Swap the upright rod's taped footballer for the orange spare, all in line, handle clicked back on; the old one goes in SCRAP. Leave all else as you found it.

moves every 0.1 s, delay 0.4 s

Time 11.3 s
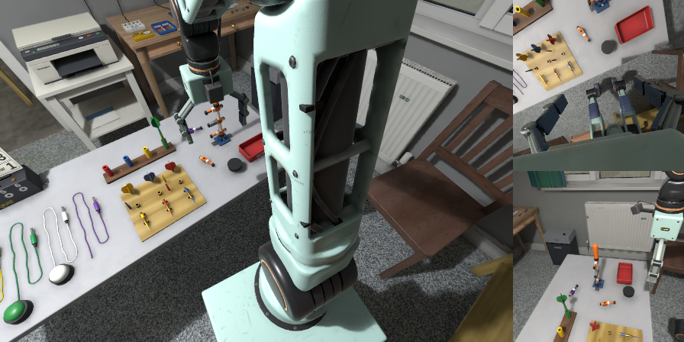C553 R474607364500600501589500545138e508498292

hold
B504499500
B515495500
B530490500
B542487500
B550484501
B554483501
B553483500
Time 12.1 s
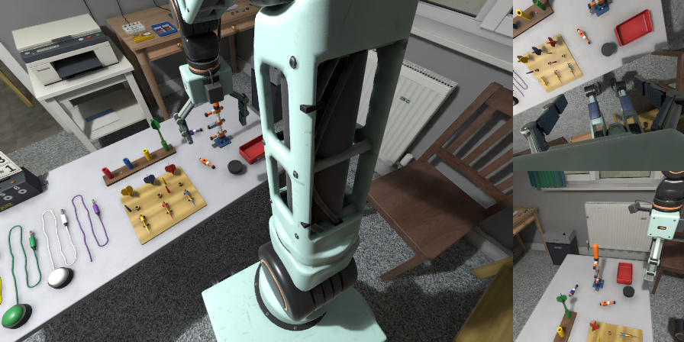C553 R474606364500600501589500545138e508498292

B546486500
B536489500
B522493500
hold
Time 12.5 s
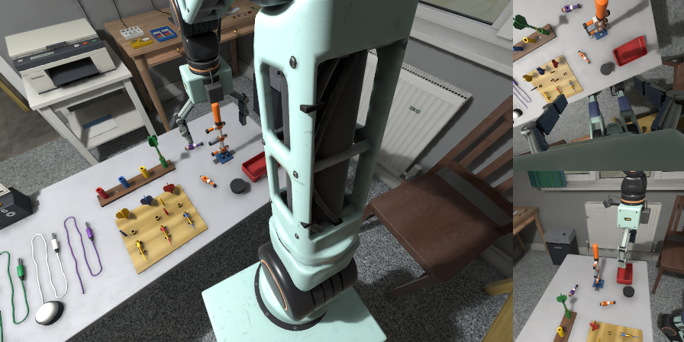C554 R474607363500600500589500545138e508499291

hold
hold
hold
hold
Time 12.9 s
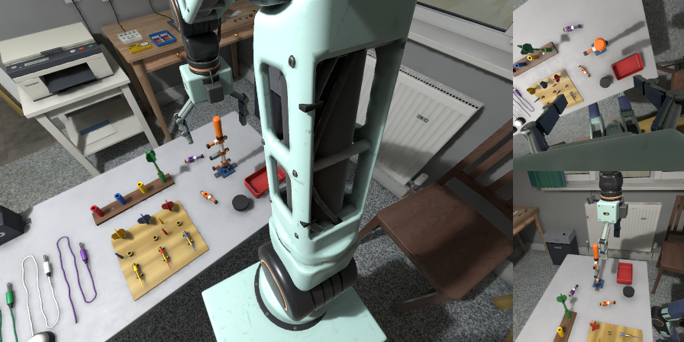C554 R474607363500600500589500545138e508499291

hold
R500498500500504500500
R500495500500509500500
R500491501500516500500
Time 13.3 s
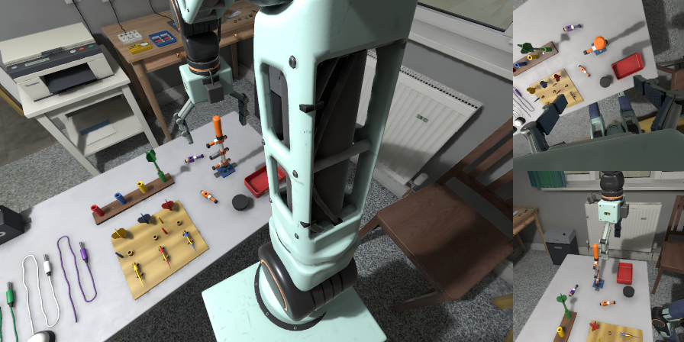C553 R474607364500600501589500545138e508498292

R500489502500522500500
R499488505500527500500
R499488507500530500500
R499490510499530500500
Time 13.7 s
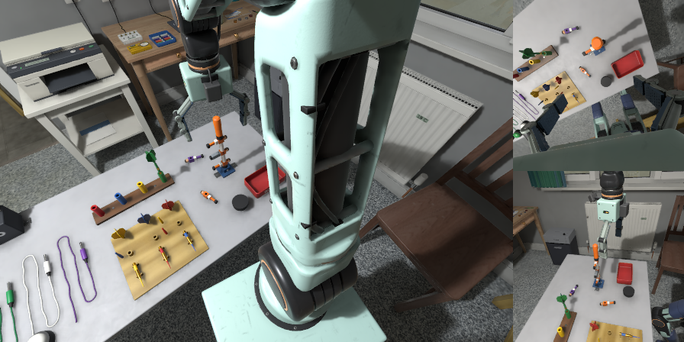C553 R474604364500600501595500532138e508498291

R499493513499530500500
R498496519500529499500
R498498523500530499500
R498501527500530500500
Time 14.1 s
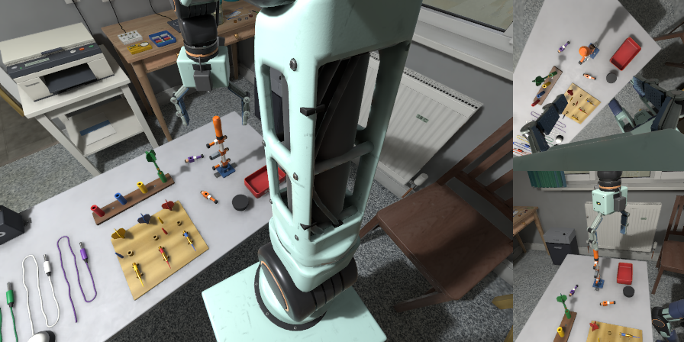C553 R474599367500600500599500489138e508499292

R497502527501529500500
R497502525501527500500
R497501522501523500500
R499501516501516500500
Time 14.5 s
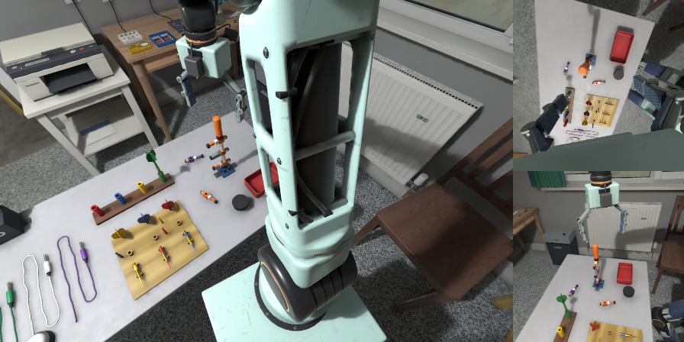C553 R473598376500600499585499447138e503501299

R499501509500510500500
R500500504
hold
hold
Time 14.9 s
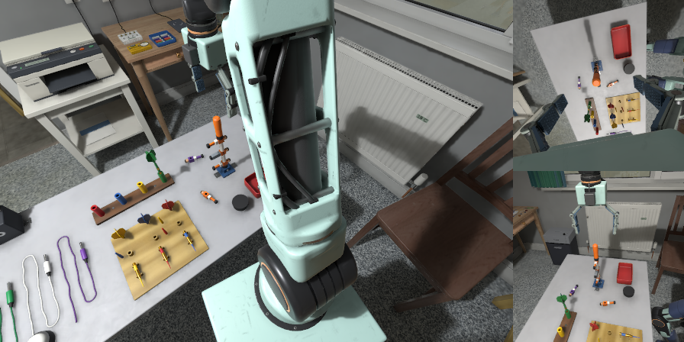C553 R472599386500600500561500421138e499504306

R500500500
R500501500500500500460
R499505499500500500460
R499510498500500500460
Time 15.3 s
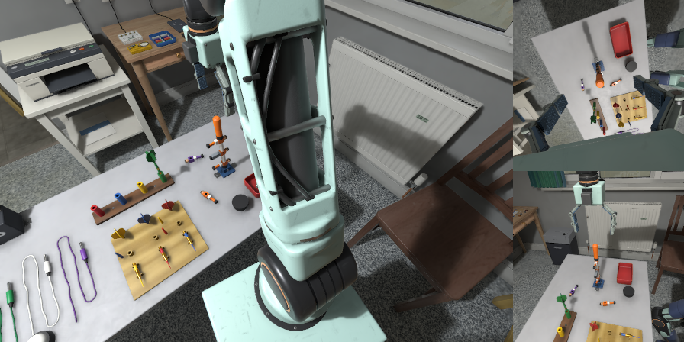C553 R472599387500600500558500419138e499505307

R498517497500500500460
R498522497501500500460
R498524497501500500460
R499523498500500501460
R500522499500500501473
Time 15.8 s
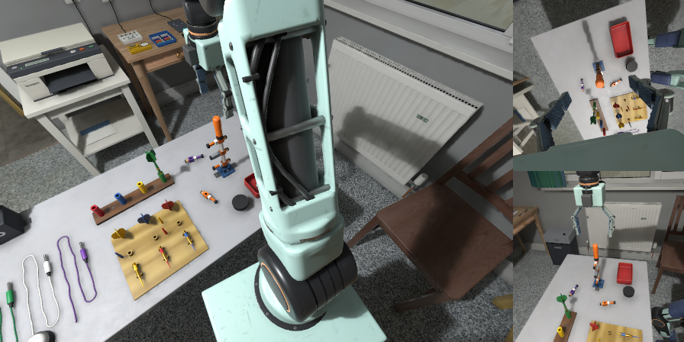C553 R472602386500600500558499419110e498505308

R501521500500500500500
R500516500
R500511500
R500505500
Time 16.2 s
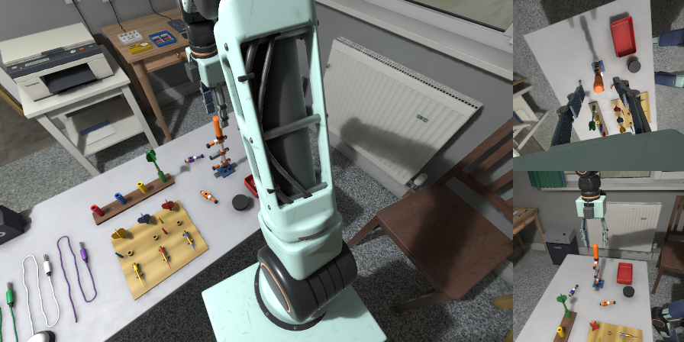C553 R471612385500600500558500419052e497507310

hold
hold
R500500500500500500460
R500500500500500500460
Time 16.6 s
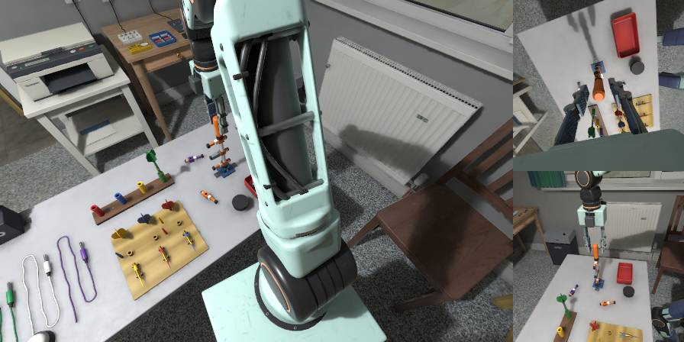C553 R471619385500600500558500419047e496508312

R500500500500500500460
R500500500500500500462
hold
hold
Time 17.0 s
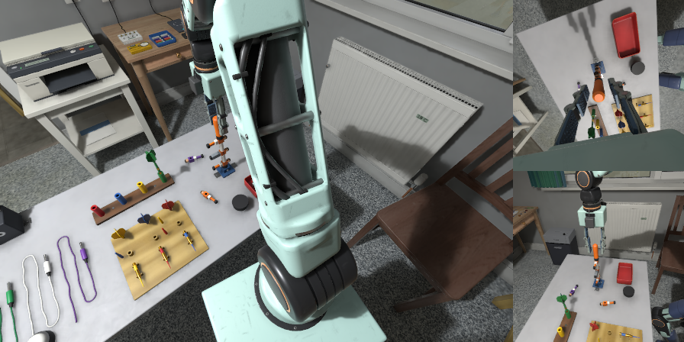C553 R471619385500600500558500419037e496508312

hold
hold
hold
hold
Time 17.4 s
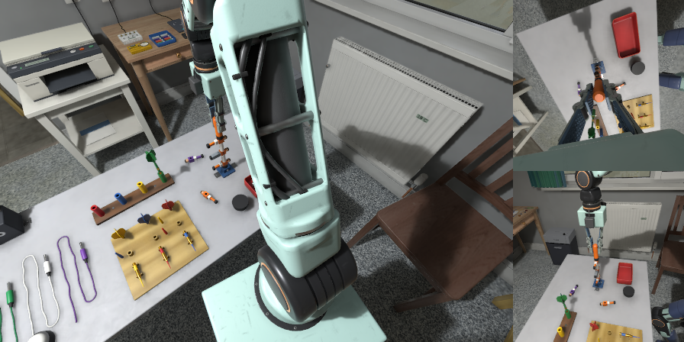C553 R471619385500600500558500419021e496508312

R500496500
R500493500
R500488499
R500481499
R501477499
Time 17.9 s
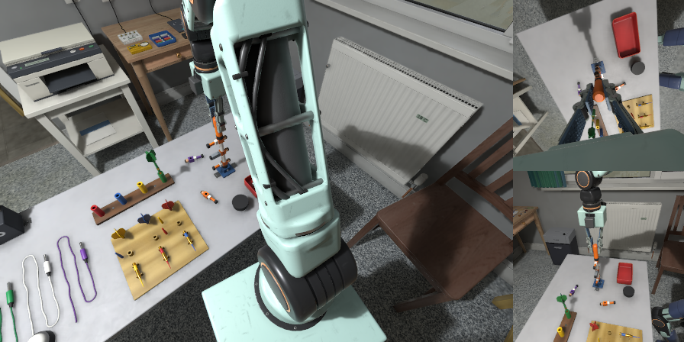C553 R471619385500600500558500419020e496508311

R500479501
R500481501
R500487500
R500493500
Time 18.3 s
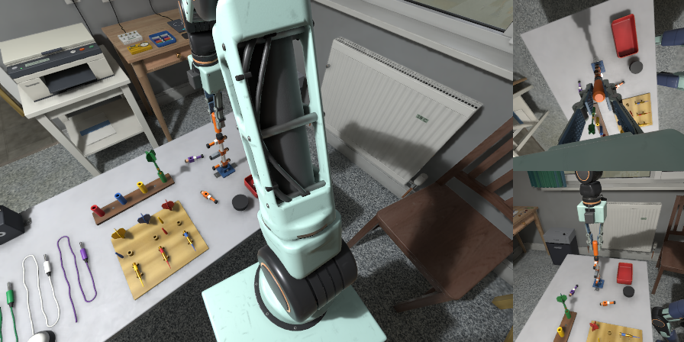C553 R471612385500600500558501419022e497506309

hold
hold
hold
hold
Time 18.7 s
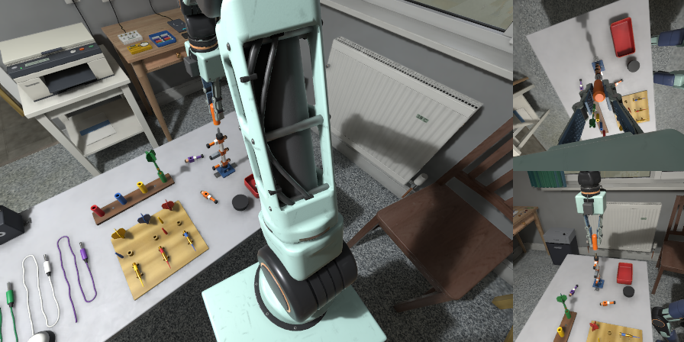C553 R471606385500600500558500419021e498505308

R500501500
hold
hold
hold
R502500504
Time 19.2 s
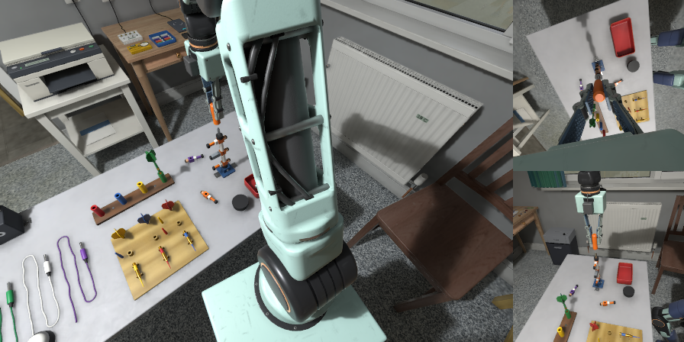C553 R471606385500600500558500419021e498505308

R505500511
R509500523
R512499533
R515499542
R517500547
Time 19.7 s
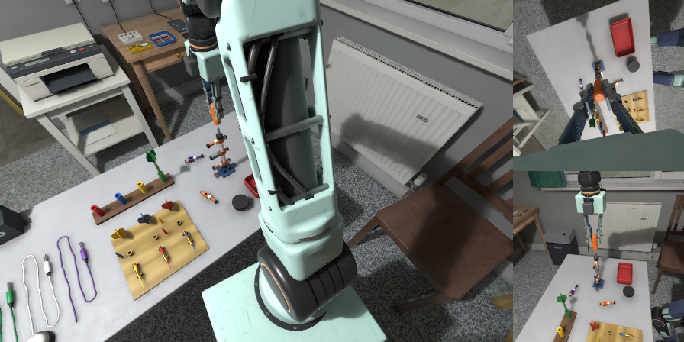C553 R472606387500600500558500419021e498506309

R519502551
R518506549
R517517544
R514529537
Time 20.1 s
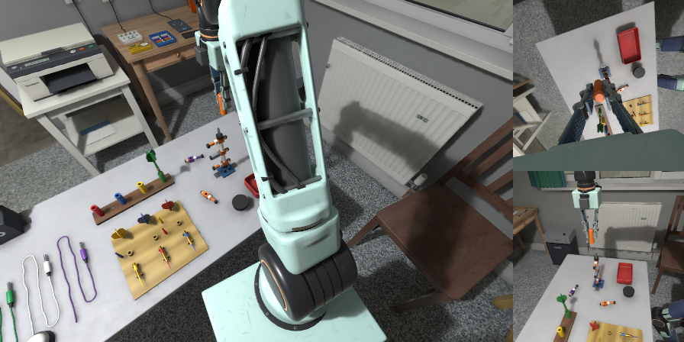C553 R477606402500600500558500419020e497514322

R509542525
R504550513
R501553504
R500553500
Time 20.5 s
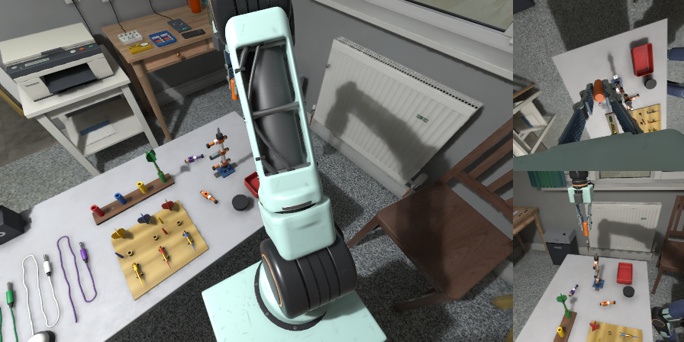C553 R485611422500600499558499419021e498528339

R499555500
R499554500
R500552499
R500548500
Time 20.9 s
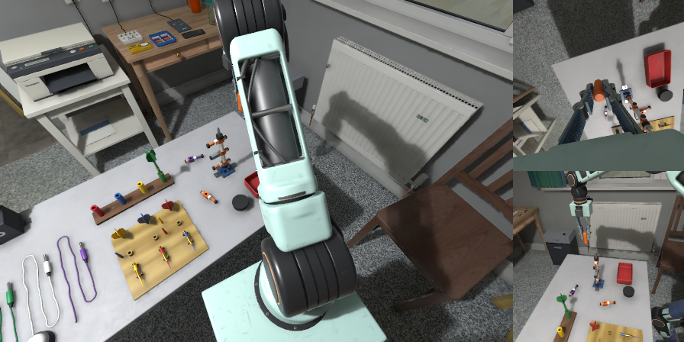C553 R487632427500600500558500419021e497537345

R500538500
R500527500
R500517500
R500510500
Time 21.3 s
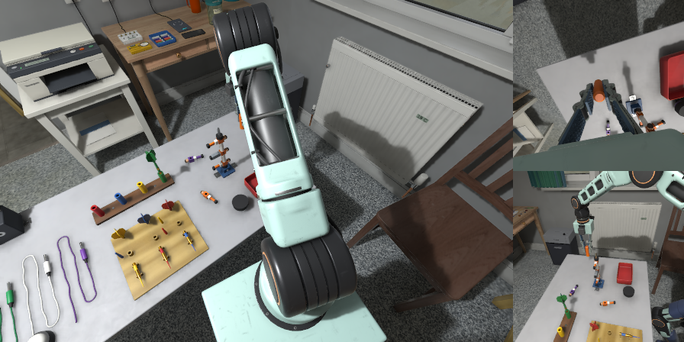C553 R487656427500600500558500419021e495547351

R500506500
R500505500
R500504500
hold
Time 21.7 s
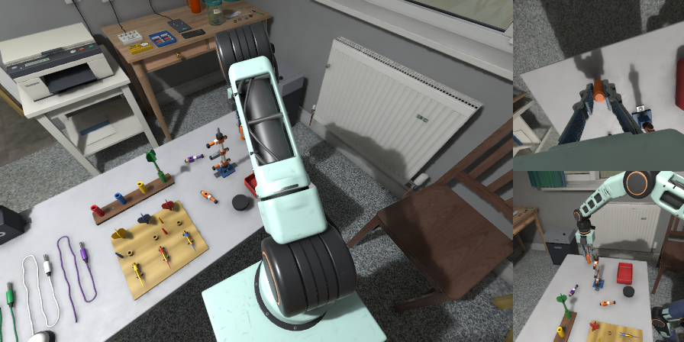C553 R487667427500600500558500419020e495551353

hold
R500502500500500500517
R500500500
R500495500
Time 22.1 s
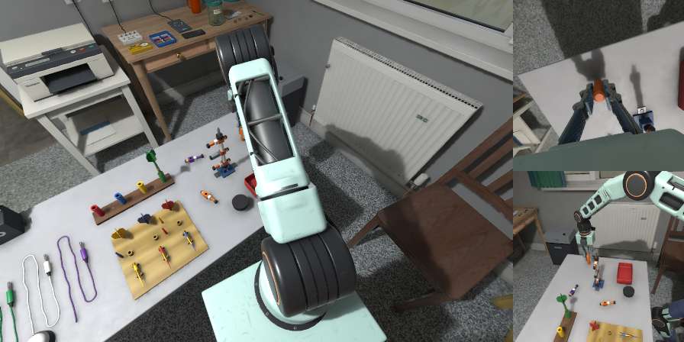C553 R487668428500600500558500419020e495552353

R500488500
R500477500
R500467500
R500458500
R500451500
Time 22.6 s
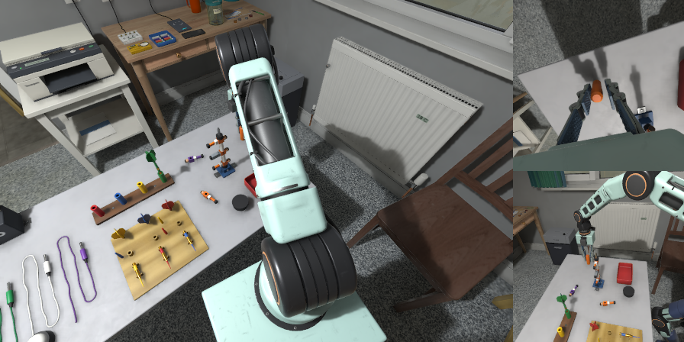C553 R487666427500600500558500419038e495550352

R500448500
R500447499
R499448498
R497450494
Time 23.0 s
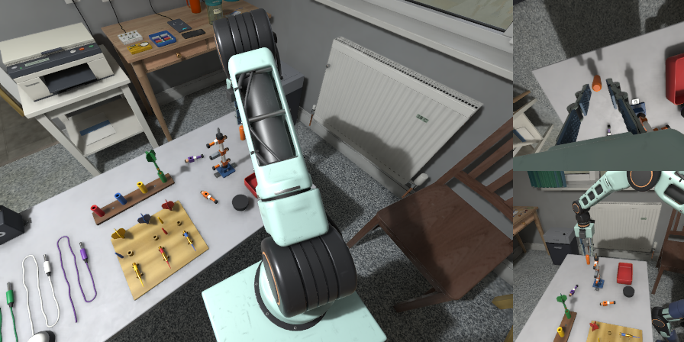C553 R487651427500600500558500419038e496541348

R493455483
R489461472
R486475462
R483487455
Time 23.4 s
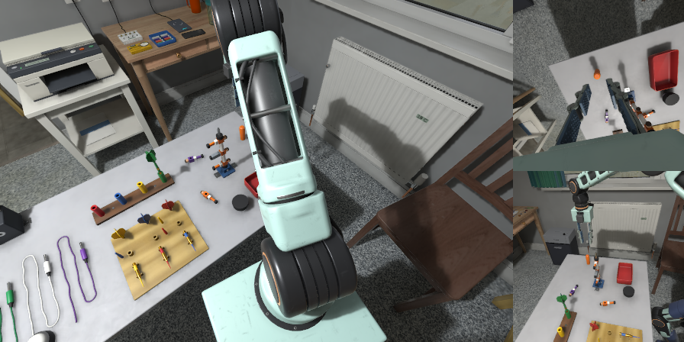C553 R487628427500600501558501419038e497532342

R481495452
R481499453
R482501454
R484504457
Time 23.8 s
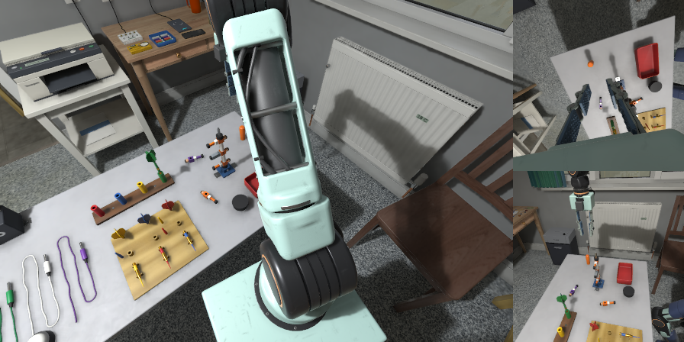C553 R481614413500600501558501419038e496518327

R488513468
R492523479
R496528491
R498529497
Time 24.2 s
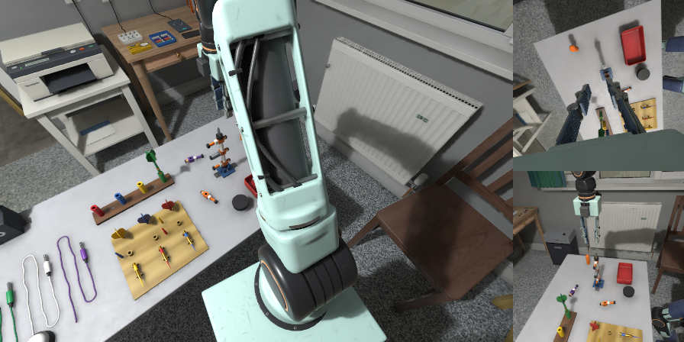C553 R473613393500600501558501419038e496508313

R500522500
R500513500
R500505500
hold
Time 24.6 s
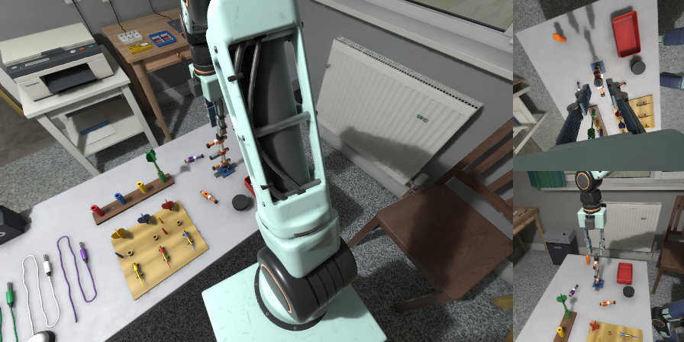C553 R470623385500600500558500419038e493509314

R500500500
R500500500500500500479
hold
hold
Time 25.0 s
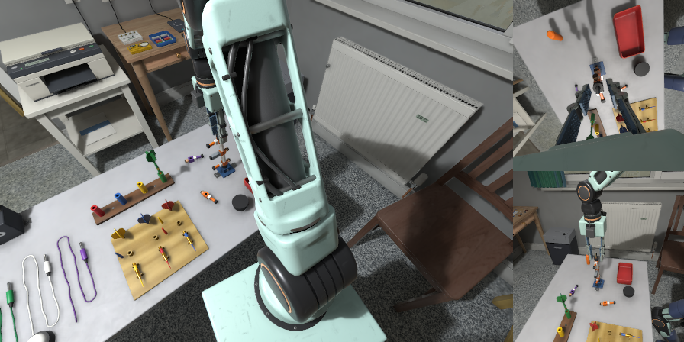C553 R470628385500600500558500419038e493510315

hold
hold
hold
R500500499500500500495
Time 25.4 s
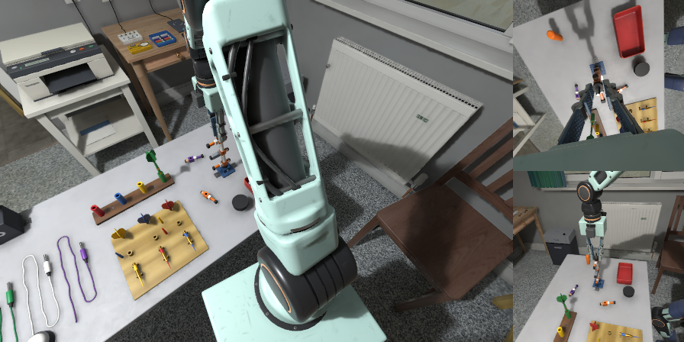C553 R470628385500600500558500419022e493510315

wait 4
R500494499
R500487500
R500472500
R500458500
R503454502
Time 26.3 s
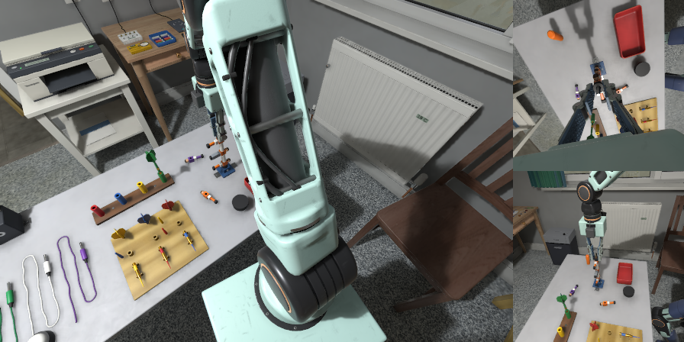C554 R470628385500600500558500419021e493510314

R508451507
R520465516
R530497524
R537509531
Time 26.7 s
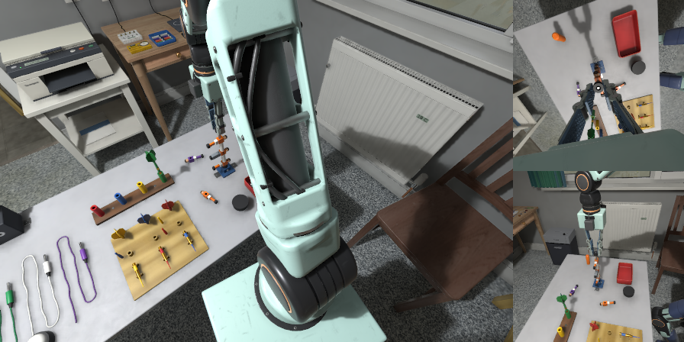C554 R471616385500600500558500419021e496507310

R540506533
R542507533
R540515532
R531528526
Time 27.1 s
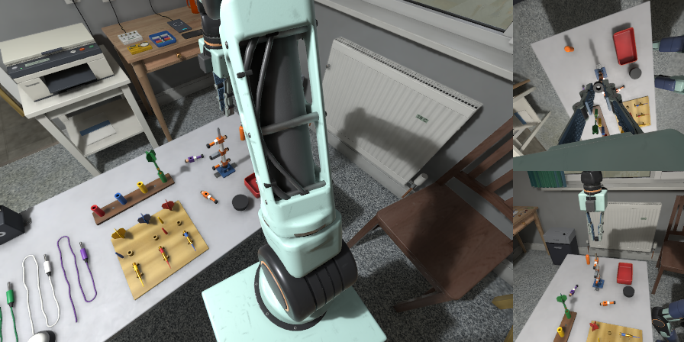C554 R482609395500600500558500419021e499508314

R523541519
R512549510
R505554504
R501554500
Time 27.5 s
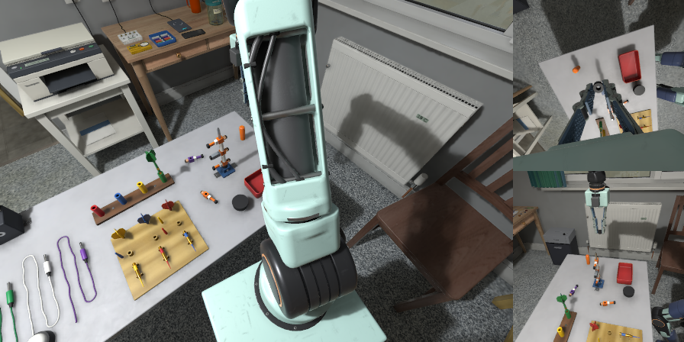C553 R499615408500600499558500419021e502515326

R500556499e500520520
R499554500
R499555500
R499551500
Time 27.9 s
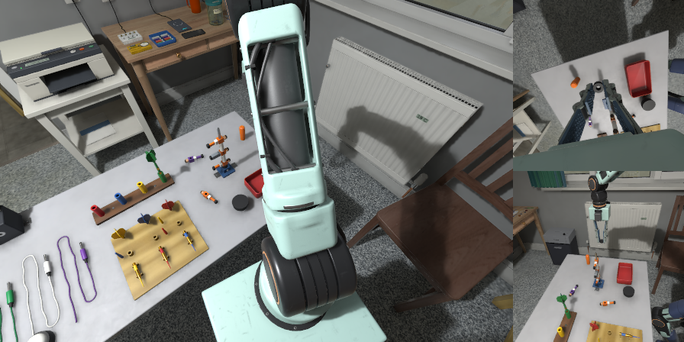C553 R502638411500600500558500419021e502524336

R500545499
R500533499
R500524500
R500515500
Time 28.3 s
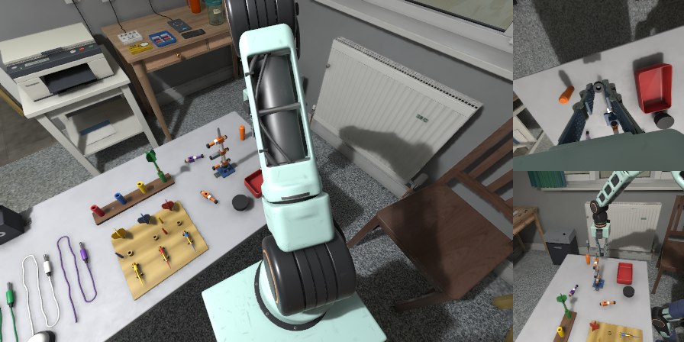C553 R502662411500600500558500419021e501535345

R500508500
hold
hold
R500501500500501500516
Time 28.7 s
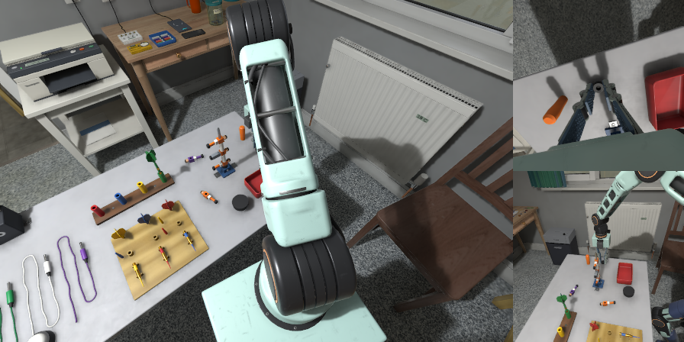C553 R502673411500600500558500419021e501541349

R500500500
R500495499
R500487499
R500475500
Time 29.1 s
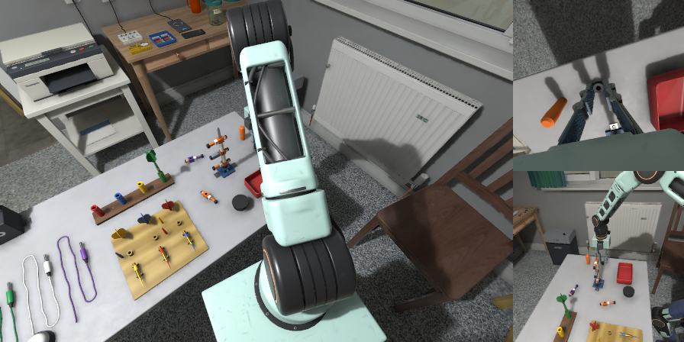C553 R502674411500600500558500418022e501542349

R500464501
R500454500
R500449500
R500446500
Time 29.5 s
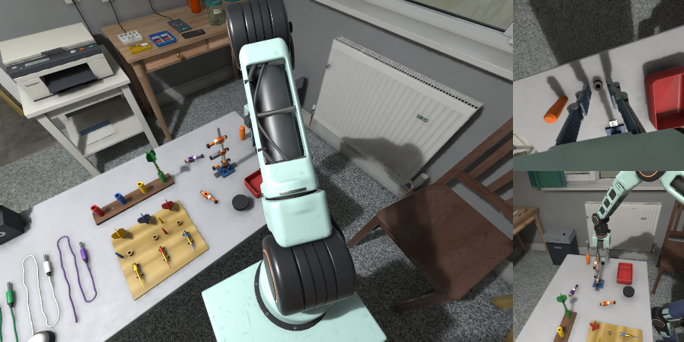C553 R502668411500600501558500418037e501538347

R500446500
R500445500
R497446498
R490449492499499500500
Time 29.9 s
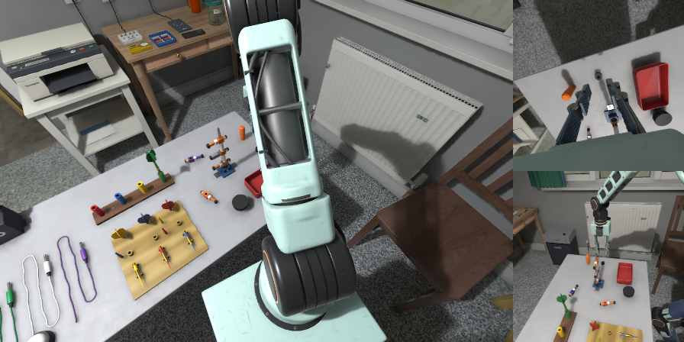C553 R502646411500600501558501418037e502526338

R482456485499499500494
R472469477
R463481470
R459492466
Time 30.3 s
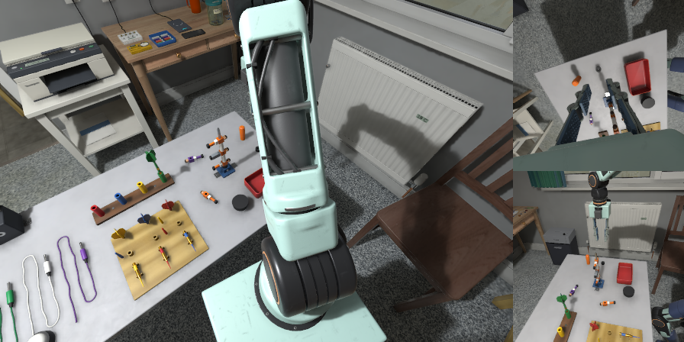C553 R500623409500600501558501419037e502517329

R460498467499499500500
R462503469
R466508472
R477520481
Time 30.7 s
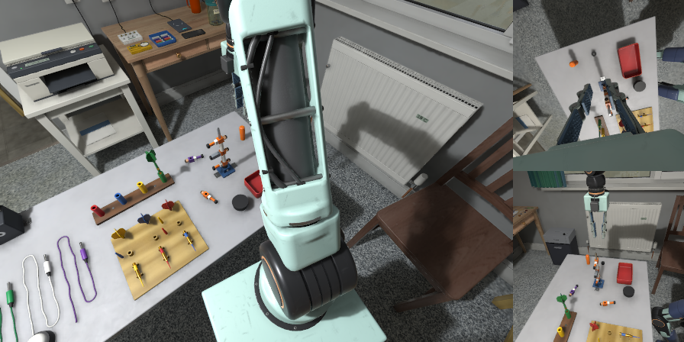C553 R486613397500600501558501419031e499510317

R489532490500500500500
R495537497
R498533499
R501523500
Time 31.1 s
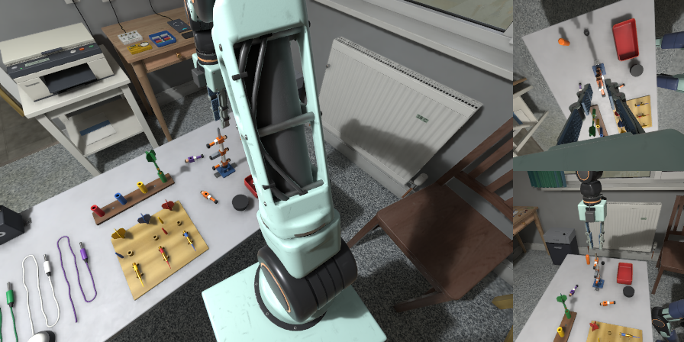C553 R472617386500600500559500419031e495508312

R501514500
R500506500
hold
hold
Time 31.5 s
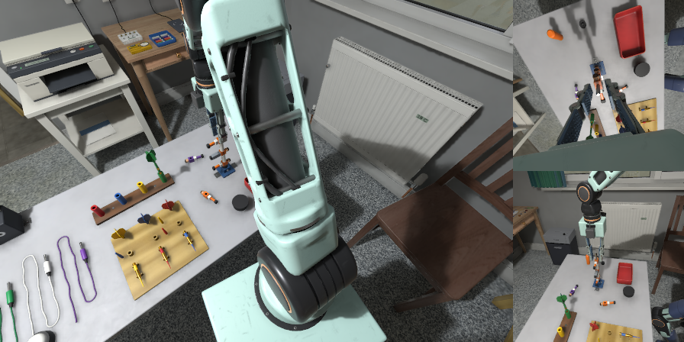C553 R470631385500600500559500419031e492511316

R500500500500500500479
hold
hold
hold
hold
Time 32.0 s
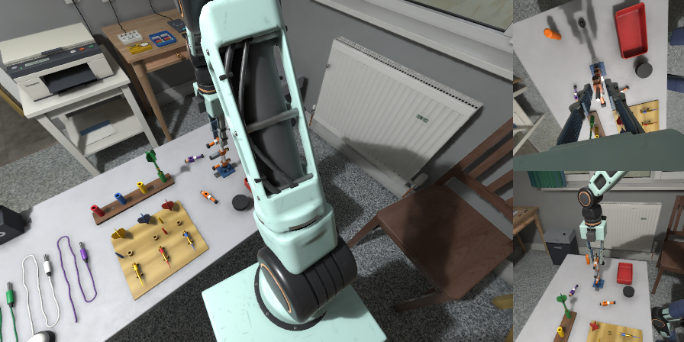C553 R470633385500600500559500419031e492512317

hold
R500500499500500500494
hold
hold
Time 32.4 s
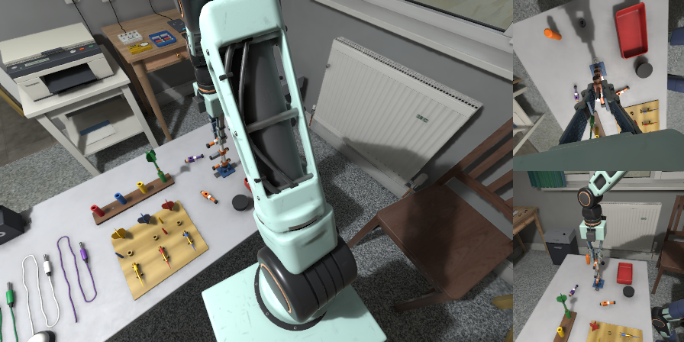C553 R470633385500600500559500419015e492512317

R500494500
R500486500
R500474500
R500464500
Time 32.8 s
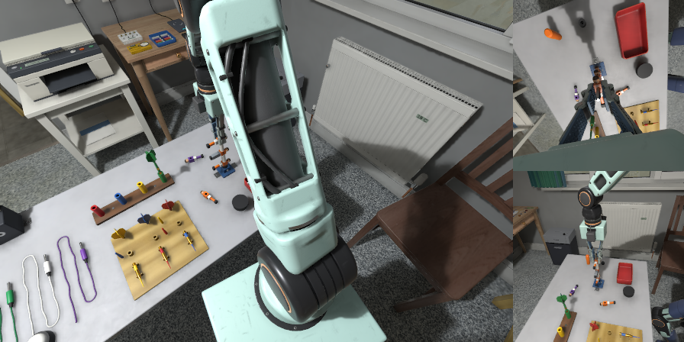C553 R470633385500600501559500419015e492512316

R500458501
R499459504
R497471516
R495483529
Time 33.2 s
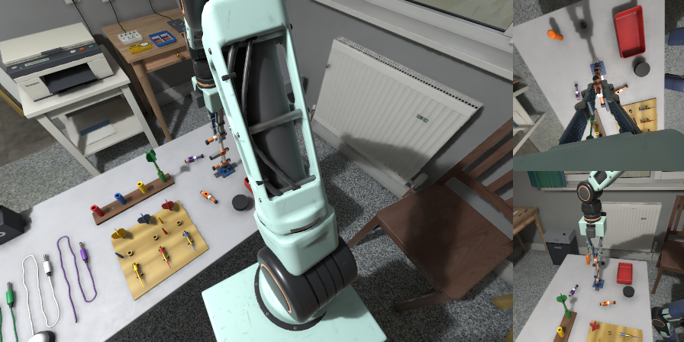C553 R470625385500600500559500419015e494509312

R493498542
R492510548
R492525544
R494538535
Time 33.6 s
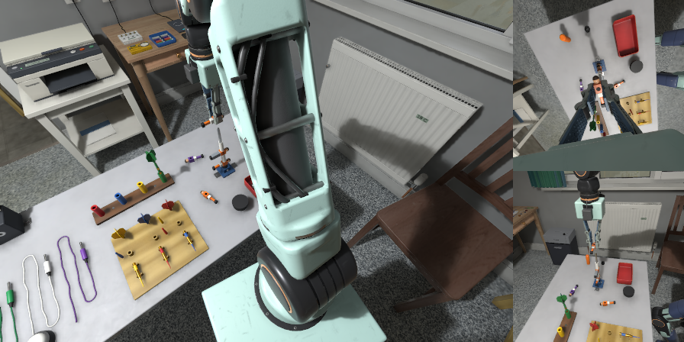C553 R469609390500600500559500419015e494509313

R496549521
R498555509
R499557502
R500556500
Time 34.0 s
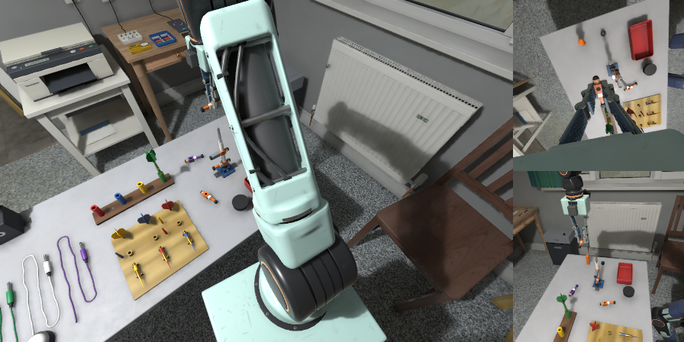C553 R466616408500600499559499419015e489522329

R500557499
R500556500
R500552500
R500548500e499524515
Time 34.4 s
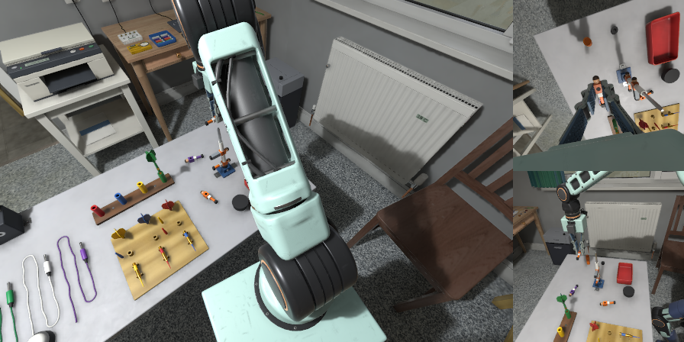C553 R465639412500600500559500419015e486532337

R500537499
R500524499
R500514499
R500509500
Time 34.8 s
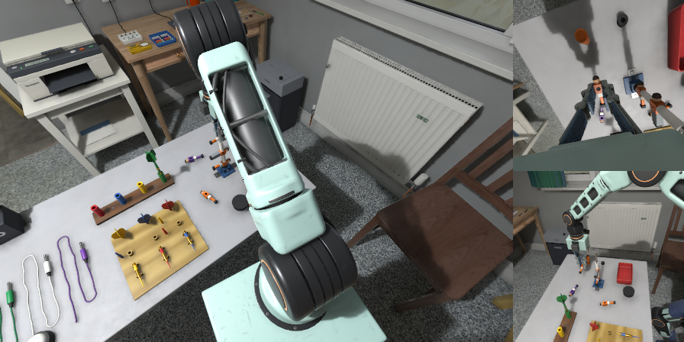C553 R465663412500600500559500419015e484543344

hold
hold
R500501500500500500516
hold
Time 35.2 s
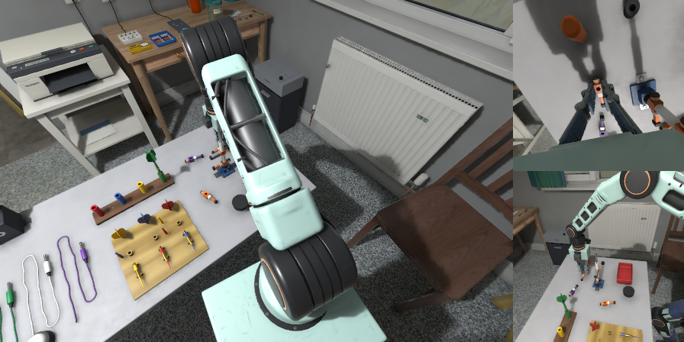C553 R466673412500600500559500419015e483547346

R500500500
hold
R500498500
R500495500
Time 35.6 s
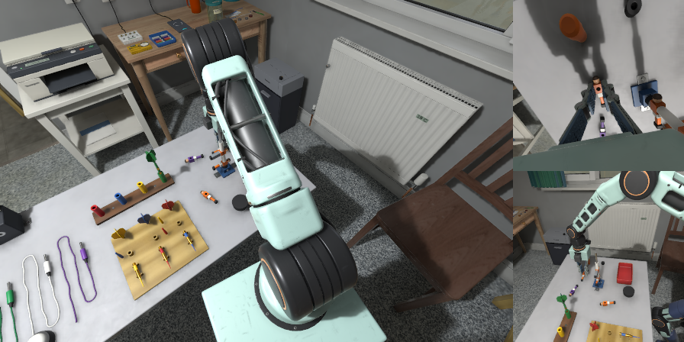C553 R466674412500600500559500419021e483547347

R500489500
R500478500
R500468500
R500458500
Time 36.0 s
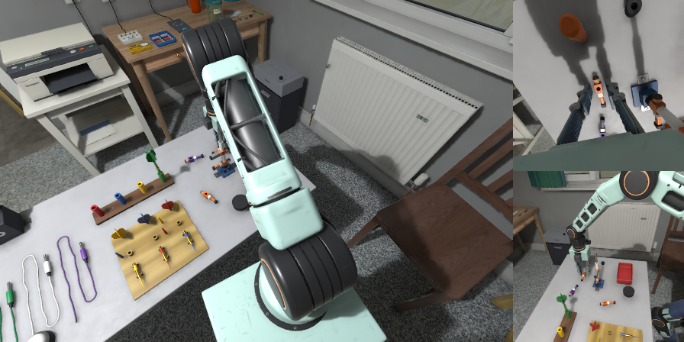C553 R466673412500600500559500419031e483547346

R500452500
R500448501
R500447501
R500449500
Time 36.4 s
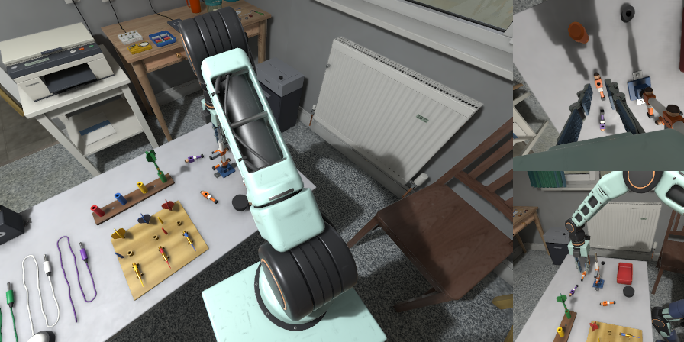C553 R465662412500600501559501419031e485539342

R500449498
R502451492
R503454484
R505463471
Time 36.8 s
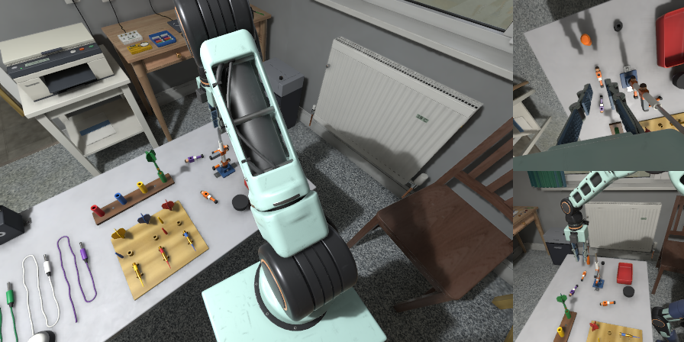C553 R466639412500600501559501419031e487528335

R507475461
R508487456
R508499457
R506514466
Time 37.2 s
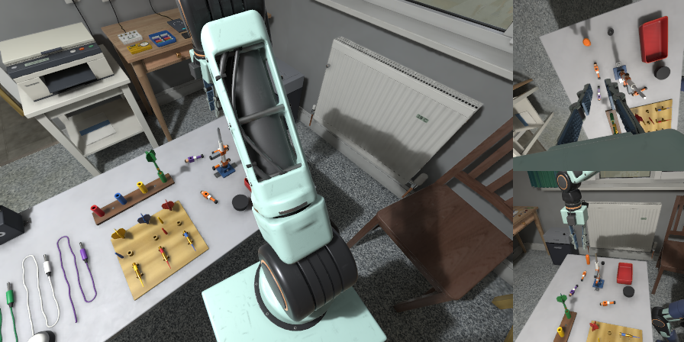C553 R466618407500600501559501419031e491518325

R504525479
R501537491
R500544498
R500542500
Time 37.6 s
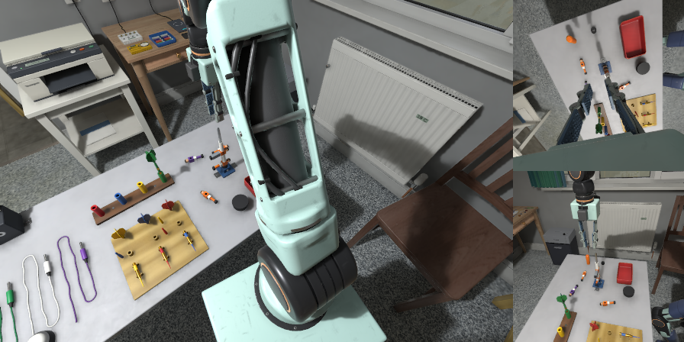C553 R470615389499600501559501419031e495508312

R500533500
R500521499
R500512500500500500500
hold
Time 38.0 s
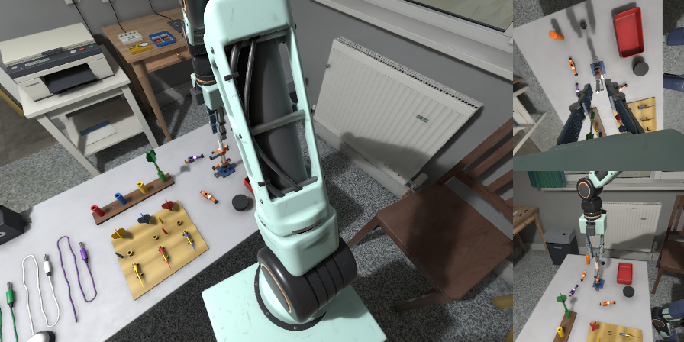C553 R470631385500600500559500419031e492512317

R500501501
R500500500500500500479
hold
hold
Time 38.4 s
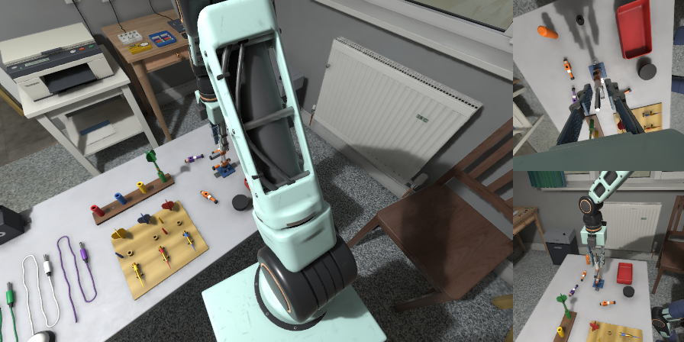C553 R470640385500600500559500419031e490514320

hold
hold
hold
R501500500500500500496
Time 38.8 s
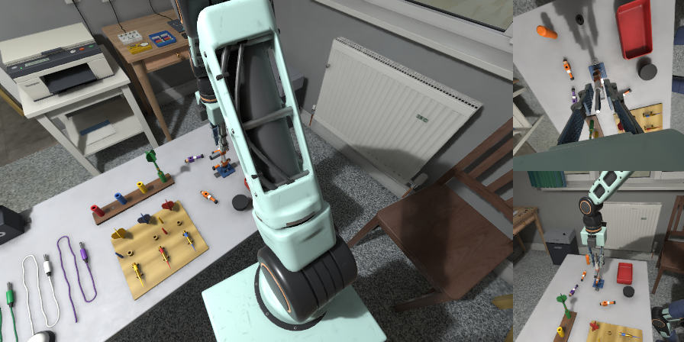C553 R470640385500600500559500419015e490514320

R501500500500500500505
hold
hold
hold
hold
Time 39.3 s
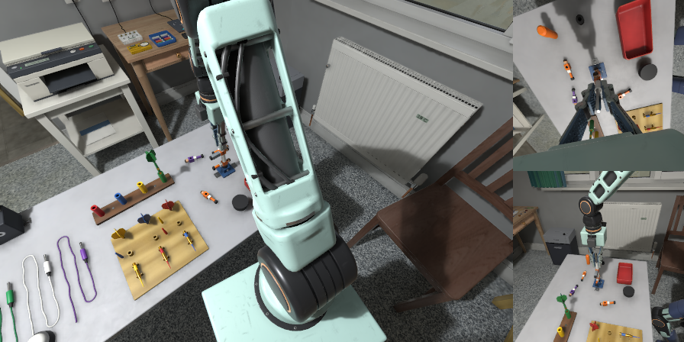C553 R470640385500600500559500419014e490514320

R500494500
R500487500
R500475500
R500465500
R500458500
R500455500
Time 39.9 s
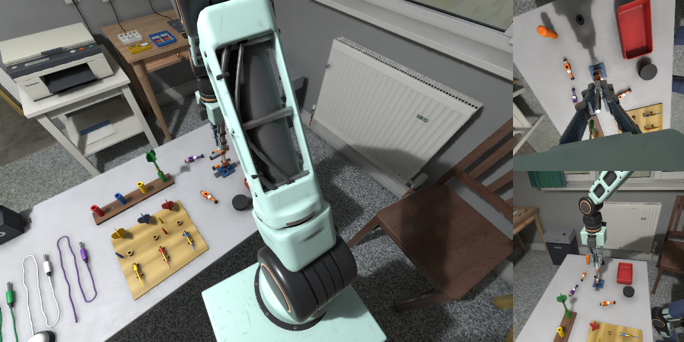C553 R470638385500600500559500419014e491513319

R500455501
R501458504
R503468513
R505481525
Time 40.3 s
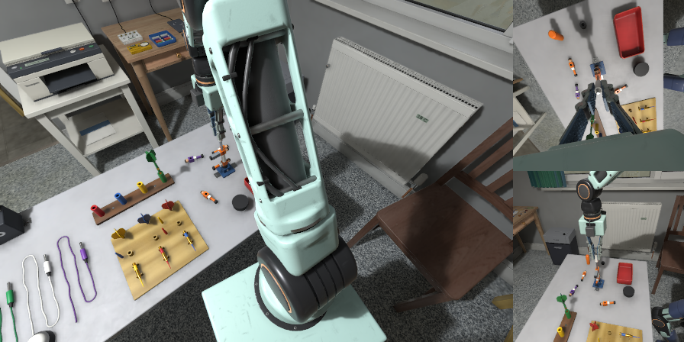C553 R470622385500600500559500419014e495508311

R507492539
R508500548
R509508552
R509516550
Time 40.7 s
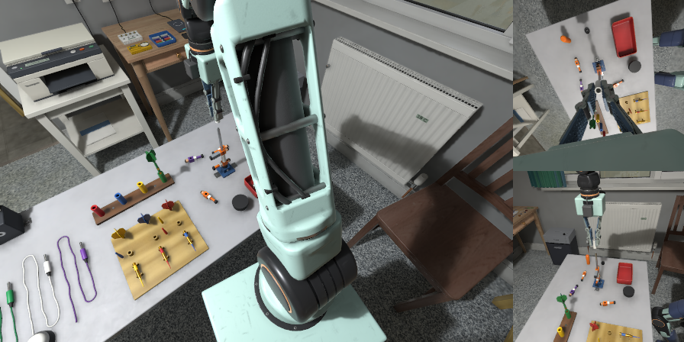C553 R471606389500600500559500419014e496507312

R508528540
R506540530
R502550516
R500553506
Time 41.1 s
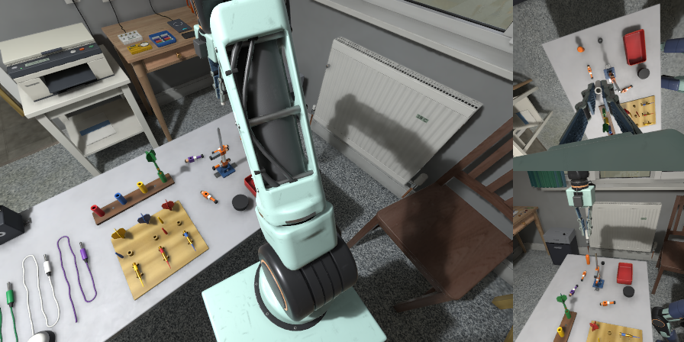C553 R475607409500600499559499419014e494519328

R500556501
R500556500
R500555499
R500554499
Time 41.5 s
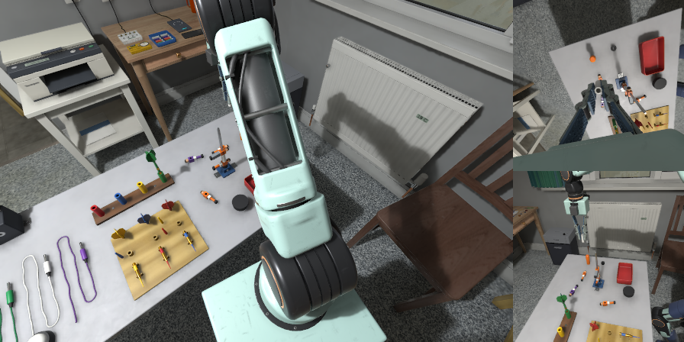C553 R477625420500600499559499419014e492530339

R500550500
R500546500
R500535500
R500524499
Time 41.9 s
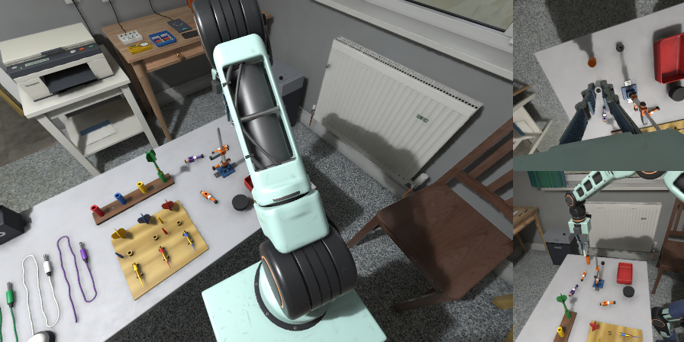C553 R477649420500600499559499419014e490540345

R500514500
R500508500
hold
hold
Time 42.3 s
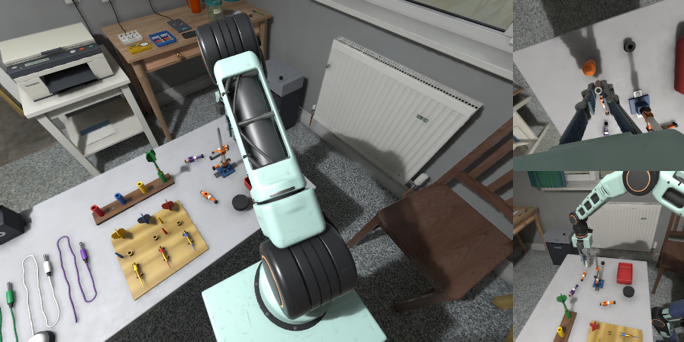C553 R477667420500600500559500419014e489548349

R500501500500500500516
R500500500
R500495500
R500488499
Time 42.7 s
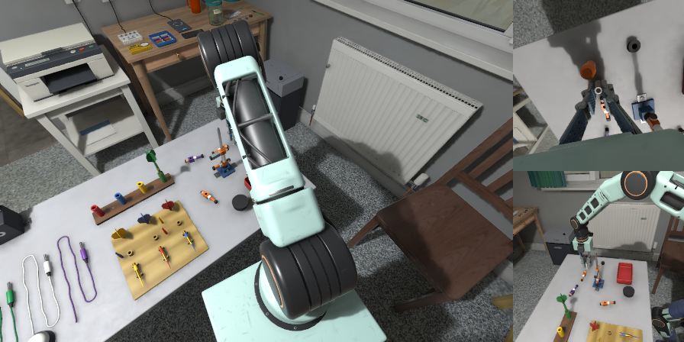C553 R477670420500600500559500419014e489549350

R500477499
R500467500
R500457501
R500450501
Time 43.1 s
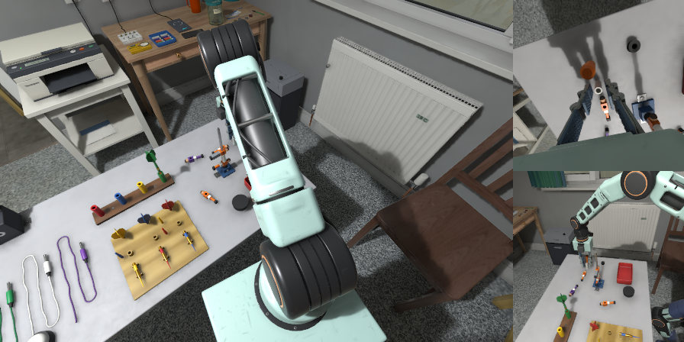C553 R477668420500600500559500419030e489548349

R500448500
R500448499
R500447498
R499448495
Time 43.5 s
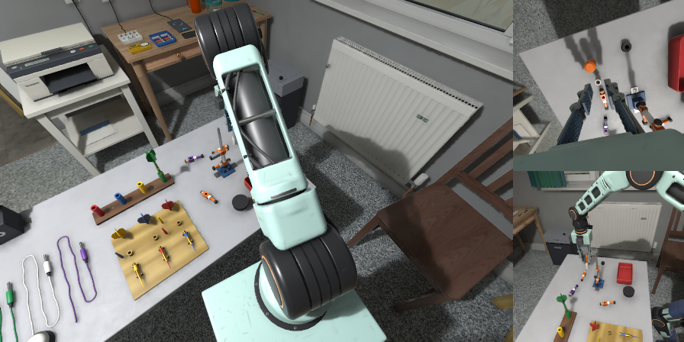C553 R477653420500600501559500419030e490538344

R497453486
R495460475499500500503
R493472463
R491483454
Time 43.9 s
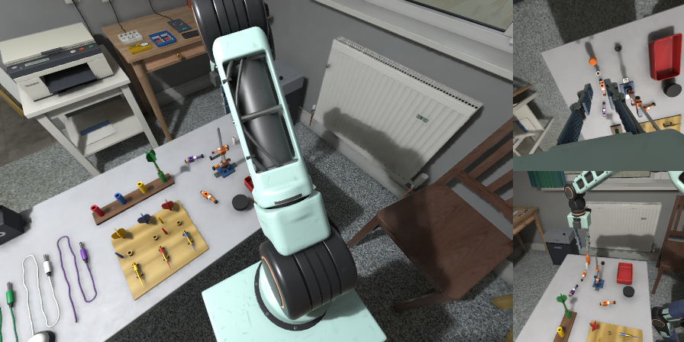C553 R477630419500600501559501419030e492528337

R491493451
R491500452
R493508459
R494517470
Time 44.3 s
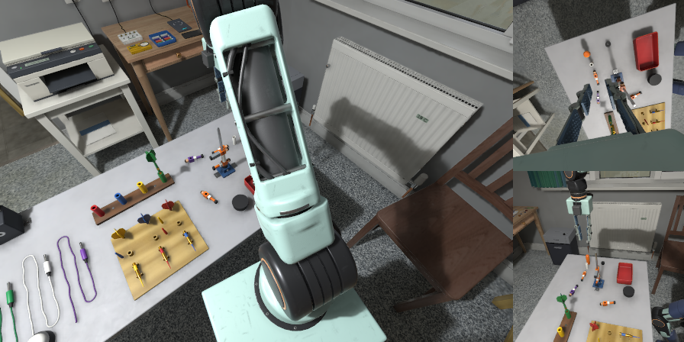C553 R475614407500600500559501419033e493515323

R497531484
R499543494e495509514
R499549499
R500548500500500500500
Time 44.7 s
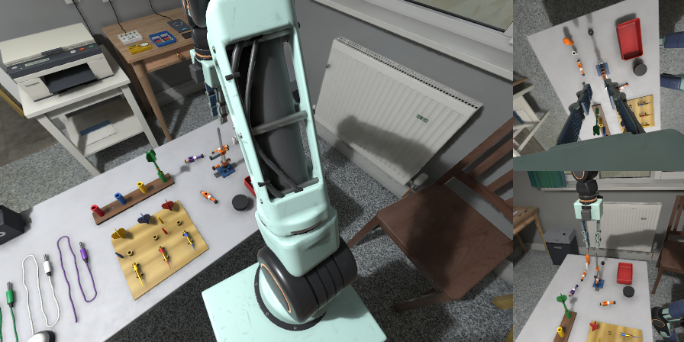C553 R471615388500600501559501419033e494508311

R500543500
R500534500
R500522500
R500512500
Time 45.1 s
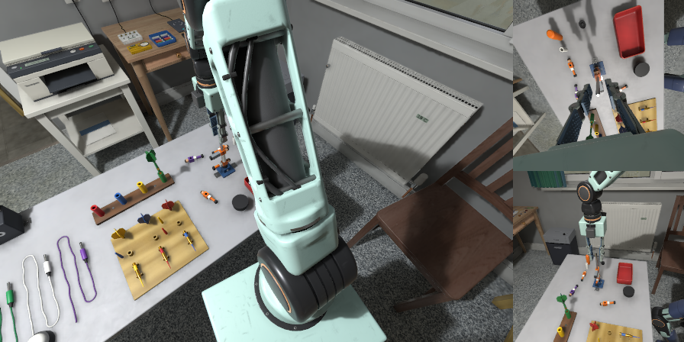C553 R470634385500600500559500419033e491513319

R500505500
hold
hold
R500499500500500500478
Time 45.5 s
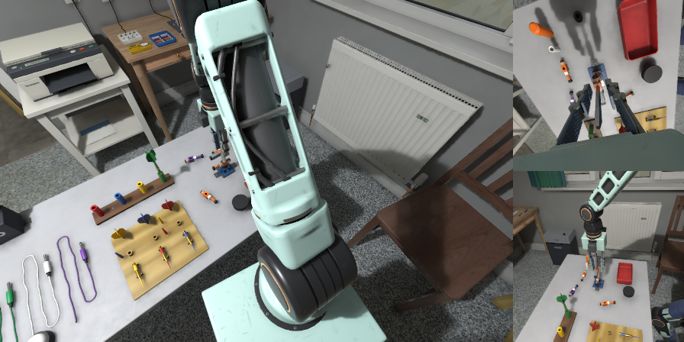C553 R470647385500600500559500419033e489518323

hold
R500500500
hold
hold
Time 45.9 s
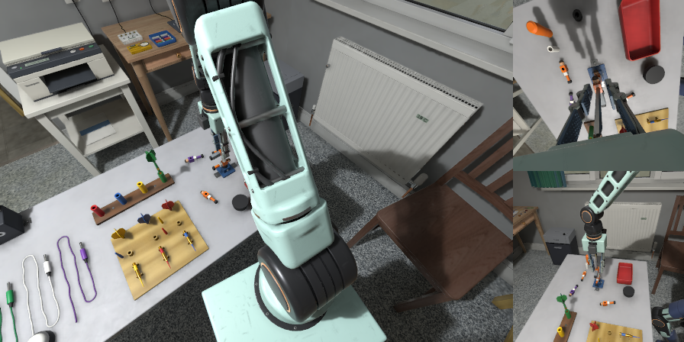C553 R470648385500600500559500419033e488518324

hold
R501500499500500500494
hold
hold
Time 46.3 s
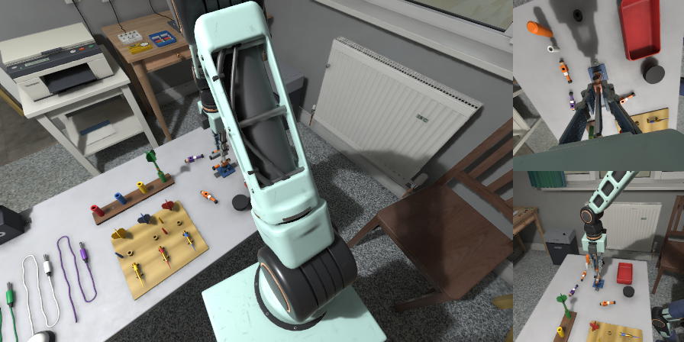C553 R470648385500600500559500419015e488518324

hold
hold
R500494500
R500487500
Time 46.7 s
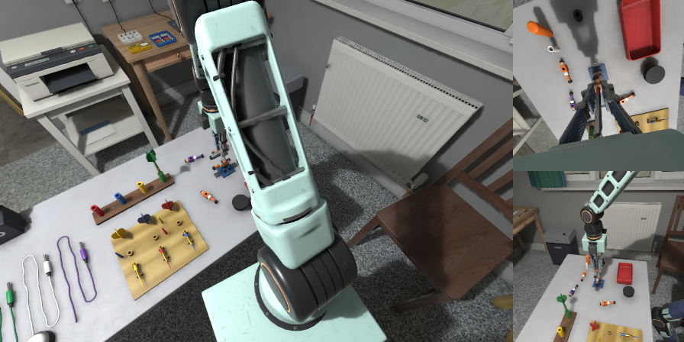C553 R470648385500600500559501419015e489518323

R500474500
R500464500
R500456500
R500453500
R500451500
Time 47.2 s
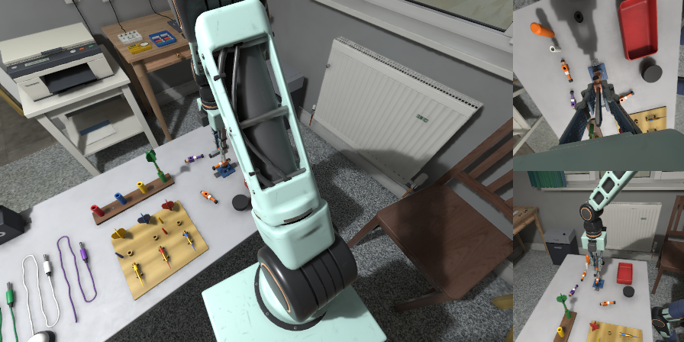C553 R470642385500600500559500419015e490515321

R501454500
R507462498
R515470496
R529483492
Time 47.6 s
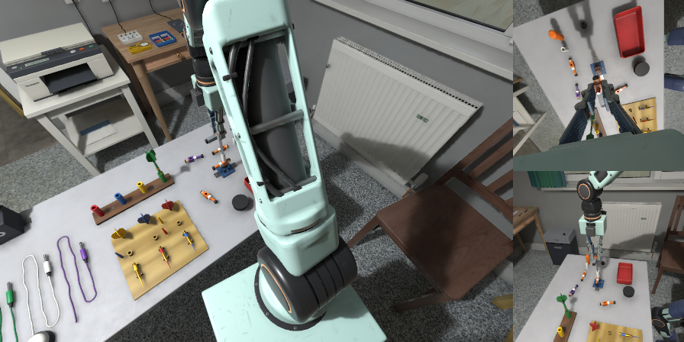C553 R470622385500600500559500419015e494508312

R541493489
R548500486
R553502485
R552509485
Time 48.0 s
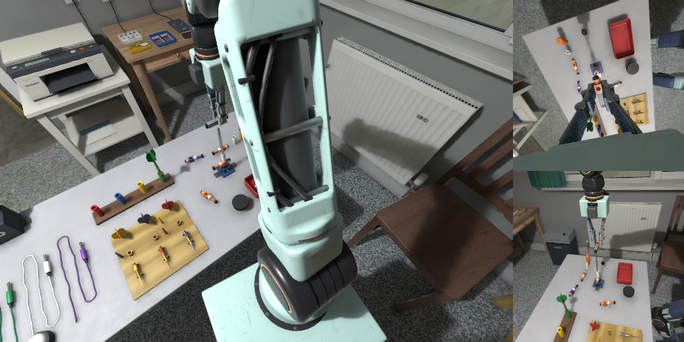C553 R477609383500600500559500419015e500504305

R549518486
R539531489
R529542491
R517551495
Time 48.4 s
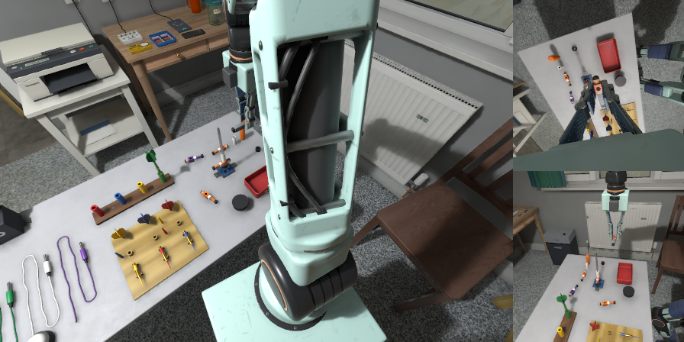C553 R499610377499600500559501419015e508500299

R507554498
R502556499
R500554500
R500548500
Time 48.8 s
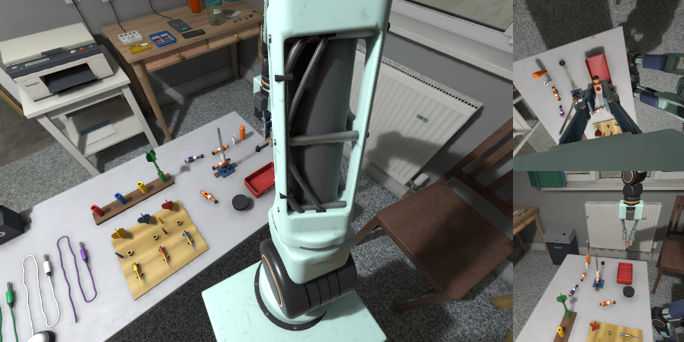C553 R512627373500600500559500419015e509502304

R500540500
R500529499
R500517499
R500507500
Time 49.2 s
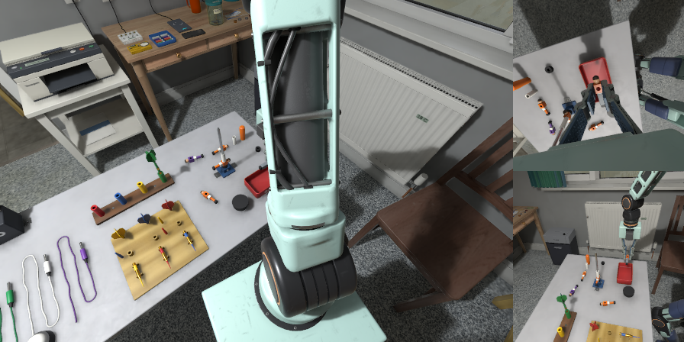C553 R513651372500600500559500419015e506511320

hold
hold
hold
hold
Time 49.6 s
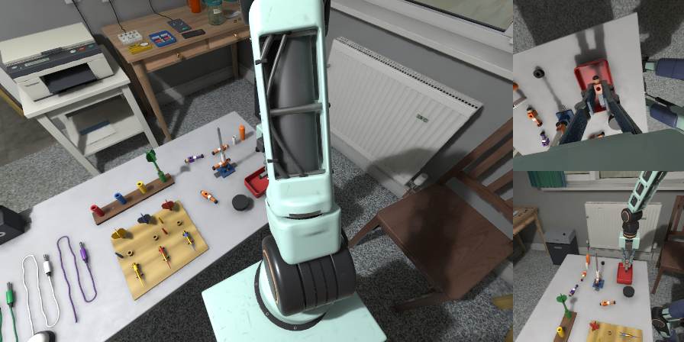C553 R513660372500600500559500419015e506515327

hold
hold
R500499500
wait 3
R499505500
R499511500
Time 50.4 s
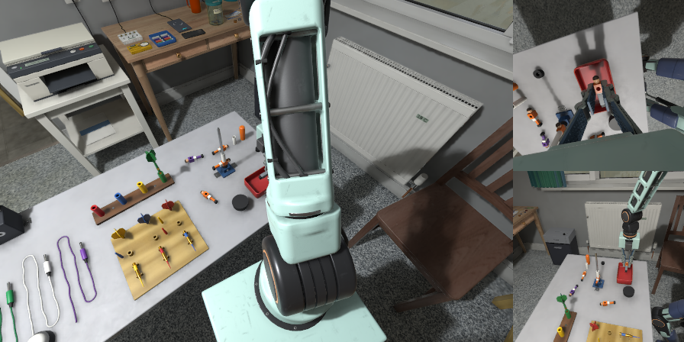C553 R513659372500600500559500419015e506515327

R499520500
R499525500
R499523500
R499516500
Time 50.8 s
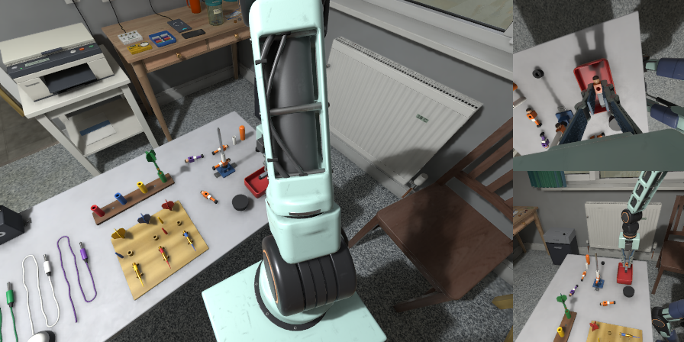C553 R513662372500600500559500419015e506516328

R500510500
R500507500
R500504500
hold
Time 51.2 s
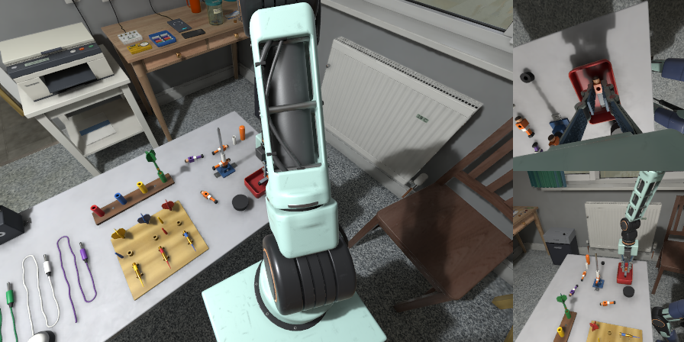C553 R512671372500600500559500419015e506522335

hold
R500501500500500500516
R500499500
R500495500
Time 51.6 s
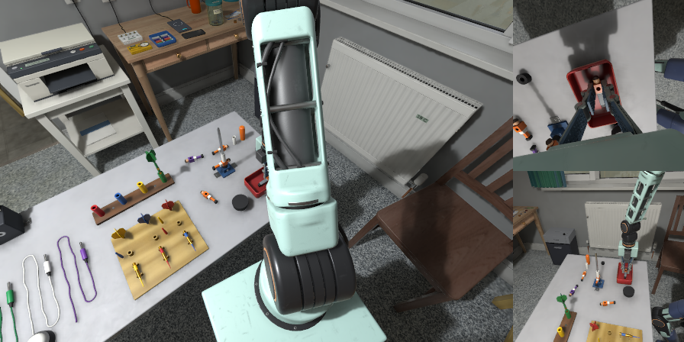C553 R512672373500600500559500419015e506523336

R500487500
R500476500
R499467499500499500500
R494459498500495500500
R488455497499488500500
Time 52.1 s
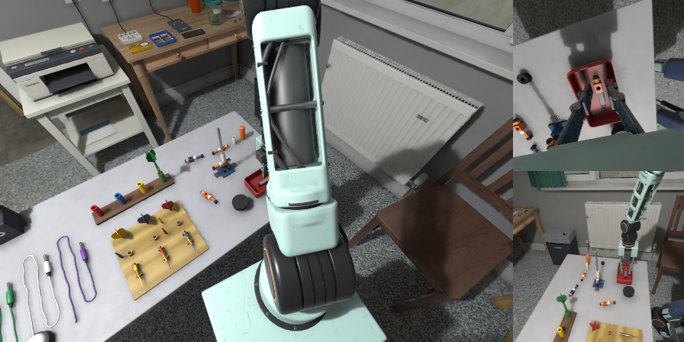C553 R512671372500600500559500419031e506521334

R478461494499479500500
R469471491500471500505
R464482490500466500500
R463490489499465500500
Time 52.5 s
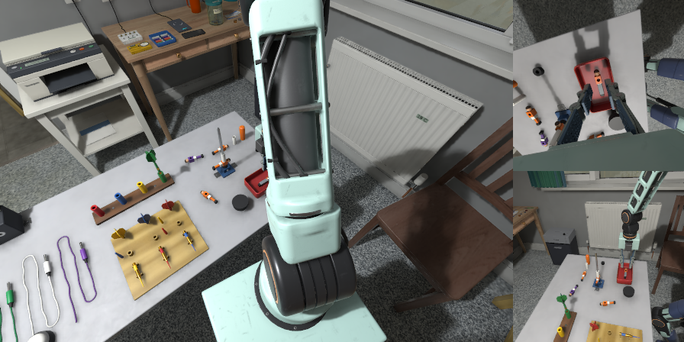C553 R510655372500600501563501423031e505511321

R463497489499465500500
R463500490500465500500
R463500490500465500500
R462500490500465500500
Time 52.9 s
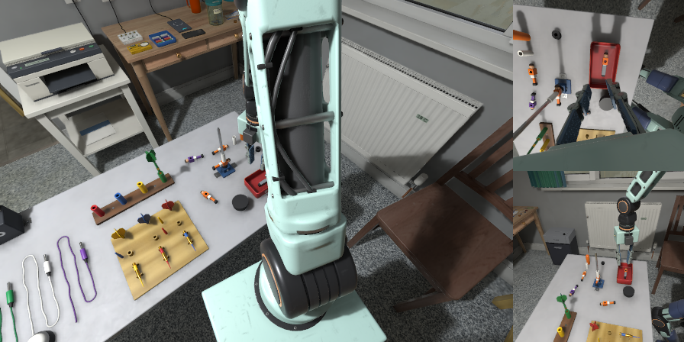C553 R497644368500600501591501458036e504506312

R462500489500465501500
R464501489499466501500
R463504489499465501500
R464510490500466501500
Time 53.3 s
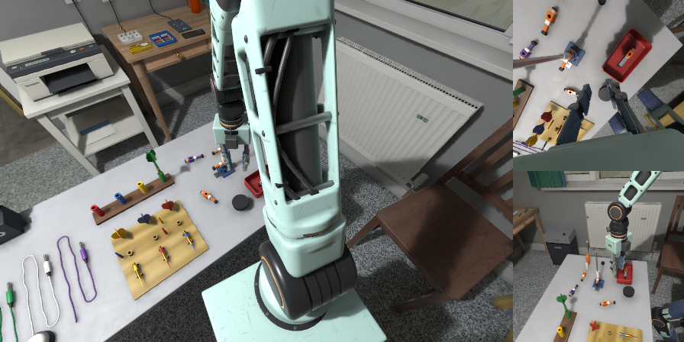C553 R481643363501600500599499510036e500506311

R468520491500471501500
R475529493500477500500
R485535496500486500500
R493535498500494501500
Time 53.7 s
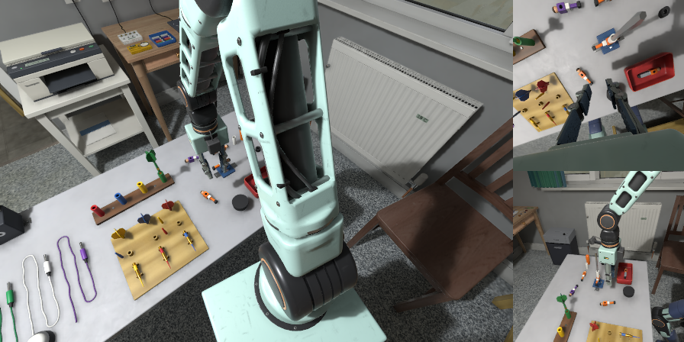C553 R464644359500600500581500559036e496508313

R499526499
R501515500
R501507500
hold
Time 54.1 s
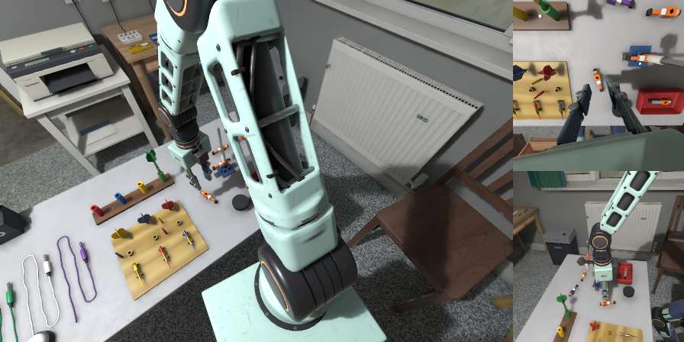C553 R455658356501600500560500580036e488516322

hold
hold
R500504500
R500510500
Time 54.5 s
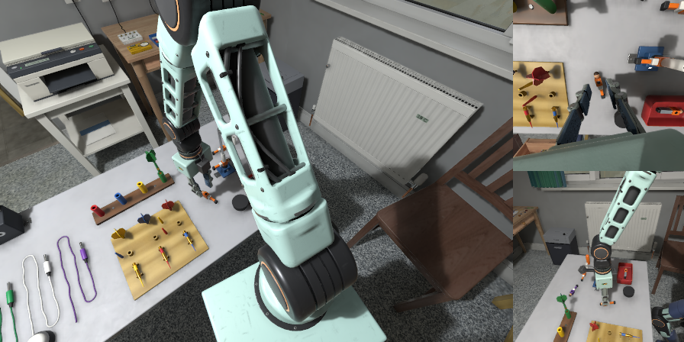C553 R455664356500600500560500580036e487519324

R500516500500499500500
R500520499
R500516499
R500511500
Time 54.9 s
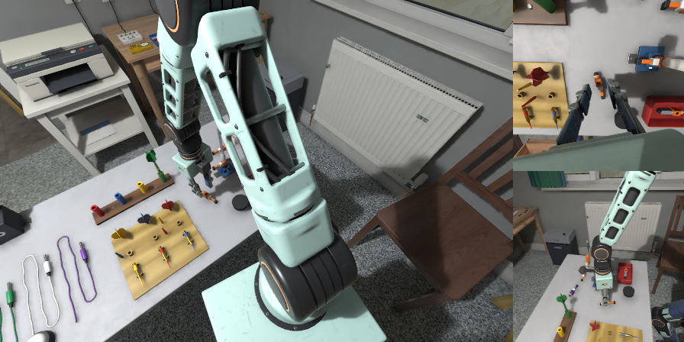C553 R455666356500600500560500580036e486520325

hold
R500501500
R500499500500500500474
hold
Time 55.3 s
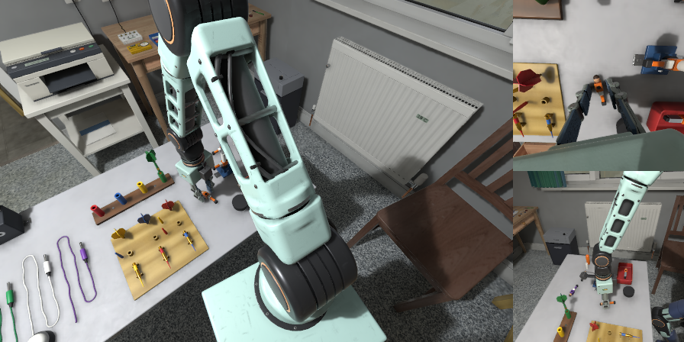C553 R455673356500600500559500581036e483524328

hold
hold
hold
hold
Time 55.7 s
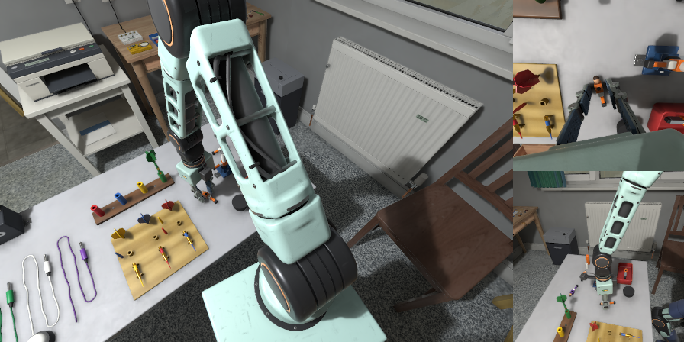C553 R455673356500600500559500581027e483524328

R500500500500500500494
hold
hold
hold
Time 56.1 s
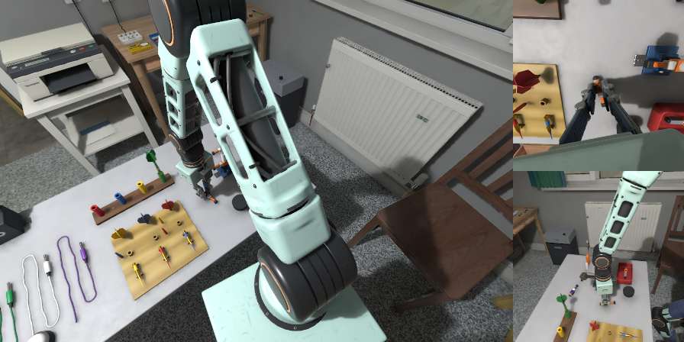C553 R455673356500600500559500581015e483524328

hold
R500495500
R500488500
R500476500
R500466500
R500456500500502500500
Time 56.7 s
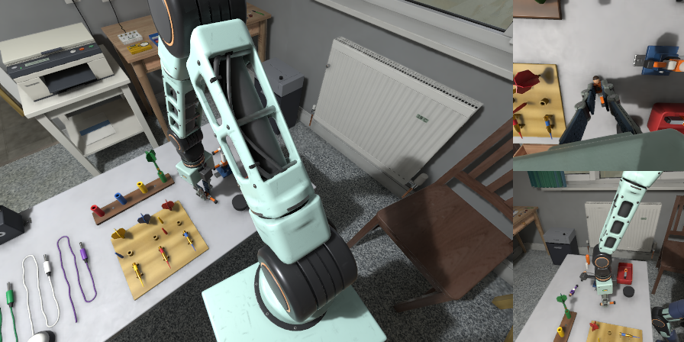C553 R455673356500600500559500581015e483524328

R500450500500505499500
R501447501500512499500
R501447502500520500500
R502449504499529500500
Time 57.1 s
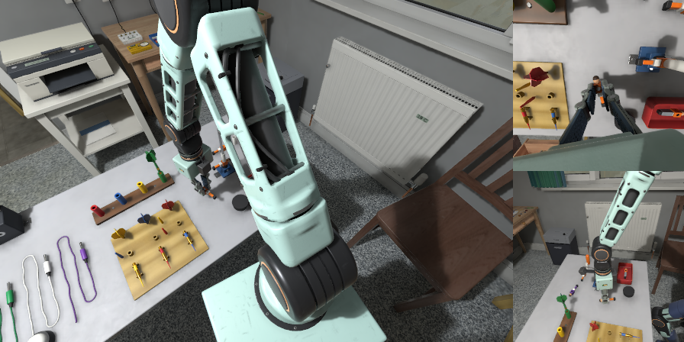C553 R455660356499600500559500581015e489515320

R503452505499537499500
R503457506500540499500
R505462508500540499500
R507466512500541500500
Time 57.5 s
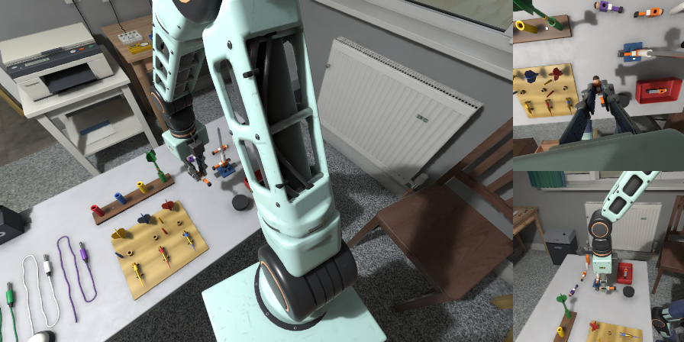C553 R455637357500600501576500565015e497505307

R510471517500541500500
R514478522500540500500
R518484527500539500500
R522491532500537499500
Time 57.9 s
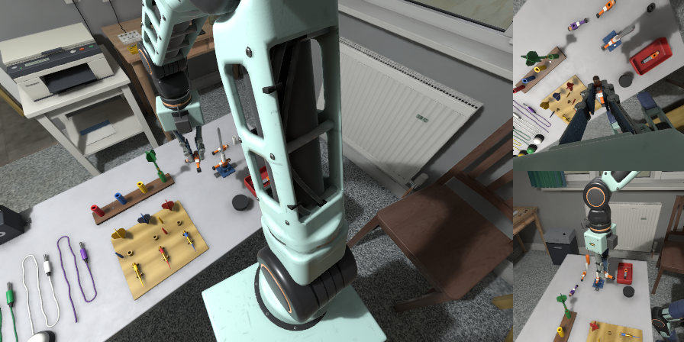C553 R457619360500600500599500512015e500501298

R523497535500536499500
R520501532500529500500
R517502526501522500500
R512502518501515500500
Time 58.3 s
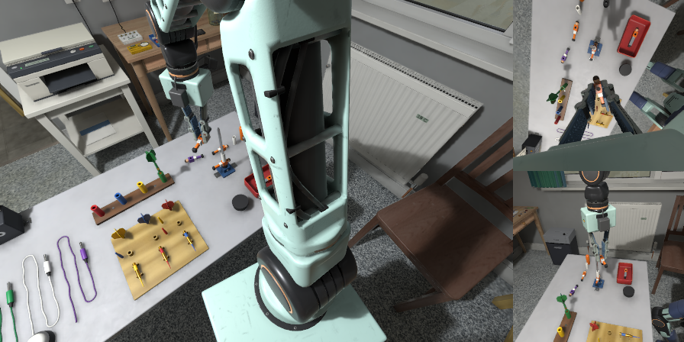C553 R464610370500600500588500453015e500502301

R507501510501508500500
R504500505
R501500501500501500500
hold
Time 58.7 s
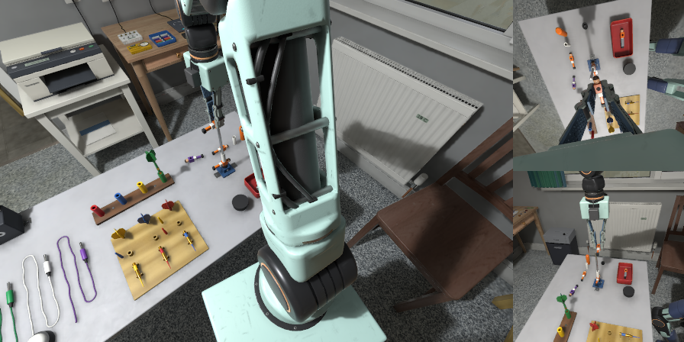C553 R473610382500600499563499422015e499505307

hold
hold
hold
R496504501
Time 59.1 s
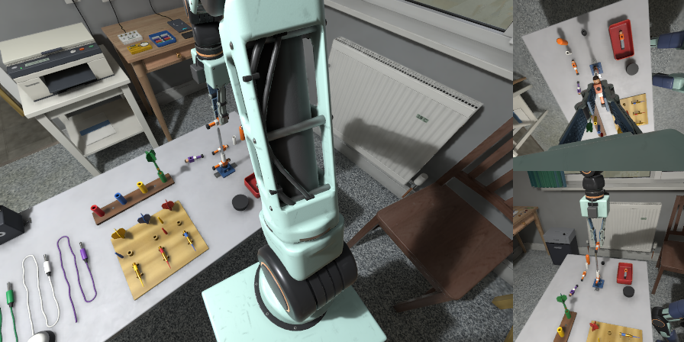C553 R474610384500600500559500419015e499505308

R492508502e498503507
R491513503e497504508
R494515503e496505507
R496515501501500500500e496504506
R498514500
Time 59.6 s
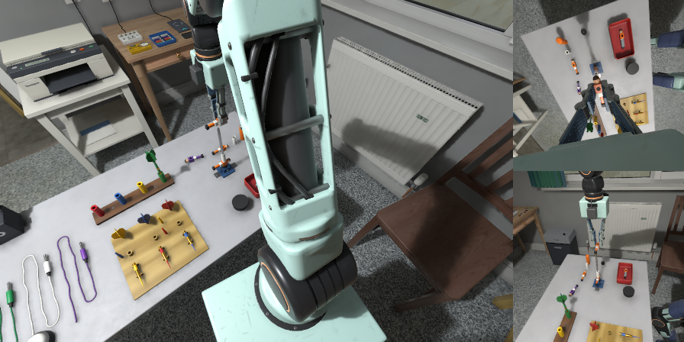C553 R472612384500600499559500419015e498506309

R500518500
R500526500
R500532500
R500535500
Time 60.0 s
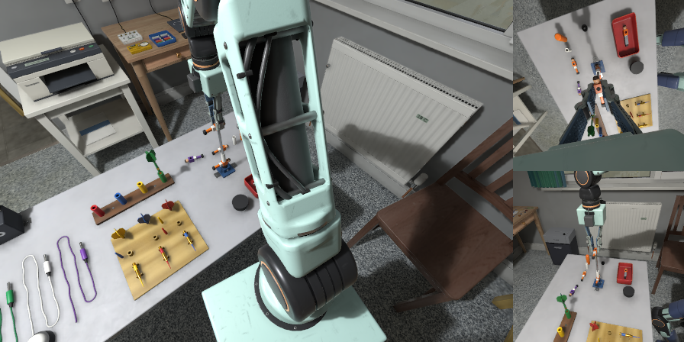C553 R470618385500600500559500419015e497508312

R500538500
R500537499
R500530499500500500500
R500524500
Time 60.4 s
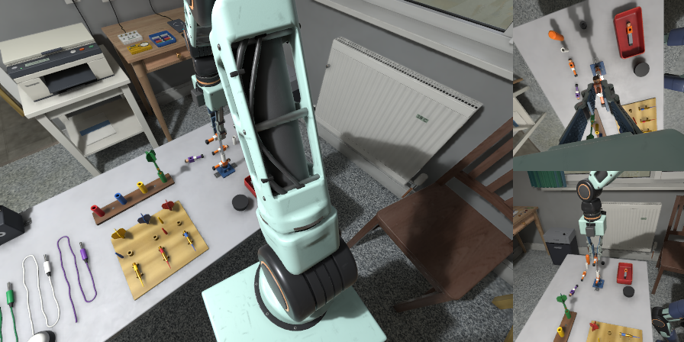C553 R470632385500600500559500419015e494511317

R500515500
R500509500
hold
hold
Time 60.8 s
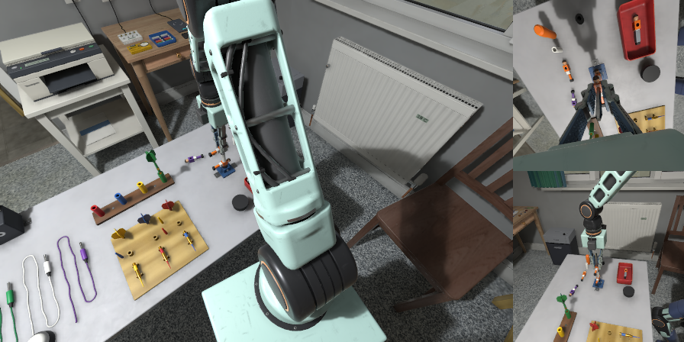C553 R470646385500600500559500419015e491517323

R500501500500500500516
R500500500
R500494499
R500486499
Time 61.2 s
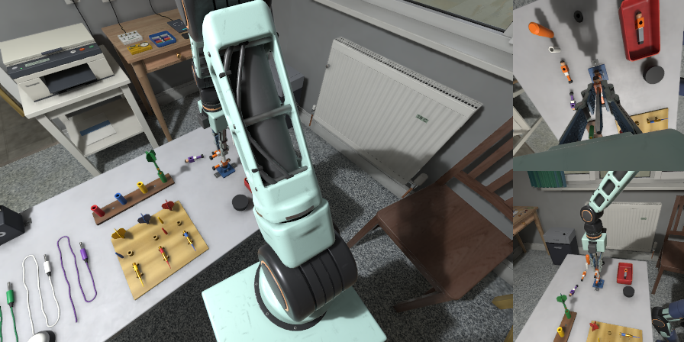C553 R470647385500600500559500419015e490517325

R501473500
R501462501
R500452501
R499448501
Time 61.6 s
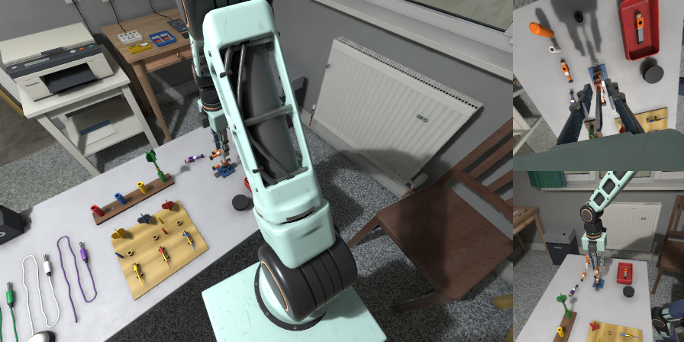C553 R470645385500600500559500419031e491516323

R500451505
R502462512499500499504
R505476527
R508490540
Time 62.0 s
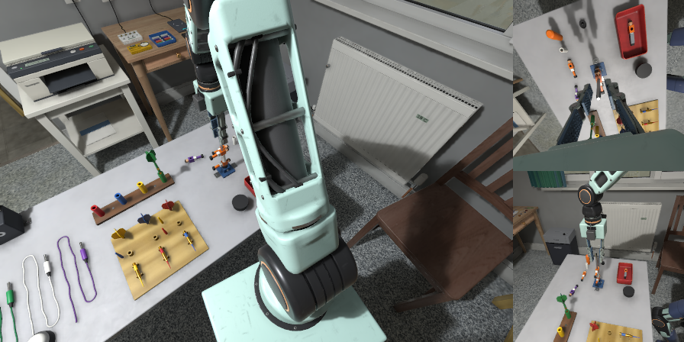C553 R470625385500600501559501419031e495509314

R510500549
R510507553
R509519549
R507531541
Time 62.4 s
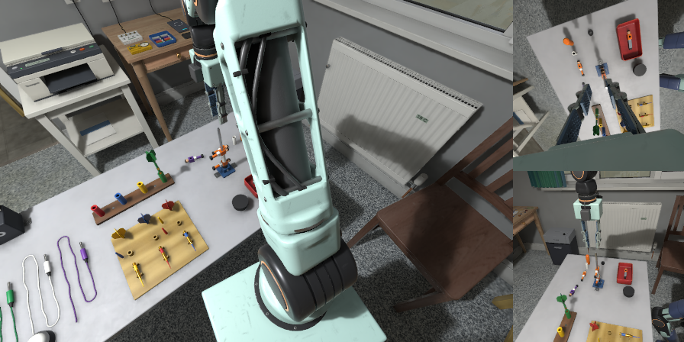C553 R472613396501600500559500419035e496511318

R505544528
R502553514
R500556505501500501500
R500557501
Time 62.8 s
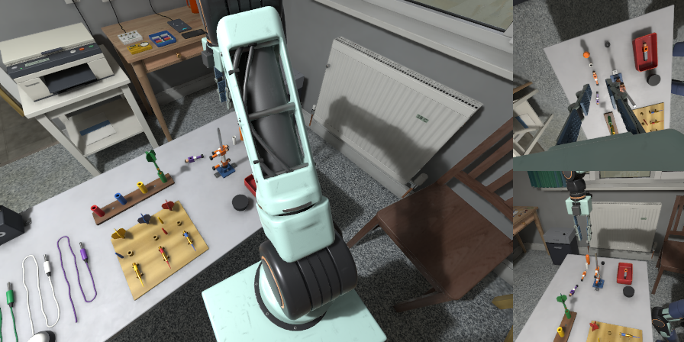C553 R477620417501600499559499419035e494526335

R500550500
R500542499
R500530499
R500519500
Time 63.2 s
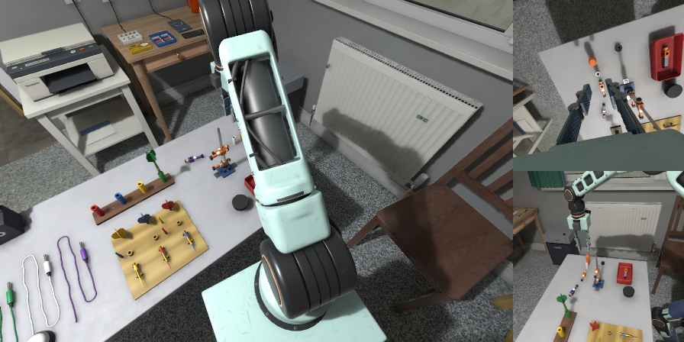C553 R477644421500600499559499419035e493536343

R500508500
hold
hold
hold
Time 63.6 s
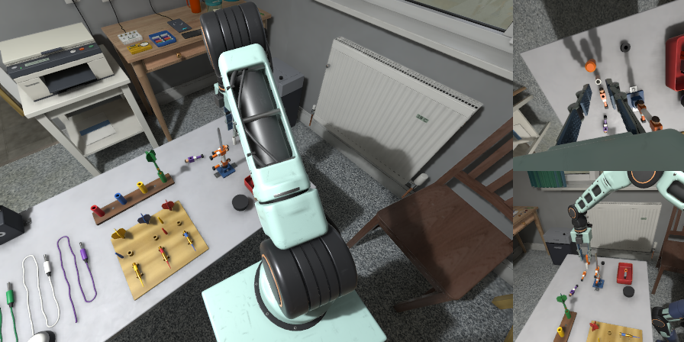C553 R477658420500600499559499419035e491543347

R500505500
R500511500
R500520500
R500525500
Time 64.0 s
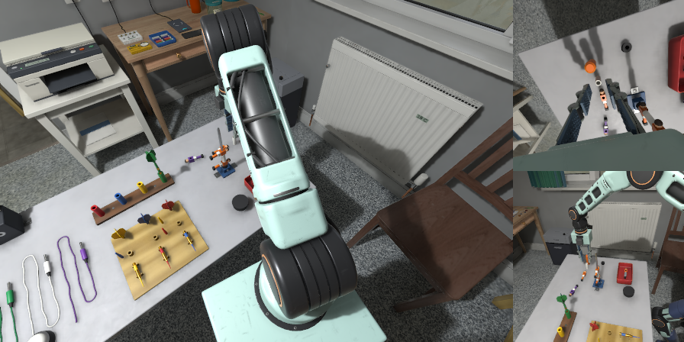C553 R477659420500600500559500419035e491543347

R500520500
R500512500501500500500
R500505500
hold
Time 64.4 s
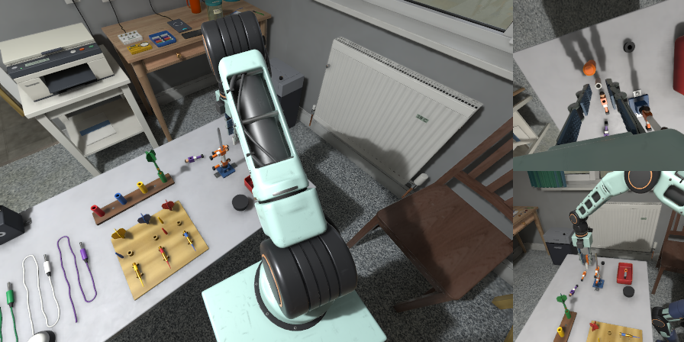C553 R477666420500600499559499419035e491547349

hold
R500500500500500500475
hold
hold
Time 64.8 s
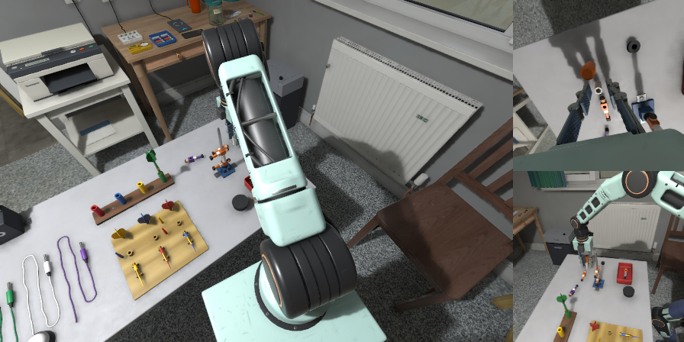C553 R477670420500600500559500419035e490549350

hold
hold
hold
R500500500500500500496
R500500500500500500505
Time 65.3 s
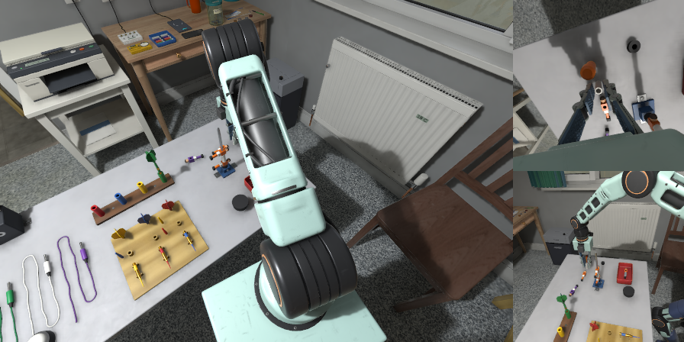C553 R477670420500600500559500419014e490549350

hold
hold
hold
hold
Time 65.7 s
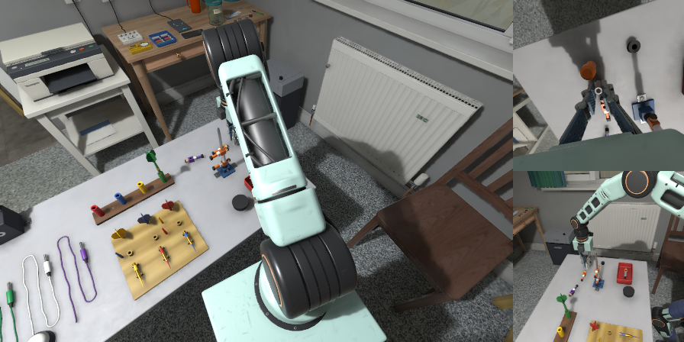C553 R477670420500600500559500419014e490549350

R500495500
R500488500
R500476500
R500466500
R500456500
R500450500
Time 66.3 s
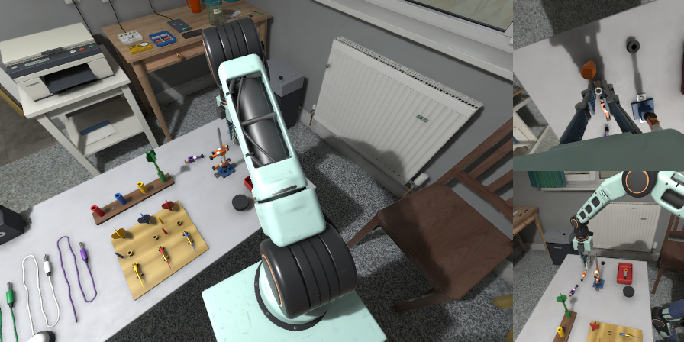C553 R477668420500600500559500419014e491547349

R500447500
R500447500
R500448500e508483489
R499448500
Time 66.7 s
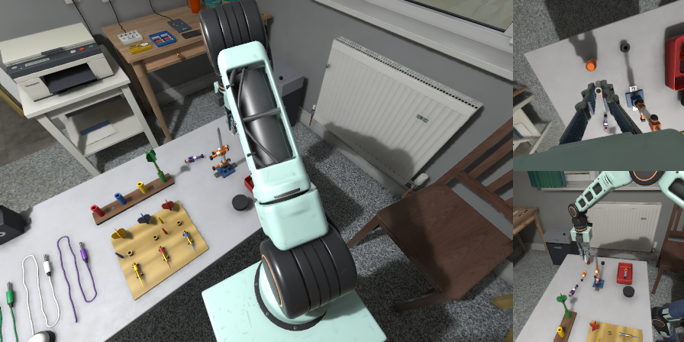C553 R477649420500600501559501419014e492537344

R499447497
R498449491
R497459479
R494472468
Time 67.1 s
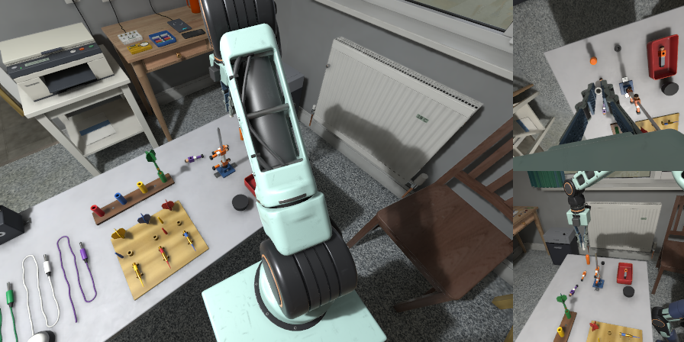C553 R477626420500600501559500419014e495529338

R492486457
R491495451
R492501454
R493502462
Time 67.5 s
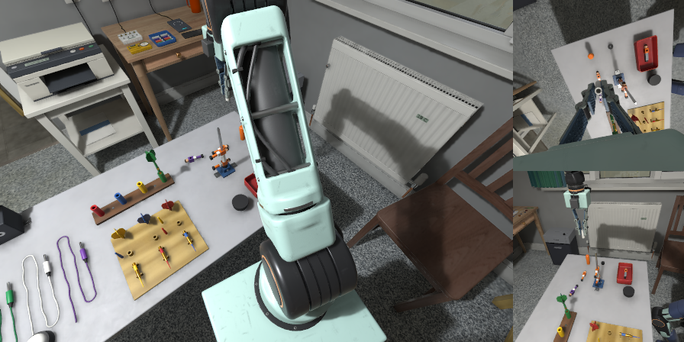C553 R476608412500600501559501419014e496518328

R495502473
R497501484
R498501493
hold
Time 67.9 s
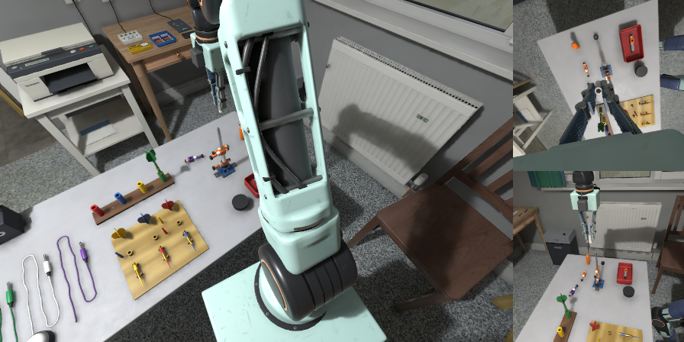C553 R472607393500600501559501419014e497508313

hold
hold
R500503497
R499507493
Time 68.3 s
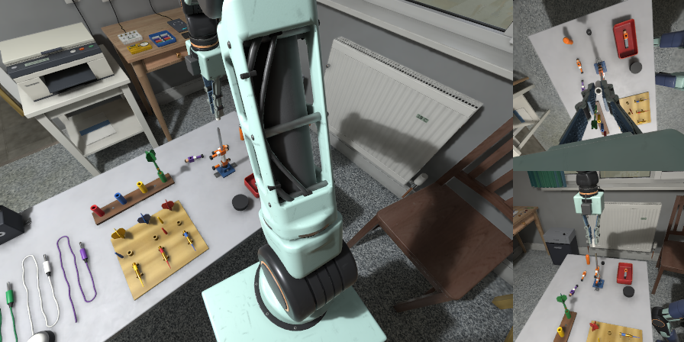C553 R471607388500600500559500419014e498507310

R498512492
R498515494
R499515497
R499513498
R500515500
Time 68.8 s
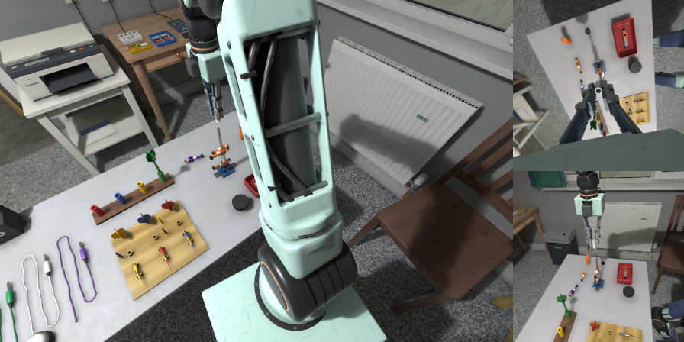C553 R471609386500600500559500419014e498506310

R500519500
R500526500
R500532500
R500534500
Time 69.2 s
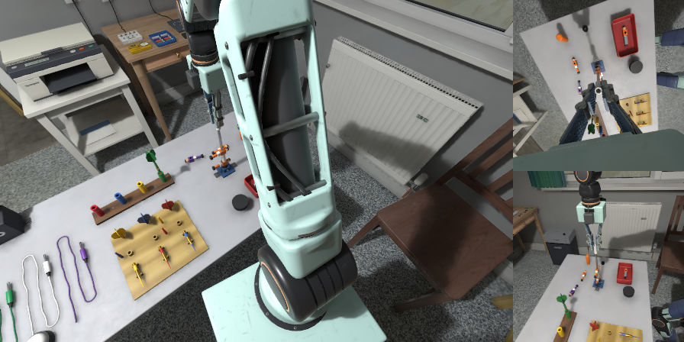C553 R470616385500600500559500419014e497507311

R500533500
R500526500
R500519500
R500513500
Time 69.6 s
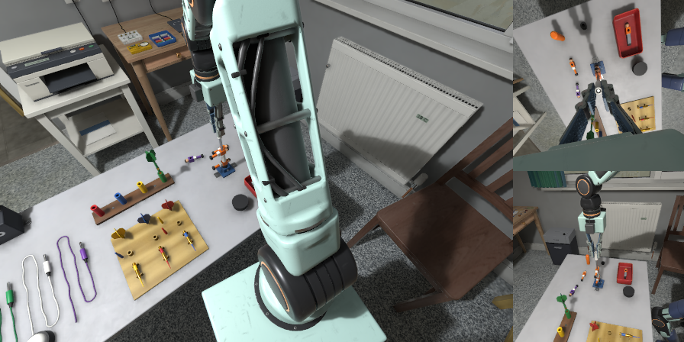C553 R470628385500600500559500419014e494511316

R500508500
hold
hold
R500501500500500500516
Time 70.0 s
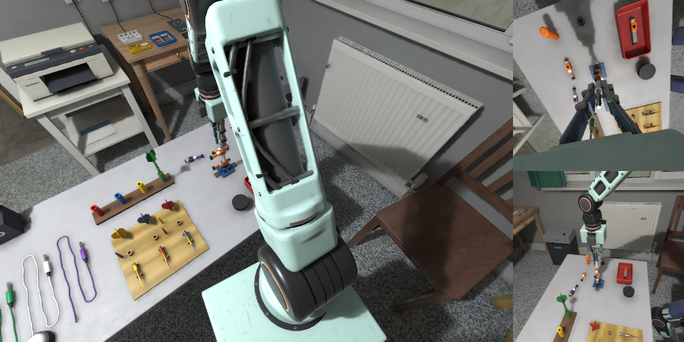C553 R470639385500600500559500419014e492514320

R500500500
R500495500
R500487500
R500477500
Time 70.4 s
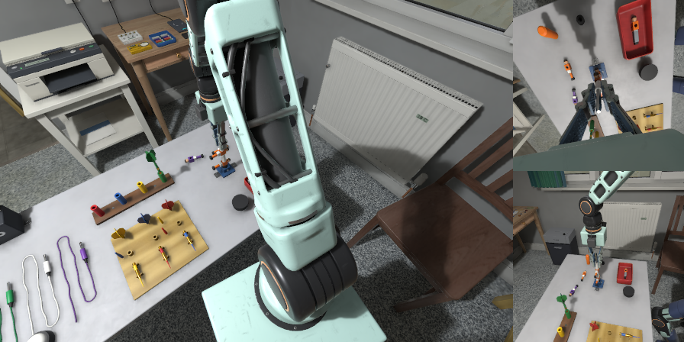C553 R470640385500600500559500419014e492514321

R500468500
R500459501
R500456502
R498462510
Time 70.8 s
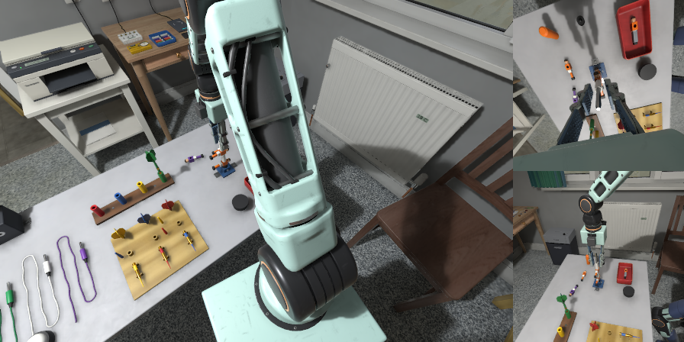C553 R470636385500600500559500419030e493512318

R496474519499500500506
R494488533
R493500543
R492515544
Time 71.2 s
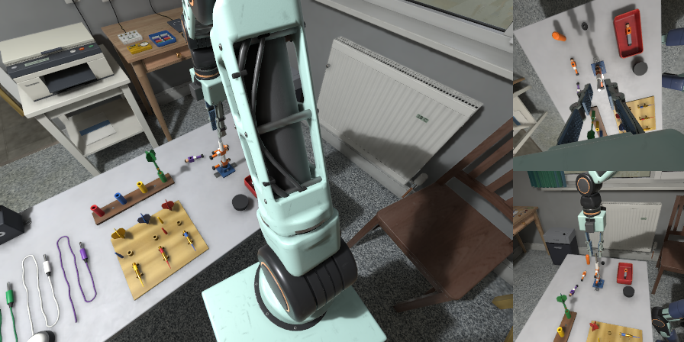C553 R470618386500600501559501419030e496508312

R492527541
R495539530
R498547517
R499552507
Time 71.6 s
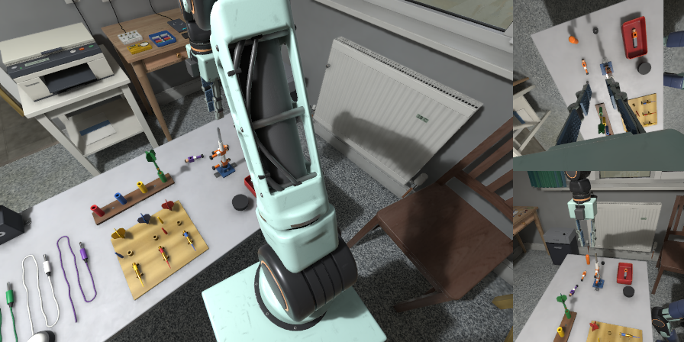C553 R468614401500600499559500419036e492517325

R499552502
R500552500
R500551499
R500545500
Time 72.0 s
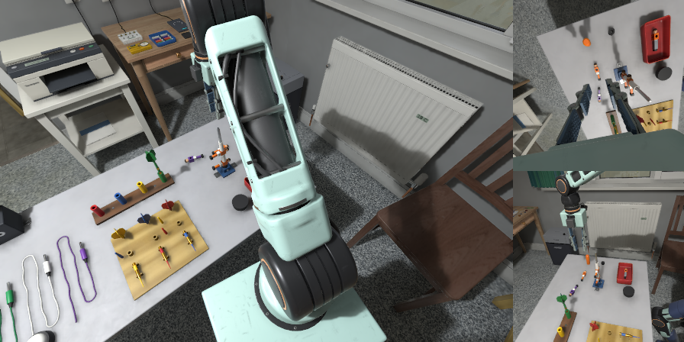C553 R466632412500600499559499419036e488529336

R500537500
R500526500
R500515500
R500506500
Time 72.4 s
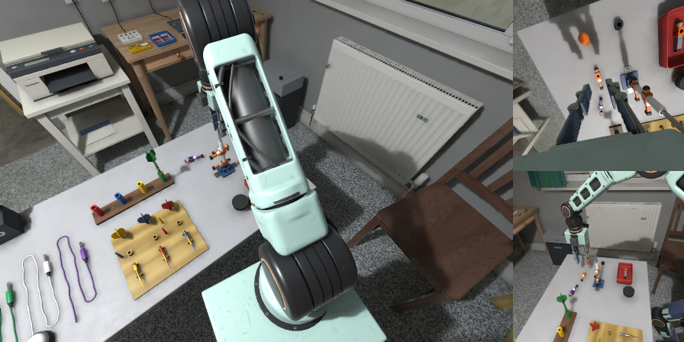C553 R466654412500600499559499419036e486538342

hold
hold
hold
R500504500
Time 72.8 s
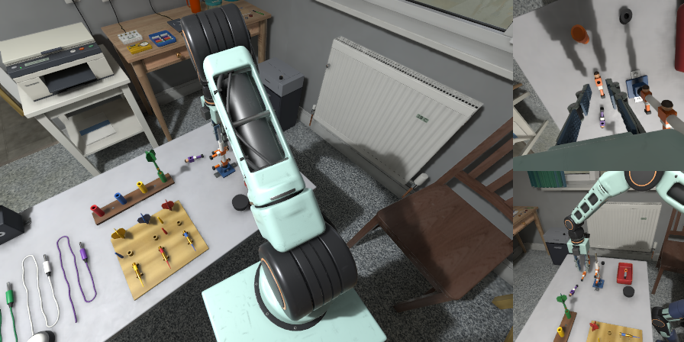C553 R466664412500600500559500419036e485542344

R500509499
R500516499500501500500e501508506
R501519500
R501517501
R499511500
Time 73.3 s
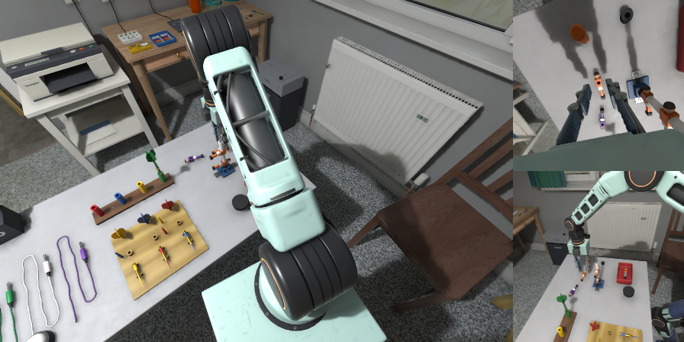C553 R466665412500600500559500419036e485543345

hold
R500501500
hold
R500500500500500500475
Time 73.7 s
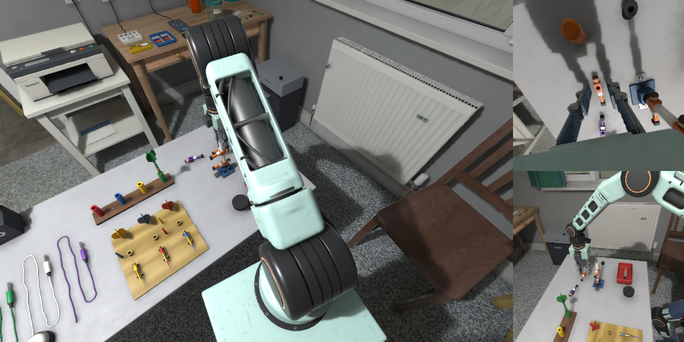C553 R466673412500600500558500419036e485547347

hold
hold
hold
hold
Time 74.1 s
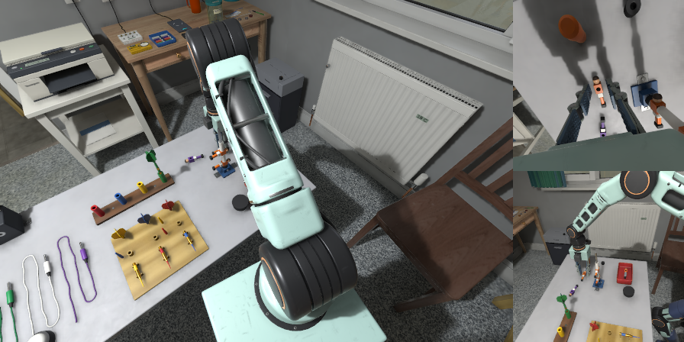C553 R466674412500600500558500419035e485547347

hold
R500500500500500500494
hold
hold
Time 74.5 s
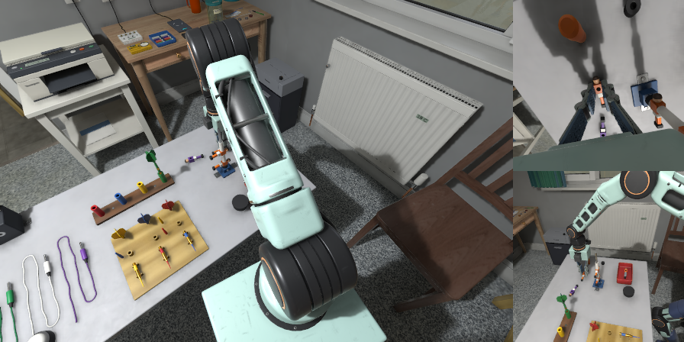C553 R466673412500600500558500419015e485547347

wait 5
R500494500
R500487500
R500476500
R500467500
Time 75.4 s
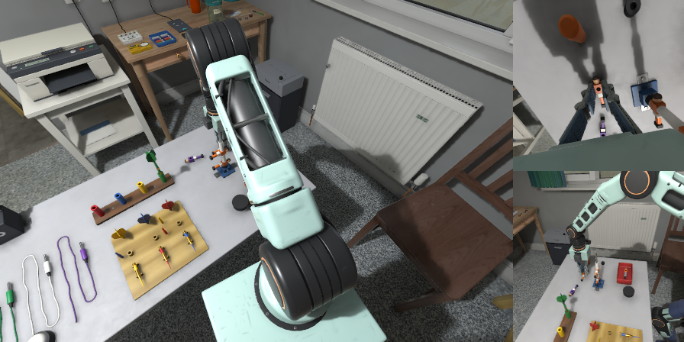C553 R466673412500600500558500419015e485547347

R500456500
R500450500
R500447500
R501446501
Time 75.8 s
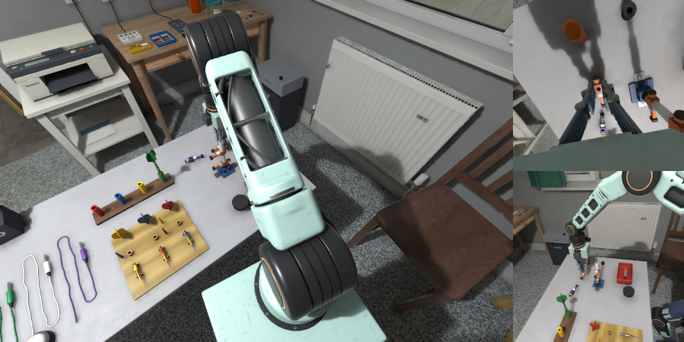C553 R466666412500600500558500419015e486541344

R501447500
R500447499
R500448496
R501452491
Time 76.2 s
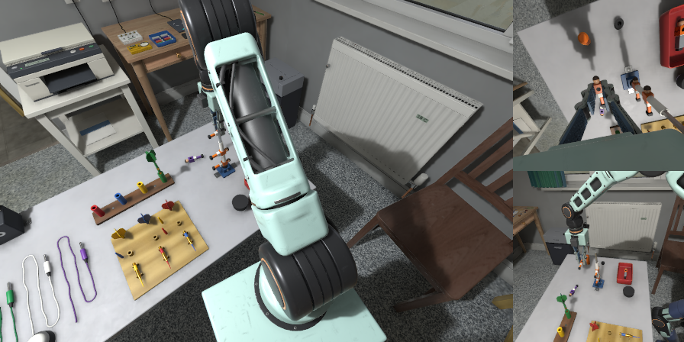C553 R466644412500600500558501419015e488530337

R504460479
R506473467
R507487463500499499500
R507496465
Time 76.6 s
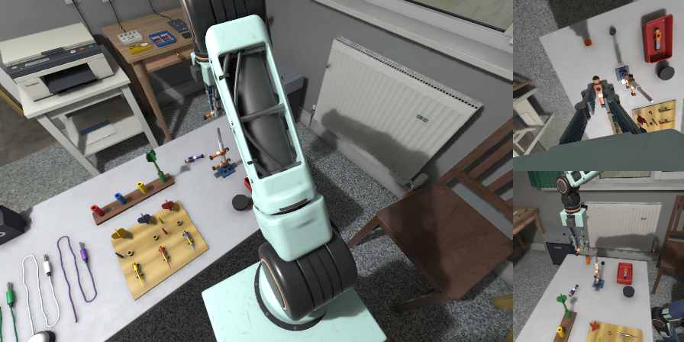C553 R466621410500600500558500419015e491522330

R504501473
R503502483
hold
R500501498
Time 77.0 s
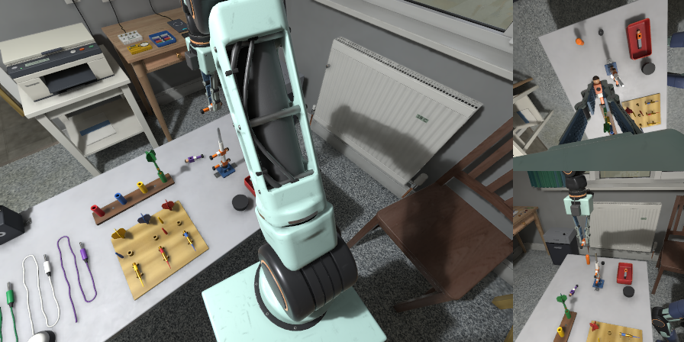C553 R468611397500600501559501419015e495511316

hold
hold
R501502496
R501505492
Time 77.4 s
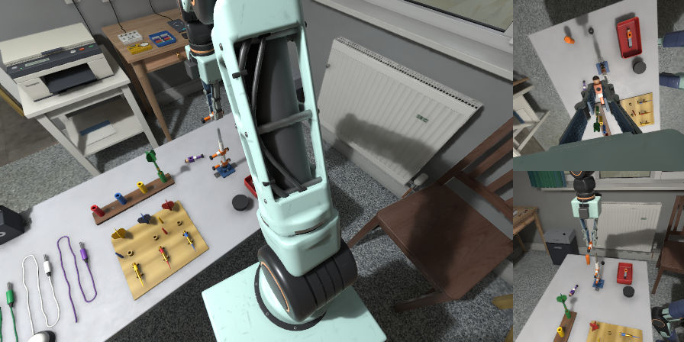C553 R469611391500600500559500419015e496509313

R502508488
R502512487
R502514491
R501513497
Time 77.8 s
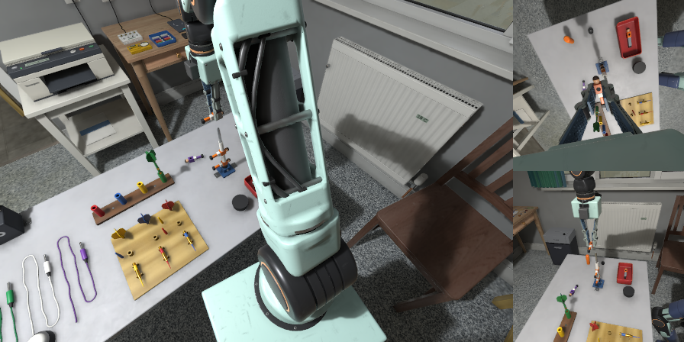C553 R470612389500600500559500419015e496508312

R500513500
R500516500
R500522500
R500526500
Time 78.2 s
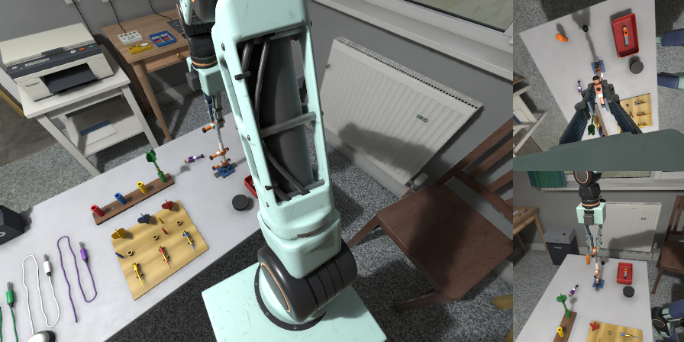C553 R470617385500600500559500419015e496508311

R500524500
R500518500
R500512500
R500508500
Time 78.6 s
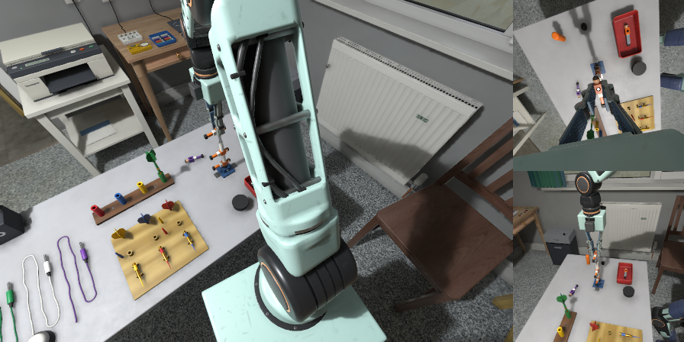C553 R470625385500600500559500419015e494510315

hold
hold
hold
R500501500500500500516
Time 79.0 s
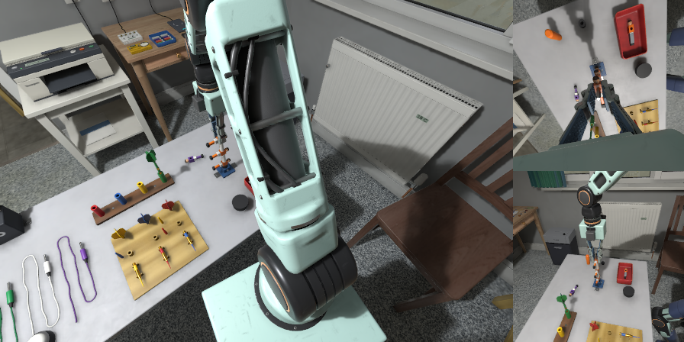C553 R470633385500600500559500419015e493512317

R500499500
R500494500
R500486500
R500474500
R501465500
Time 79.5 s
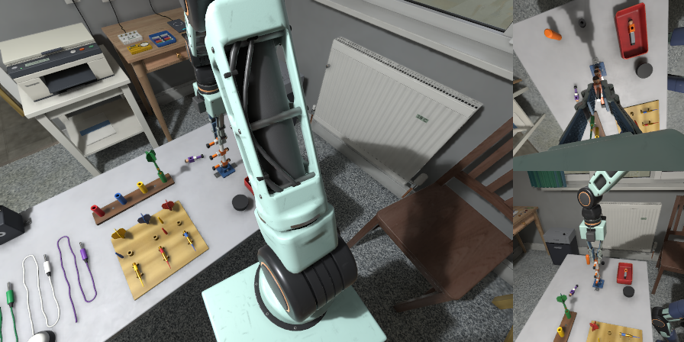C553 R470633385500600500559500419017e493512317

R505463504
R512469509499500500512
R523480520
R533492528
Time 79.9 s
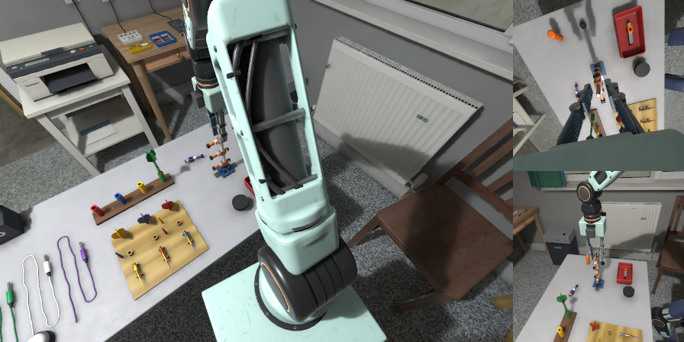C553 R470625385500600500559500419031e495509313

R539499533
R541503535
R541510534
R537521530
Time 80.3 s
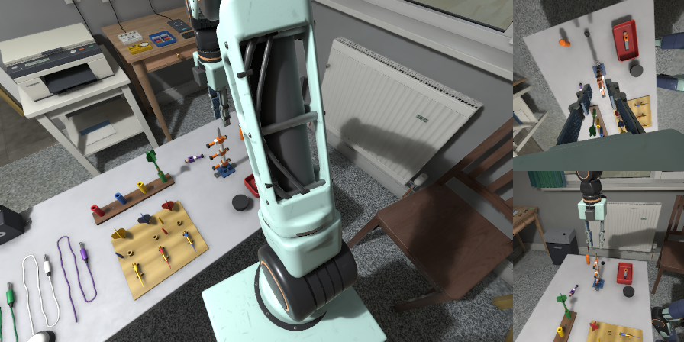C553 R478613391500600500559500419043e499509315

R528534523
R518546515
R508553507e503519521
R502555502
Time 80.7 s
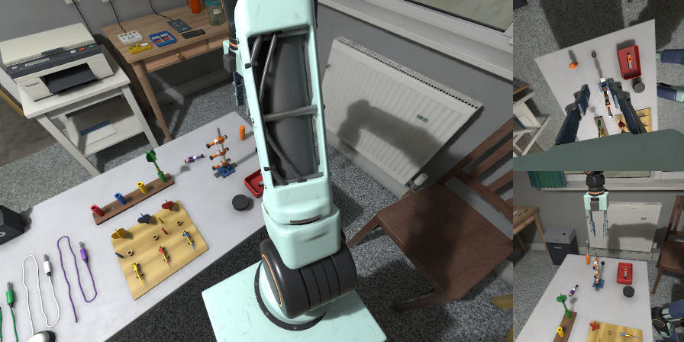C553 R495616406500600499559499419043e503515326

R500556500
R499555500
R500550499
R500540499
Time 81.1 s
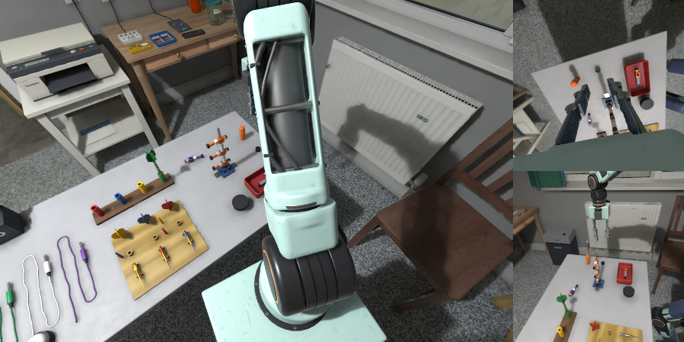C553 R502636411500600499559499419043e504524337

R500528499
R500517500
R500508500
hold
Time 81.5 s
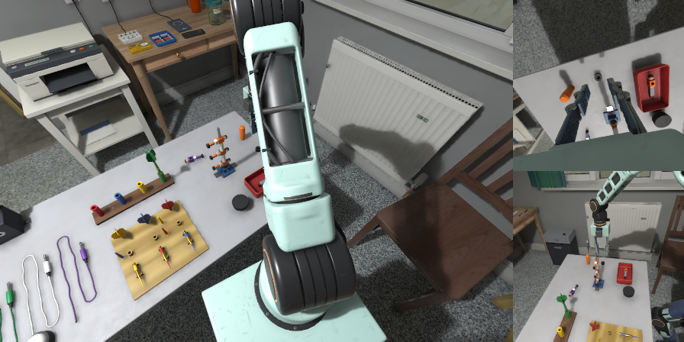C553 R502659411500600499559499419043e503534345

hold
hold
R500504501
R500509501
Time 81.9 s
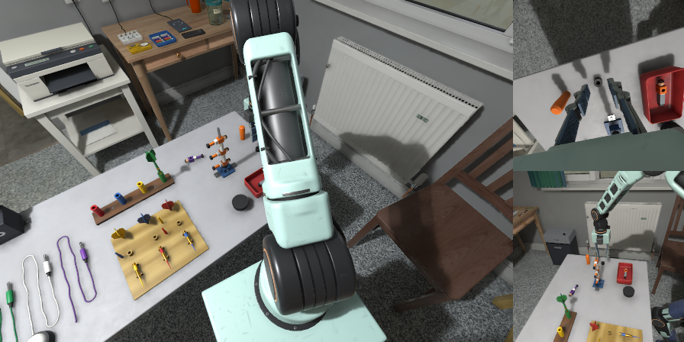C553 R502666411500600500559500419043e503536346

R500514500
R499517500
R499515500
R500509500
R500504500
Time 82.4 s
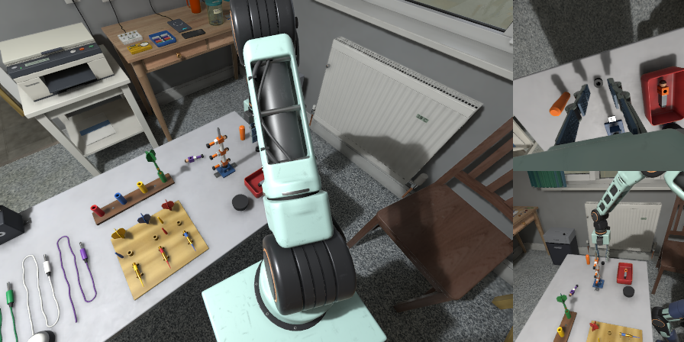C553 R502668411500600500559499419043e503539348

hold
hold
R500500500500500500474
hold
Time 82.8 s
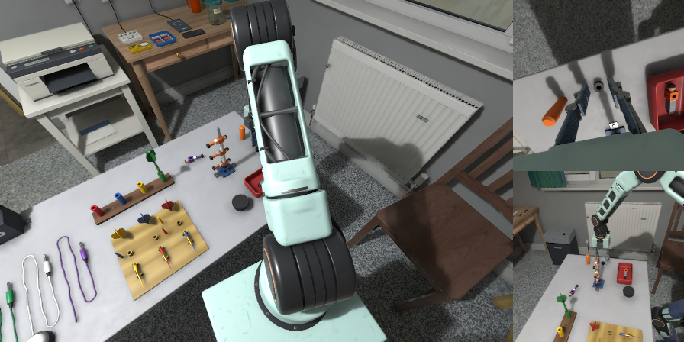C553 R502673411500600500559500419043e502542350

hold
hold
hold
hold
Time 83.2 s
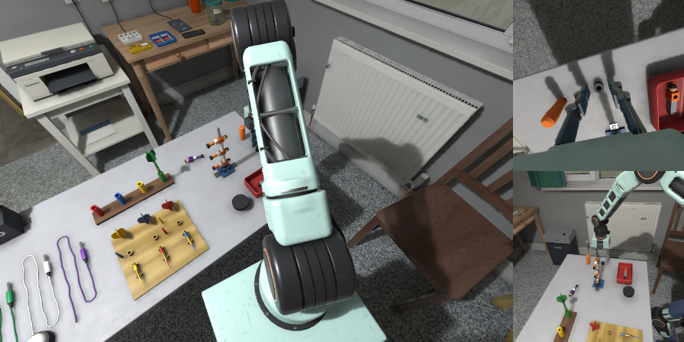C553 R502674411500600500559500419037e502542350

R500499500500500500495
hold
hold
hold
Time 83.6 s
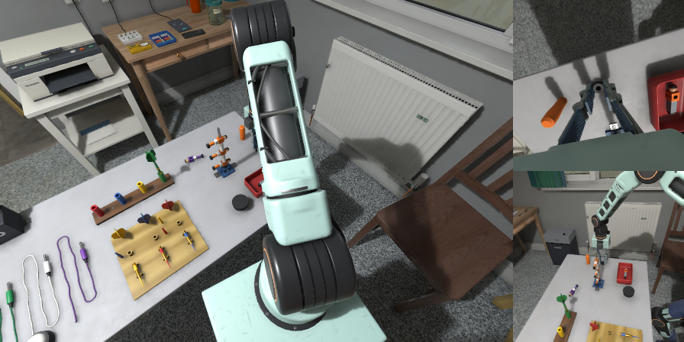C553 R502674411500600500559500419021e502542350

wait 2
R500495500
R500488500
R500477500
R500467500
R500457499
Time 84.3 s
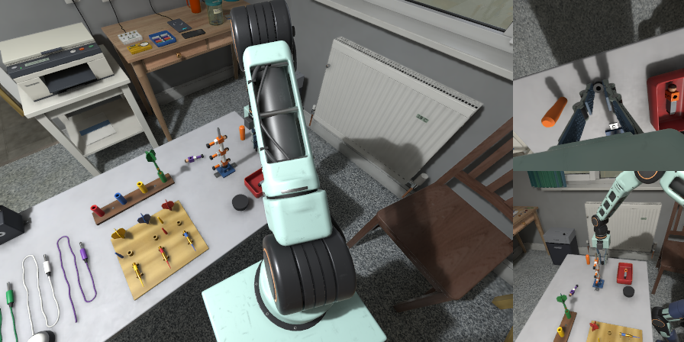C553 R502673411500600500559500419021e502541349

R500450499
R499448498
R497449497
R494449495
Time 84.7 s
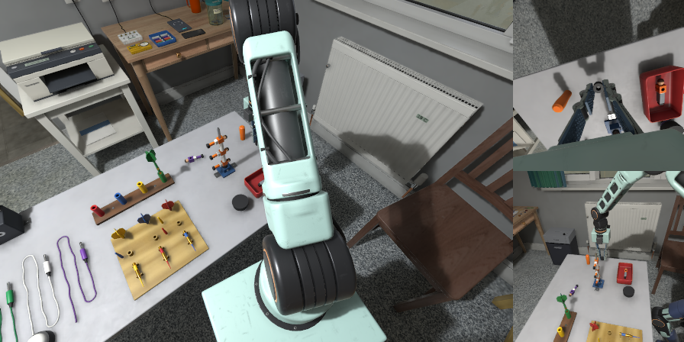C553 R502659411500600500559500419021e503533344

R492450493
R490450490
R486454487
R479460480
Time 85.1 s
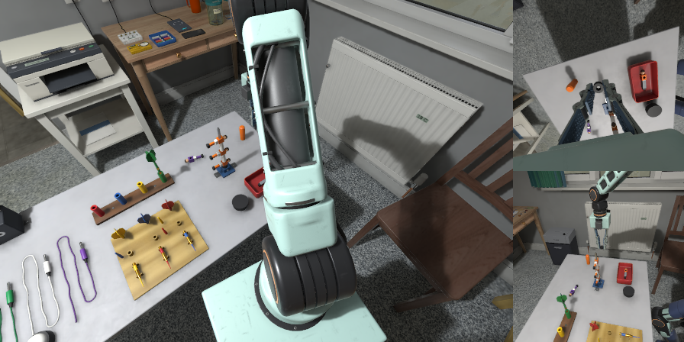C553 R501636410500600500559500419021e503522334

R472468473
R467481468
R465491466
R467499468
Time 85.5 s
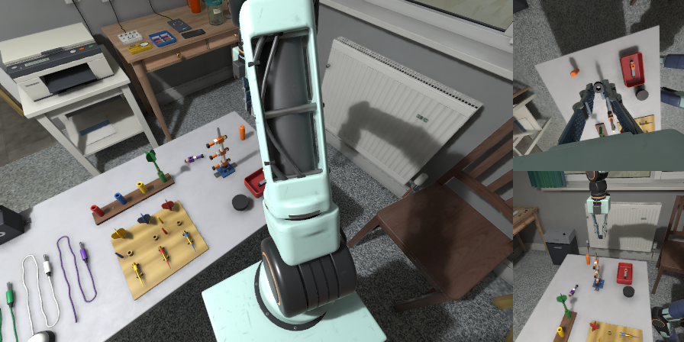C553 R494616403500600500559500419021e502513322

R473502474
R482502483
R490502490
R495501495
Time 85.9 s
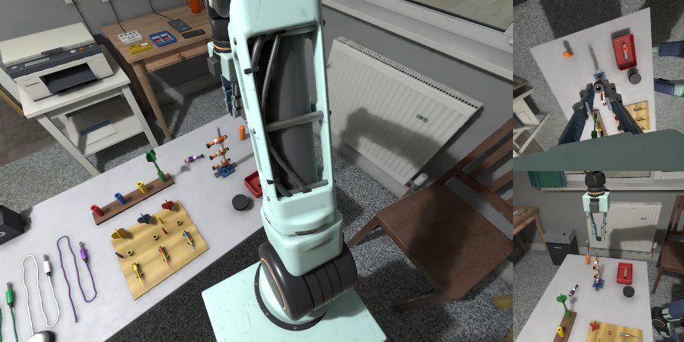C553 R480610390500600500559500419021e500506311

hold
hold
hold
R496503501
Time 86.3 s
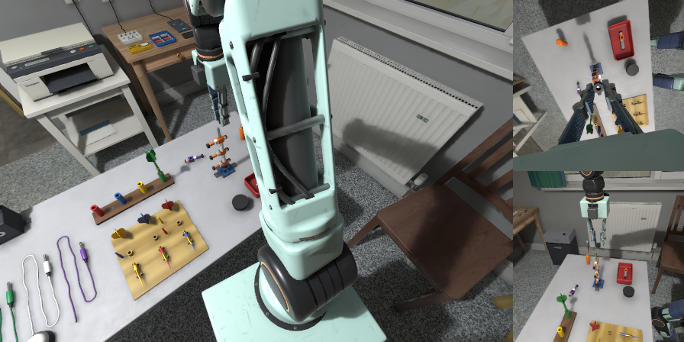C553 R474611384500600500559500419021e499505308

R492507502
R490512503
R492515503
R496515501
R499514500
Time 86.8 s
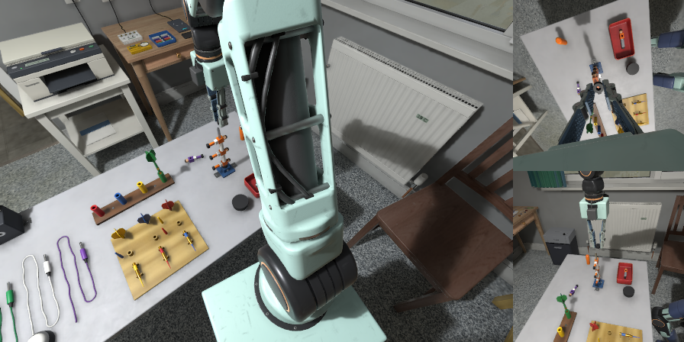C553 R472613384500600500559500419021e498506309

R500516500
R500523500
R500527500
R500528500
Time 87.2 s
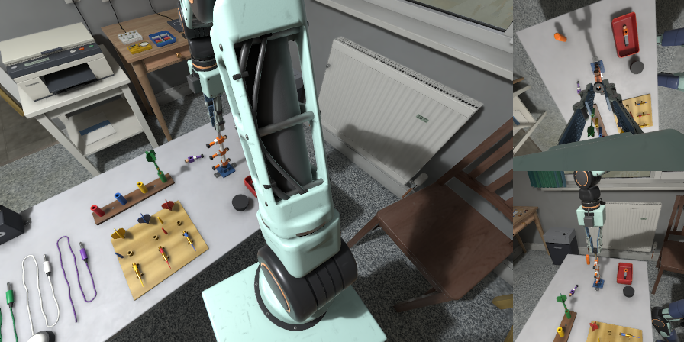C553 R470618385500600500559500419021e496508312

R500523499
R500519499
hold
R499513500
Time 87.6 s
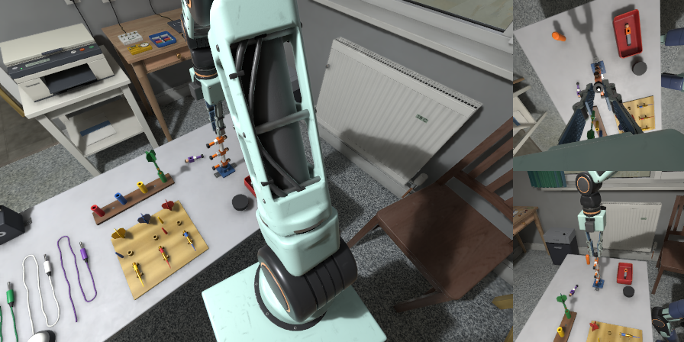C553 R470624386500600500559500419021e494510315

hold
hold
R500512500
R500514500
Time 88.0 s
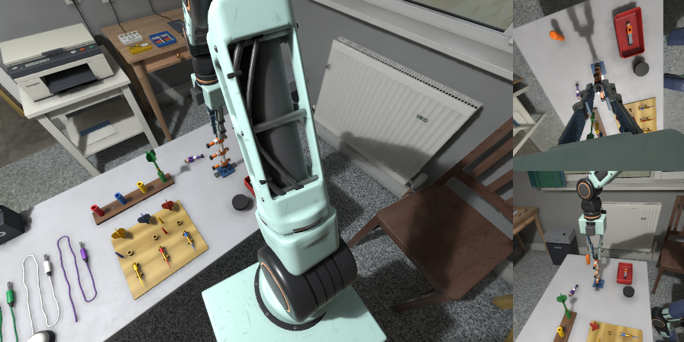C553 R470627386500600500559500419021e494510316

R500515499
R500515499
hold
hold
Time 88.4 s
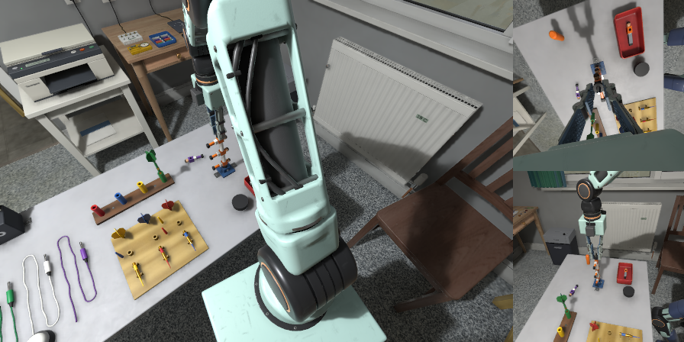C553 R470627386500600500559500419021e494510316

hold
R499509500500500500516
R499506500
R500501500
R500489500
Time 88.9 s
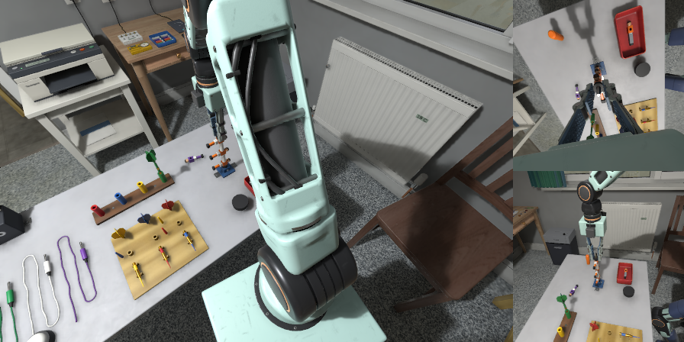C553 R470628386500600501559501419021e493511316

R501475500
R501466502
R503467510
R507474519499500500511
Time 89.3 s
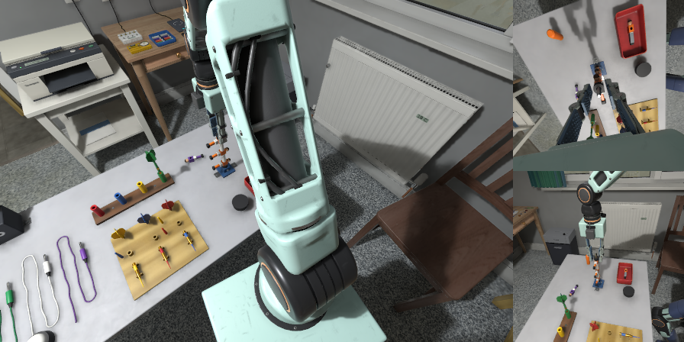C553 R470628385500600500559500419037e494510315

R513487533
R517495544
R519500550e503522536
R519503551
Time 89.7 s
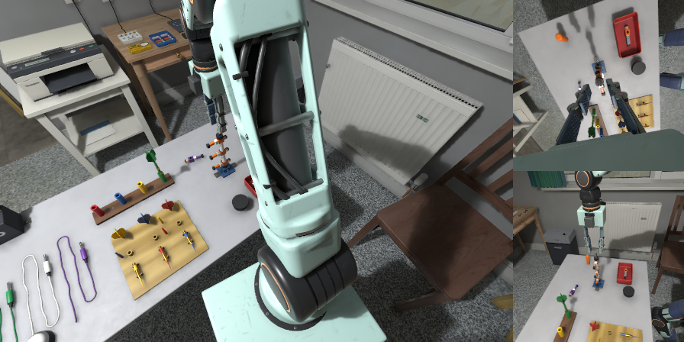C553 R471615388500600501559501419037e496508313

R519509550
R518518546
R514531537
R509542525
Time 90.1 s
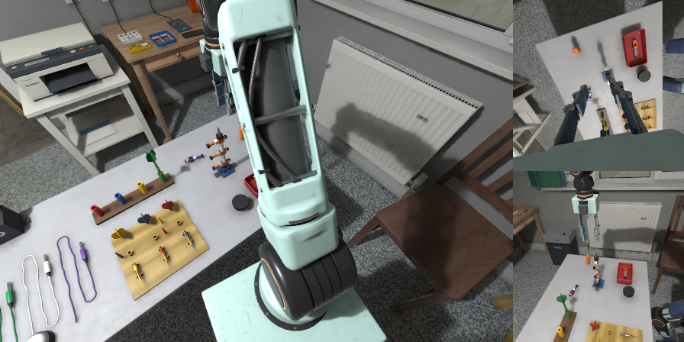C553 R479613407500600499559499419048e497518328

R504551513
R501553505
R500549500
R500541500
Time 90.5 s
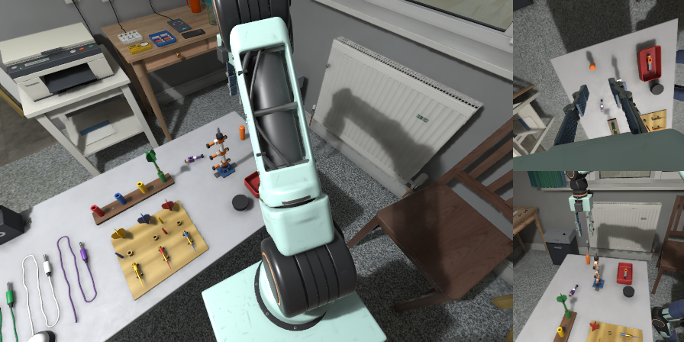C553 R486623425500600499559499419048e498533343

R500528499
R499517500
R499507500
hold
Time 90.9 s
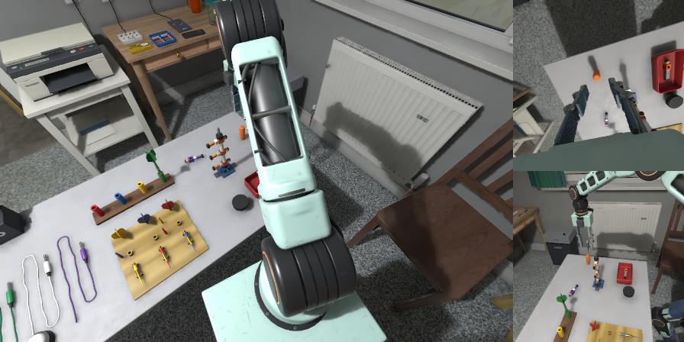C553 R487644427500600499559499419048e497541348

hold
R499504501
R499511502
R498520502
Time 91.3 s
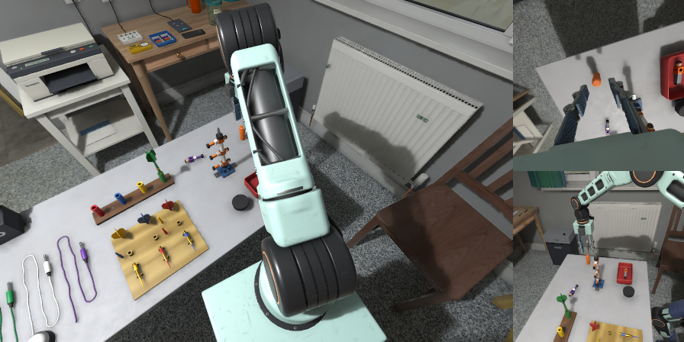C553 R486651427500600500559500419048e497543349

R498526502
R499528501
R500527500
R500519500
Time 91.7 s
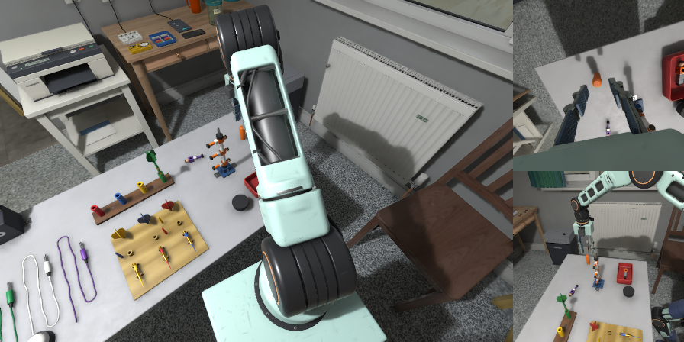C553 R486654427500600500559500419048e496546350

R500511500
R500505500
hold
hold
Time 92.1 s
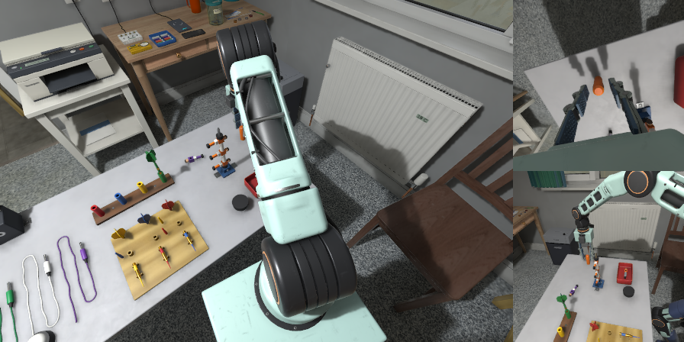C553 R486666428500600499559500419048e496552353

R500500500500500500460
R500500500500500500460
R500500500500500500460
R500499500500500500460
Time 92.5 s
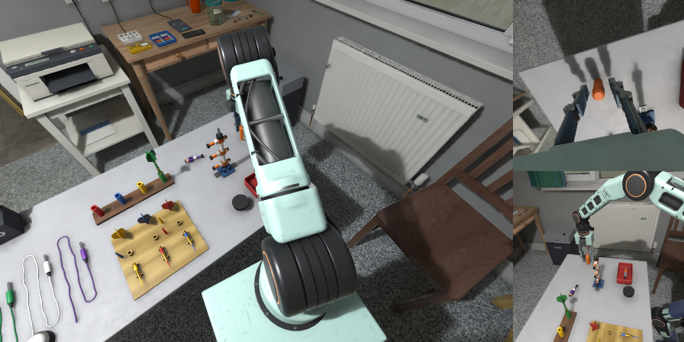C553 R486668428500600500559500419048e496552353

hold
R500500500
hold
hold
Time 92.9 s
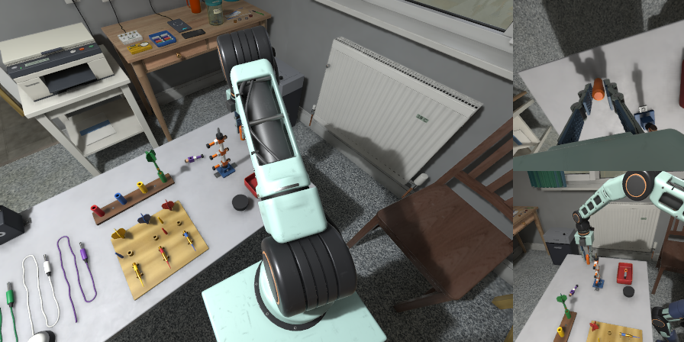C553 R486668428500600500559500419022e496552353

hold
hold
R500495500
R500488500
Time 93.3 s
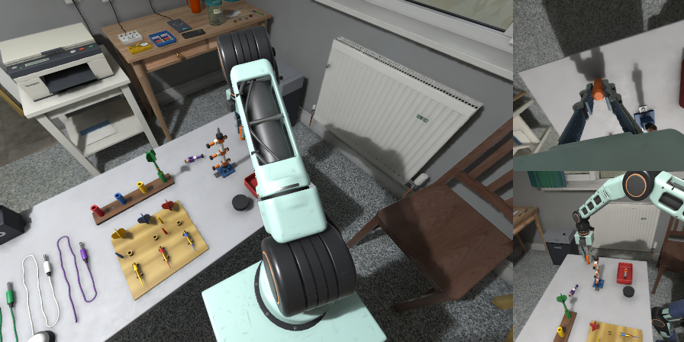C553 R486668428500600500559500419020e496552353

R500476500
R500466500
R500456499
R500451498
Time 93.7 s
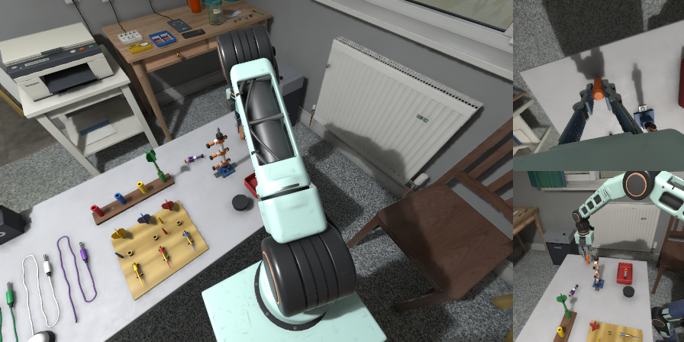C553 R486665428500600500559500419020e496551353

R498447496
R497448493
R496448490
R495450487
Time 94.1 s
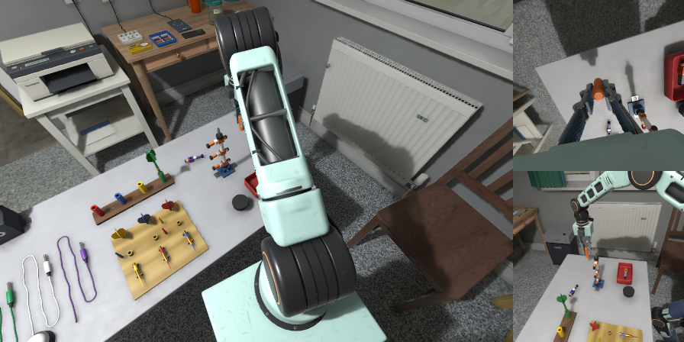C553 R486647427500600500559500419020e496541348

R494451483
R493454479
R489460471
R486470463
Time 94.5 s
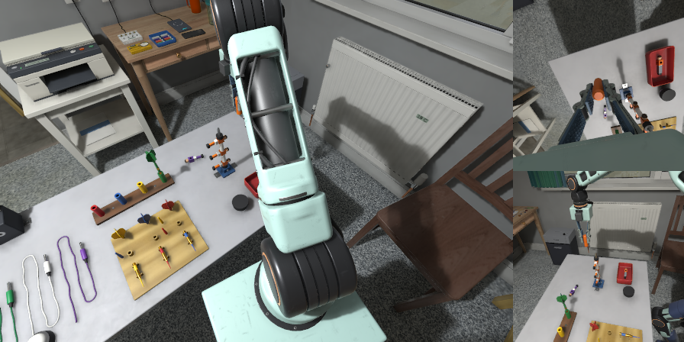C553 R484624423500600500559501419020e497529340

R484482456
R484492453
R485499457
R487501464
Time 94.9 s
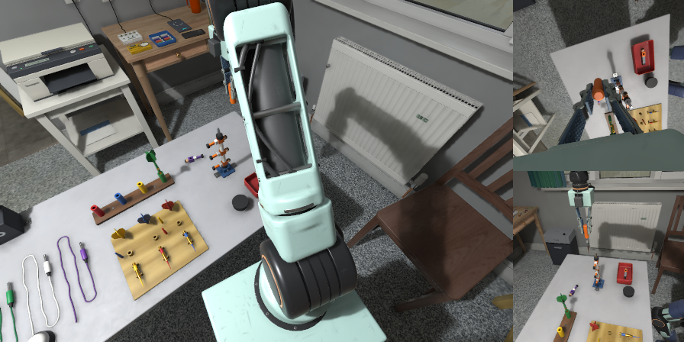C553 R479607411500600501559501419020e497517326

R491502475
R494501485500499500500
R498501494
hold
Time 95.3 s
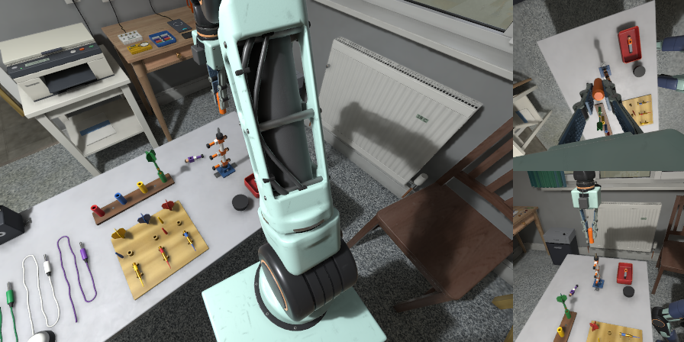C553 R473605392500600500559500419020e497508312

hold
hold
R498503497
R498507494
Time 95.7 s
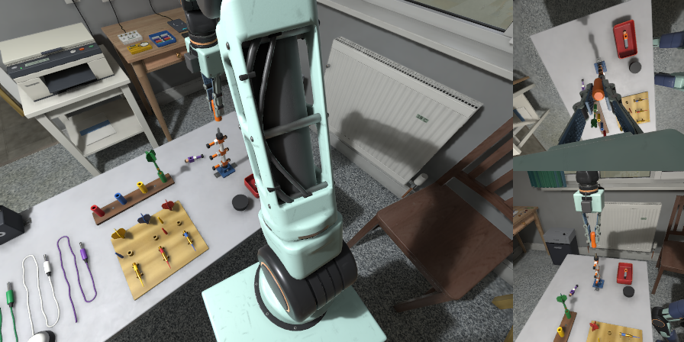C553 R471606388500600501559501420020e498506309

R498511493
R498514494500501500500
R499514496
R500512499
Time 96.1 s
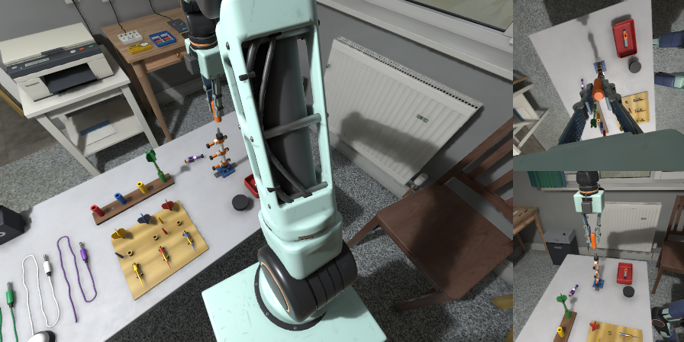C553 R471607387500600500559500420020e498506309

R500514500
R500515500
R500513500
R500510500
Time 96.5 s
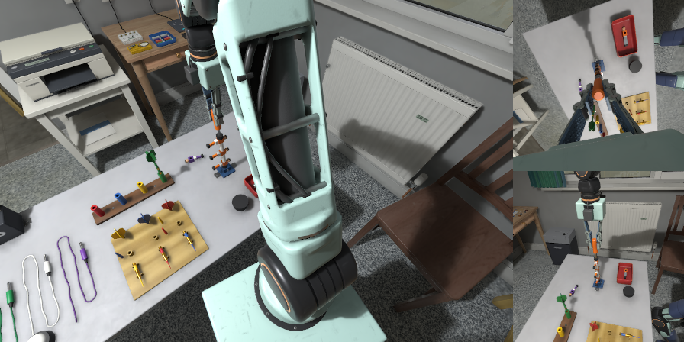C553 R470613385500600500559500419020e497507310

R500509500
R500509500
R500512500
R500514500
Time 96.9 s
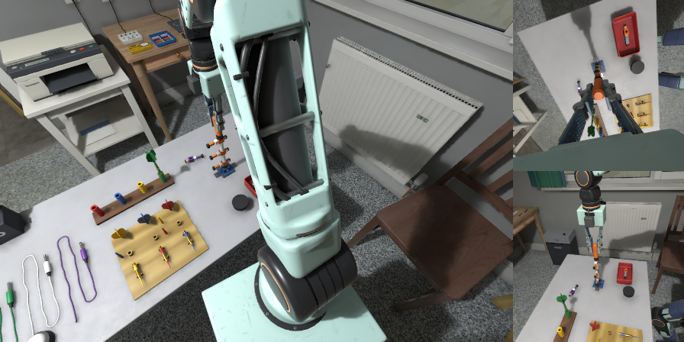C553 R470619385500600500559500419020e496508312

R500515500
hold
hold
R500510501
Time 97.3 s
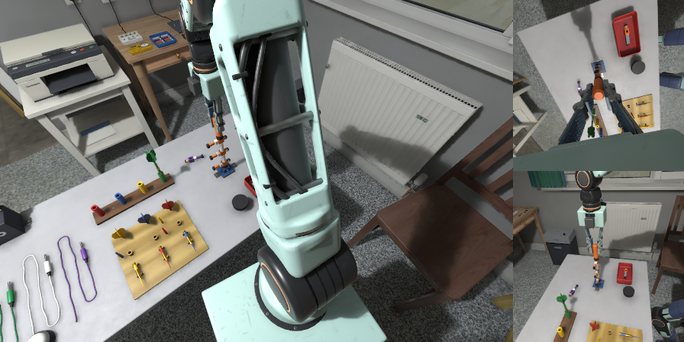C553 R470619386500600501559501419020e495508313

R500506501
R500502501
R500499501
R500498501
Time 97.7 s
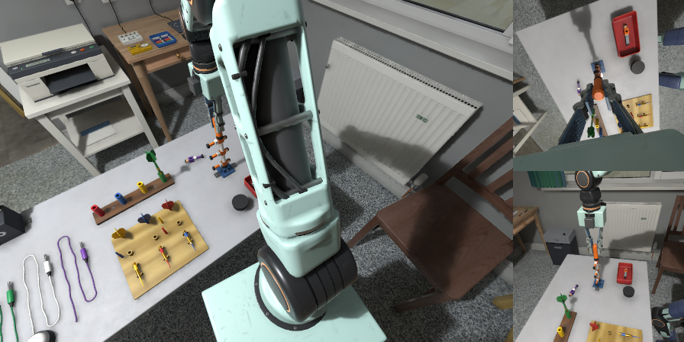C553 R470619386500600500559500419020e495508313

hold
hold
R500499501500500500540
R500500501
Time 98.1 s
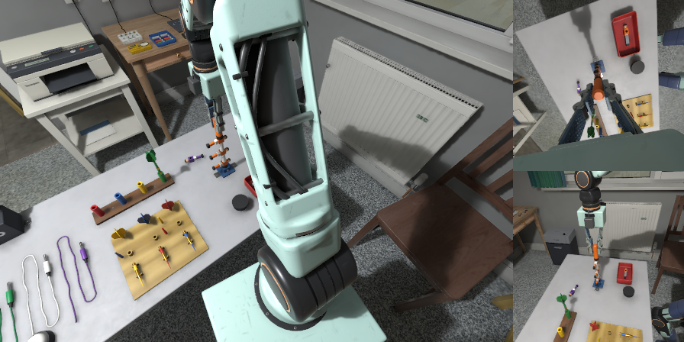C553 R470619385500600500559500419020e496508312

R500500500
R500500499
R500495499
R500488500
R500477500
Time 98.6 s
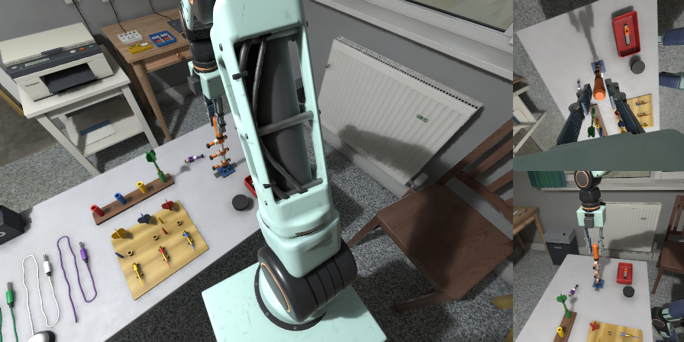C553 R470619385500600500559500419047e496508312

R500467500
R501461497
R503461492
R509471480
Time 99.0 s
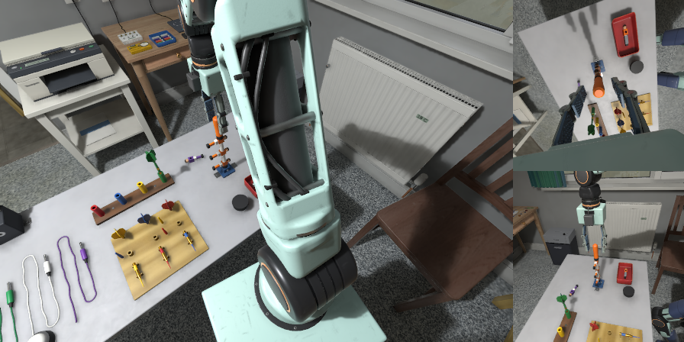C553 R470613385500600500559500419060e497507310

R513481470500500500520
R515490465
R515494466
R511497476
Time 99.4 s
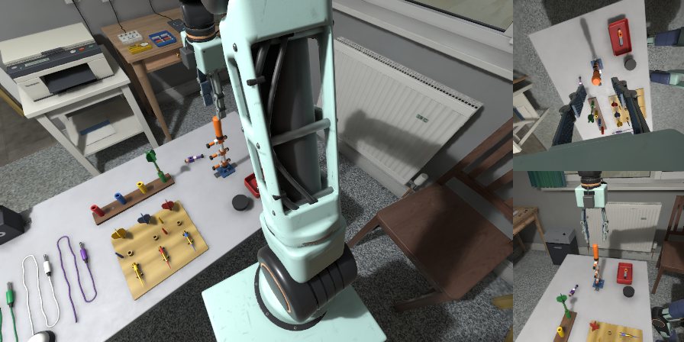C553 R472598381500600500559500419060e501502302

R506498485
R502499494
R501500498
hold
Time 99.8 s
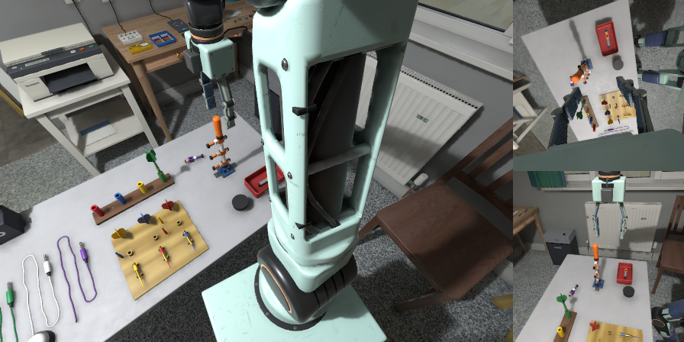C553 R478594367499600501559501419080e509498289

hold
hold
hold
hold
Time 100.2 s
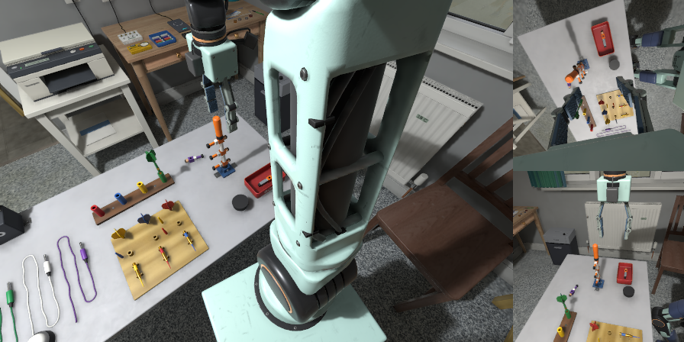C553 R478594365500600500559500419080e510498287

hold
hold
hold
hold
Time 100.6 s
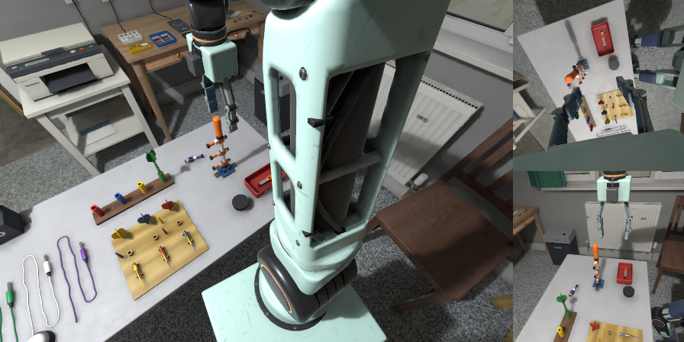C553 R478594365500600500559500419080e510498288

hold
hold
hold
hold
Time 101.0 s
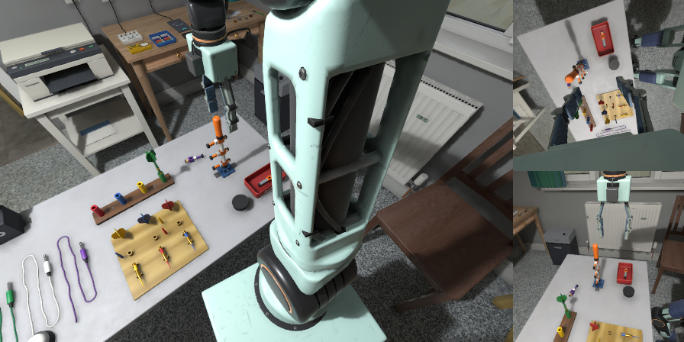C553 R478594365500600500559500419080e510498288

done
